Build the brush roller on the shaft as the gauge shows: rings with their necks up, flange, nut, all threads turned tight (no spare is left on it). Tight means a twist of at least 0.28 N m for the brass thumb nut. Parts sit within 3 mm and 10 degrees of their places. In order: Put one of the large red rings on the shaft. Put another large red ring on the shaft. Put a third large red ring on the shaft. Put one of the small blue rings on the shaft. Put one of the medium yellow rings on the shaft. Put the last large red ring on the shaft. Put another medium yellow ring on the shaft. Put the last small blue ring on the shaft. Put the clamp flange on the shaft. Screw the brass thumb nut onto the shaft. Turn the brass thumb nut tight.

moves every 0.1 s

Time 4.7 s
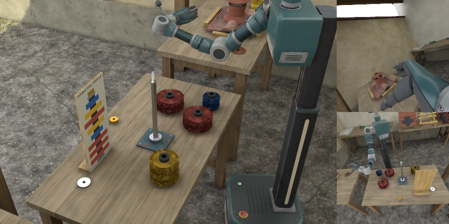C537 R517709748514530594593465497096t515488623i521606624m504606625r487607622l472604602e561727679

R501499499
B501503499
B503510497
B506519493
B509529490
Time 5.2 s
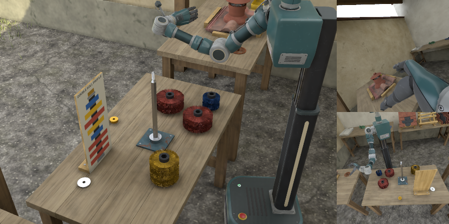C537 R517709746515530594593465497096t515488623i521606624m504606625r487607622l472604602e560727675

B512538487
B515546484
B518552482
B519557480
B520560479
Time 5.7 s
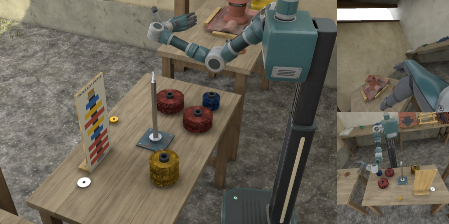C537 R515709724521530593593464490096t515488623i521606624m504606625r487607622l472604602e554727654

R502499499 B521562478
B522564477
B521564477
B521562478
B519558480
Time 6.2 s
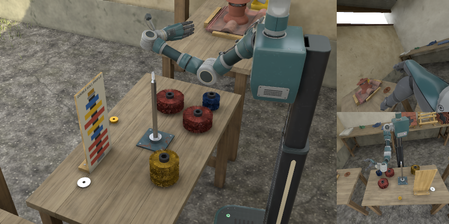C537 R511709700529530591592464482096t515488623i521606624m504606625r487607622l472604602e544727627

B518554481
B516548483
B514541485
B510533488
B507524491
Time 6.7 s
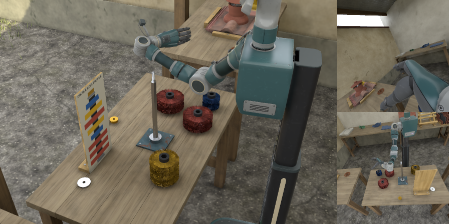C537 R507709684534530589591464477096t515488623i521606624m504606625r487607622l472604602e535727608

B505515495
hold
hold
hold
hold
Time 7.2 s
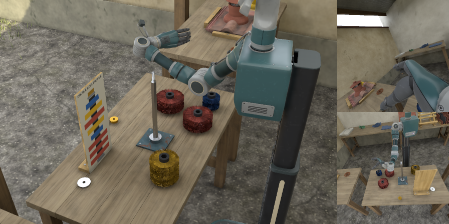C537 R507709683535530589590464476096t515488623i521606624m504606625r487607622l472604602e534727605

hold
hold
hold
hold
hold
hold
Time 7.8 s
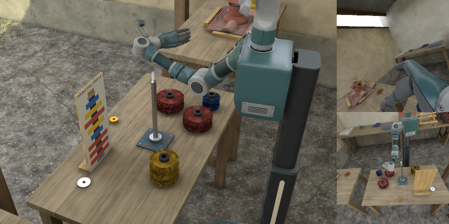C537 R506709682535530589590464476096t515488623i521606624m504606625r487607622l472604602e534727605

R501497500502499500500
R502493503505498500500
R503488506509497499500
R504483509512495498500
R504479510515493498500e509503506
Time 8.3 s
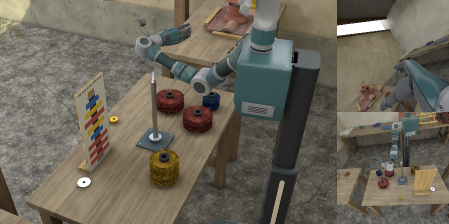C537 R507703686529516594591466477096t515488623i521606624m504606625r487607622l472604602e537728607

R503474511518492498500e510503506
R501469510521490497500e513504509
R499464509524487495500e517504512
R497460507526485494500e521504513
R494458502527482493500e523504514
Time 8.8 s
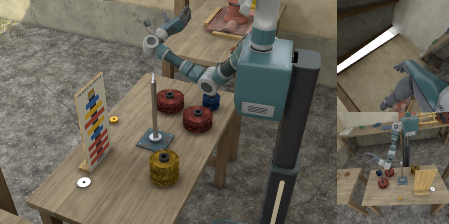C537 R505683692506473596594468485096t515488623i521606624m504606625r487607622l472604602e545731612

R489457496528479492500e525504514
R484457489528476490500e527502515
R478459482527474487500e529501517
R473463474526472484500e531499517
R468470466524469482500e532498517
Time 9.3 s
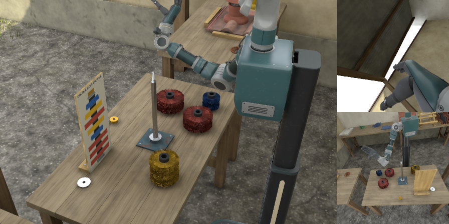C537 R491660682454437562585449510096t515488623i521606624m504606625r487607622l472604602e560732621

R464480458522468479500e533495518
R465490457518468476500e534493518
R474495469511468477500e534491518
R483497480503470478500e532488518
R488499484498472478500e531486517
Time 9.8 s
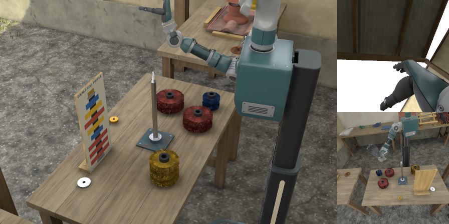C537 R474656663410457508543417536096t515488623i521606624m504606625r487607622l472604602e577728630

R490503482495473476500e530484516
R491508481493476475500e530482516
R493512480490479473500e528480516
R495516480488483472500e527479516
R497519481487487472500e525477515
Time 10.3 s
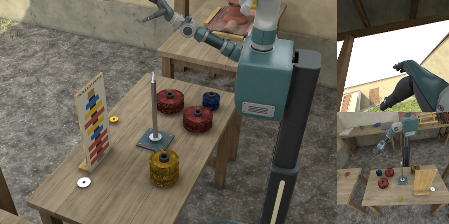C537 R470665652404502472482420557096t515488623i521606624m504606625r487607622l472604602e591719638

R500521482486490472500e523474515
R504523485485495471500e522472515
R507525485485498472500e520474513
R509524487485502474500e517471513
R512523489486505475500e515471512
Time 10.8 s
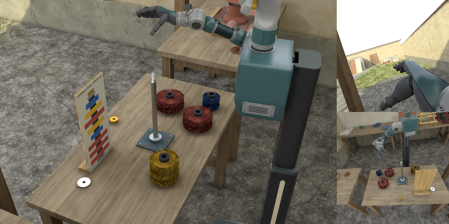C537 R474679645417540462446458573096t515488623i521606624m504606625r487607622l472604602e601707645

R515522491488508476500e512473511
R517521493490511478500e510473510
R518518495491513481500e508475508
R519516497492514484500e506479506
R520513498494514485500e504480506
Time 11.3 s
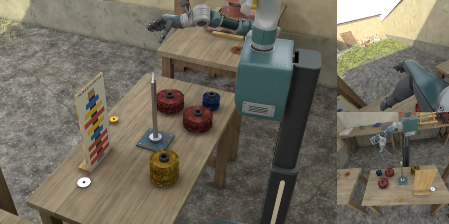C537 R484691643428563471456491589096t515488623i521606624m504606625r487607622l472604602e606694650

R520510498496514487500e503480506
R519508499497514490500e503481505
R518506499498514491500e502485505
R517504499499512493500e501486503
R515502500500511494500e499490502
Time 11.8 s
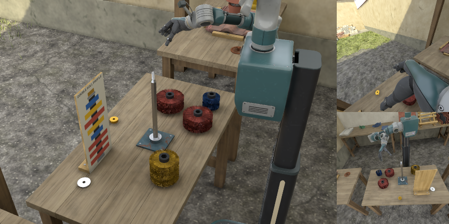C537 R494695645433573486479500598096t515488623i521606624m504606625r487607622l472604602e606683653

R513501500500510495500e499493502
R511500499500508497500e500494501
R509501498501506498500
R506499499501504498500
R504499499500503499500
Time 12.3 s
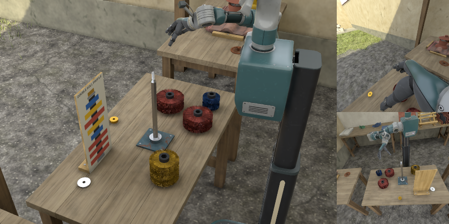C537 R499695646436576494491500600096t515488623i521606624m504606625r487607622l472604602e606679654

hold
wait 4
R501499497
hold
R500499497
hold
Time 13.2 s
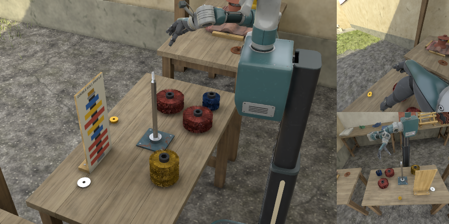C537 R499695645436576495492500600096t515488623i521606624m504606625r487607622l472604602e605679654

hold
hold
Ri499500500m500487500r500495501
Ri496500500m500461491r500472499l501485506
Ri495500500m501444468r501440477l505454502
Ri496500500m502456454r502443452l507438477
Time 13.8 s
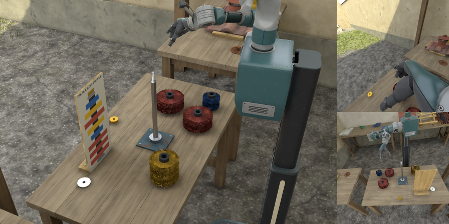C537 R499695645436576495492500600082t515488623i517606624m504564613r485571618l473583609e605678654

Rm502479462r505470449l506455454
Rm501495481r502494470l504484459
Rr500500490
Rm500500498l501500496
Rr500500498l501500498
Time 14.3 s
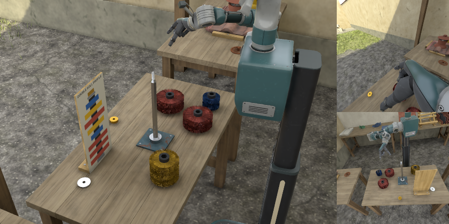C537 R499695645436576495492500600072t515488623i516605624m506543575r490540567l478538562e605678654

R501499499r500500499e499515497
Re497525496
R500499498e494530495
Re491535493
Re487540490
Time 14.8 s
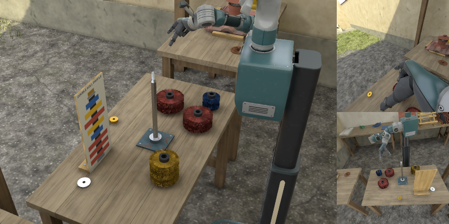C537 R499695645436576495492500600072t515488623i516605624m506544574r490540566l479539560e602689652

Re485541488
Re483540486
R500499498e481539484
Re479538482
Re478536481
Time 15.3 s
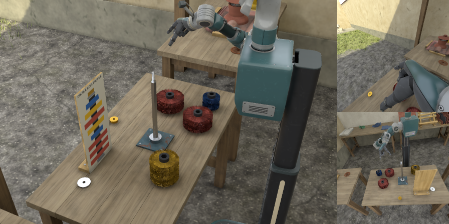C537 R499695645436577495492501600072t515488623i516605624m506544574r490540566l479539560e592710644

R500499498501500500500e481529483
Re490515490
hold
R501500499500500500500
hold
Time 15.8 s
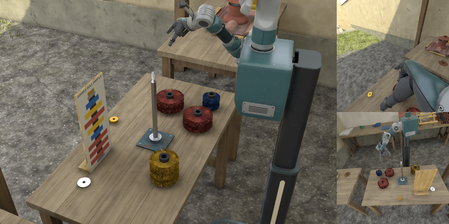C537 R499695645436577495492500600072t515488623i516605624m506544574r490540566l479539560e587718640

hold
R503508498t500505501i499490501
R507518499t500510501i500485501
R509530499500501500500t500512501i500485501
R509540499500502499500t500513500i500488500
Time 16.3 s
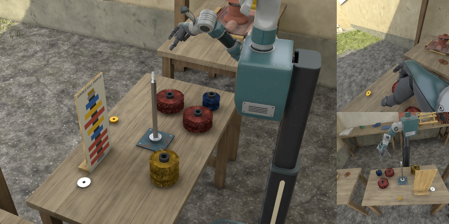C537 R501703645436577495493500600055t515497624i515591625m506544574r490540566l479539560e593723635

R510546499500502499500t500512500i500494500e535520471
R511548498500502499500t500501500i500499500e537517469
R514548496500502499500t500512500i500486499m500500499r500500499l500501498e536514466
R516547494500503499500t500502500i500498500m500500499r499500500l500500499e536511464
R520546492501503499500t500504500m500500501e536507464
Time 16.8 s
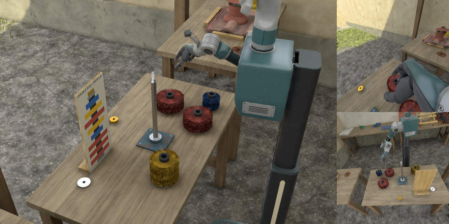C537 R507726645438578497496500600035t515510625i515578625m506544574r490540566l479539559e612731618

R523544491501503499500t500499500m500500501l500500501e536503463
R525542491500502499500e535500463
R526542492500502499500r501500500e532496464
R526543493500503498500e529494465
R525543494e525493467
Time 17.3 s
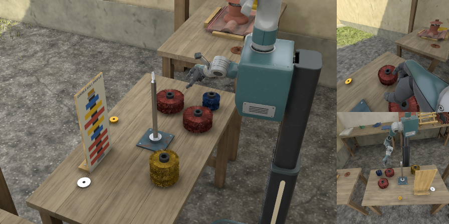C537 R521750642439580501501500600038t515511625i515583625m506544575r490540566l479539560e630731598

R525543495500502499500e521494469
R524543496500503499500e516495471
R522542497
R520541497500501499500
R515533497500501499500
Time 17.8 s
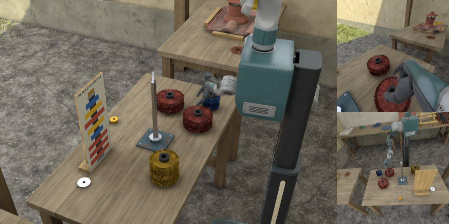C537 R535776640441581503504500600038t515511625i515583625m506544575r490540566l479539560e639728583

R509523498
R504512499
hold
hold
hold
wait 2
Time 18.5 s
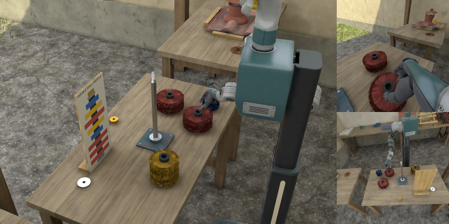C537 R538782640441581503505500600038t515511625i515583625m506544575r490540566l479539560e639729579

R498500501500501500500
Re499500506
hold
hold
R497507499500499500500
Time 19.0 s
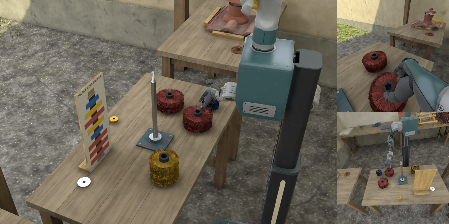C537 R537783640441581503505500600038t515511625i515583625m506544575r490540566l479539560e639729580

R494514499500498500500
R493519500500498499500
R494520500500498500500
R496518499
R498513499
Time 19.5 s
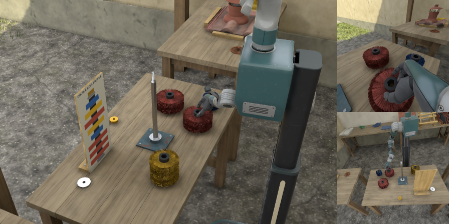C537 R535793640441581501502500600038t515511625i515583625m506544575r490540566l479539560e635732580

R499506499
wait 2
Rt499500500
Rt499502500i500497500
Rt499508500i500491500
Rt499511500i500488500
Rt499511500i500489500
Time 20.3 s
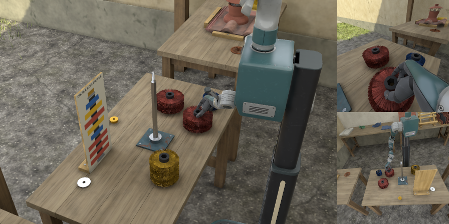C537 R535793640441581501502500600031t516514625i515577625m506544575r490540566l479539560e634733579

Rt499509500i500495500
Rt499503500i500501500
Rt500508498i501490498m500500499r500500499l500500499
Rt500517495i502478494m500500497r500500497l500500497
R499499499t501522493i503474492l501500497
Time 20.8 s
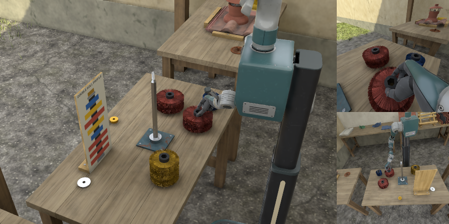C537 R535793640441581501502500600020t516522624i515570625m506544573r491540564l479539558e634733579

R499490499t500514497i502484496m500500497r500500497l501501497
R498478499t501512497i502488497m500500497r500500497l501501497
R493466500501499500500t501514497i502486497m500500497e508492517
R486457500t501513497i501487497m500500497r500500497l500500498
R479452500500497500500t502516497i502484496m500500497l500500498
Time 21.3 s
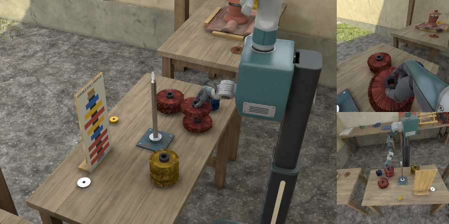C537 R531777640441581501501499600021t515521624i515570625m506544568r491540560l479540554e636731585

R474451500500496500500t502519496i502481495m500500497r499500497l500500498
R473452500500496500500t502521495i503479494m500500497r499501498l500501498e487500536
R473451500500495500500t502524493i503476492m500500497e484499539
R475451500500494500500t503527492i504474491m500501498r500501499l500501499e481498540
R475451499500494500500m500501498r500501499e478497540
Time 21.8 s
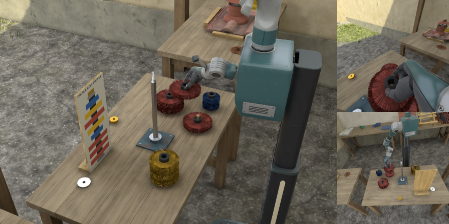C537 R516751640442581496492500600020t515522624i516570625m506544564r490541557l478541552e628731603

R476450499500493500500e476494542
R477449499500491500500r500501499e474491543
R478449498500490500500e472488542
R478449497500490500500e471484541
R480449494500490500500t503526492r500502499e470480539
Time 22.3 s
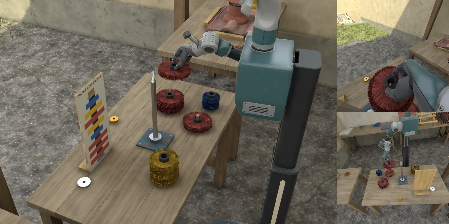C537 R504724639443581486476500597020t516522624i516570625m506545563r490542556l478541551e612725626

R481449492500489500500e470477538
R481450487500489501500e469475535
R480454480500489501500
R478465470500488500500
R475478461500488500500
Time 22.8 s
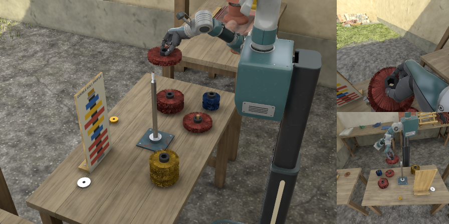C537 R493702627448581474456500590020t516522624i516570625m506545563r490543556l478541551e593712644

R473492457500490501500
R473503458500491501500
R479507466500492501500
R486507476500495501500
R494504488
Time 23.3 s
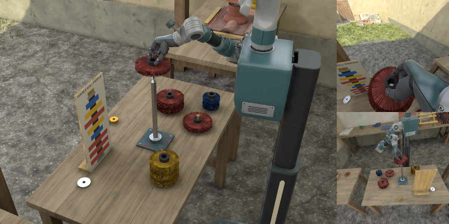C537 R482704610451581467444500583020t516522624i516570625m506545563r490543556l478541551e575713643

R499501495500499500500
hold
hold
hold
Rt504526492
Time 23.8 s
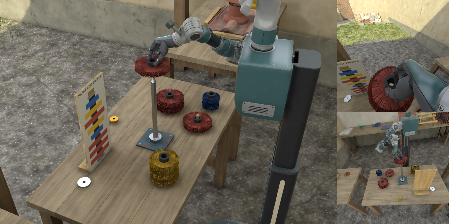C537 R481704609451581467444500583020t516522624i516570625m506545563r490543556l478541551e575713643

R501498498
R502498498
R502499498
hold
hold
hold
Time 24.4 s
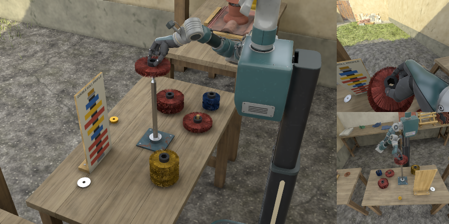C537 R482704609451581467444500583020t517522624i516570625m506545563r490543556l478541551e575713643

R501506498
R501514499500501500500
R501521499
R501525498500501500500
R501524498500501500500
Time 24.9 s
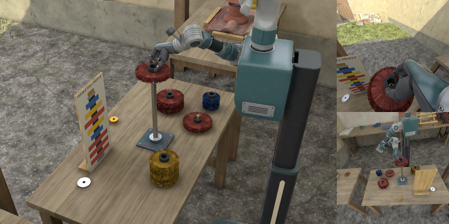C537 R482711610451581468445500583020t517522624i516570625m506545563r490543556l478541551e580717641

R501521498
R501518499
R501514499
R500507499
R500502498
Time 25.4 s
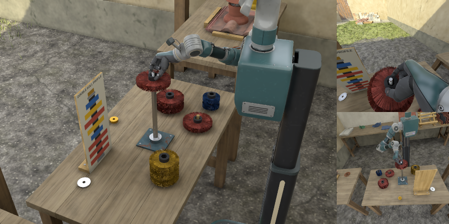C537 R482721609451581468445500584020t517522624i516570625m506545563r490543556l478541551e585720638

hold
hold
R501508499
R501520499e513502497
R501534498e519505493
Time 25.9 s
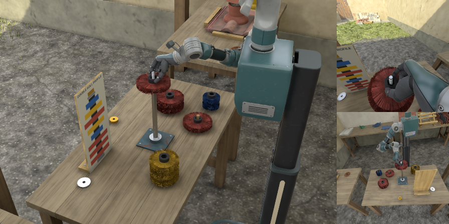C537 R482726609451581468445500584020t517522624i516570625m506545563r490543556l478541551e588721637

R501544499e521509489
R501550499e521511486
R500551498e518512485
R500552498e515512484
R501552499e513512483
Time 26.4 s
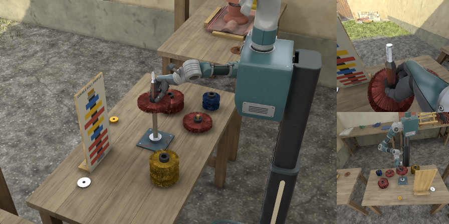C537 R482750609451581468445500583020t517522624i516570625m506545563r490543556l478541551e597727630

R501551499e510512482
R500552499e507513482
R500552499e504513482
R501551499e502513481
R500548499e499513481
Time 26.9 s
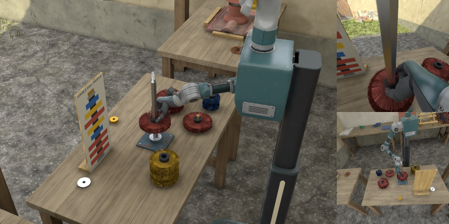C537 R482782609451581468445500583020t517522624i516570625m506545563r490543556l478541551e601734620

R500544498e497512482
R500534498e497509486
R500522499e497506491
R500510499
hold
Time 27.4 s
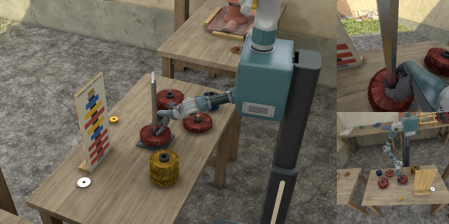C537 R483798609451581468445500583020t517522624i516570625m506545563r490543556l478541551e599738613

hold
Rt501513497i501486496
Rt500499500i500499500
R500500499500501500500i500501500
R502499500t500499500i500501500
R509495503500500500500t500499500i500502500
R517489509t500498500i500502500
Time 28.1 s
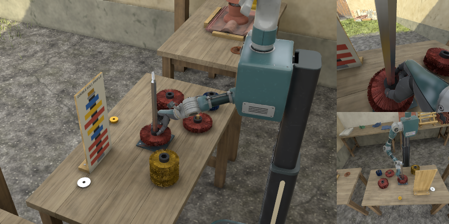C537 R484797610451581468445500584024t517519624i516573625m506545563r490543556l478541551e601738613

R528485515500504500500t500492500i500509500m500499504r500498504l500499502
R536482519500510500500t499491500i500510500m500499506l500498505
R540485519500514500500t499494500m500500506r500498507e536491490
R538490517500517500500i499502500m500500506r500500504e532495482
R536495516501519500500t499499500i499500500m500500505r500500503l501500502e528499474
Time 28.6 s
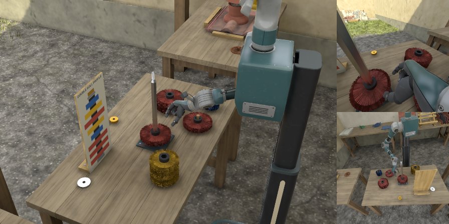C537 R502789621446581478462500593037t516511624i516583625m506544570r490541562l478539556e618733612

R534497514501519500500t499500500m500500504r500500502
R533499513500519500500l500500502
R533501513500519500500r500500502l500500502
R533503513500519500500
R534504513500519500500r500499501e512501471
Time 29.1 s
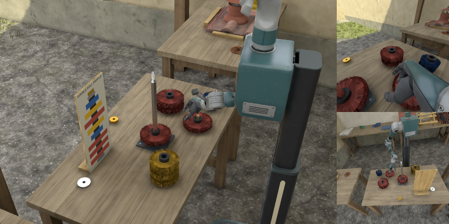C537 R520789630442581498497500600037t515511624i515582625m506544574r490541565l478539559e629733594

R535504514500519500500r500499501e511499474
R536505515501517500500e510497476
R531506513501513500500
R522506509500509500500
R511504505500505500500
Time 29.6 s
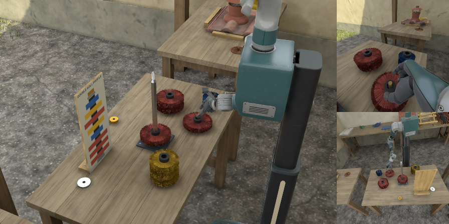C537 R537792638443581515525500597037t515511624i515582625m506544574r490540566l479539559e634732583

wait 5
R499500500
hold
R499500500
hold
hold
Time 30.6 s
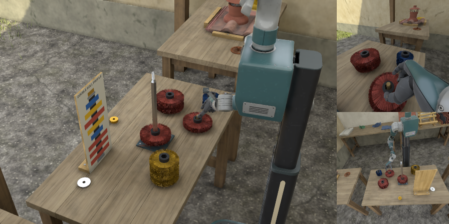C537 R538792639443581516526500597037t515511624i515582625m506544574r490540566l479539559e634732583

R497507500500501499500
R494515501500502500500
R492520501500503500500e486510498
R493521500
R495518500500501500500
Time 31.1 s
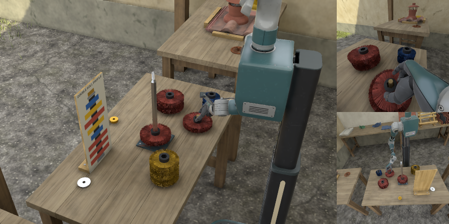C537 R536799640444581517529499596037t515511624i515582625m506544574r490540566l479539559e629736581

R498513500
R500507499
hold
hold
hold
Rt499506500i500494500
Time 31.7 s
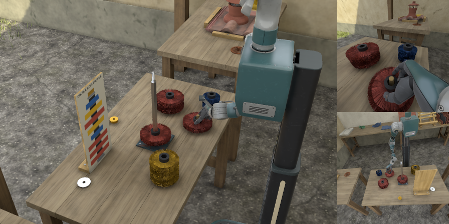C537 R535804640444581518529499596037t516511624i515582625m506544574r490540566l479539559e627737580

R499501499500501500500t499511500i500489500
Rt499512500i500488500
Rt499511500i500493500
Rt499503500i500495500
R500501500t499503499i500494499
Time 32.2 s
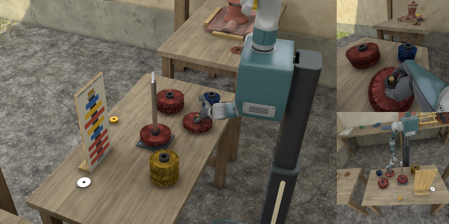C537 R535803640444581518530500595022t516521625i515572626m506544574r490540566l479539559e627738580

Rt500513497i502483496m500500498r500500498l500500498
R500499499t501525493i503475492m500500497r500500497
R500490499t501528492i503474491m500500497l501500497
R500478499t501526493i503475492m500500497r500500497
R499465499t503527492i504474491m500500497r500500497l501501498e512492510
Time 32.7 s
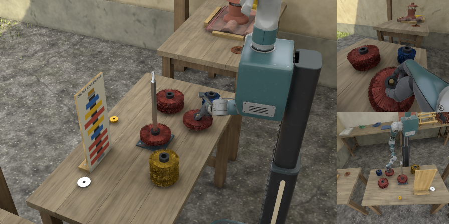C537 R535797640444581518530500595020t515522624i514569625m506544570r491540562l479539556e628737580

R499457499500499500500t503525493i504476493m500500497l500501498
R493454500500498500500t503527492i505474491m500500497r500500497l500500498
R487453501500497500500t503529491i505472490m500500497l500500498e502495519
R480452503500495500500t503528491m500500497r499501497l500501498e496497527
R476452503500493500500m500500497l500501498e491499531
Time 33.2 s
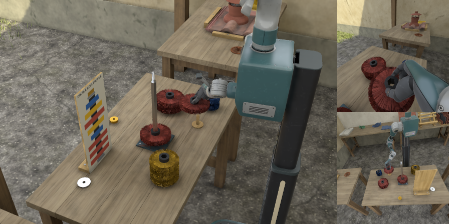C537 R528772641443581515525500597020t515522624i516570625m507544565r490541558l479541552e631734589

R474451503500491500500m500501498e488499533
R474450502500490500500r500501499l500501499e485497536
R475450501501490500500e483495538
R476451501501489500500e481494539
R476450501500488500500r500501499e479491540
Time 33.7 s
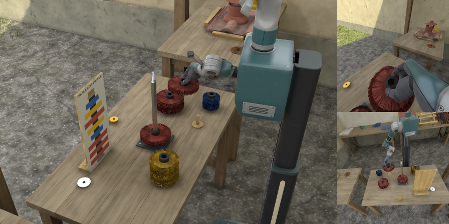C537 R514745641442581504506500600020t515522624i516570625m507545563r490542557l478542551e621732609

R476450499500487500500e477488541
R477449498500486500500e477485541
R478449496500485500500e475483539
R479449494500485500500e474480537
R480450491500485500500e473478535
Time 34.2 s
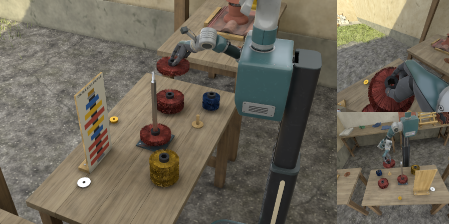C537 R503721639443581489482500598020t515522624i516570625m507545563r490542556l478542551e606724630

R481451485500484501500e472476532
R481455478500484501500
R478466468500485500500
R474478460500486500500
R472493457499487500500t504528491r500501500
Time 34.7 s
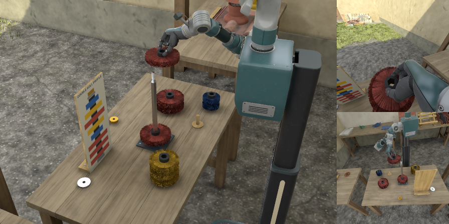C537 R490701623449581473453500588020t515522624i516570625m507545563r490542556l478542551e587712644

R473504458499488501500
R479509466499491501500
R486508476500494501500
R494504487
R499501495500499500500
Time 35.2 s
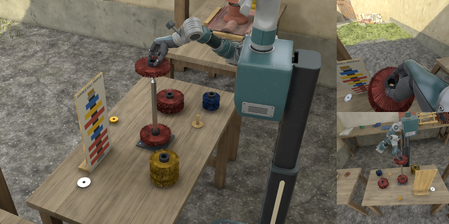C537 R481704609452581466442500582020t516522624i516570625m507545563r490543556l478542551e575715642

R501499498
hold
R500501498
R501509498500501500500
R501518497500503500500
R501524497500504501500
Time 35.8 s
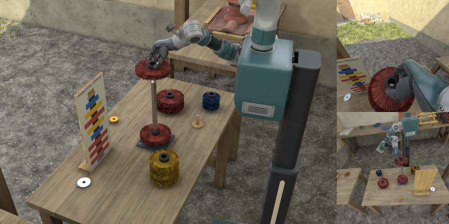C537 R482709609452581467444501583020t516522624i516570625m507545563r490543556l478542551e577717640

R501528498500504501500
R502527499500503500500
R501525499e516505495
R501527498e517504496
R501532498e519506493
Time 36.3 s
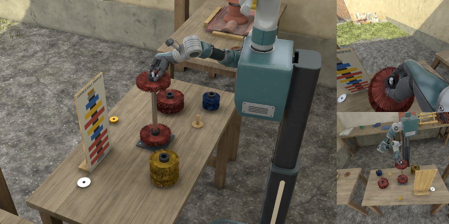C537 R482724609450581469447500585020t516522624i516570625m507545563r490543556l478542551e586722637

R501540499e521509489
R500548499e522510487
R500551499e520510485
R500551499e517510485
R500551499e514510484
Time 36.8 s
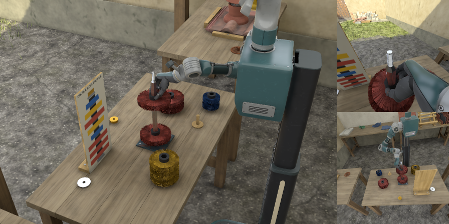C537 R482746609450581469447500585020t516522624i516570625m507545563r490543556l478542551e596727630

R500551499e511511484
R500550499e508511483
R500550499501501500500e506512483
R500548499
R500543499
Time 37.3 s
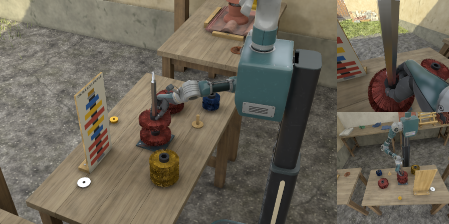C537 R482777609450581469447500585020t516522624i516569625m507545563r490543556l478542551e600734620

R500532499
R500521499
R500510499
hold
hold
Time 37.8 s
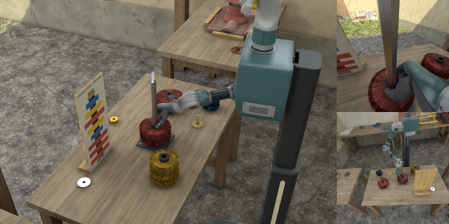C537 R482788609450581469447500585020t516522624i516570625m507545563r490543556l478542551e600737615

Rt502521495i502479494
Rt501507499i501493499
Rt500499500i500501500
R502500500t500499500
R508496503t500499500i500502500
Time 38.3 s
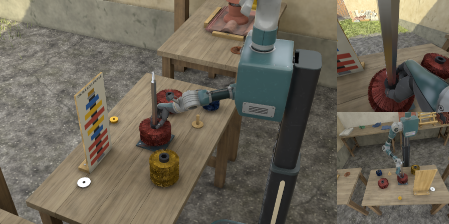C537 R482788609450581469448500585024t516520624i515571625m507545563r490543556l478542551e600737616

R516490510t500498500i500502500
R522486521500504500500t500495500i501505500m500500502r500499501l500499501e520484515
R523485531500510500500t499490500i500510500m500499505r500498504l500500503e520485511
R518487536500514501500t499493500m500500506r500499503l500499504
R512490536500517501500m500500506r500499506
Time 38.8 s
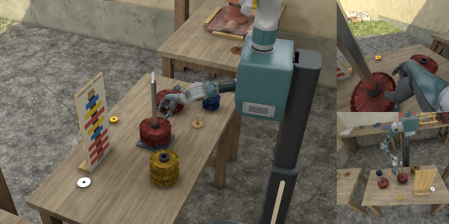C537 R492781623446581476459500591037t516511624i516581625m507544568r490541559l478541554e609731620

R509493534500519500500m500500505r500499505l501497504
R508495531500519500500m500499504r500499505l501498503e498508489
R507498529500519500500r500500502l501499503e495509489
R506500529500519501500m500500502r500500502e492511487
R506501528501519501500e489511487
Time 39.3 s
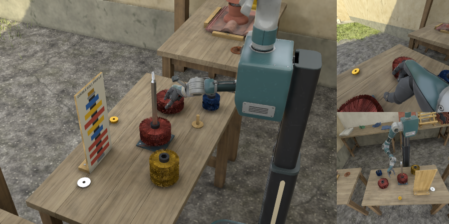C537 R495779640441581494490500599038t515510624i515582625m507544573r490540565l479539558e608735614

R507501527501519500500l500500501
R507501527500519500500
R506502528500519500500
R506501529501519500500
R506501530501519500500e479506497
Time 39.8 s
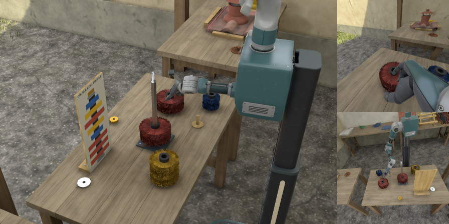C537 R498780657442580515525500597038t515510624i515582625m506544574r490540566l479539560e600741607

R507501531500519501500e478504501
R507501532500518501500e478503502
R506502527501514500500
R504503521501510500500
R503501511500505500500
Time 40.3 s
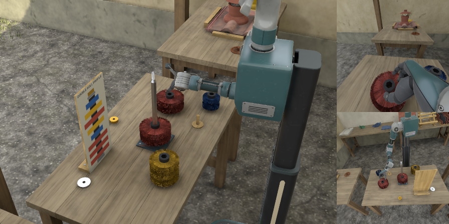C537 R501782675449579533555500584038t515510624i515582625m506544574r490540566l479539560e589743608

hold
R501499499
hold
R500500499500501500500
R499503500500503500500
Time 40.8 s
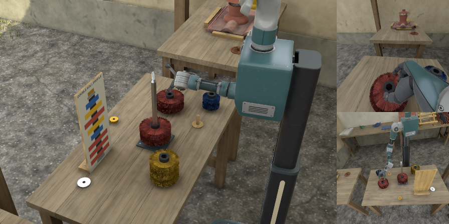C537 R502782676450580534556500583038t515510624i515582625m506544574r490540566l479539560e588743608

R498507500500506500500
R496512500501509500500
R496516501500511500500
R496516501500511500500
R497513500500509500500
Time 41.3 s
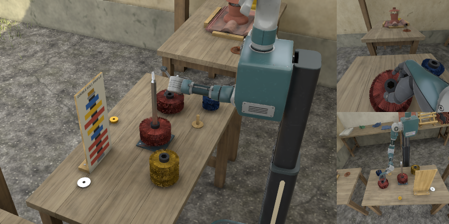C537 R500789677456580542569500572038t515510624i515582625m506544574r490540566l479539560e578744604

R499511499
R500510499
R501506499
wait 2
R500500499
Rt500503500i500497500
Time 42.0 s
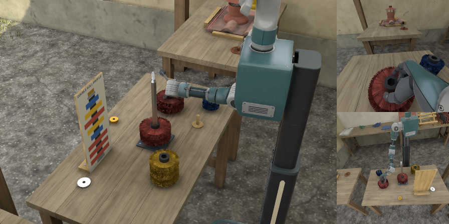C537 R499794677458580543572500570038t516510624i515582625m506544574r490540566l479539560e575744603

R500500499500501500500t499508500i499492500
Rt499512500i499488500
Rt500511500i500488500
Rt500509500i500494500
Rt500502499i501496499
Rt501513497i502485496m500500497r500500498l500501498
Rt501523493i503475492r500500497l501500497
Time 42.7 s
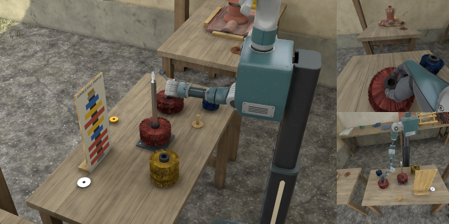C537 R499794677458580544572500569022t516520624i516571625m507544574r490540566l479539559e575744603

R501498499t501527492i503473491m500500497l501500497
R501490499t502528492i504472491m500500497r500500497l501500497e503499505
R501479498500499500500t502524493i504476492m500500497r500500497
R502466495500495500500t502521495i503479494m500500497r500500497l500500498
R504458491501491500500t502518496i502482495m500500497r500500497l500500498
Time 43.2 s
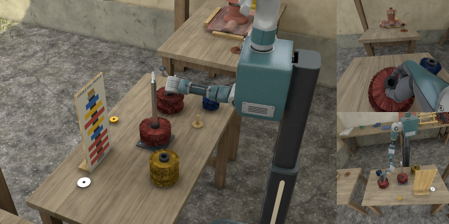C537 R499788677458580543571500570021t515521624i516570625m507544569r491540561l479539555e578744604

R506456487501487500500t502521495i503479494m500500497l500500498e529496509
R506458485500484500500t502524494i503476493m500500497r500501497l500501498
R505461484500482500500t503527492i503474491m500500497
R504463485500482500500t504528491i504472490r499501498l500501499
R504465485500482500500m500501498r499501499l500501499e528487516
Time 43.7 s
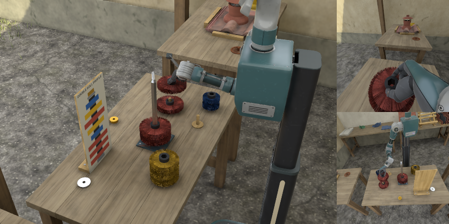C537 R502766670448580530549499587021t515521624i515570625m507544564r491541557l479540552e594741609

R503466485500482500500t503528492e527485518
R502466485500482500500e524484517
R502466485500482501500r500501499l500501499e522484517
R501466484500482501500e520482518
R501467484500482500500e517481518
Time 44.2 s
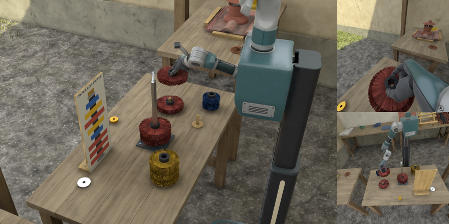C537 R503746660440580508514500599021t514522624i517570625m507545563r490542556l478542551e606733619

R500466484500482500500t505527492r500501500e515480519
R499466484500482500500e513479519
R498465483500483500500e510479519
R497465482500483500500e507479519
R496464481500482500500e504479519
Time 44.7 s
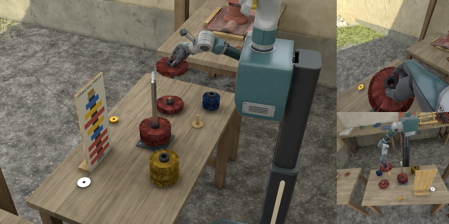C537 R502728651441580488481500598021t516522624i517570625m507545563r490543556l478542551e612722630

R495463480500482500500e501479519
R493461477500482501500e496479520
R490461474500482501500
R486462471500483500500
R483466467499484500500
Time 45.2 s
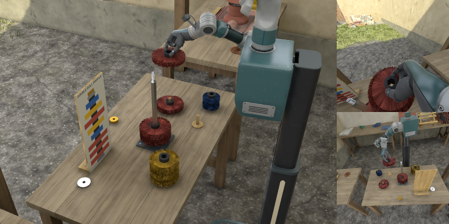C537 R497707638448580470449500586021t516522624i517570625m507545563r490543556l478542551e607709642

R479476461499485500500
R476487458500487500500t505528491
R475498458500489500500
R477506460500491501500
R481509467499493501500
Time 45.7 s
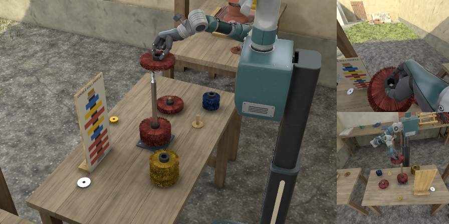C537 R485702616457580459431500572021t517522624i517570625m507545563r490543556l478542551e592698651

R487507476499495501500
R493503487
hold
R501500498
hold
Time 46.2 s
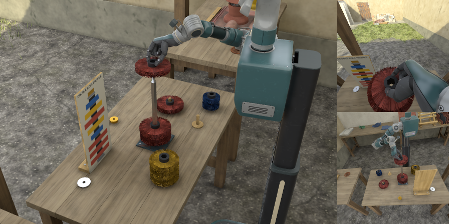C537 R482705610458579456428500569021t518522624i517570625m507545563r490543556l478542551e586702650

R501501499
R500508499
R500518499500501500500
R501525498500502500500
R501528498501502500500
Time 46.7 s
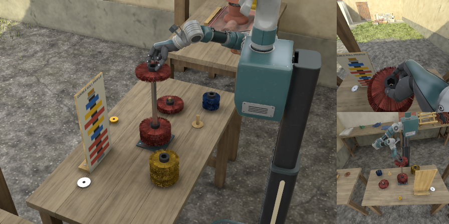C537 R482712610458579456429501570021t518522624i517570625m507545563r490543556l478542551e589705648

R501527498
R501525498
R501528499e512507494
R500534499e512509492
R500542498e513513489
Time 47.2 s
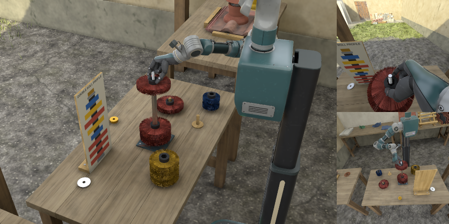C537 R482726610457580457429500571021t518522624i517570625m507545563r490543556l478542551e594711644

R501548499t502527492
R501551499
R500551499
R500551499
R501550499
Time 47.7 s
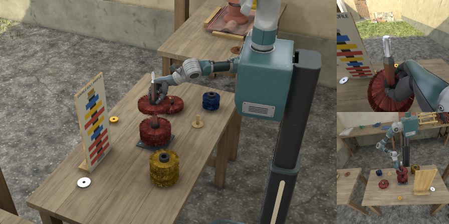C537 R482753610458580457429500571021t518522624i517570625m507545563r490543556l478542550e600721635

R501548499e504515484
R500544499e501513486
R501533499e500510489
R501521499e500507492
R501510499e500503496
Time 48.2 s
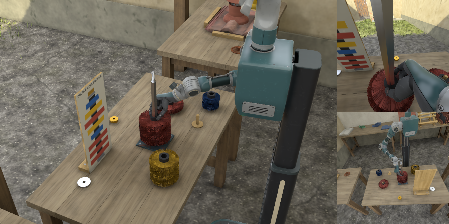C537 R482777609458580457429500571021t518522624i517570625m507545563r490543556l478542550e601728627

hold
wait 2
Rt501514497i501485496
Rt499500500i500499500
R500501499499501499500t500499500i500501500
R501500500t500499500i500502500
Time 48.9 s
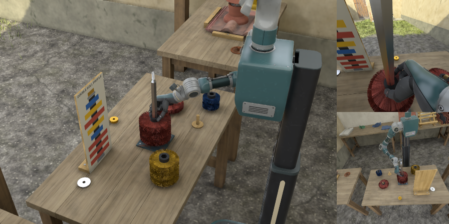C537 R482778610457580457430501571024t518519624i517571625m507545563r490543556l478542551e601728627

R507496505500500500500t500499500i500502500
R515491512501500500500t500498500i500503500
R523485519501504500500t499492500i500508500m500499504r500498503l500498503
R529484523500509500500t498491500i499510500m500499506r500497504
R532489524500514500500t498494500i498507500m500500506r500498506l501498506
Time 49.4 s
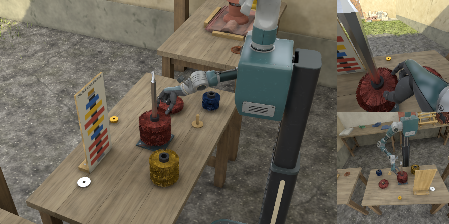C537 R493772620454580462437500577037t517511624i516581626m507544567r490540559l478540553e610722630

R531494523500517500500t498498500m500500506l501499503
R529497521500519500500i499501500m500499505e527505476
R527499520501519500500m500499504r500500502l500500502
R526501519501519500500t500501500r500500502
R525502519500519500500r500500502
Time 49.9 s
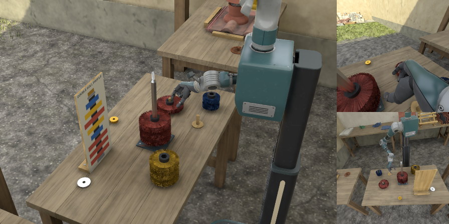C537 R508771633444580480467500594038t515510624i515583626m507543574r490540564l478539558e625725617

R523502518500518500500r500500502l500500502
R522503517500518500500e508510473
R522504516500519500500e505510473
R522504516501519500500
R521504516501518500500
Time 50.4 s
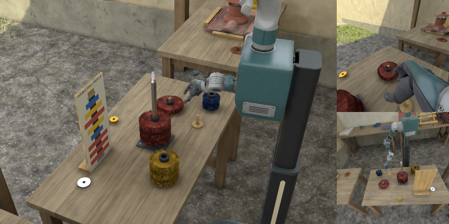C537 R520773644440580501501499600037t515511624i515583626m507543574r490540566l478539559e629731601

R521505516500518500500
R522505516500519500500
R522505516500519499500e494509482
R522504517500518499500
R522504518500518500500
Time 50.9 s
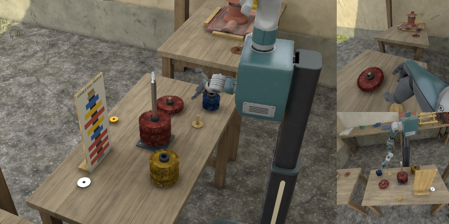C537 R532775655444580521535500594037t515511624i515583626m507543574r490540566l478539559e627736589

R523505518500518500500
R523505519500519500500
R525506520500519499500e489508493
R527507521500518499500e490506497
R528507523501518500500e490506499
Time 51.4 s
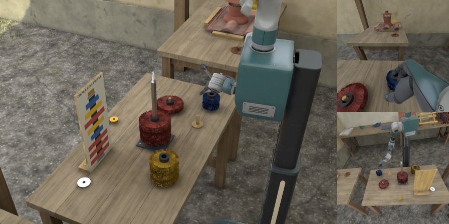C537 R547779667455580539565500576037t515511624i515583626m507543574r490540566l478539559e621740583

R528507523501517500500e489505501
R524507520500513500500e491504503
R518506515500509500500e494502504
R509503508500505499500
hold
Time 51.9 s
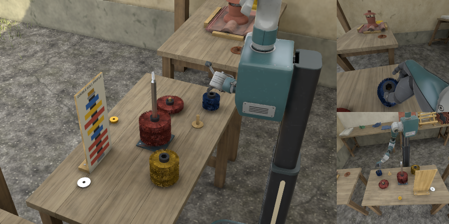C537 R556782676463580547578499563037t515511624i515583626m507543574r490540566l478539559e618742584

R500500499
hold
hold
hold
R498507501
R496515503
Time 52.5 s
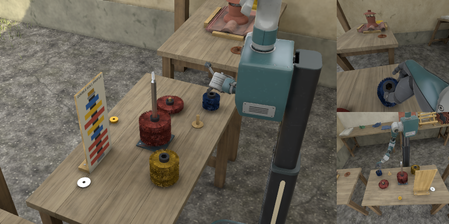C537 R556783676463580547578499563037t515511624i515583626m507543574r490540566l478539559e617742584

R495519504
R496520503
R498517502e495501504
R499513500e497500504
hold
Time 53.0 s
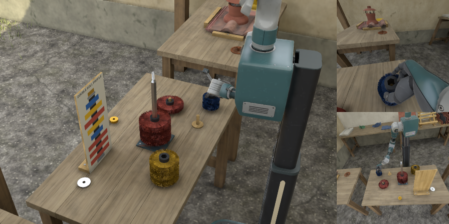C537 R554793678463580547578499563037t515511624i515583626m507543574r490540566l478539559e614743585

R500502499
hold
hold
R500500499500501500500t499502500i500498500
Rt499508500i500492500
Rt499511500i500488500
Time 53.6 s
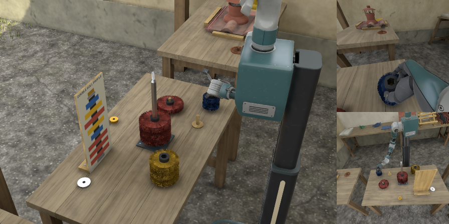C537 R555793678463580547578499562031t516515625i515578626m507543574r490540566l478539559e613744585

Rt500511500i500488500
Rt500509500i500494500
Rt499503500i500500499
Rt500508498i501489497m500500499r500500499l501500499
R500499500t501518495i503478494m500500497r500500497l501500497
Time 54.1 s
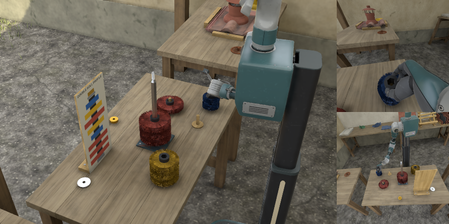C537 R555793678463580547578499562021t516522625i515571625m507543573r490540565l479539559e613744585

R500490500t501522493i503474492
R498478499500499500500t500515496i501483496m500500497r500500497l501500497
R492466495500496500500t500511498i501488498m500500497r500500497e508496505
R485459490500493500500t501513497i502487497m500500497r500500497l500500498e510495507
R479457486500489500500t502516497i503484496m500500497r500500497l500500498e510495508
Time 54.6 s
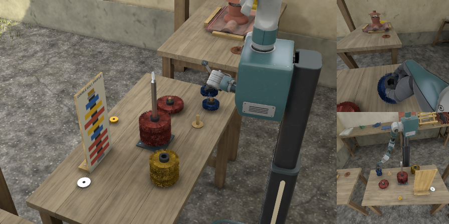C537 R550778675460581544573500568021t515521624i515570625m507543568r490540560l479539555e616742586

R474457483500486500500t502519496i503481495m500500497r500500497l500500498e509494511
R471458482500483500500t502522494i503478493m500500497l500501498e509493514
R471459482500482500500t502525493i503476492m500500497r500501498l500501498e508492517
R472460482500482500500t502527492i504473491m500501498e506492520
R472460482500481500500m500501498l500501499e504491523
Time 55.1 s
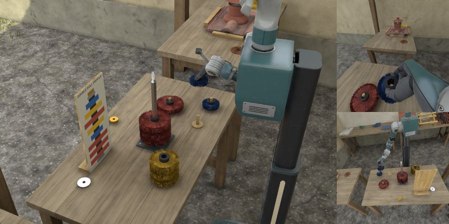C537 R534756665449581528548500588020t515522624i514569625m507544564r491541557l479540552e620739594

R473462482500481500500m500501499r499501499e503491525
R473463483501481501500l500501499e500491527
R473464483500481501500e497490529
R474464482500482500500r500502499e494489530
R474464482500482500500e491488531
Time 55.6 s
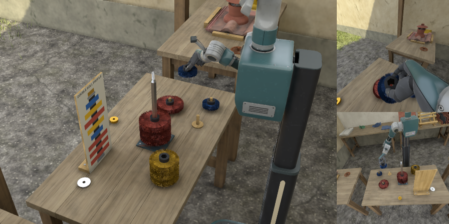C537 R519736654442581509515499599020t515522624i514569625m507545563r490542556l478542551e618734609

R473465481500481500500e488488532
R473465480500481500500e485487532
R474464479500481500500e481486532
R474463478500481501500e478485532
R473464475500481501500e475483532
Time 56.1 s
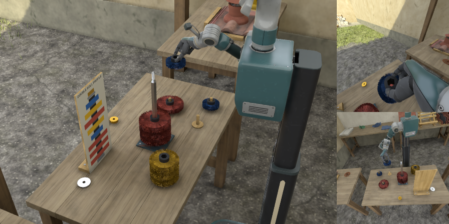C537 R505717642442581488479500598020t515522624i514569625m507545563r490543556l478542551e608726627

R473465471500482500500
R474466468500482500500
R473472464499483500500
R472479460499484500500
R471489458500486501500
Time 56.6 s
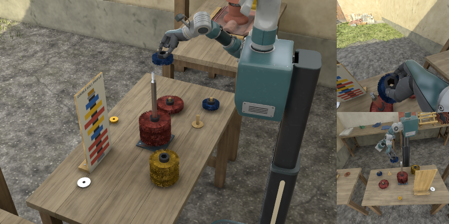C537 R492703625449581471452500588020t515522624i514569625m507545563r490543556l478542551e588716641

R473498459500488501500
R479504466499491501500
R485505475499494501500
R493503486500496500500
hold
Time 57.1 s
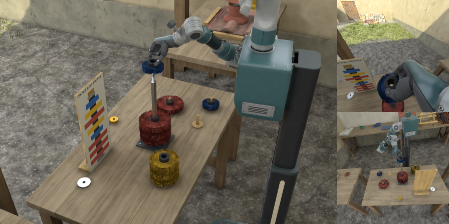C537 R482704609453581464439500579020t515522624i514569625m507545563r490543556l478542551e575718640

R501500499
hold
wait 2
R501499498
R502499498
hold
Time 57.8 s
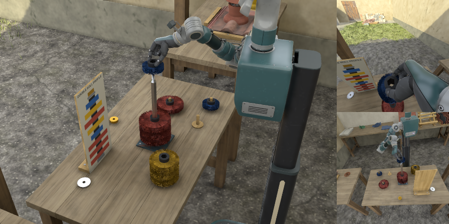C537 R482704609453580463439500579020t515522624i514569625m507545563r490543556l478542551e576718640

hold
hold
R500509499
R499519499
R499526499
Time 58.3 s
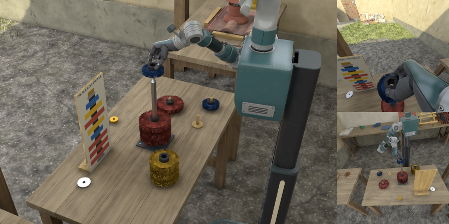C537 R482710609453581464439500579020t515522624i514569625m507545563r490543556l478542551e578719639

R500528499
R501528498
R501526498e520505494
R501529499
R501534499
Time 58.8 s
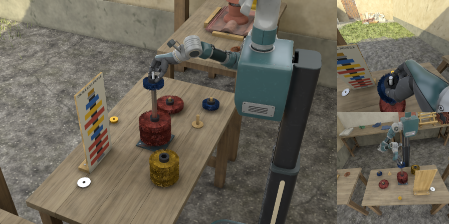C537 R482726610453581463439500579020t515522624i514569625m507545563r490543556l478542551e589724634

R501543499
R500549499
R500552499
R500551499e517510484
R501550499e513508486
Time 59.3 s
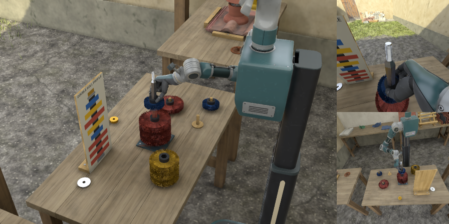C537 R482751609454581463439500579021t515521624i514569625m507545563r490543556l478542551e599730625

R501545499
R501534499
R500522499
R501511499
hold
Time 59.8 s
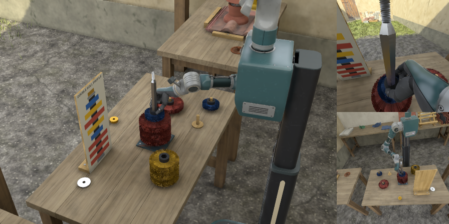C537 R482767610453581464439500579021t516521624i514569625m507545563r490543556l478542551e602734620

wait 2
Rt500514497i502486497
Rt499500500i500500501
Rt500499500i500501500
R501501499499501499500t500499500i500501500
R506497503t500499500i500502500
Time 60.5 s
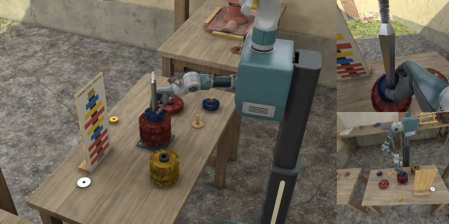C537 R482767610453580463439501579024t516519624i515571625m507545563r490543556l478542551e602734620

R514492507500499500500t500498500i500503500
R524486508t500493500i500509500m500499504r500499504l500499503
R533483503500498500500t500491500i500510500m500498507
R536485489500496500500t499494500i500508500m500499507r500498507l501498506e534474511
R534489474500493500500m499500506l500499503e531479504
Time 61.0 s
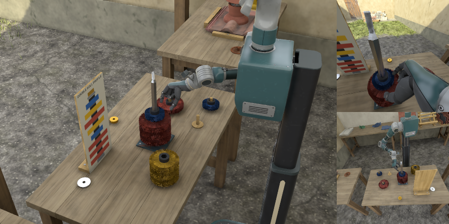C537 R496761611454580462436500577037t515511624i515582626m507543569r490541561l478540554e615724625

R524494462500492500500m499501504r500501503l500500503e521491495
R512499454500491500500r500500502l500500502e508502490
R501505451500490500500m500500502r500500502e496510490
R495508452501489500500r500499502l501500501
R491510453500488500500l501500501
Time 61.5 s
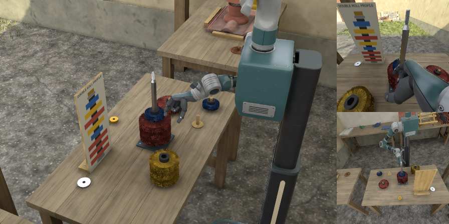C537 R502761585463581454422500563038t515510624i515583626m506543574r490541565l479540558e618727620

R489511453500487499500
R488512453500486499500
R488512454500487500500l500499501
R489513455500488500500
R490513458500489500500e478513490
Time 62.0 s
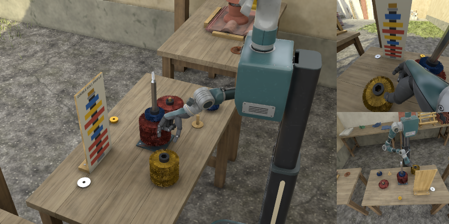C537 R497769560475581447410500543038t515510624i515583626m506543574r490540566l479539560e606737613

R493511468500492500500e483509493
R495509479500495500500
R498505489
hold
R501500499
hold
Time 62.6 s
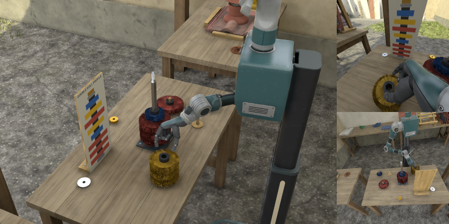C537 R495772552479581445407500537038t515510624i515583626m506543574r490540566l479539560e601740610

hold
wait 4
R499508497
R498516495
R498520494
R499521494
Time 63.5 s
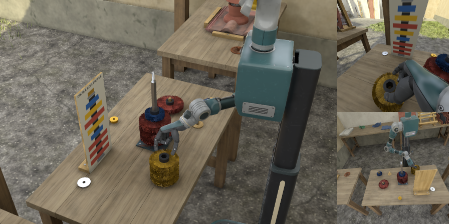C537 R494777551479581445407501537038t515510624i515583626m506543574r490540566l479539560e601741607

R499518495
R500513497
R500506499
R500502499
Rt500501500
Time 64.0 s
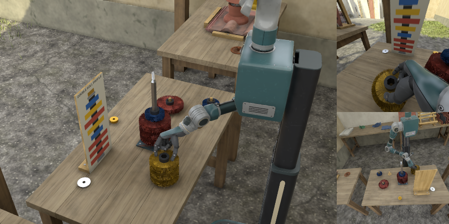C537 R494783550479581445407500537038t515510624i515583626m506543574r490540566l479539560e601742605

hold
Rt499503500i500498500
Rt499508500i500492500
Rt499512500i500488500
Rt499511500i500488500
R500501499500501499500t499509500i500494500
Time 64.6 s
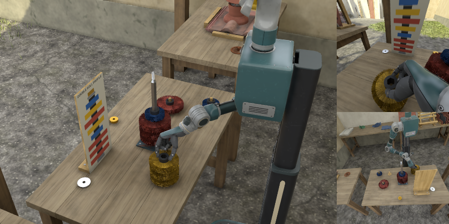C537 R494783550478581445407500537022t516521625i515573626m506543574r490540566l479539560e601742605

Rt499503500i500498500
R501501499500500500500t500508498i501488497m500500499r500500499l500501499
Rt501518495i502478494m500500497r500500497l501500498
R500499499t502527491i504470490l501500497
R501490499t502524493i504475492m500500497r500500497l501500497
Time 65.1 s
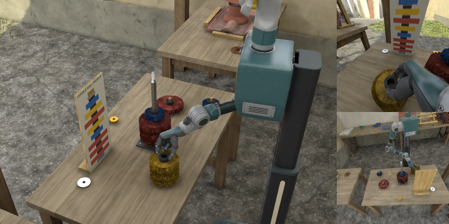C537 R494783550479581445407501538020t515522624i515570625m506543572r490540563l479539557e601742605

R500479500500499500500t502522494i504477493m500500497r500500497
R496466505t501513497i502486496m500500497r500500497l501500498e492495515
R492457511500500501500t501512498i501486497m500500497r500500497l500500498e487494519
R490454517500501500500t501516497i501484496m500500497l500500498e484493521
R488453521500502500500t502519495i502481495m500500497r500501497l500500498e481493522
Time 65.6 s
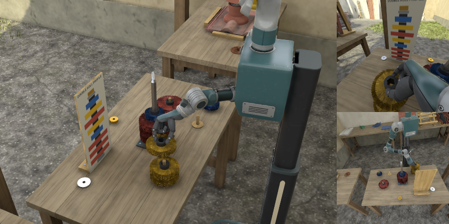C537 R490762556478581445408501538021t515521624i515570625m506543567r490540559l479539554e596740612

R487452522500502500500t503522494i503479494m500500497l500501498e479492521
R488452521500503500500t503525493i503476492e477491519
R490452520500504500500t503527492i504473491m500501498r499501499l500501499e476491517
R491452520501505500500r499501499l500501499e475491516
R492451520500506500500i504473491m500501499l500501499
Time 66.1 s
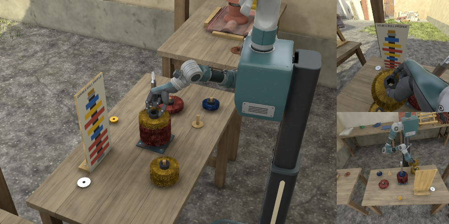C537 R484736568474581447411501545020t515522624i517570625m506544563r490542557l478541551e583735621

R492451520500506500500r500501499l500501499
R494451521500507500500
R495451522500508500500
R497452524501509500500
R499455527501510500500
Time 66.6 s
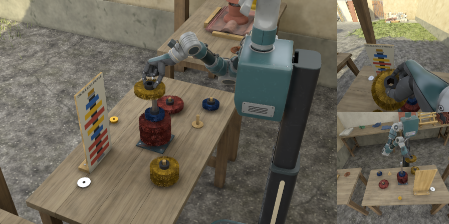C537 R480710581466581452419501558020t515522624i516570625m506545563r490542556l478542551e566729627

R502464534500510500500
R504474541500510500500
R506489546500509500500t505527492r500501500
R507501545500508500500
R507507535500506501500
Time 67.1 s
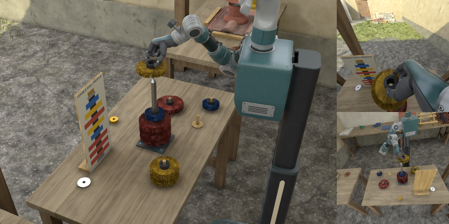C537 R481702603459581457429501570020t516522624i516570625m506545563r490543556l478542551e569722635

R505507524501505501500
R502505511
hold
hold
hold
hold
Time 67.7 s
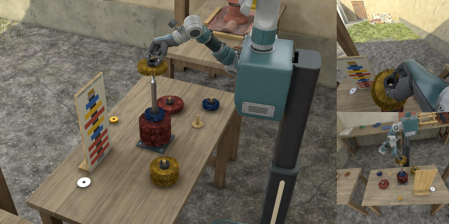C537 R482705610457581460432500573020t517522624i516570625m506545563r490543556l478542551e575723635

hold
hold
R501499498
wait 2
R502509498
R502519498500501500500
R502526498
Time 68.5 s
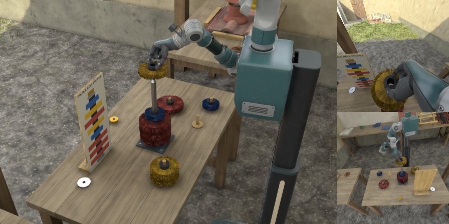C537 R482710610457581460432500574020t517522624i516570625m506545563r490543556l478542551e578725634

R501529498500501500500
R501528499
R501526499
R501530499
R501536498e522508488
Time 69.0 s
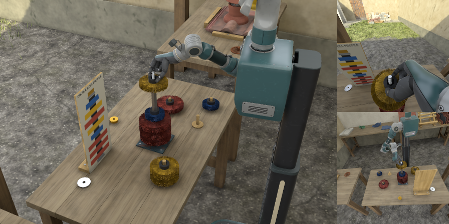C537 R483727610457581460433500574020t517522624i516570625m506545563r490543556l478542551e589730627

R500544498e524508486
R500550498e523509482
R501550499e521509481
R501546499e517507483
R501535499e511505488
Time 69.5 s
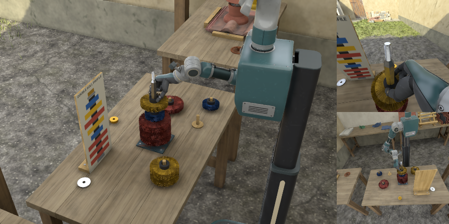C537 R483751610457581460433500574020t517522624i516570625m506545563r490543556l478542551e600735618

R501523499e507503493
R501511498t502527492e503501497
hold
hold
R501500499t501520495i502479494
R500500499500501500500t500507499i500493499
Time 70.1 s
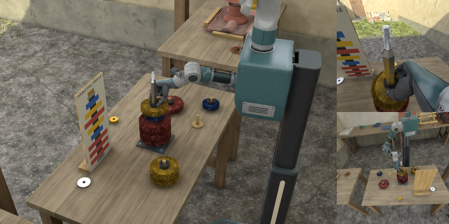C537 R483757610457581460433500574020t517522624i516570625m506545563r490543556l478542551e601736616

Rt500499500i500501500
R502499500t500499500i500501500
R508495505t500499500i500502500
R514490511t500498500i500502500
R523486520500502500500t500495500i500505500m500500502r500499501l500499501
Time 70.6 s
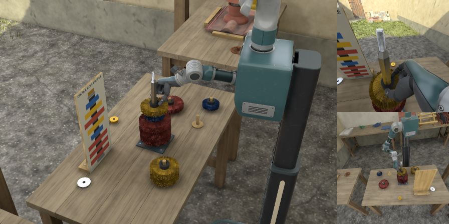C537 R486755612456581461433500575025t517519625i516573626m506545563r490543556l478542551e604734618

R529487528500505500500t499491500i500509500m500499506r500500503
R528495536500509500500m500500506r500499504l500499504
R523505541500512500500t499496500m500500506r500499503
R518514543500514500500t499499500i499502500m500500505r500497504l501499506
R515522543500515501500m500499504r500498504e509503488
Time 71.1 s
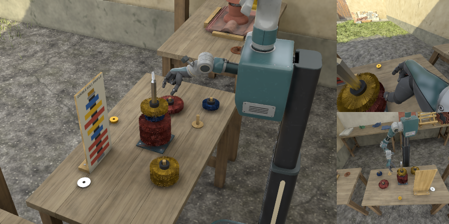C537 R498755634450581469448500585037t516511625i516582626m506544571r490541561l478540556e617729618

R511527541500516501500r500498503l501499504
R508530540500516500500m500500501r500500502
R505532538501516500500m500500501r500500502
R504534537501515500500
R503535536500514500500
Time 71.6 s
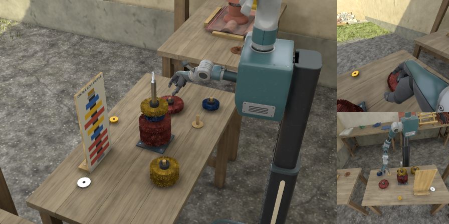C537 R502770654443580483472500596037t515511625i515583626m506543574r490540565l479539560e613736610

R503535537500514501500
R503534536501513501500
R502532533501510500500e477508499
R501526525501507500500e481504504
R500518517501505500500
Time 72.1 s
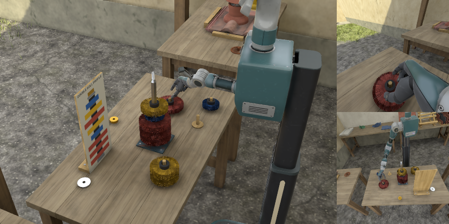C537 R503790676440580496494500600037t515511625i515583626m506543574r490540565l479539560e602741607

R500509507
R500502501500501500500
hold
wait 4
R500499500
hold
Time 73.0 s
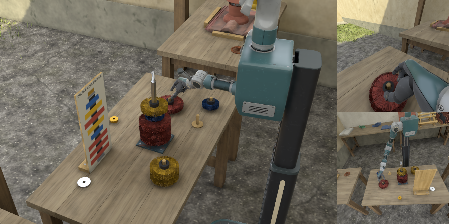C537 R503792678440580498496500600037t515511625i515583626m506543574r490540565l479539560e599742607

hold
hold
R498506498500503500500
R496514498500505500500
R494520497500507500500
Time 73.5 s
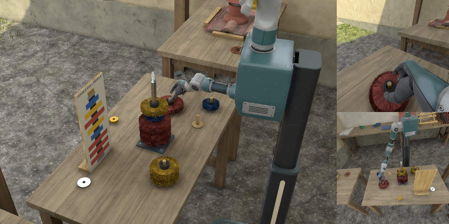C537 R501797678440580501501500600037t515511625i515583626m506543574r490540565l479539560e596743604

R494521498501507500500
R496518498
R499512498500501500500
R501506499
hold
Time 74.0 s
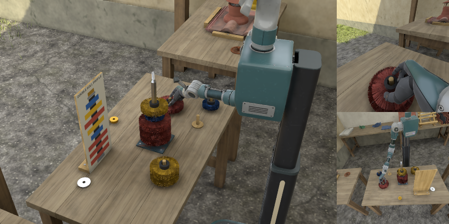C537 R500804677440580504506500600037t515511625i515583626m506543574r490540565l479539560e589746599

hold
R500499499500501500500t500502500i500498500
Rt500508500i500492500
Rt500511500i500489500
Rt500511500i500488500
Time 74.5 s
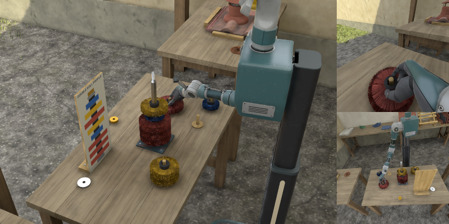C537 R500804677440580504507500600024t515519625i515574626m506543574r490540565l479539560e588746598

Rt500505500i500494500
Rt500502499i501495499
Rt501511497i502487496m500500498r500501498l500501498
R501498499t501520495i502479494m500500497r500500497l501500497
R501490499t501512498i501488498m500500497r500500497l501500497
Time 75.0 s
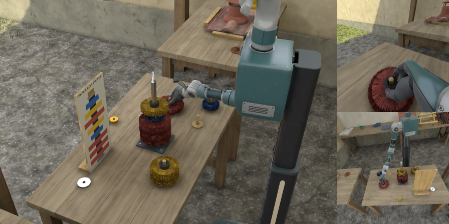C537 R500804677440580504507500600021t515521624i515570625m506543572r490540563l479539557e588746598

R500479499i501489498m500500497r500500497l501500497
R500467499t502515497i502486497m500500497r500500497
R501459498500499500500t502513498i502487497m500500497r500500497l500500498e514495510
R500455496500498500500t502516497i502484496m500500497r500500497l500500498e516493513
R499454493500496500500t502519496i502481495m500500497l500500498
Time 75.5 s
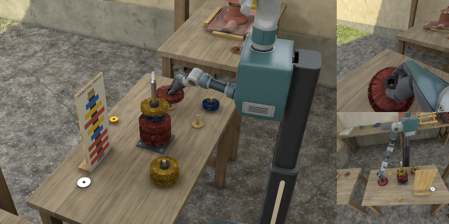C537 R500787677440580503506500600021t515521624i515570625m506543568r491540559l479539554e594745601

R498453488500493500500t502522494i503479493m500500497r500501498l500501498
R497452484500491500500t503524493i504476492m500500497
R497451481500489500500t503527492i505474491m500501498r499501499l500501499
R497451481500488500500i504474491m500501498r499501499l500501499e517485524
R496452481500487501500m500501499e514483526
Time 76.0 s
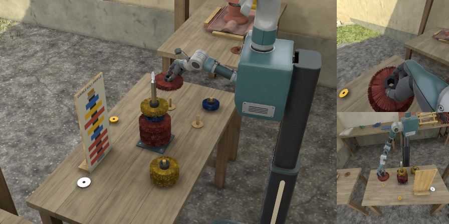C537 R498761669441580494489500599020t515522624i517570625m506544564r490541557l478541552e602739610

R496452480500487501500r500502499l500501499e511482526
R495452480500487500500
R495452479500487500500
R495452479500487500500
R495453478500487500500
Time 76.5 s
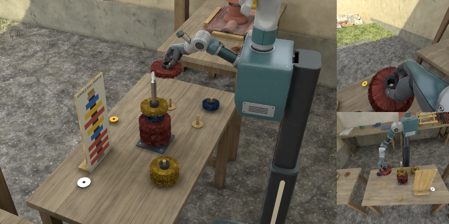C537 R495733656445580478463500593021t515522624i516570625m506545563r490543556l478542551e605730624

R494454477500487500500
R494454476500487500500e493479526
R493455474499488501500e490478525
R492457471499489501500
R491461467500489500500
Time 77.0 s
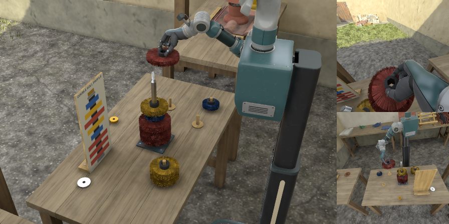C537 R491709642450580466444500583021t515522624i516570625m506545563r490543556l478542551e599719637

R489466463500490500500t505527492
R487476458500491500500
R486487454500491500500
R487498454500492500500
R487505456499494501500
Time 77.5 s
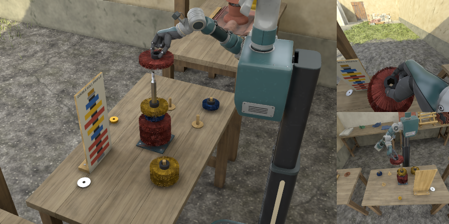C537 R484702618457580458431500572021t517522624i516570625m506545563r490543556l478542551e586712644

R490508465499495501500
R493506475
R497503487500499500500
hold
hold
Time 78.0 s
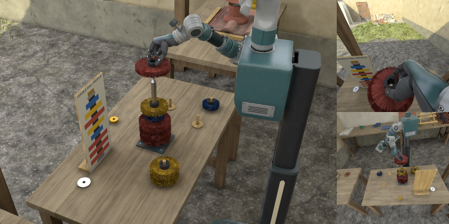C537 R482704610458580456429501570021t517522624i516570625m506545563r490543556l478542551e580715642

hold
R501510499
R500521499
R501527499
R501529499500501500500
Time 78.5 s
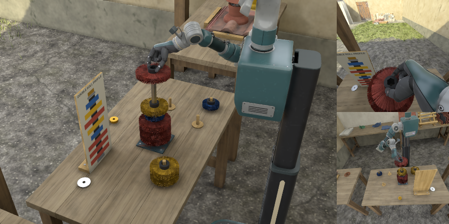C537 R482714610458580456429501570021t517522624i516570625m506545563r490543556l478542551e585719639

R501528499
R501527498
R500531498t502527492
R500538499
R501544499
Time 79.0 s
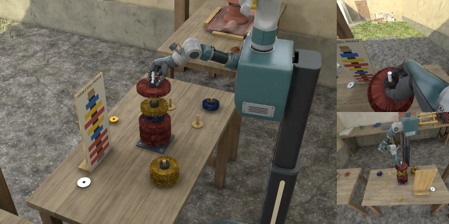C537 R482732610458580456429501570021t517521624i516570625m506545563r490543556l478542551e594725633

R501545499
R501537499e514507488
R501524499e509503493
R501512499e505501497
Re502500500
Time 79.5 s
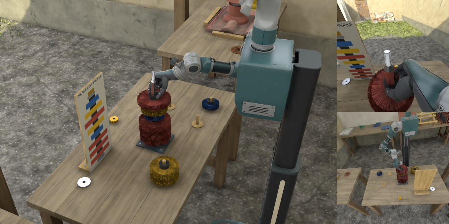C537 R482747610458580457429501570021t517522624i516570625m506545563r490543556l478542551e600729627

hold
hold
Rt501521495i502480494
Rt500507499i500493499
R501500499500501500500t500499500i500501500
R501500500t500499500
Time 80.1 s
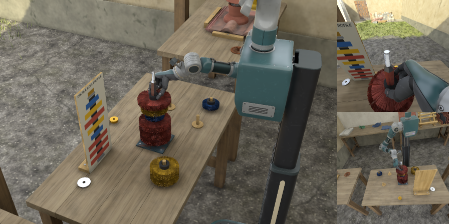C537 R482747610457580457430501571024t517519625i516571625m506545563r490543556l478542551e600729627

R506496504t500499500i500502500
R513490510501499500500t500499500i500502500
R522483516501498500500t499496500i500506500m500500502r500499501l500499501
R529479515500497500500t499491499i500510500m500499506r500497503
R531479497500495500500t499493500m500500506r500498506l501498505
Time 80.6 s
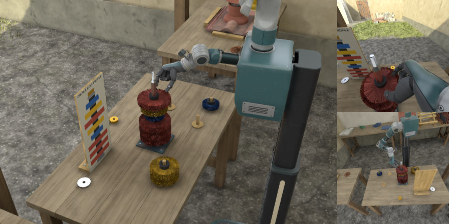C537 R493739617459580456427500569034t516512624i516580625m506544567r490540558l478541552e609720632

R529484476500494500500t499496500i499505500m500500506l501499503
R522493461500493500500m500500505r500500503l501498504
R514502453500493500500m500499504r500500502l501498503
R507509451500493500500r500500502
R503513451500493500500m500500501r500500502l500500502
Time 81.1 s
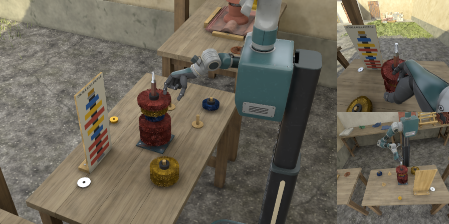C537 R502738597464580452420500560038t515510624i515582625m506543573r490540563l479538557e616721628

R500518452500493499500m500500501r500500502e492519484
R498521453500493499500r500500502e491521481
R497524455500494500500l500501501e492523475
R496526457501495500500e494523471
R494530460501496500500e494520470
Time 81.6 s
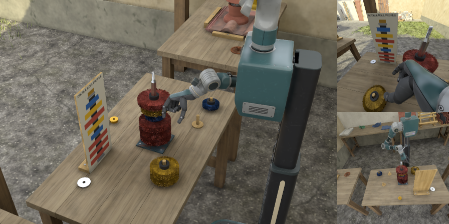C537 R502750572470581449414500550038t515510624i515582625m506543574r490540566l479539559e612734615

R492533463500497500500e495517471
R491538468500498500500e495515473
R489540473500498500500
R490541478
R492540482
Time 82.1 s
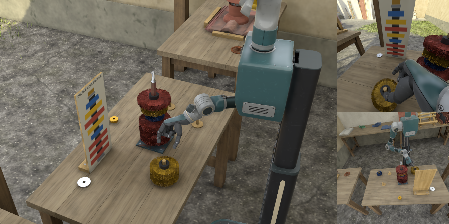C537 R497771556473581448411500546038t515510624i515582625m506543574r490540566l479539559e609742600

R495533486
R497523491
R499512496
hold
hold
hold
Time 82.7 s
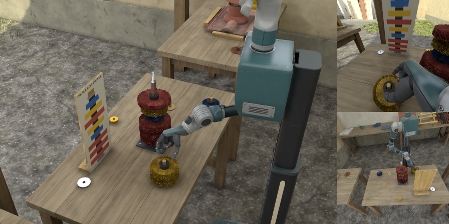C537 R496782552473581447411500546038t515510624i515582625m506543574r490540566l479539559e608744594

R500500499
hold
hold
R500501499
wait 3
R499507497500501500500
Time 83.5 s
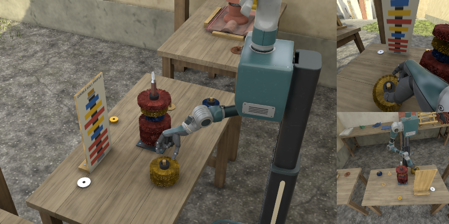C537 R496782552473581448412500547038t515510624i515582625m506543574r490540566l479539559e608744594

R498515495500503500500
R497519494501505500500
R498521494501505500500
R499518495
R500513498
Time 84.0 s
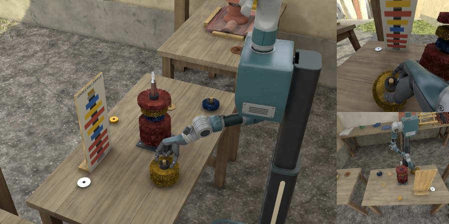C537 R495792549470581450415500552038t515510624i515582625m506543574r490540566l479539559e609745585

R500507499
R500502499
hold
Rt499501500
Rt499503500i500497500
Rt499508500i500492500
R500500499500501499500t500511500i500488500
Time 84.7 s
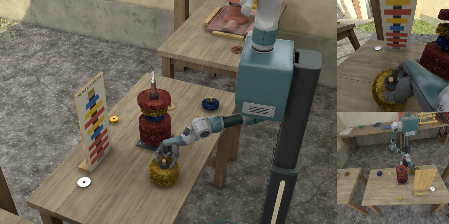C537 R495793549470581450415500552033t515513625i515579625m506543574r490540566l479539559e609746584

Rt500511500i500489500
Rt500509500i500494500
Rt500506499i501491498m500500499r500500499l500500499
R500501500t501516495i503480494m500500497r500500497l501500497
Rt502521494i504476493
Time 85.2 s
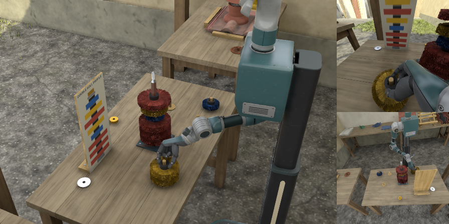C537 R495793549470581450415501553022t515520624i515570625m506543573r490540565l479539558e609746584

R500499499t501514497i502486497m500500497r500500497l501501497
R500490499t500510498i500491498m500500497r500500497e500499506
R500480499500499501500t501510498m500500497r500500497l500500498
R499469499m500500497r500500497l500500498
R500461500t502511498i502488497m500500497l500500498
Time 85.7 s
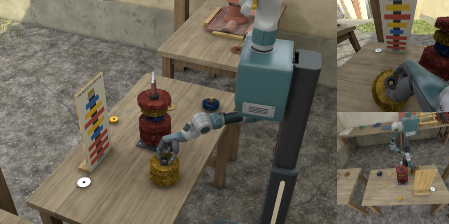C537 R494786550470581450415501552022t515520624i515571625m506543568r490540560l479540554e609745586

R502458505t502514497i502485496m500500497r500501497l500501498
R504459511t502517496i502483495m500500497l500501498
R503460519t502520495i502480494
R501459525t502523494i503478493m500501498r499501499l500501499e493495528
R497458526500501500500t503526493i504476492e487496529
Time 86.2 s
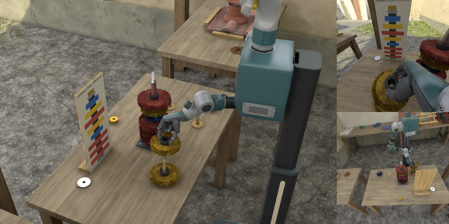C537 R495763558470581450415500552021t515521624i514570625m506544564r490541557l478541552e608744595

R493457525m500501499r500501499
R490456522500501500500r500502499
R488455520500501500500
R486456519500502500500
R484456518
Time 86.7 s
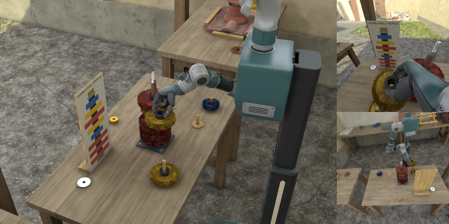C537 R489739571468581450416501555021t515521624i515570625m506545563r490543556l478542551e592743606

R482456517500502500500
R481456517500502500500
R481456518500503500500
R482457519500503500500
R483458522501503500500
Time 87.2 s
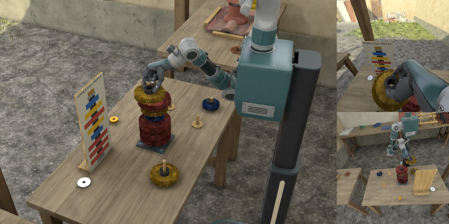C537 R478716581466581451419501558021t515521624i515570625m506545563r490543556l478542551e565738613

R486461526501504500500
R494468532500504500500
R503477538500503500500
R513490540500503501500
R520501537500503501500
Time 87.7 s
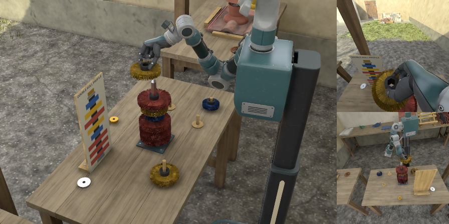C537 R475702598464581454422501563021t515521624i515570625m506545563r490543556l478542551e558731622

R519506528
R514506518501502500500
R507504508
hold
hold
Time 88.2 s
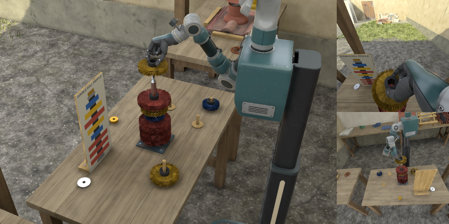C537 R482704610462581455424501566021t515521624i515570625m506545563r490543556l478542551e568732624

hold
hold
R502499498
hold
hold
hold
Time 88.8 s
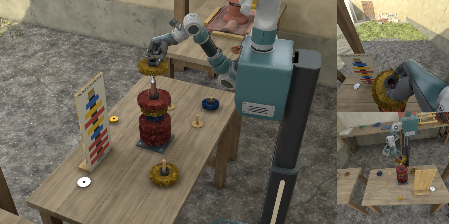C537 R482704610462581455425500566021t515521624i515570625m506545563r490543556l478542551e568732624

R500507498
R500516498
R501523498500501500500
R501526499
R501525499500501500500
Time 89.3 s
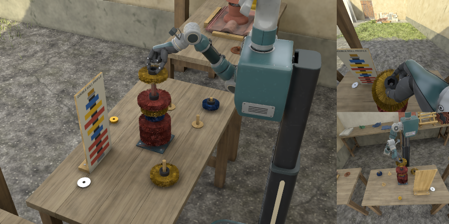C537 R482715610462581456425501566021t515521624i515570625m506545563r490543556l478542551e575736620

R501523498
R501522498
R500524499
R500529499
R501532498
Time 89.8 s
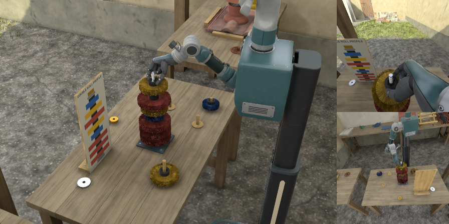C537 R482730609462581456425501566021t515521624i515570625m506545563r490543556l478542551e584740613

R501526499
R501517499
R501508499
R501502498
hold
hold
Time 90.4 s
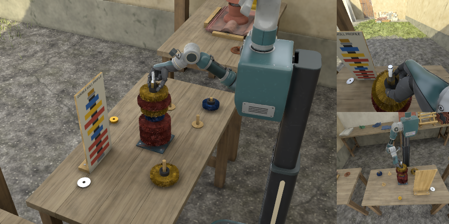C537 R482736609461581456425501567021t515521624i515570625m506545563r490543556l478542551e589742610

Rt502519495i503481495
Rt501507499i501494499
R500500499500501500500t500499500i500501500
R501499500t500499500
R507495505500500500500t500498500i500501500
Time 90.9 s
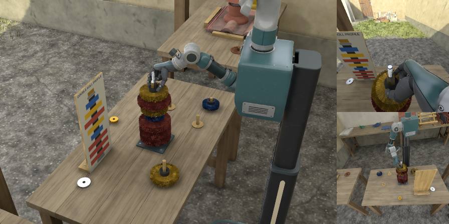C537 R482736610461581456426501567025t516519624i515572625m506545563r490543556l478542551e589742610

R514490512t500498500i500502500
R523487522500503500500t500495500i500506500m500500502r500499501l500499501
R531488528500507500500t500492500i500510500m500499506r500499502l500498504
R536498530500511500500m500500506r500498506l500499503
R537510531500515500500t500497500m500500506r500499504l501499505
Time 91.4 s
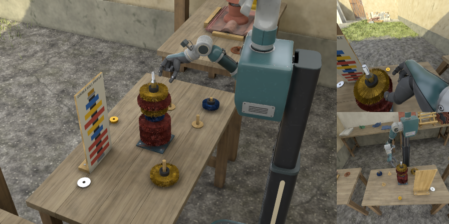C537 R497733625456581461435501576037t516511624i515582625m506544569r490541560l478540554e600739612

R536519531500517500500m500500505
R535523530501518500500m500499504r500498503l501499504
R534526529501518500500r500498503l500500502
R533529529500518500500m500500501r500499503l500500502
R531531529500518500500
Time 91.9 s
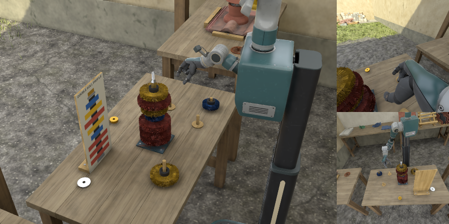C537 R513745641446581476460501592037t516511624i515582625m506543574r490539564l478539559e616740595

R530531528500517500500m500500501r500501501
R529531528500516500500r500501501
R528532529501515499500e510497487
R527532530501514499500e512494497
R527531531500513500500e506497498
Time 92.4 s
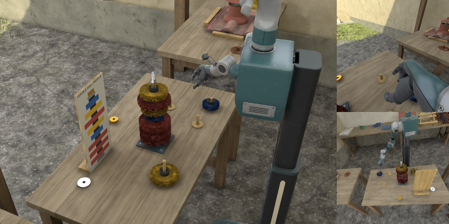C537 R530764660442581494491500600037t516511624i515582625m506543574r490540566l479539560e622740585

R528530530500512500500e501500496
R530530528501510500500
R533531523501508500500e511494501
R536532517500507500500e518489504
R536533513500506500500e515490502
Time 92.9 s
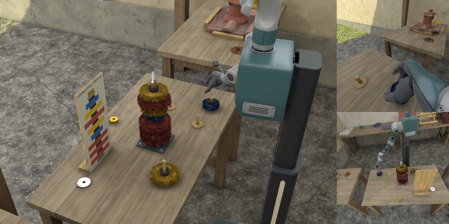C537 R548781674441581504507500600037t516511624i515582625m506543574r490540566l479539560e627737584

R533533510500505500500
R525527507
R517519504501502499500
R508511501
hold
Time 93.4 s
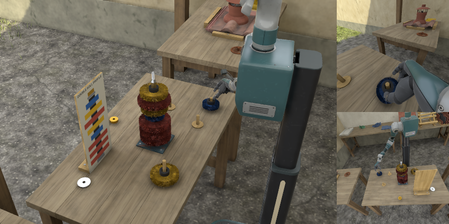C537 R559792678442581507511500599037t516511624i515582625m506543574r490540566l479539560e630735584

R499499499500500500500
hold
hold
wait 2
R498500500
R497500500
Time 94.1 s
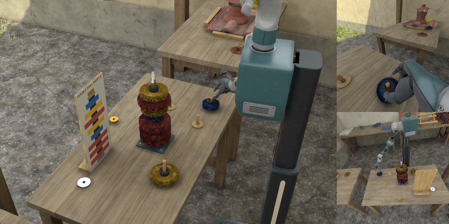C537 R558792678442581507511500599037t516511624i515582625m506543574r490540566l479539560e630735584

hold
hold
hold
R497507500500502500500
R494515500500504500500
R492519500500505500500
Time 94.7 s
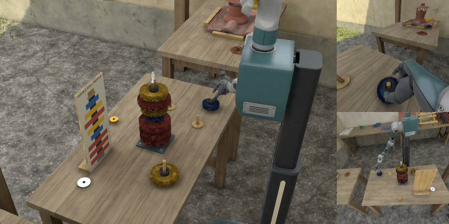C537 R557796678442581508514500599037t516511624i515582625m506543574r490540566l479539560e626738582

R493520500500504500500
R495517500500503500500
R498513499
R500507499
R500502499
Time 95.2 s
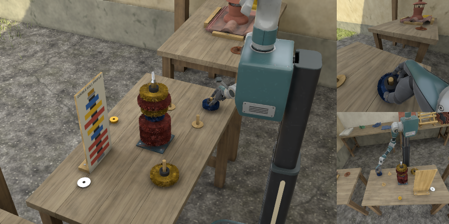C537 R555804678442581511518500598037t516511624i515582625m506543574r490540566l479539560e619742581

hold
hold
Rt499506500i500494500
Rt499512500i500489500
Rt500512500i500488500
R499500499500501500500t500506500i500497500
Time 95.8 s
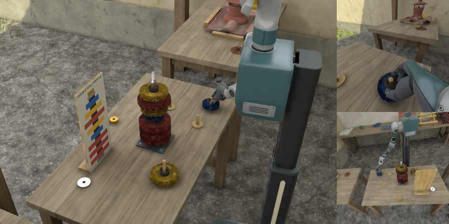C537 R555803678442581511518500598022t515521624i515573625m506543574r490540566l479539560e619742581

Rt500507499i501491499m500500498r500500499l500500499
R500500499500500500500t501516496i502482495m500500497r500500497l501500497
Rt501521494i503476493m500500497
R500498500t501518496i502481495m500500497r500500497l501501497
R499490499t500512498i501488498m500500497r500500497
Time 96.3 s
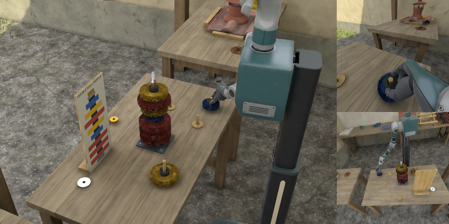C537 R555803678442581511519500598020t515522624i515570625m507543571r490540562l479540557e619742580

R499479499501499500500m500500497l500500498
R499468499m500500497r500500497l500500498
R499461499t501514497i502486497m500500497l500500498
R495458496500499500500t502517496i503483496m500500497r500501497l500501498
R489458492500497500500t502520495i503480494m500500497l500501498e518489510
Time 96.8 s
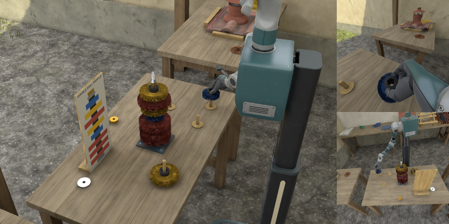C537 R553784677442581511517499599020t515522624i515571625m507544565r490541558l479541553e623740579

R482459487500494500500t502522494i503478493l500501498e523485516
R476460483500492500500t502525493i503475492m500501498r499501499e516488515
R473460480500491500500t503528491i504473491l500501499e509492514
R472460479500491500500m500501499r500501499
R472461479499490501500r500502499
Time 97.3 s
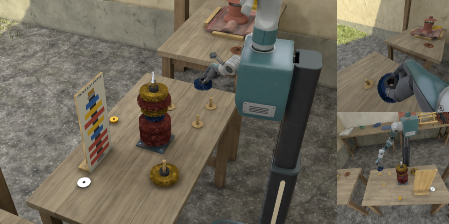C537 R542764668442581503504499600020t515522624i514570625m507545563r490542556l478542551e630735586

R472462478499489501500
R473462478500488500500
R473462478500488500500
R474461478500489500500e497492531
R474460478500489500500
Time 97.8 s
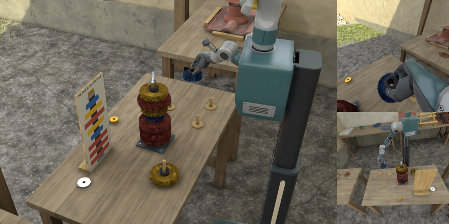C537 R526742655442581489482500598020t515523624i514570625m507545563r490543556l478542551e629732599

R474461478500489500500
R473462478500488500500
R472463477500488500500
R471464476500489500500
R470466474500490501500e474487539
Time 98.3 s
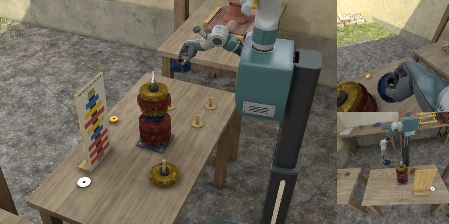C537 R511722642446581477461500592020t515523624i514570625m507545563r490543556l478542551e618727619

R470467473500490501500
R470469471500490500500
R469471470500491500500
R468475468499492500500
R468479466499492500500
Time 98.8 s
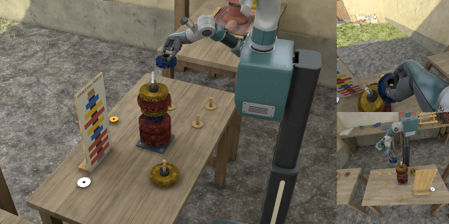C537 R494707625450581468447501584020t515523624i514570625m507545563r490543556l478542551e598717639

R469486465500493500500
R471491465500494501500
R477496470500495501500
R485500478500496501500
R493500488
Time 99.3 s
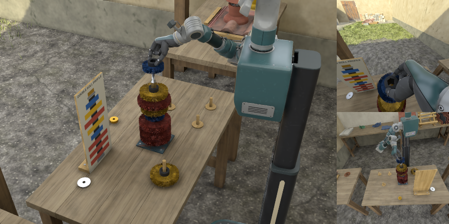C537 R482705610453580463439500579020t515523624i514570625m507545563r490543556l478542551e578715642

hold
R501499498t502527492
hold
hold
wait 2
R502500498
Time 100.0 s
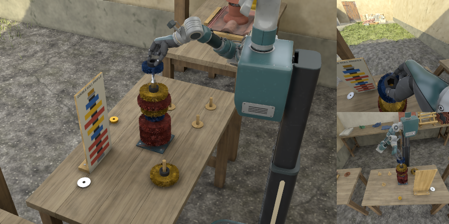C537 R482704610453580463439500579020t515523624i514570625m507545563r490543556l478542551e577716641

hold
hold
hold
R500509498500501500500
R500520497500502500500
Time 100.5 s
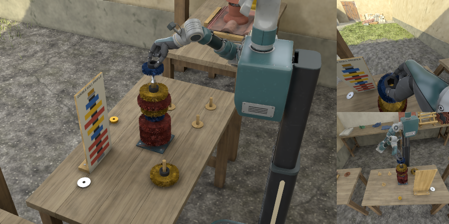C537 R482706610453580463439500579020t515523624i514570625m507545563r490543556l478542551e578716641

R501526498500502500500
R501528498500502500500
R501528498
R501526498
R501522499
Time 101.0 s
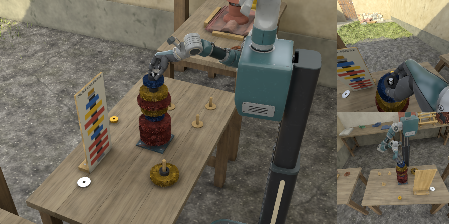C537 R482722609452580464441501581020t515523624i514570625m507545563r490543556l478542551e586722636

R501518499
R501510499
Rt501527492
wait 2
Rt500514497i502486497
R500501498500501499500t501500500i500499500
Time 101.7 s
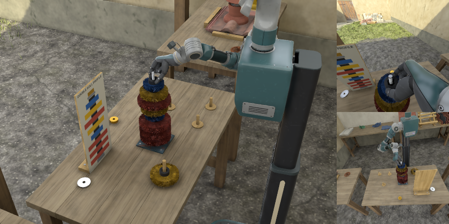C537 R482726609452580465441500581021t515522624i514570625m507545563r490543556l478542551e589724635

Rt500499500i500501500
R501500499t500499500i500502500
R507496503t500499500i500502500e510491507
R513490507500499500500t500498500i500503500
R509480506501498500500t500492500i500508500m500499504r500498504l501498502
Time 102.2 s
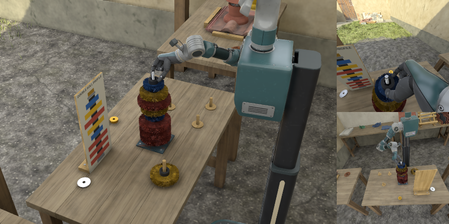C537 R485723612452580465441501581026t515518624i514574625m507545563r490543556l478542551e592721637

R500472499502496498500t500488500i500513500m500499506r500499503l500499503
R484469487503494496500t500486500i501515500m500500506r500498507l500498505
R472471476503493496500m500500506r500499505l500499504
R467476467504491495500m500500505r500500504
R468481462505490495500i500501500m500500504r500500502l501500502
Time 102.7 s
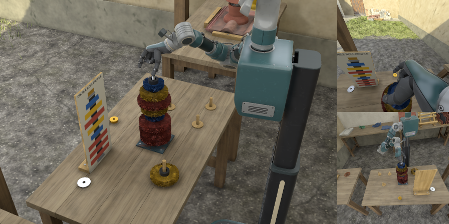C537 R474709601463586464431501572049t515503624i515590625m507544573r490541564l478540557e568716639

R470485459506490495500r500500502
R472491457506490495500l500500502
R473497456506489495500r500499501
R474502455506489495500l500500501
R475506454507489495500r500500501
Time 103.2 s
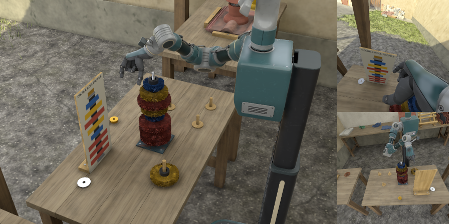C537 R459708577479593469418501557049t515503624i515590625m507544574r490540566l478539559e538713627

R476510454507489496500
R476513455507488496500e470493476
R477516456508488496500e473493475
R478520457508489496500e476495473
R478523458508489497500e479496473
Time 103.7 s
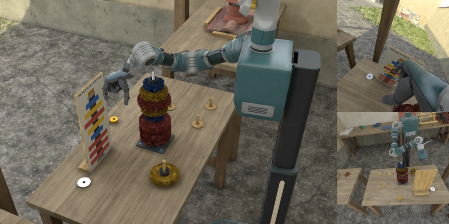C537 R447717554493598480407501538049t515503624i515590625m507544574r490540566l478539559e521710612

R477525460508489497500
R476526462508489498500
R475528465508489498500
R474530468508490498500
R471532472507490499500
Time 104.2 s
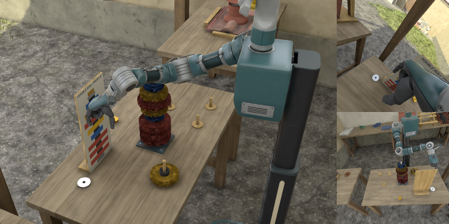C537 R435731536500600494402501520049t515503624i515590625m507544574r490540566l478540559e512707595

R468532476507491500500e486490471
R464531484507491500500e483479475
R461529492506492500500e481471476
R459524503505493500500e483468475
R461518511505494501500e486470473
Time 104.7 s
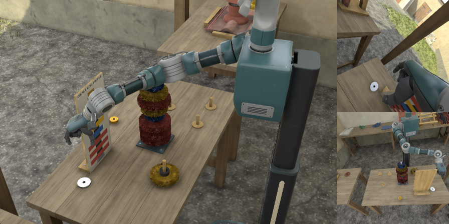C537 R413748530502600508400502502049t515503624i515590625m507544574r490540566l478540559e503695580

R469511514503496501500e490477475
R480505513502498501500e495486480
R490501508e499494488
R498500503e500498495
hold
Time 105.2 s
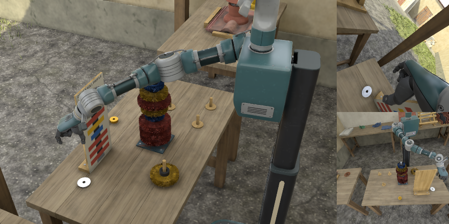C537 R405751534501599511400501499049t515503624i515590625m507544574r490540566l478540559e501688572

hold
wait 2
R502500500
R503500501
hold
hold
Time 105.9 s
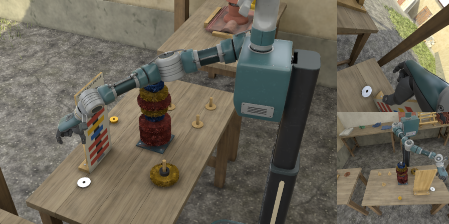C537 R406751535501599511400501499049t515503624i515590625m507544574r490540566l478540559e501688573

R502499499500499500500
hold
Ri500501500m500500501
Rt500497501i502505501m499500512
Rt500491500i505510500m498511533
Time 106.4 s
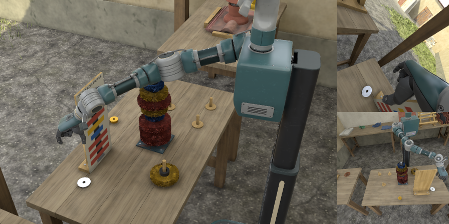C537 R406751534501599511400501498051t515502625i516593626m506543578r490540566l478540559e501688573

Rt500488499i506512499m499541546
Rt500489498i506509498m501554536
Ri504505499m502548515
Rm501526501
Rm500511499
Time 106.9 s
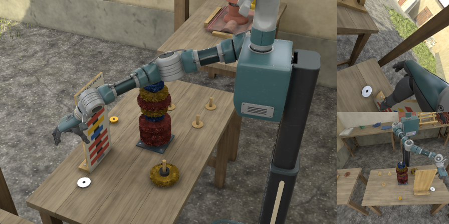C537 R406751534501599511400501498096t515488623i524606624m506603626r490540566l478540559e501688573

hold
R502500500m500501500
R502504500e500505497
R501510500e500511497
R501516499e500517497
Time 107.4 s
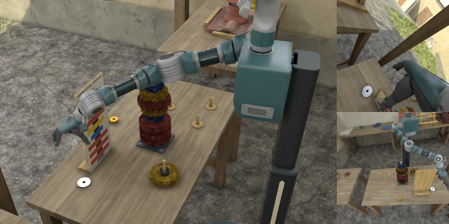C537 R406754535501599511400501498096t515488623i524606624m506606625r490540566l478540559e501691573

R501519499e500521498
R502523500e500523497
R502526500e501524496
R502525500e501523496
R502522500e500522496
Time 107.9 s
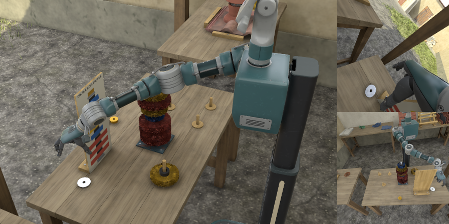C537 R406766534501599511400501498096t515488623i524606624m506606625r490540566l478540559e501703572

R501518500e500520497
R501520499e500521497
R502522499e500522497
R502522500e500522498
R502520500e500521498
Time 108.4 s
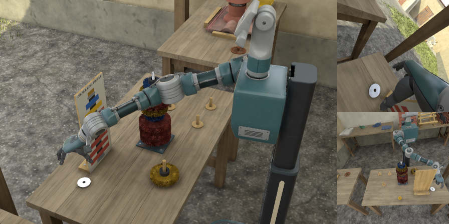C537 R406779534501599511400501498096t515488623i524606624m506606625r490540566l478540559e501715572

R501518500e500520498
R501520500e500521498
R501521500e500522498
R502521500e500523498
R502520500e500521498
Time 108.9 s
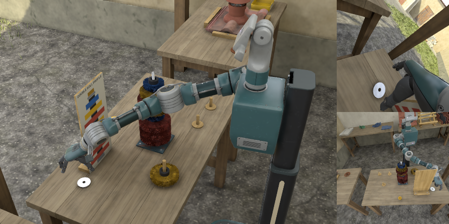C537 R406790534501599511400501498096t515488623i524606624m506606625r490540566l478540559e501727572

R502519500e500520498
R501518500e500520497
R501518500e500520498
R501514499e499518500
R501508499e500512499
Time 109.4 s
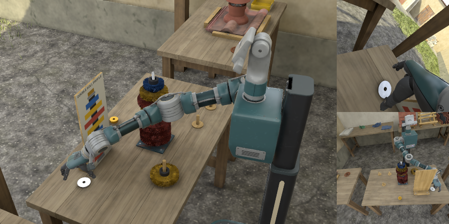C537 R406800535501599511400501498096t515488623i524606624m506606625r490540566l478540559e501737572

R502503500
R502500500
hold
hold
hold
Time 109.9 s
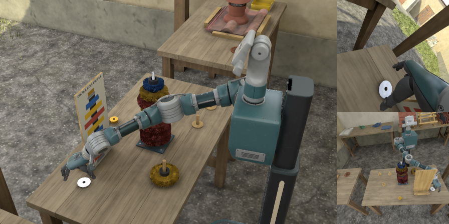C537 R406801535501599511400501498096t515488623i524606624m506606625r490540566l478540559e501738573

R503507503t500505501i500495501m500494500
R505515507t500511501i500489501m500488500
R506521509t500512501i500488501m500488500
R506522508t500504501i500499500m500499500
R504518506t500513501i500495500m500495500r500500498l501500499
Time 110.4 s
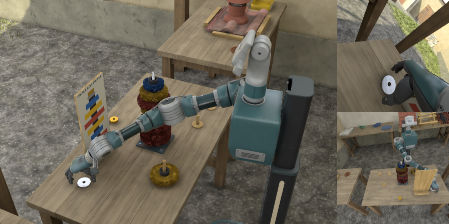C537 R408810538501599511400501498082t515499625i524596626m506596625r490540566l478540559e502743575

R503513503t500504500i500496500r500499500l501500500
R502507500t500501499i500496500
Rt500500499i500498500m500497500r500500501
R502502500t501514500i500492501m500492500r500501498l500500498
Rt500499500i500499500m501500500r500501500l500500501
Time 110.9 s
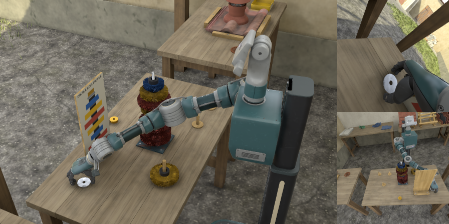C537 R408812539500599511400500498067t515508625i523591626m506588625r490540566l479540559e503745575

Rt500499500i500498500m500499500
Rt500503499i500494499m500495500
R502502500500501500500t500510500i500489500m500488500
Rt500511500i501488500m500488500
Rt500499500i500488500m500495500
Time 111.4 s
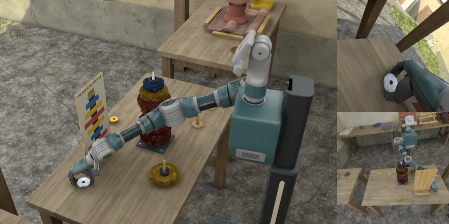C537 R408812539499599510400500499051t515513625i524581625m506577626r490541566l479539560e503745575

Rt500499500i500497500
Rt500508499m500496499r500500499l500500499
Rt501518498i499495500m500492498r500500497l500500497
Rt502523496i499491499m500489497
Rr500500497l501500497
Rt501522496i499487498m499484496r500500497
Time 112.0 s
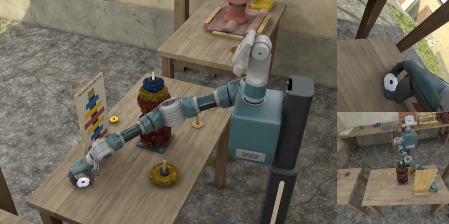C537 R407812539499599510400499499047t515516624i523579625m506577625r490541563l479540557e503745575

Rr500500497l501501498
Rr500500497l500500498
Rr500500497l500500498
R503499500
R503494500t500523496i500489499r500501497l500501498e499491497
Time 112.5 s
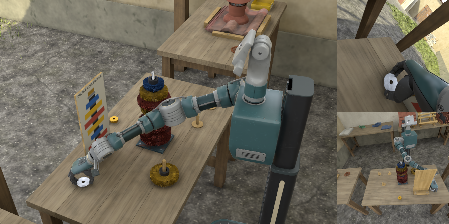C537 R408812539500599510400500499046t516515624i523577625m506576625r491540559l479540554e503745575

R502487500e499484496
R501479499e499479495
R502475499t500524495i499491498r499501499l500501499e499477497
R502471499e499475499
R501470500e499475500
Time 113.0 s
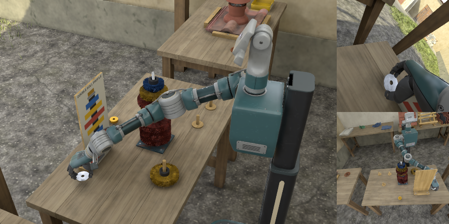C537 R408803539500599511400500499046t514515624i524576625m506576625r490542557l478541552e503733575

R501474500e499477498
R501477500e500478497
R502477499e500478497
R502476499e499477497
R502476500e499477496
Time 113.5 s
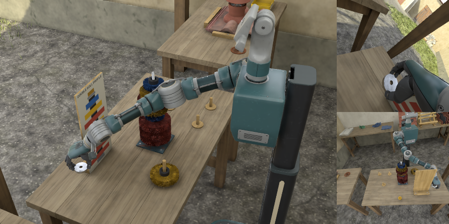C537 R408788539500599511400500499046t514515624i524576625m506576625r490542556l478542551e502721576

R501475500e499477497
R501476500e500478496
R502477499e500478496
R502477499e499477497
R502477500e499477497
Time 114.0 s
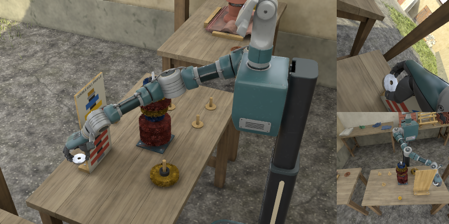C537 R408777539500599511400500499046t514515624i524576625m506576625r490542556l478542551e502708576

R501477500e500478496
R502476499e500478496
R502477499e500478496
R502481500e500479494
R502487500t502524495i498492499m501486496r500501499e500484493
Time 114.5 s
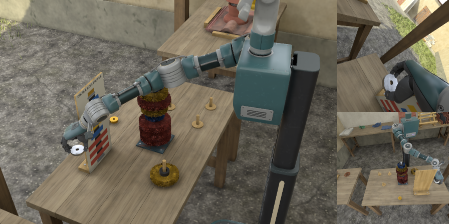C537 R408764539500599511400500499046t514515624i524576625m506576625r490542556l478542551e503696575

R502493499e499492495
hold
R501498500
hold
hold
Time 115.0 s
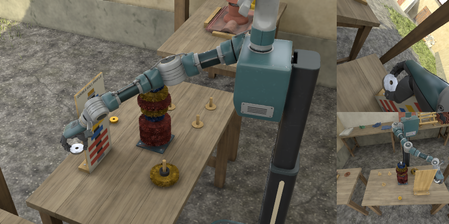C537 R408763539500599511400500499046t515515624i524577625m507576625r490543556l478542551e503694575

hold
R509492494
R517486489
R528479485
R537475484
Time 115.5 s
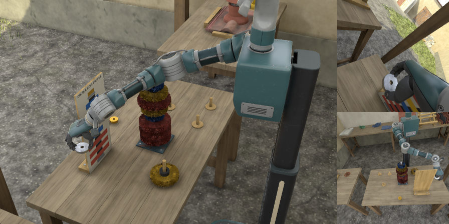C537 R414758535500599511400500499046t515515624i524577625m507576625r490543556l478542551e503694583

R543471490e504493533
R544470500e506492536
R542470513e509491539
R538470524e512489542
R534470532e515488543
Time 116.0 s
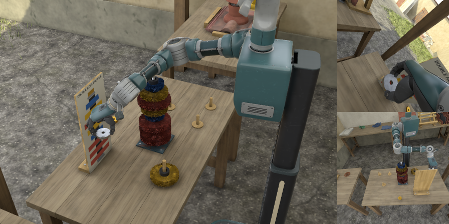C537 R438741540499599510400499499046t515515624i524577625m507576625r490543556l478542551e507690604

R531472536e518488542
R528473539e521486541
R526474541
R526475541
R526476541
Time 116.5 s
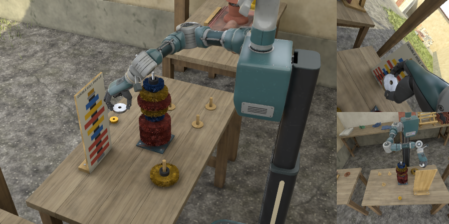C537 R452727563499599510400499499046t515515624i524577625m507576625r490543556l478542551e519683627

R527476541
R528476540e536484534
R529477540
R529479539
R531481539
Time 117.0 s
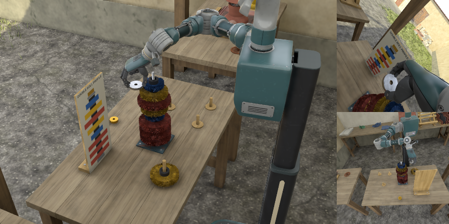C537 R466715586499599510400499499046t515515624i524577625m507576625r490543556l478542551e540676646

R532483539
R531487540
R529492538
R523497531
R515499522
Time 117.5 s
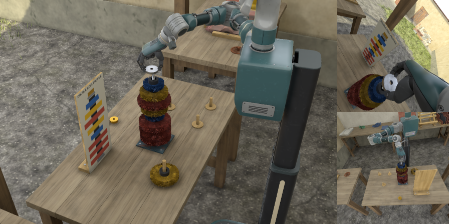C537 R481711607499599511400499499046t515515624i524577625m507576625r490543556l478542551e566672656

R507500510
hold
R500499498
hold
hold
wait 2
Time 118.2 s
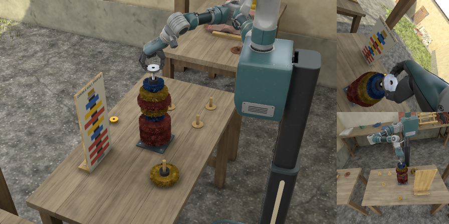C537 R481711609500599511400500499046t515515624i524577625m507576625r490543556l478542551e569672657

R500499498
hold
hold
hold
R501503498
R500508497e501499500
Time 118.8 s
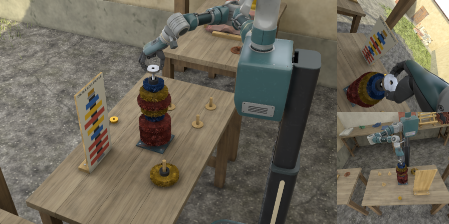C537 R481712608500599511400500499046t515515624i524577625m507576625r490543556l478542551e569672657

R500509497
R500507498
R501504498
hold
R501499499
hold
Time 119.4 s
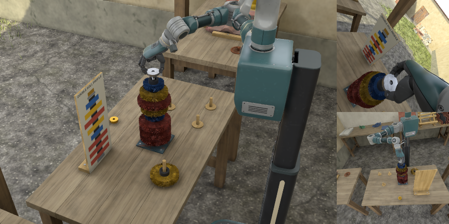C537 R481715608500599511400500499046t515515624i524577625m507576625r490543556l478542551e569672657

R501500499
R501506498
R501513498
R501515498
R501513499
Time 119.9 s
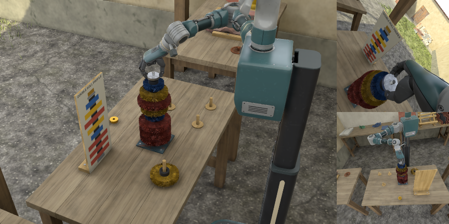C537 R481721608500599511400500499046t515515624i524577625m507576625r490543556l478542551e570674657

R501508499
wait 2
R500500498t501518497i499493499m500489497
Rt500506499i500498499m500496499
Rt500499500i500501500m500501500
R501498499t500499500i500502500
R501491499t500499500i500502500m500502500
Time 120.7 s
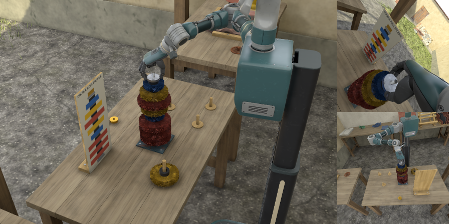C537 R481722608500599511400500499050t515513624i524578625m507578626r490543556l478542551e570674657

R500482500t500499500i500502500m500502500
R496478508500499500500t500495500i500505500m500506500r500499501l500499501
R490479518t500493500i500508500m500509500r500497503l500500503
R483488529499498500500r500498506l500499504
R477498537498497500500r500499504
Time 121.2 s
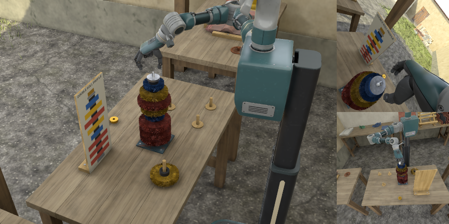C537 R476713616500599510400500497065t515507624i524586625m507586626r490540559l478541554e570672657

R472504539498497500500r500500503l501497504
R468507536498497500500r500500502l501498503
R464512527498496500500t500501500r500500502l501499503e478505496
R460517519498496500500t500501500r500500502e472505494
R458520514498497501500r500500502
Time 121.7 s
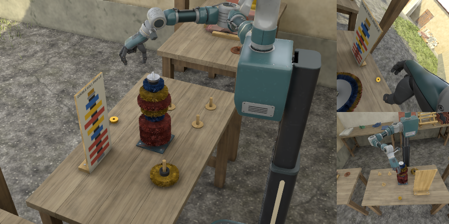C537 R457719633501600505400501490066t515506624i524587625m507587626r490540564l479539559e561674655

R458522512498497501500r500500502l500500501
R459523512498497500500
R460522514498497500500
R463521517499497501500
R466520519499497501500
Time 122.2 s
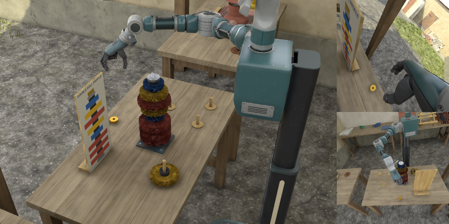C537 R435732641501600501401501485066t515506624i524587625m507587626r490540565l479539560e540680645

R474516515
R484512510
R493506504
hold
hold
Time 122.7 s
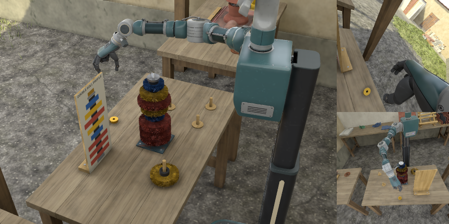C537 R426738647501600500401501483066t515506624i524587625m507587626r490540565l479539560e530683638

hold
hold
hold
R501499497
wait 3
R501500498
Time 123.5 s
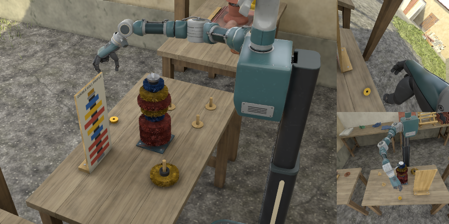C537 R426738646501600500401501483066t515506624i524587625m507587626r490540565l479539560e530683638

R501503498e497503498
R501508498e497508498
R501512499e497514498
R501517499e497518498
R501521498e497522497
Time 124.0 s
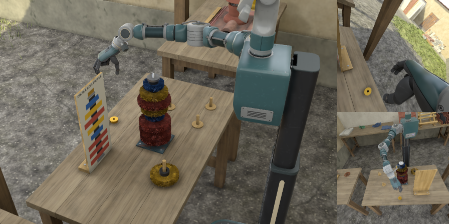C537 R426744646501600500401501483066t515506624i524587625m507587626r490540565l479539560e530688638

R501524498e497523496
R502521498e497520497
R502516498e497517498
R501512498e497515498
R501514498e497516498
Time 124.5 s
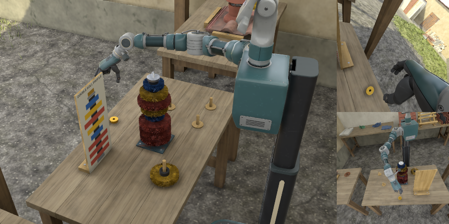C537 R426755646501600500401501483066t515506624i524587625m507587626r490540565l479539560e530699637

R501515499e497517498
R501516499e497518498
R501516498e497519498
R502517498e498519499
R502519498e497520498
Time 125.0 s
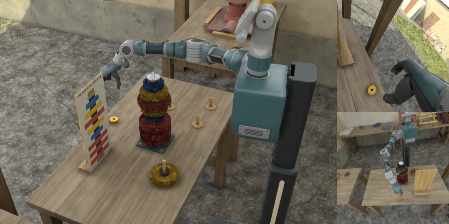C537 R426764646501600500401501483066t515506624i524587625m507587626r490540565l479539560e530708637

R501517499e497519497
R501516498e497517498
R501515498e497518498
R501515499e497518498
R501518499e497519498
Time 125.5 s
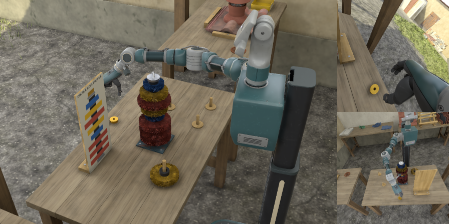C537 R426774646501600500401501483066t515506624i524587625m507587626r490540565l479539560e530718637

R501519499e497521498
R502518498e498521499
R502518498e498520499
R501518499e497520498
R501518499e496521498
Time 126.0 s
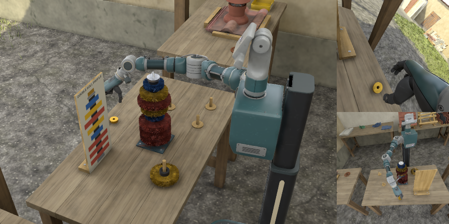C537 R426785646501600500401501483066t515506624i524587625m507587626r490540565l479539560e530729637

R501519498e497520498
R501518498e497519498
R501517499e497519498
R501517498e497519498
R501516498e498518498
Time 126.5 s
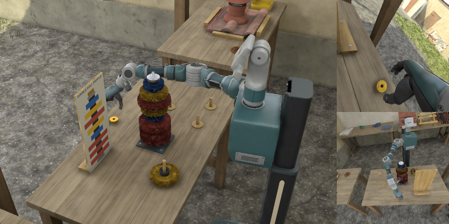C537 R426795646501600500401501483066t515506624i524587625m507587626r490540565l479539560e530739637

R501514498e498517499
R501511499e498516500
R501506499e498511499
hold
hold
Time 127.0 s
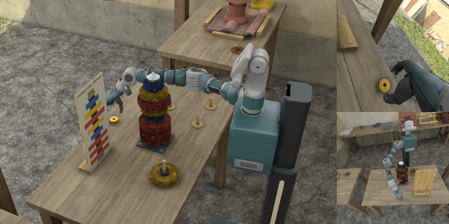C537 R426800646501600500401501483066t515506624i524587625m507587626r490540565l479539560e530745638

hold
hold
R502507499
R502515499
R501520500
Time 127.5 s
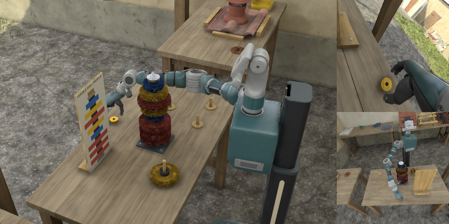C537 R426803646501600500401501483066t515506624i524587625m507587626r490540565l479539560e530747637

R501520500
R502518499
R502513499
R501506498
hold
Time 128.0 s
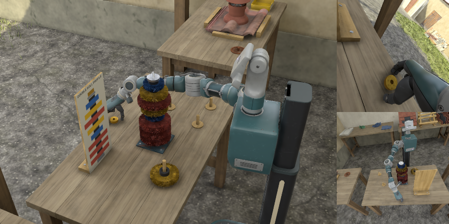C537 R427812646501600500401501483066t515506624i524587625m507587626r490540565l479539560e529750635

R501499499
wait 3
R501499499
hold
R501498499
hold
R501499499
hold
Rt500506500i500493501m500494500
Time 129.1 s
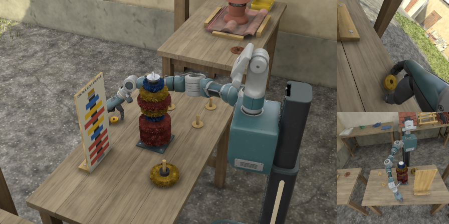C537 R426812647501600500401501483066t515506624i524587625m507587626r490540565l479539560e529750635

Rt500511500i500488501m500489500
Rt500512500i500488500m500488500
Rt500511500i500488500m500487500
Rt500510500i500494500m500488500
Rt500509500i500499500m500494500
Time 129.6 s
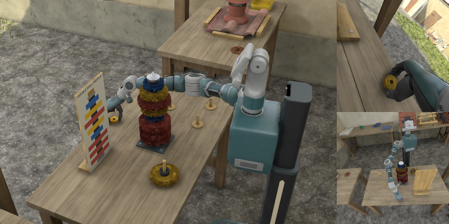C537 R426812647501600500401501483037t515520625i524572626m507571626r490540565l479539560e529750635

Rt501504499i499496499m500498499
Rt501515496i499490497m499493496r500501498l500501498
R501499499500501500500t502525492i498484496m499487494r500500497l501500497
Rt502528492m499486495r500500497l501501497
R501498499500500500500t503529491i498484496r500500497l501501497
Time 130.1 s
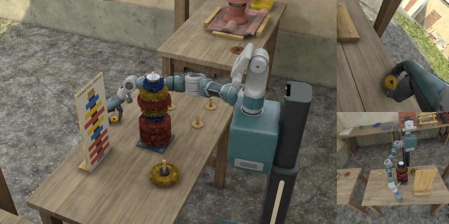C537 R426812647501600500401501484034t515521624i524571625m506570625r490540563l479539557e529750635

Rr500500497
Rm500486495r500500497l500500498
R501497498t502528492r500501497l500500498
R501494498e498495499
R502489499r500501498l500501498e498489499
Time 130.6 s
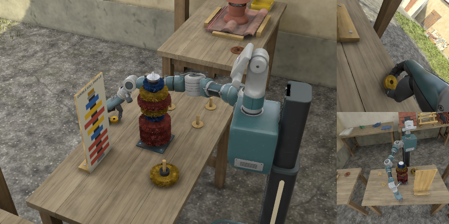C537 R426811647501600500401501484034t515521624i524571625m506570625r490541559l479540554e529750635

R502484499e498485498
R501480498e497482497
R501477498r499501499l500501499e497479498
R501473498e498477499
R501471499e498477499
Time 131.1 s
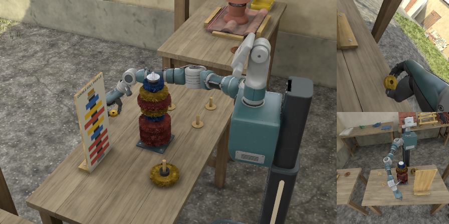C537 R427800647501600500401501484034t515521624i524570625m506570625r490542557l478542552e529739635

R501474499e498479498
R501477498e498480498
R501478498e498480498
R501479499e497481498
R501482499e497483497
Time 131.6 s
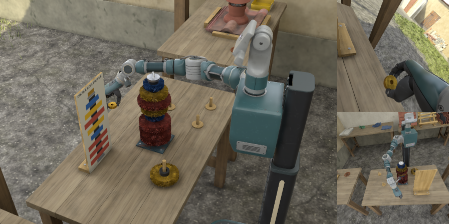C537 R426789647501600500401501484034t515521624i524570625m506570625r490542556l478542551e529727636

R501482498e497483497
R501480498e498482497
R502478498e498481498
R502477498e498480498
R501478499e497480497
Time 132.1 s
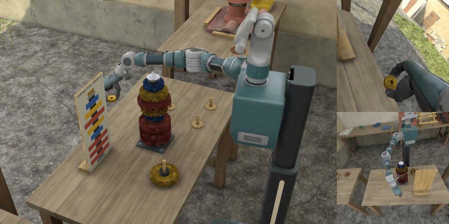C537 R427777647501600500401501484034t515521624i524570625m506570625r490542556l478542551e529717636

R501479499e497481497
R501479498e497481498
R502479498e498481498
R502479498e497481497
R501478498e497479497
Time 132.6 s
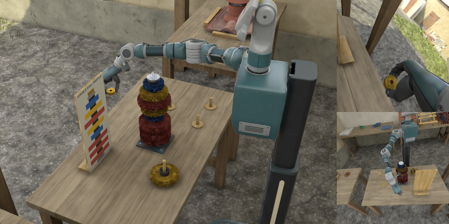C537 R427767647501600500401501484034t515521624i524570625m506570625r490542556l478542551e529706636

R501478498e497480497
R501477499e497480498
R502479498e497481498
R501478498e497480498
R501480498e497482497
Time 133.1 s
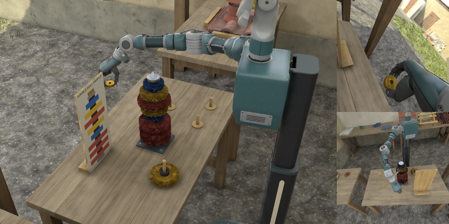C537 R426756647501600500401501484034t515521624i524570625m506570625r490542556l478542551e529695636

R501481499e497483497
R502485498e497485496
R502488498e496488496
Re496495496
hold
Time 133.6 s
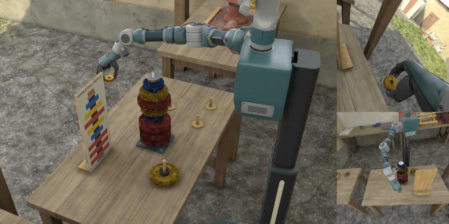C537 R427749647501600500401501484034t515521624i524570625m506570625r490542556l478542551e529688635

hold
hold
hold
R507490494500499500500
R514482489500498500500
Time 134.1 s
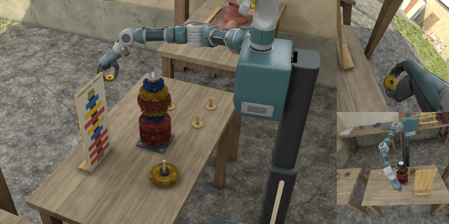C537 R428747645501600500402501483034t515521624i524570625m506570625r490542556l478542551e530687636

R523473484500496500500
R530468479500494500500
R534466475500493500500e532485522
R535466473500493500500
R535465473500492500500
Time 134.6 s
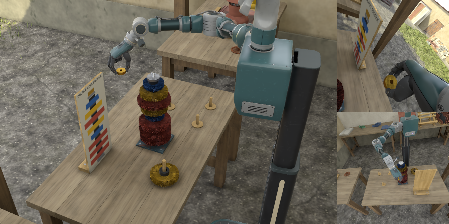C537 R445731635500600501404500472034t515521624i524570625m507570625r490542556l478542551e548681649

R535466473499491499500
R535468472499491499500
R536470471500491500500
R538472470500492500500
R539475470499492499500
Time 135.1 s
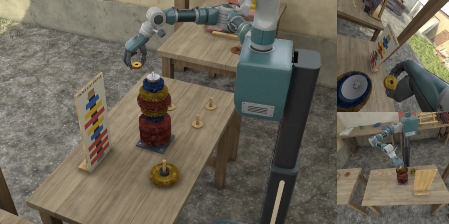C537 R465715620500600501410500457034t515521624i524570625m507570625r490542556l478542551e562675655

R539479470499493499500e523489505
R538485470500494500500e523490504
R531492475500496500500e520494503
R522497482499497499500
R511499490
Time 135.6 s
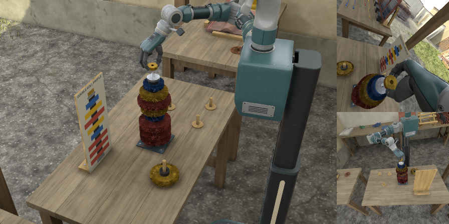C537 R481710609500600500414500449034t515521624i524570625m507570625r490542556l478542551e573671657

R503499496
hold
hold
R501503498
R501508498
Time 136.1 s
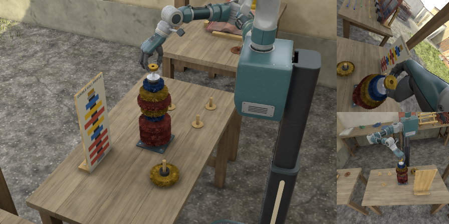C537 R481711608501600500414500449034t515521624i524570625m507570625r490542556l478542551e574671657

R501509499
R501507499500498501500
R501504499500489501500
R501501499501478500500t503529491r500501499
R501499498501465500500
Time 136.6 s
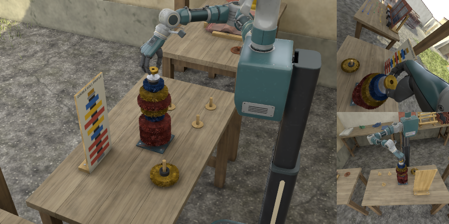C537 R481714609500600500428501431034t515521624i524571625m507570625r490543556l478542551e573673657

R502499498500456500500
R501499497500450500500
R501499497500448500500e458506490
R500499497500448500500
R500499498501448501500
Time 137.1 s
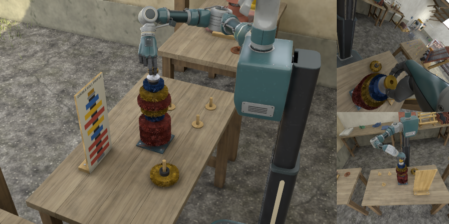C537 R481714608500600499514499401034t515521624i524571625m507570625r490543556l478542551e554677652

R500499498501447501500e454500481
R499499499501448500500e460487482
R500499500501458500500e469480486
R500498500501468500500e480478490
R500499501501473500500e483478491
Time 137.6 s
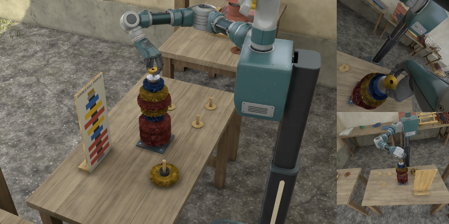C537 R481714608501600499580499440034t516521624i524571625m507570625r490543556l478542551e536671644

R500499501502474500500e486480492
R501499500502474501500e489483492
R501500500501474501500e490479492
R501500501501474501500e490478492
R501500501501475501500e492478492
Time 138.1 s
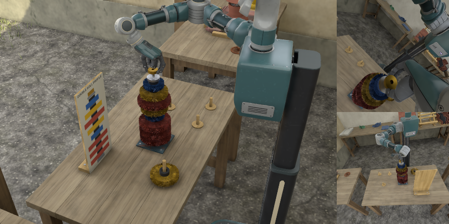C537 R481714608501600499599499485034t515522624i524571625m506570625r490543556l478542551e530660639

R501499499501475501500e492482492
R501499499502476501500e494485493
R501500499501484500500
hold
hold
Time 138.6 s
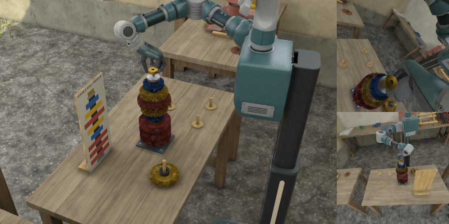C537 R481715608501600500599499514034t515521624i524571625m506570625r490543556l478542551e527654637

hold
R501502498e500496499
R500505498t505538486i497479494m499481493e497496497
R500506499t505540484i497477493m499480492e498498498
R500505499501502501500e499499499
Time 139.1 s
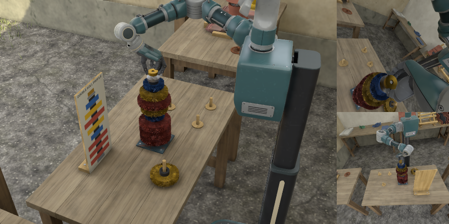C537 R481717608501600500599499513033t515522624i524571626m506570625r490543556l478542551e527652636

R500502499501511501500e500499500
R500500499500521500500
R500498499499535500500
R500498499500546501500e515505513
R500499499500551501500
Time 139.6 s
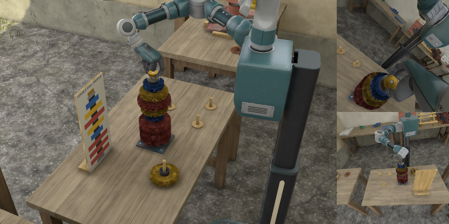C537 R481718608500600501590500456033t514522624i524571626m506570625r490543556l478542551e531654639

R500498499500553501500
R500498499500553501500
R500498499499553501500e538504521
R500498499499552501500
R500498499500552501500e544499517
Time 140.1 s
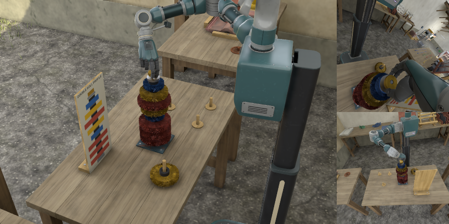C537 R481718608500600500515500401033t514522624i524571626m506570625r490543556l478542551e549656651

R500498499500553500500
R500498499500552500500
R500498499500549501500t505538485i497478493e538499508
R500498499500546501500
R500498499500542501500e525496503
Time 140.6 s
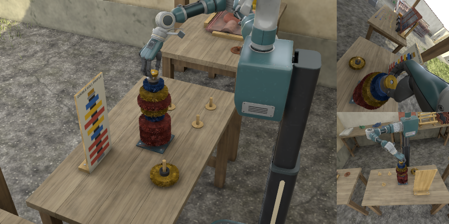C537 R481718609501600500431501428033t515522624i524571626m506570625r490543556l478542551e569655656

R501498499500538501500
R501499499500536500500
R501499498500536500500e506504501
R501499498500537500500
R501499499500538500500
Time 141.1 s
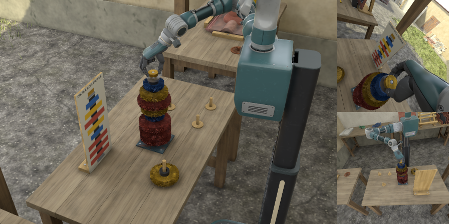C537 R481718609500600500401500488033t514522624i524571626m506570625r490543556l478542551e574655657

R501499499500541500500
R501499498501545500500
R501499499501548500500
R500499499500551500500
R500499499500552499500
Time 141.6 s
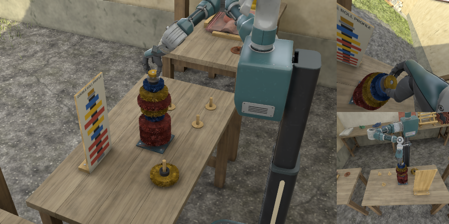C537 R481718609499600499427500568033t514522624i524570625m506570625r490543556l478542551e557652653

R500499499500552499500e450492480
R500499499500552499500m499481493
R501499498500552499500e459491476
R501499498500552499500e464479473
R501498498500552499500e470473472
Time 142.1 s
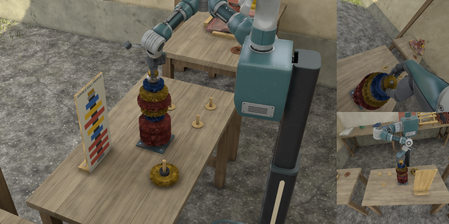C537 R481718609499600500514500599033t514522624i524570625m506570626r490543556l478542551e534647641

R501498498500545500500e478482478
R500498498500534500500t506537486i498480494m500482493e486492486
R500498498499520500500e492494491
R500498498499509499500
hold
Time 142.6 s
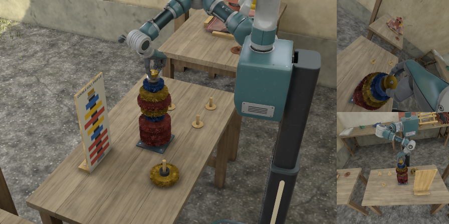C537 R481718609500600501555500584033t513522624i525570625m506570626r490543556l478542551e528641633

Rt506536487
Rt506532489i497482495m500484494
Rt503515497i499492499m500492498
Rt499500500i500501500m499500500
Rt500499500m500501500
R500499498499501500500t500499500i500501500m500501500
Rt500498500i500502500m500501500
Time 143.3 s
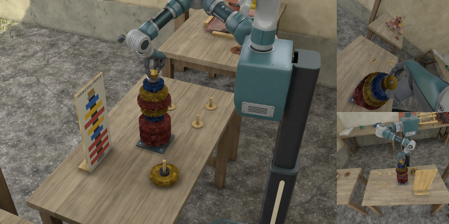C537 R481717608500600500555500583038t513520624i525573626m506573626r490543556l478542551e528641633

R501500499500500500500t500496499i500503499m500503499
R501500499500492500500t501493500i499509499m500509499r500498504l501498503
R501500498500481500500t502492500i499510500m500511499r500499504l500499503
R502499499500467500500i499506500m500507499r500498507l500498505
R502499499500456500500m500502500r500499505l500499503e519493512
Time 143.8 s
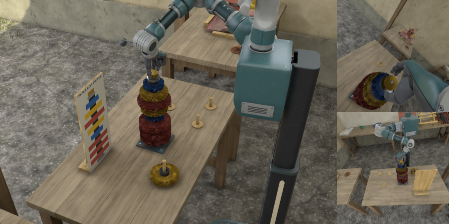C537 R481718608500600500530500595057t515511624i524583625m506583625r490541560l478540555e530640635

R501499499500451500500r500500504l500500503
R501500499500449500500r500500502l501500502
R501501499500448500500t500501500r500500502
R500500498500449500500t500501500l501500501e545515527
R500499498500449500500r500500501l500500501
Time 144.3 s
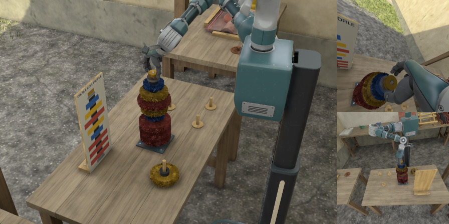C537 R481718608501600500432501573057t515511624i524583625m506583625r490540565l479540559e549641647

R500499498500449501500e553528524
R501499499500451501500
R501500499500453500500
R500499499499457500500
R499500499499461500500e522506504
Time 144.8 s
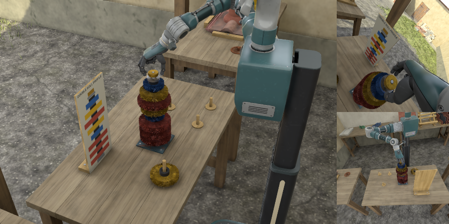C537 R481718608501600501400501494057t515511624i524583625m506583625r490540566l478539559e571652656

R500500499499464501500
R500499499499465501500
R500499499500465501500e501514502
R500499499500464500500e494520502
R501500499500461500500e488522501
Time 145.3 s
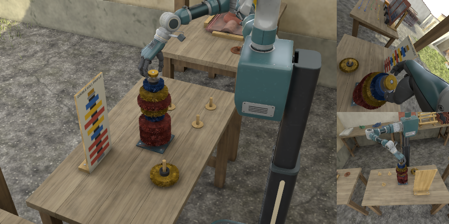C537 R481718609501600500425501434057t515511624i524583625m506583625r490540566l478539559e573657657

R501499498500457500500
R501499497500453500500
R500499497500450501500
R500499498500448501500
R501499498500448500500e456501486
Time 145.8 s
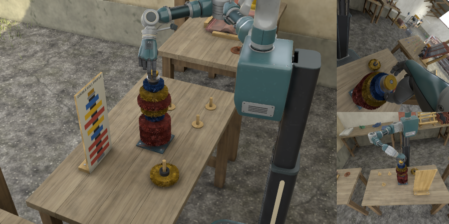C537 R481718608500600500507500400057t515511624i524583625m506583625r490540566l478539559e556662654

R501499498501448500500
R501500499501448500500e456494480
R501500499501449500500
R501499499502449500500e465494479
R502500499502448500500e471490480
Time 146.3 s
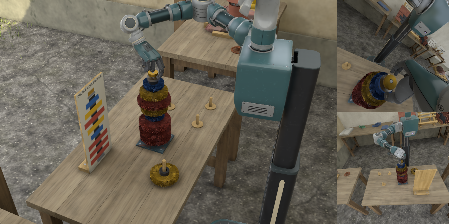C537 R481718608500600499586500449057t515511624i524583625m506583625r490540566l478539559e535660643

R501499500502448500500e475481480
R501499500502454500500e482478483
R501499499501464500500e489483488
R501500499501476500500e493489492
R501500500501489500500
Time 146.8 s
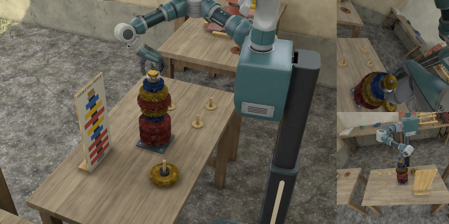C537 R481718608500600500599500514057t515511624i524583625m506583625r490540566l478539559e527651636

hold
hold
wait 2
Rt500503500i500498500m500498500
Rt500508500i500492500m500492500
R501499499500501500500t500512500i500488500m500488500
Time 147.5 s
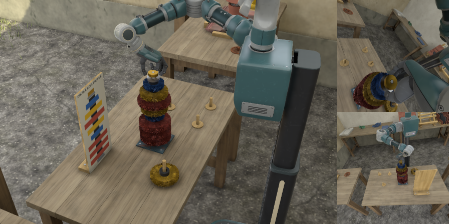C537 R481718608500600500599500514047t515516624i524577625m506578625r490540566l478539559e527651635

Rt500511500i500488500m500488500
Rt500510500i500495500m500495500
R501499498500501500500t501504499m500497498
R500500498500510500500t502521494i499490497m500490495r500500498l501500498
R500500498500522500500t503535487i498482495m500482493r500500497e505502504
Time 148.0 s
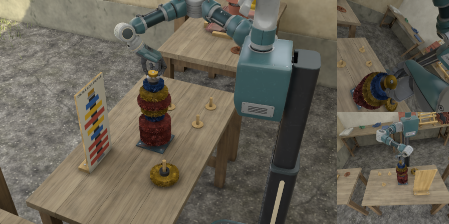C537 R481718608500600500600500502034t515523624i524572625m506572625r490540565l479539558e527651636

R501499499500535501500t504537485i498480494m499480493r500500497l501500497
R501499499500546501500t505539484i497478493m499478492r500500497e515505513
R501499498499550500500r500500497l501500498
R501499498499551500500i496477493r500500497l500500498e528504519
R501499498500552501500r500500497l500500498
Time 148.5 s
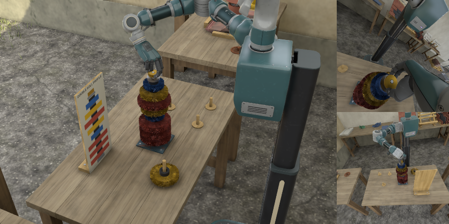C537 R481718609500600500566500425032t514524624i524571625m505571625r490540560l479540554e536653643

R500499498500551500500e537502520
R500499498499551500500m500480492r500501497l500501498
R500499498500551500500e543500517
R500499498500552501500
R500499498500551501500t506539483r500501499l500501499e542498511
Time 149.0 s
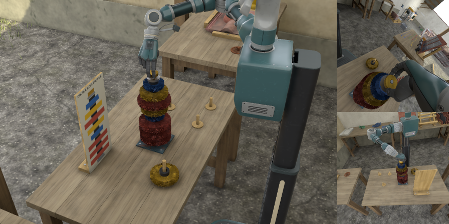C537 R481718609500600501485501401032t514523624i524571625m505570625r490541557l478541552e558653654

R500499498499548500500
R500499499499545500500
R500499498500541501500r499501499e523493502
R500499498500536501500
R500500498499534500500e511501501
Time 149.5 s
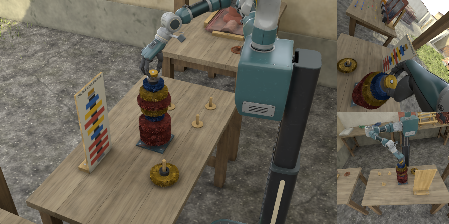C537 R481718609500600500415500447032t514523624i524570625m505570625r490542556l478541551e573650656

R500500498499534499500e506511502
R500500498500535499500e502516503
R500500499501536500500e497515502
R500500499501539500500
R500500499500544500500
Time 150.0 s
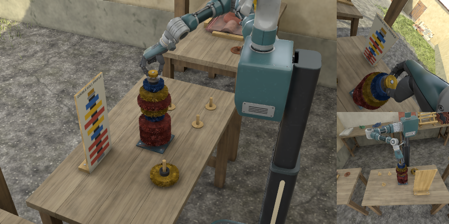C537 R481718608500600500400500505032t514523624i523570625m505570625r490542556l478541551e571655657

R500500499500548500500
R500500499501550500500
R500500499501552499500
R500500499500553499500
R500500499501553499500e451498479
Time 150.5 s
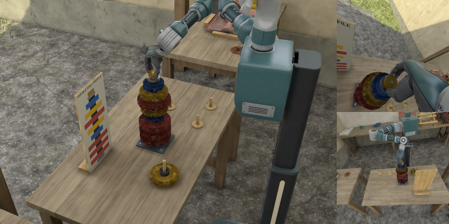C537 R481718608499600499453501588032t513523624i523570625m505570625r490542556l478541551e548653650

R501500499501552499500e456490476
R501500499500552499500e462478473
R501500499500553499500t509540483i498479493m501481493r500501500e467472471
R501500499500548499500e474478474
R500499499500537499500e483490483
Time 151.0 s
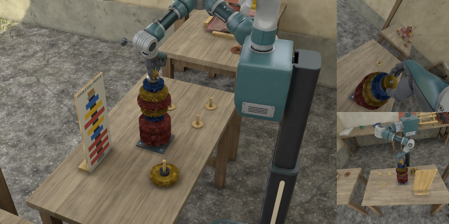C537 R481718608499600500541500591032t513523624i525570625m506570625r490543556l478541551e530642636

R500499499500524499500e490495490
R500499499500512499500
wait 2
Rt507533489i497483495m499484495
Rt503513497i499493498m500494498
R500499499500501499500t500499500i500501500m501500500
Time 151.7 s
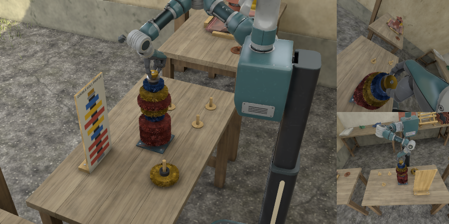C537 R481718608499600500554500584034t513522624i525570625m506571625r490543556l478541551e528641633

Rt500499500i500501500m501501500
Rt501499500i500502500m500502500
R500500498500498500500t501499500i500502500m500502500
R501500498500489499500t501496500i500505500m500504500r500500501l500500501
R501499498500477499500t502491500i499510500m500510499r500498503
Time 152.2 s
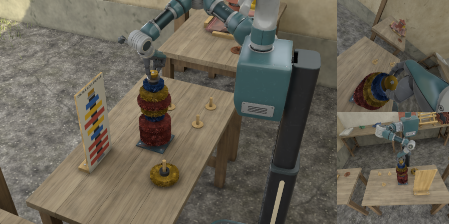C537 R481718609500600500545500589043t513517624i525575625m506576626r490543557l478542552e528641634

R502499498500464500500t501491500i499509500m500511499r500497504l501498505e514495509
R502500499500454500500t501495500m500506500r500498507l501499503
R502500499500450499500m500501500l501498504e528494517
R501500499500449500500r500500504l501498503
R500499498500449500500m500499500e541512527
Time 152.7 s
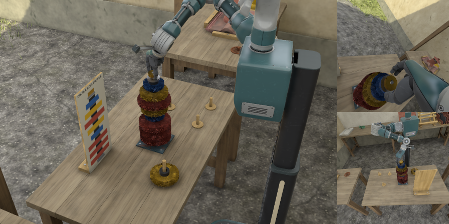C537 R481718608500600499459501591058t515510624i524583625m506584625r490540565l479538558e541638642

R501500498501449500500r500500502l500500502
R501500499500449500500e551524526
R500500498500449500500
R500500499500451501500
R500499499499454501500
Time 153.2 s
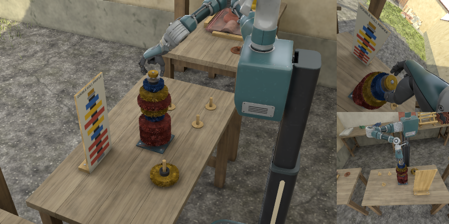C537 R481718608500600501402500520058t515510624i524583625m506583625r490540566l479539559e565649655

R500499499499458500500
R500500499500462500500
R500500499500465500500
R500499499499466500500
R500498499499466501500e501514502
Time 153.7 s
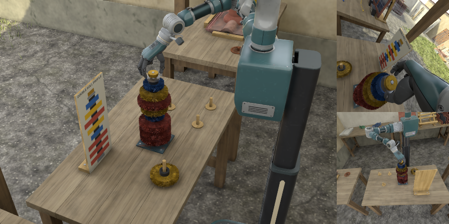C537 R481718608501600500412501453058t515510624i524583625m506583625r490540566l479539559e574653657

R500499499500465501500e495520502
R501500499501461500500e487522501
R501499498500456500500
R501500498500452500500
R500499498500449500500
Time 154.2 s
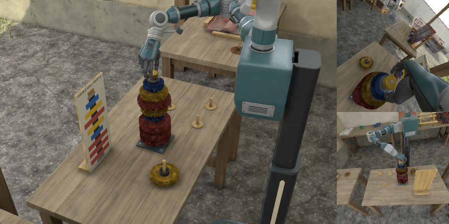C537 R481718609500600500472501404058t515510624i524583625m506583625r490540566l479539559e564661656

R501499497500448500500e458502489
R501500498500448500500
R501500498501449500500e458499483
R501500499501449500500e458494480
R501499499501448500500
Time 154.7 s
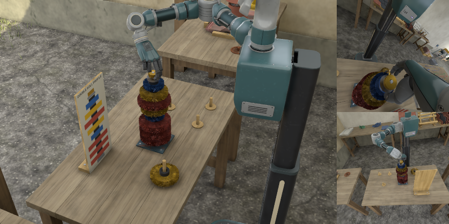C537 R481718608500600499563499423058t515510624i524583625m506583625r490540566l479539559e541661647

R502499499501448500500e465495479
R502500499502448500500e472487480
R501499500502449501500e475478480
R501499500502455500500e482478483
R501499500501466500500
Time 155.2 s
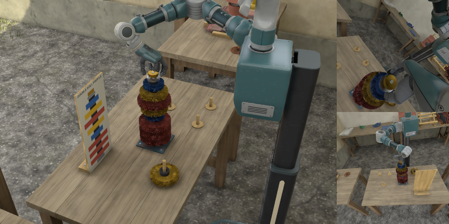C537 R481718608500600500600500502058t515510624i524583625m506583625r490540566l479539559e528653637

R501500500501479500500
hold
hold
R500499498500500500500
hold
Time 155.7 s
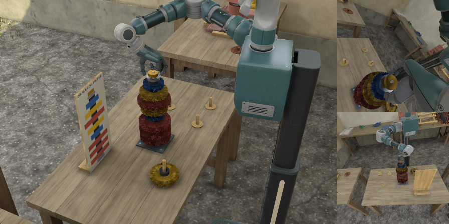C537 R481718608500600500599500514058t515510624i524583625m506583625r490540566l479539559e527653636

R501499498t500501500i500499500
Rt500507500i500494500m500494500
R501499499500501500500t500512500i500488500m500488500
Rt500512500i500488500m500488500
Rt500510500i500489500m500489500
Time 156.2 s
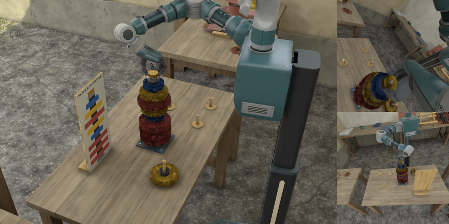C537 R481718608500600500599500513037t515520624i524572625m506573625r490540566l479539559e527653636

Rt500498500i499500500m500499500
Rt502515496i498493498m500493497r500500498l500501499
R500500498500506501500t503531490i498486496m499486494r500500497l501501498e500498500
R501500498500517500500t505540484i498480494m499481492r500500497l501501497
R501499498500530500500t504538485r500500497
R501499498500542500500t505539484i497478493m499480492r500500497l500500498e513506511
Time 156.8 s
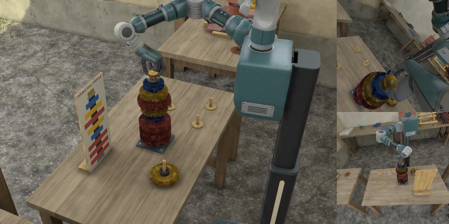C537 R481718608500600500599500489033t515523624i524571625m506571625r490540563l479540556e528653637

R501499498500549501500i497477493r500500497l500500498
R501499498500551501500r500500497l500500498e525504518
R501499498500552500500
R501499498500552500500m500481493r500501497l500501498e535502520
R500499498499551501500
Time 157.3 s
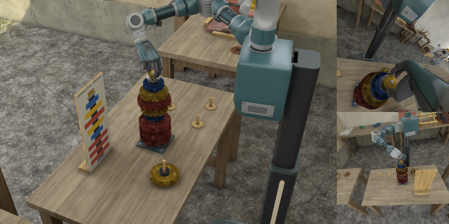C537 R481718608501600501548500412032t514523624i525570625m505570625r490540559l478540553e543655647

R500499498499551501500e542501518
R500499498500551500500t505540484r500501499l500501498
R500500498500551500500
R500500498500549501500e540497509
R500499498500546501500t505539484i497479493m500482493r500501499
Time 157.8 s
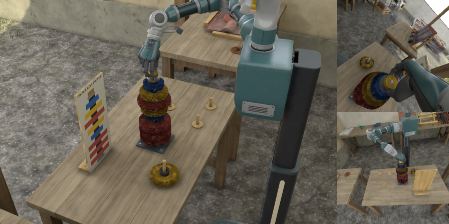C537 R481718609500600501457501410032t514523624i525570625m505569625r490541557l478542551e565654655

R500499498499543500500t504538485m500483493
R500500498499539500500
R500500498500536500500t505537486i496480494r499501500
R500500498500535500500e509501501
R500500498500536500500e504512502
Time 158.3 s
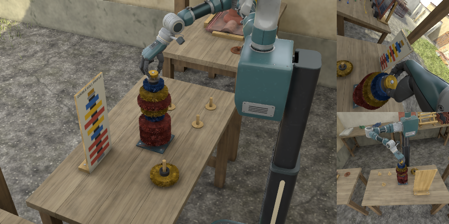C537 R481718608500600500411500455032t513522624i524569625m505569625r490543556l478542551e574653657

R500500499500537500500e499515502
R500500499501539500500
R500500499501543499500
R500501499501547499500
R500501499501550500500
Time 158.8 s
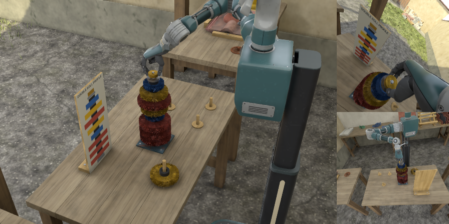C537 R481718608500600499404501527032t513523624i524570625m505570625r489543556l478542551e565655656

R500500499501552500500
R500500500501553499500e449493482
R500500500501552499500
R501500499501552499500e456495478
R501501499500552499500e460481473
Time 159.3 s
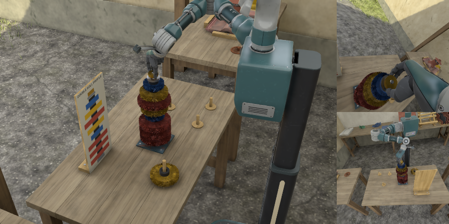C537 R481718608499600499476501597032t513523624i524570625m505570625r489543556l478542551e540652645

R501500499500553499500e465471470
R501500499501550499500e473479475
R501500499501539499500e481486481
R501500499500527499500
R501500499500514499500
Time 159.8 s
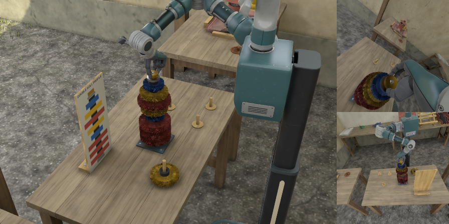C537 R481718608499600500551500586032t513523624i523570625m505570625r489543556l478542551e528642634

hold
R501500498500501499500
hold
Rt504525492i498486496m501489496
Rt501506499i500497499m500497499
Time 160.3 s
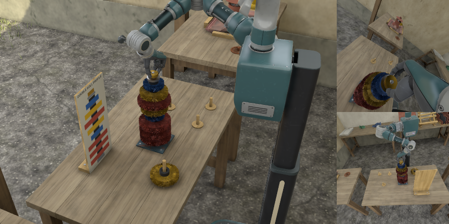C537 R481718608500600500555500584033t514522624i524570625m506570625r489543556l478542551e528642634

Rt500499500i500501500m500501500
R500500499500501500500t500499500i500501500
Rt500499500i500502500m500502500
Rt500499500i500502500m500502500
R501499498500496500500t501494500i500506500m500507500r500499502l500499501e501496499
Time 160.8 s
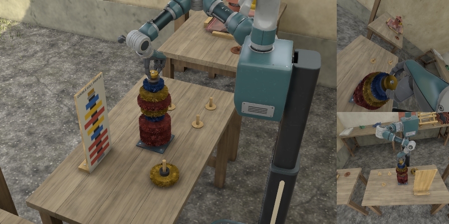C537 R481718608500600500555500584039t513519624i524573625m505573625r489543556l478542551e528642634

R501499499500486500500t501489500i500511500m500512500r500498504l501498505
R501499499500475500500t501492500i500509500m501509500r500499503l500499504
R501499499500462500500m501504500r500499506l501498504
R501499499501453500500t501500500i500501500l501499504e522493514
R501499499501449500500r500499505l501499504
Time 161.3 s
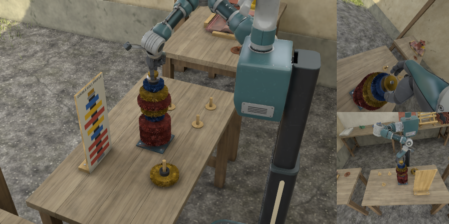C537 R481718609500600500493500600058t515510624i524583625m506583625r490540564l479539557e534639638

R501500498500449500500r500500502e536498522
R501500498500449500500r500500502e543513528
R501500499500449500500
R501500499500449500500
R500499498500449500500e553525522
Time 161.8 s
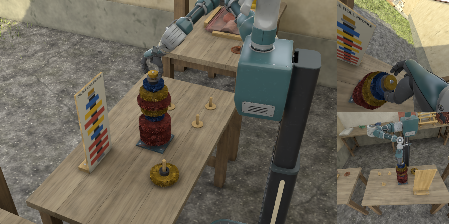C537 R481718609501600500419500559058t515511624i524583625m506583625r490540566l479539559e556645651

R500499498500452500500
R500500499499455501500
R500500499499459501500
R500499500499463500500e517503502
R500499499499465500500
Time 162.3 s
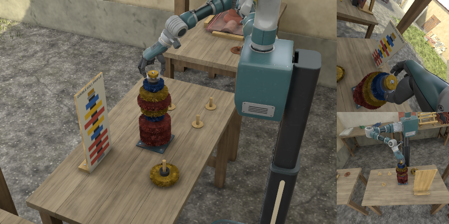C537 R481718608501600500403501475058t515511624i524583625m506583625r490540566l479539559e573652656

R500499499500465501500
R500499499500465501500
R500499499500465500500
R501499498500462500500
R501499498500459500500
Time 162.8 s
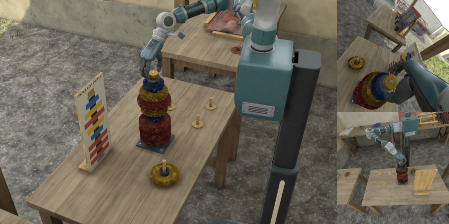C537 R481718609501600500441501419058t515511624i524583625m506583625r490540566l479539559e570654656

R501500498500455500500
R501500498500451500500e462503492
R501499497500448501500
R501499497500448501500e455500485
R501500498501448500500
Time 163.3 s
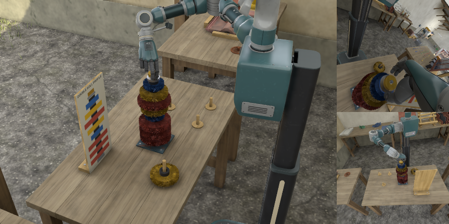C537 R481718608500600500529500404058t515511624i524583625m506583625r490540566l479539559e550656651

R501499499501448500500
R501500499501449500500e462497479
R501500499501449500500
R502499500502448500500
R502500500502448500500e476495482
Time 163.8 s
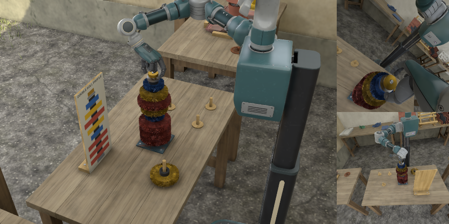C537 R481718608500600499595500470058t515511624i524583625m506583625r490540566l479539559e531656640

R501500499502455500500
R500499499502466500500e490487489
R501499500501479500500e494486492
hold
R501500499
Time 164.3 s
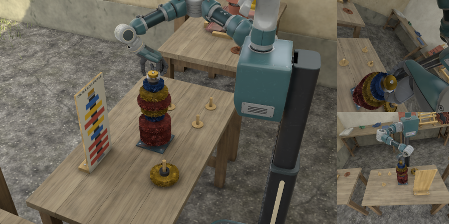C537 R481718608500600500599500514058t515511624i524583625m506583625r490540566l479539559e527650635

hold
hold
hold
Rt500504500i500497500m500497500
Rt500510500i500491500m500491500
Rt500512500i500488500m500488500
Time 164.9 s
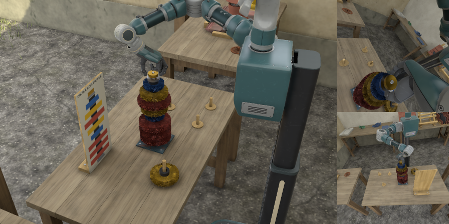C537 R481718608500600500599500514045t515517624i524577626m506577625r490540566l479539559e526650635

Rt500511500i500488500m500488500
Rt500505500i500494500m500495500
R501499499500502500500t501505499i499496499m500497499
R500499499500511500500t502521494i498489497m500490496r500500497l500501498
R500500498500521500500t504536487i498482494m499483493l501500497
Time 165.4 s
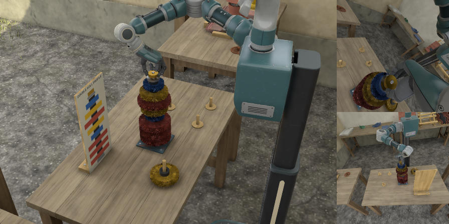C537 R481718608501600500600499507035t514521624i524571626m506571625r490540566l479539559e527651635

R501499498500535501500t505540484i498479493m499481492r500500497l501500497e508504508
R501499498500546501500t505540484i497477493m499479492r500500497l501501498
R501499499500550501500r500500497l501501498e522504517
R501499499499551500500m500480492r500500497l500500498
R500499498500552500500r500500497l500500498e532504520
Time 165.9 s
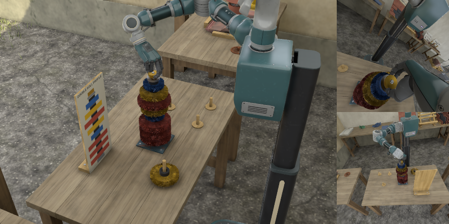C537 R481719608500600500566500425032t514523624i524570625m505570625r490540560l479540554e536653643

R500499498500552500500
R501499498500551501500r500501497l500501498e540500519
R501499498500551501500
R500499498500551501500e543498514
R500499499499551500500t506539484i497479493m500481492r500501499l500501499
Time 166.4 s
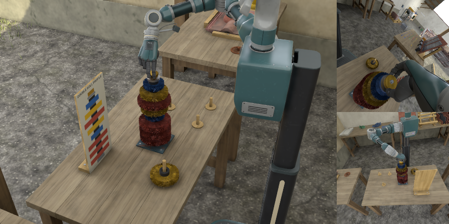C537 R481719609500600501485501401032t514522624i524570625m506569625r490541557l478541552e558653653

R500499498499548500500t505538485m500482493
R500499498500545501500e531496505
R500499498500541501500r500501499
R500499498500536500500
R500500498500534500500t505537486i497480494
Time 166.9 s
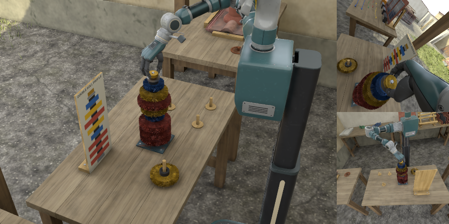C537 R481718609500600501415501447033t514522624i524570625m507569625r490542556l478541551e572650656

R500500498500534500500t506537486e508507502
R501500498500535500500m499483493e504517503
R501500498500536500500t506537486i497481494e497518502
R500500498500539500500
R500500498500544500500
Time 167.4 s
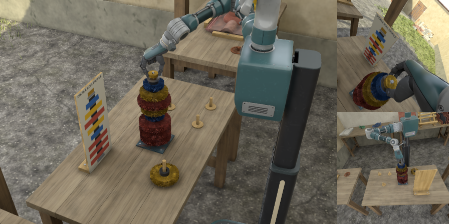C537 R481718609500600500401500513033t514522624i524569625m506569625r490542556l478541551e571655657

R500500499500548499500
R500500499500550499500
R500500499501552500500
R500500499501553499500e449493481
R500500499501553499500
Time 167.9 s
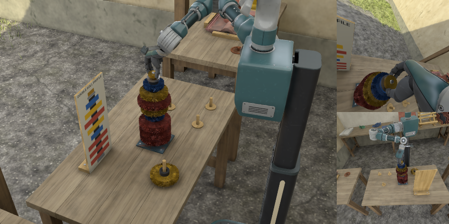C537 R481718608499600499453501588033t514522624i524569625m506569625r490542556l478541551e548652650

R500500499501552499500e457497478
R500500498500552499500e462486475
R500500499500553499500t508537486i497480494e467474472
R500500499501548499500e474479475
R500499499500537499500e483487482
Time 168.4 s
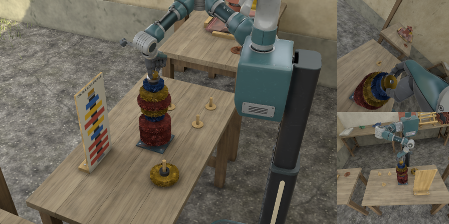C537 R481719608499600500541500591033t514522624i524570626m506569625r490542556l478541551e530643636

R500499499500524499500
R500499499500512499500
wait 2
Rt504521495i498489497m500490497
Rt500502500i500499500m500499500
R500500499500501499500t500499500i500501500m500501500
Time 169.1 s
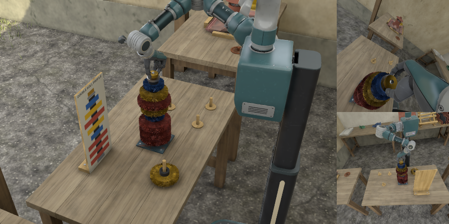C537 R481719608499600500554500584034t515521624i524570626m506570625r490542556l478541551e528642634

Rt500499500i500502500m500501500
Rt501499500i500502500m500502500
R501499498500498499500t501499500i500503500m500502500
R501499498500489500500t501494500i500507500m500508500r500498502l500499502
R501499498500477500500t501490500i500510500m501513500r500498506l501498505
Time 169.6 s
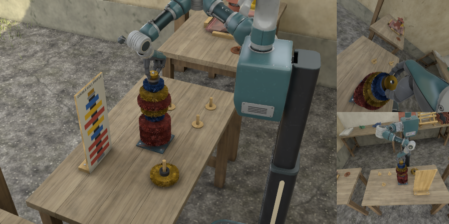C537 R481719608499600500549500587043t514517625i524575626m506575626r490542556l478541551e528642634

R502499499500464499500t501493500m501509500l500499504e513491507
R502500499500454500500t500497500m500503500
R501500499500450500500r500500502l500500502
R501500499501449500500r500500502e533500521
R501500498501449500500t500501500r500500502e540508525
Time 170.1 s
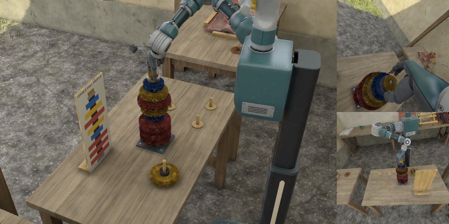C537 R481719609500600500478500598058t515510625i524583626m506583626r490540563l478540556e540639642

R501500498500449500500r500500502l500500502
R500499499500449500500r500500502
R500499499500449500500r500500502e553527523
R500500498500451500500l501500501
R501500499500453500500
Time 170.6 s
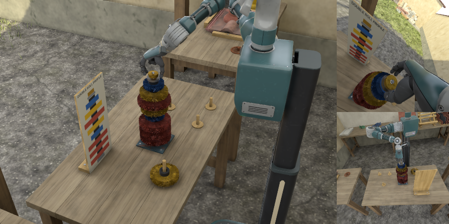C537 R481719608501600501404501529057t515511625i524583626m506583626r490540566l478540559e565650655

R500499499499457500500
R500499499499462500500l500499501
R500499499499465500500e510501501
R499499499499466501500
R499499499500466501500e500512502
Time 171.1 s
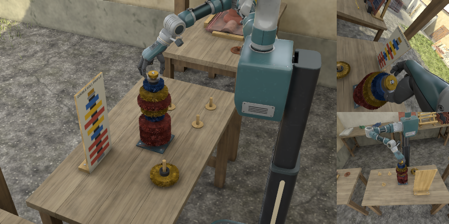C537 R481719608501600500409501458057t515511625i524583626m506583626r490540566l479539560e573652657

R500499499500465501500e494522502
R501500499500461500500e487524501
R501500499500456500500
R501500498500452500500
R501499497500449500500
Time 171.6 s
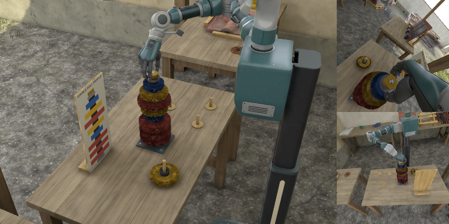C537 R481719609500600500455501411057t515511625i524583626m506583626r490540566l479539560e564661656

R501499497500448500500
R501499498500448500500e455501485
R501499499501449500500
R501499499501449500500e460496481
R502500499501448500500e461492479
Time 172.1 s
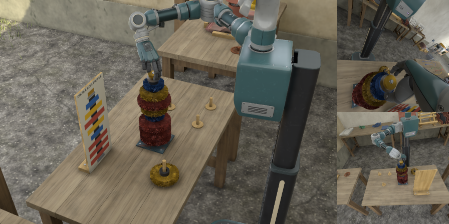C537 R481719608500600500548500412057t515511625i524583626m506583626r490540566l479539560e541662647

R502501499502448500500
R501500499502449500500e472489480
R501499499501449500500e476478480
R501499500501456500500e483479484
R501499500501467500500
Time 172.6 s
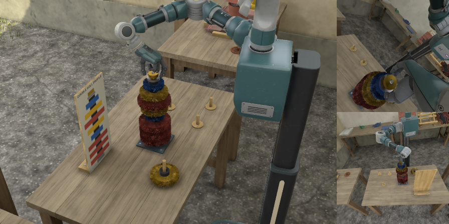C537 R481719608500600499600500495057t515511625i524583626m506583626r490540566l479539560e528654637

R501500500501481500500
R501500499501493500500
hold
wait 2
Rt500501500i499499500m500499500
Rt500506500i499494500m500493500
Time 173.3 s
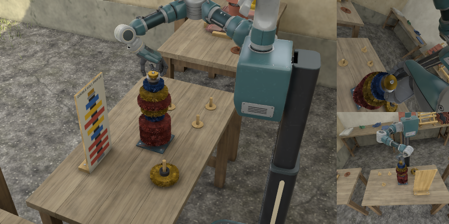C537 R481719608500600500599500512057t515511625i524583626m506583626r490540566l479539560e527653636

Rt500512500i500488500m500488500
R501499499500501500500t500511500i500488500m500488500
Rt500511500i500494500m500494500
R501500499500502500500t500499500m500499500
R501500499500510500500t501515497i499491498m500492497r500500499l500501498e502498501
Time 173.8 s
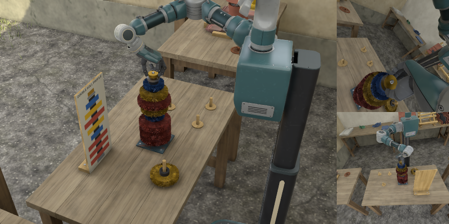C537 R481719608500600500599500510037t515520625i524572626m506572626r490540566l479539560e527653636

R501500499500521500500t503530490i498483495m500485494r500500497l501500497
R501499498500535500500t505541483i497478493m499480491l501501497
R501499498500547501500t504533488i498483495m499484494r500500497l501501497e516507514
R501499498500552501500t503527491i498485496m500486495r500500497
R501499497500553501500r500500497l500500498e528502519
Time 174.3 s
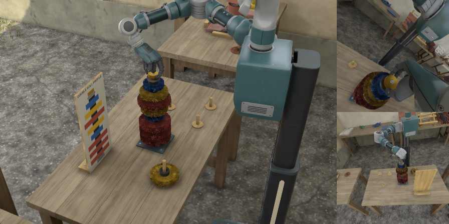C537 R481719609500600500588500453033t515522624i524570625m505570625r490540562l479540556e534655642

R500499498500554500500r500500497l500500498
R500498498500553500500
R500499498500553501500r500501497l500501498e542501519
R500499498500553501500
R500498498500553501500e547498514
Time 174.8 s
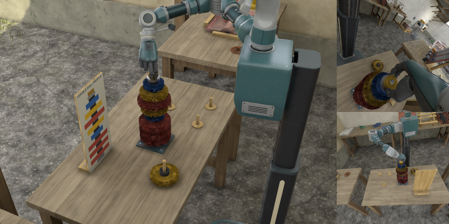C537 R481719608501600501497501400034t515522624i524570625m506570625r491541558l479541553e555655653

R499498499499552501500t504528491r499501498l500501498
R499498499499547501500
R499498498500542501500e528494504
R500499498500539500500
R500499498500536500500t503530491r500501500
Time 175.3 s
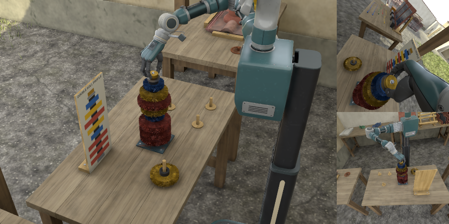C537 R481719608500600501428500431034t515521624i524570625m506570625r490542556l478542551e572653657

R500499498500535500500t504534488i497483495m499485494e509504501
R500499498500535500500t504531490i498485496m499486495e506510502
R500499499500537500500t504535488i498483495m500484494e500516502
R500499499500539500500t505538486i498481494m500482493
R500499499500543500500t506540484i497480493
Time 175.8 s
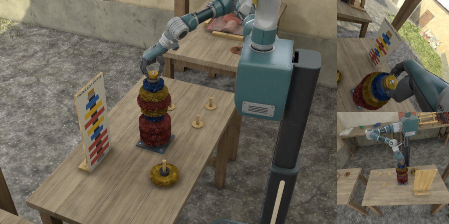C537 R481719608500600500400500498033t514522624i525569625m506570625r490543556l478542551e572657657

R500499499501547499500m499481492
R500499499501551499500
R500499500501553500500e450492486
R501499500501554500500
R501499500501554499500e450495479
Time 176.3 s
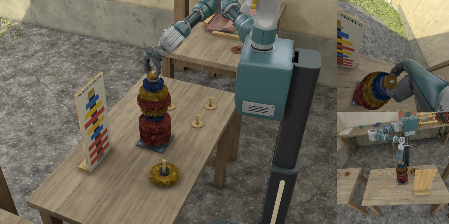C537 R481719608499600499439500579033t514522624i524569625m505570625r490543556l478542551e550654651

R501499499500552499500e456494478
R502499499500547499500e464483477
R502499499501541498500e471479478
R502498499501536498500t512539484i497482494e478482481
R502498499500532499500e484485484
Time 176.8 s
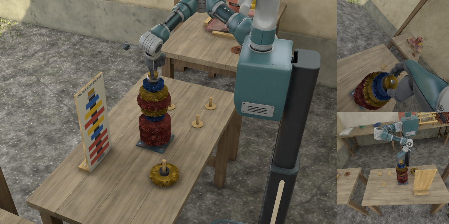C537 R481719608500600500516500599032t509522624i525568625m506571625r490543556l478542551e532646639

R503498498500528500500e488488487
R503498498500524500500t514538485e490491489
R503498498500519500500
R503498497500514500500t516537486
R503498497500508499500
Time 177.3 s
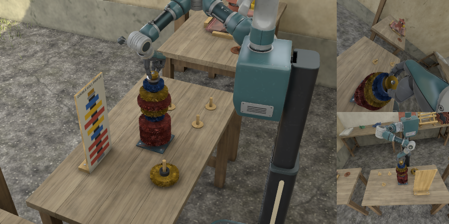C537 R480719609499600501550500586031t509523623i525567625m507571625r490543556l478542551e528642634

Rt517536487i496484495
Rt517535487i496485495m499480493
Rt517535487
Rt511522494i497491497m499488496
R503499497499502500500t501504499i499498499m499498499
Rt499499500i500501500m499500500
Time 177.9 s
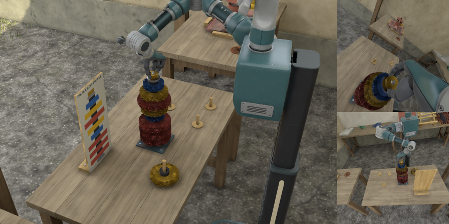C537 R480719609499600500554500584033t511522624i526568625m508572626r490543556l478542551e528643634

Rt499499500i500501500m499501500
R503499497t499499500i500501500m499501500
Rt499498500i499501500m500502500
R501497498500499499500t501493500i499506500m500506500r500499502l500499502e500495498
R501489498500496499500t503489500i499513500m500511500r500499504l500499503e502486496
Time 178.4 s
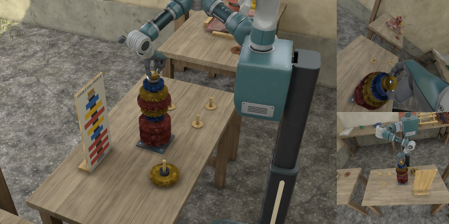C537 R481718609500600500554500584042t510518624i526573625m507576626r490542556l478542551e528642634

R502479498500492500500t504490501i498515500m500511500r500497505l501497504e507479497
R507470496500488500500i498509500m500506500r500499506l501498505e513479501
R516468493500486500500t502498500i499502500l500500503e519481506
R528473489500484500500m499499500r500501503l500500503e523480507
R536479486500484500500r500500502e526475504
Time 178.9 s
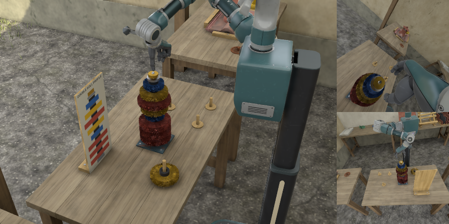C537 R488704606500600500534500594063t514508624i524586625m507586626r490541564l478539557e536630635

R539483484500485500500r500500502e526480505
R536486484500487500500l501500502e522489506
R527490488500490499500r500500501
R517493493500493499500l500500501
R508497496
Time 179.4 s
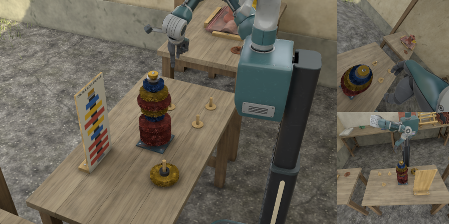C537 R504698601499600500513500599062t514508624i524585625m506585626r490540566l479539560e546623638

hold
hold
hold
R501499498
hold
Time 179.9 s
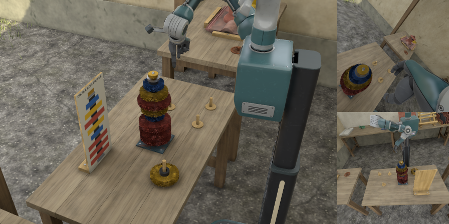C537 R505698600500600500512500599062t514508624i524585625m506585626r490540566l478539560e547623638

hold
hold
hold
hold
hold
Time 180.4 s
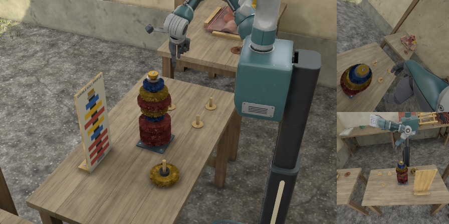C537 R505697600500600500512500599062t514508624i524585625m506585626r490540566l478539560e547623638

done
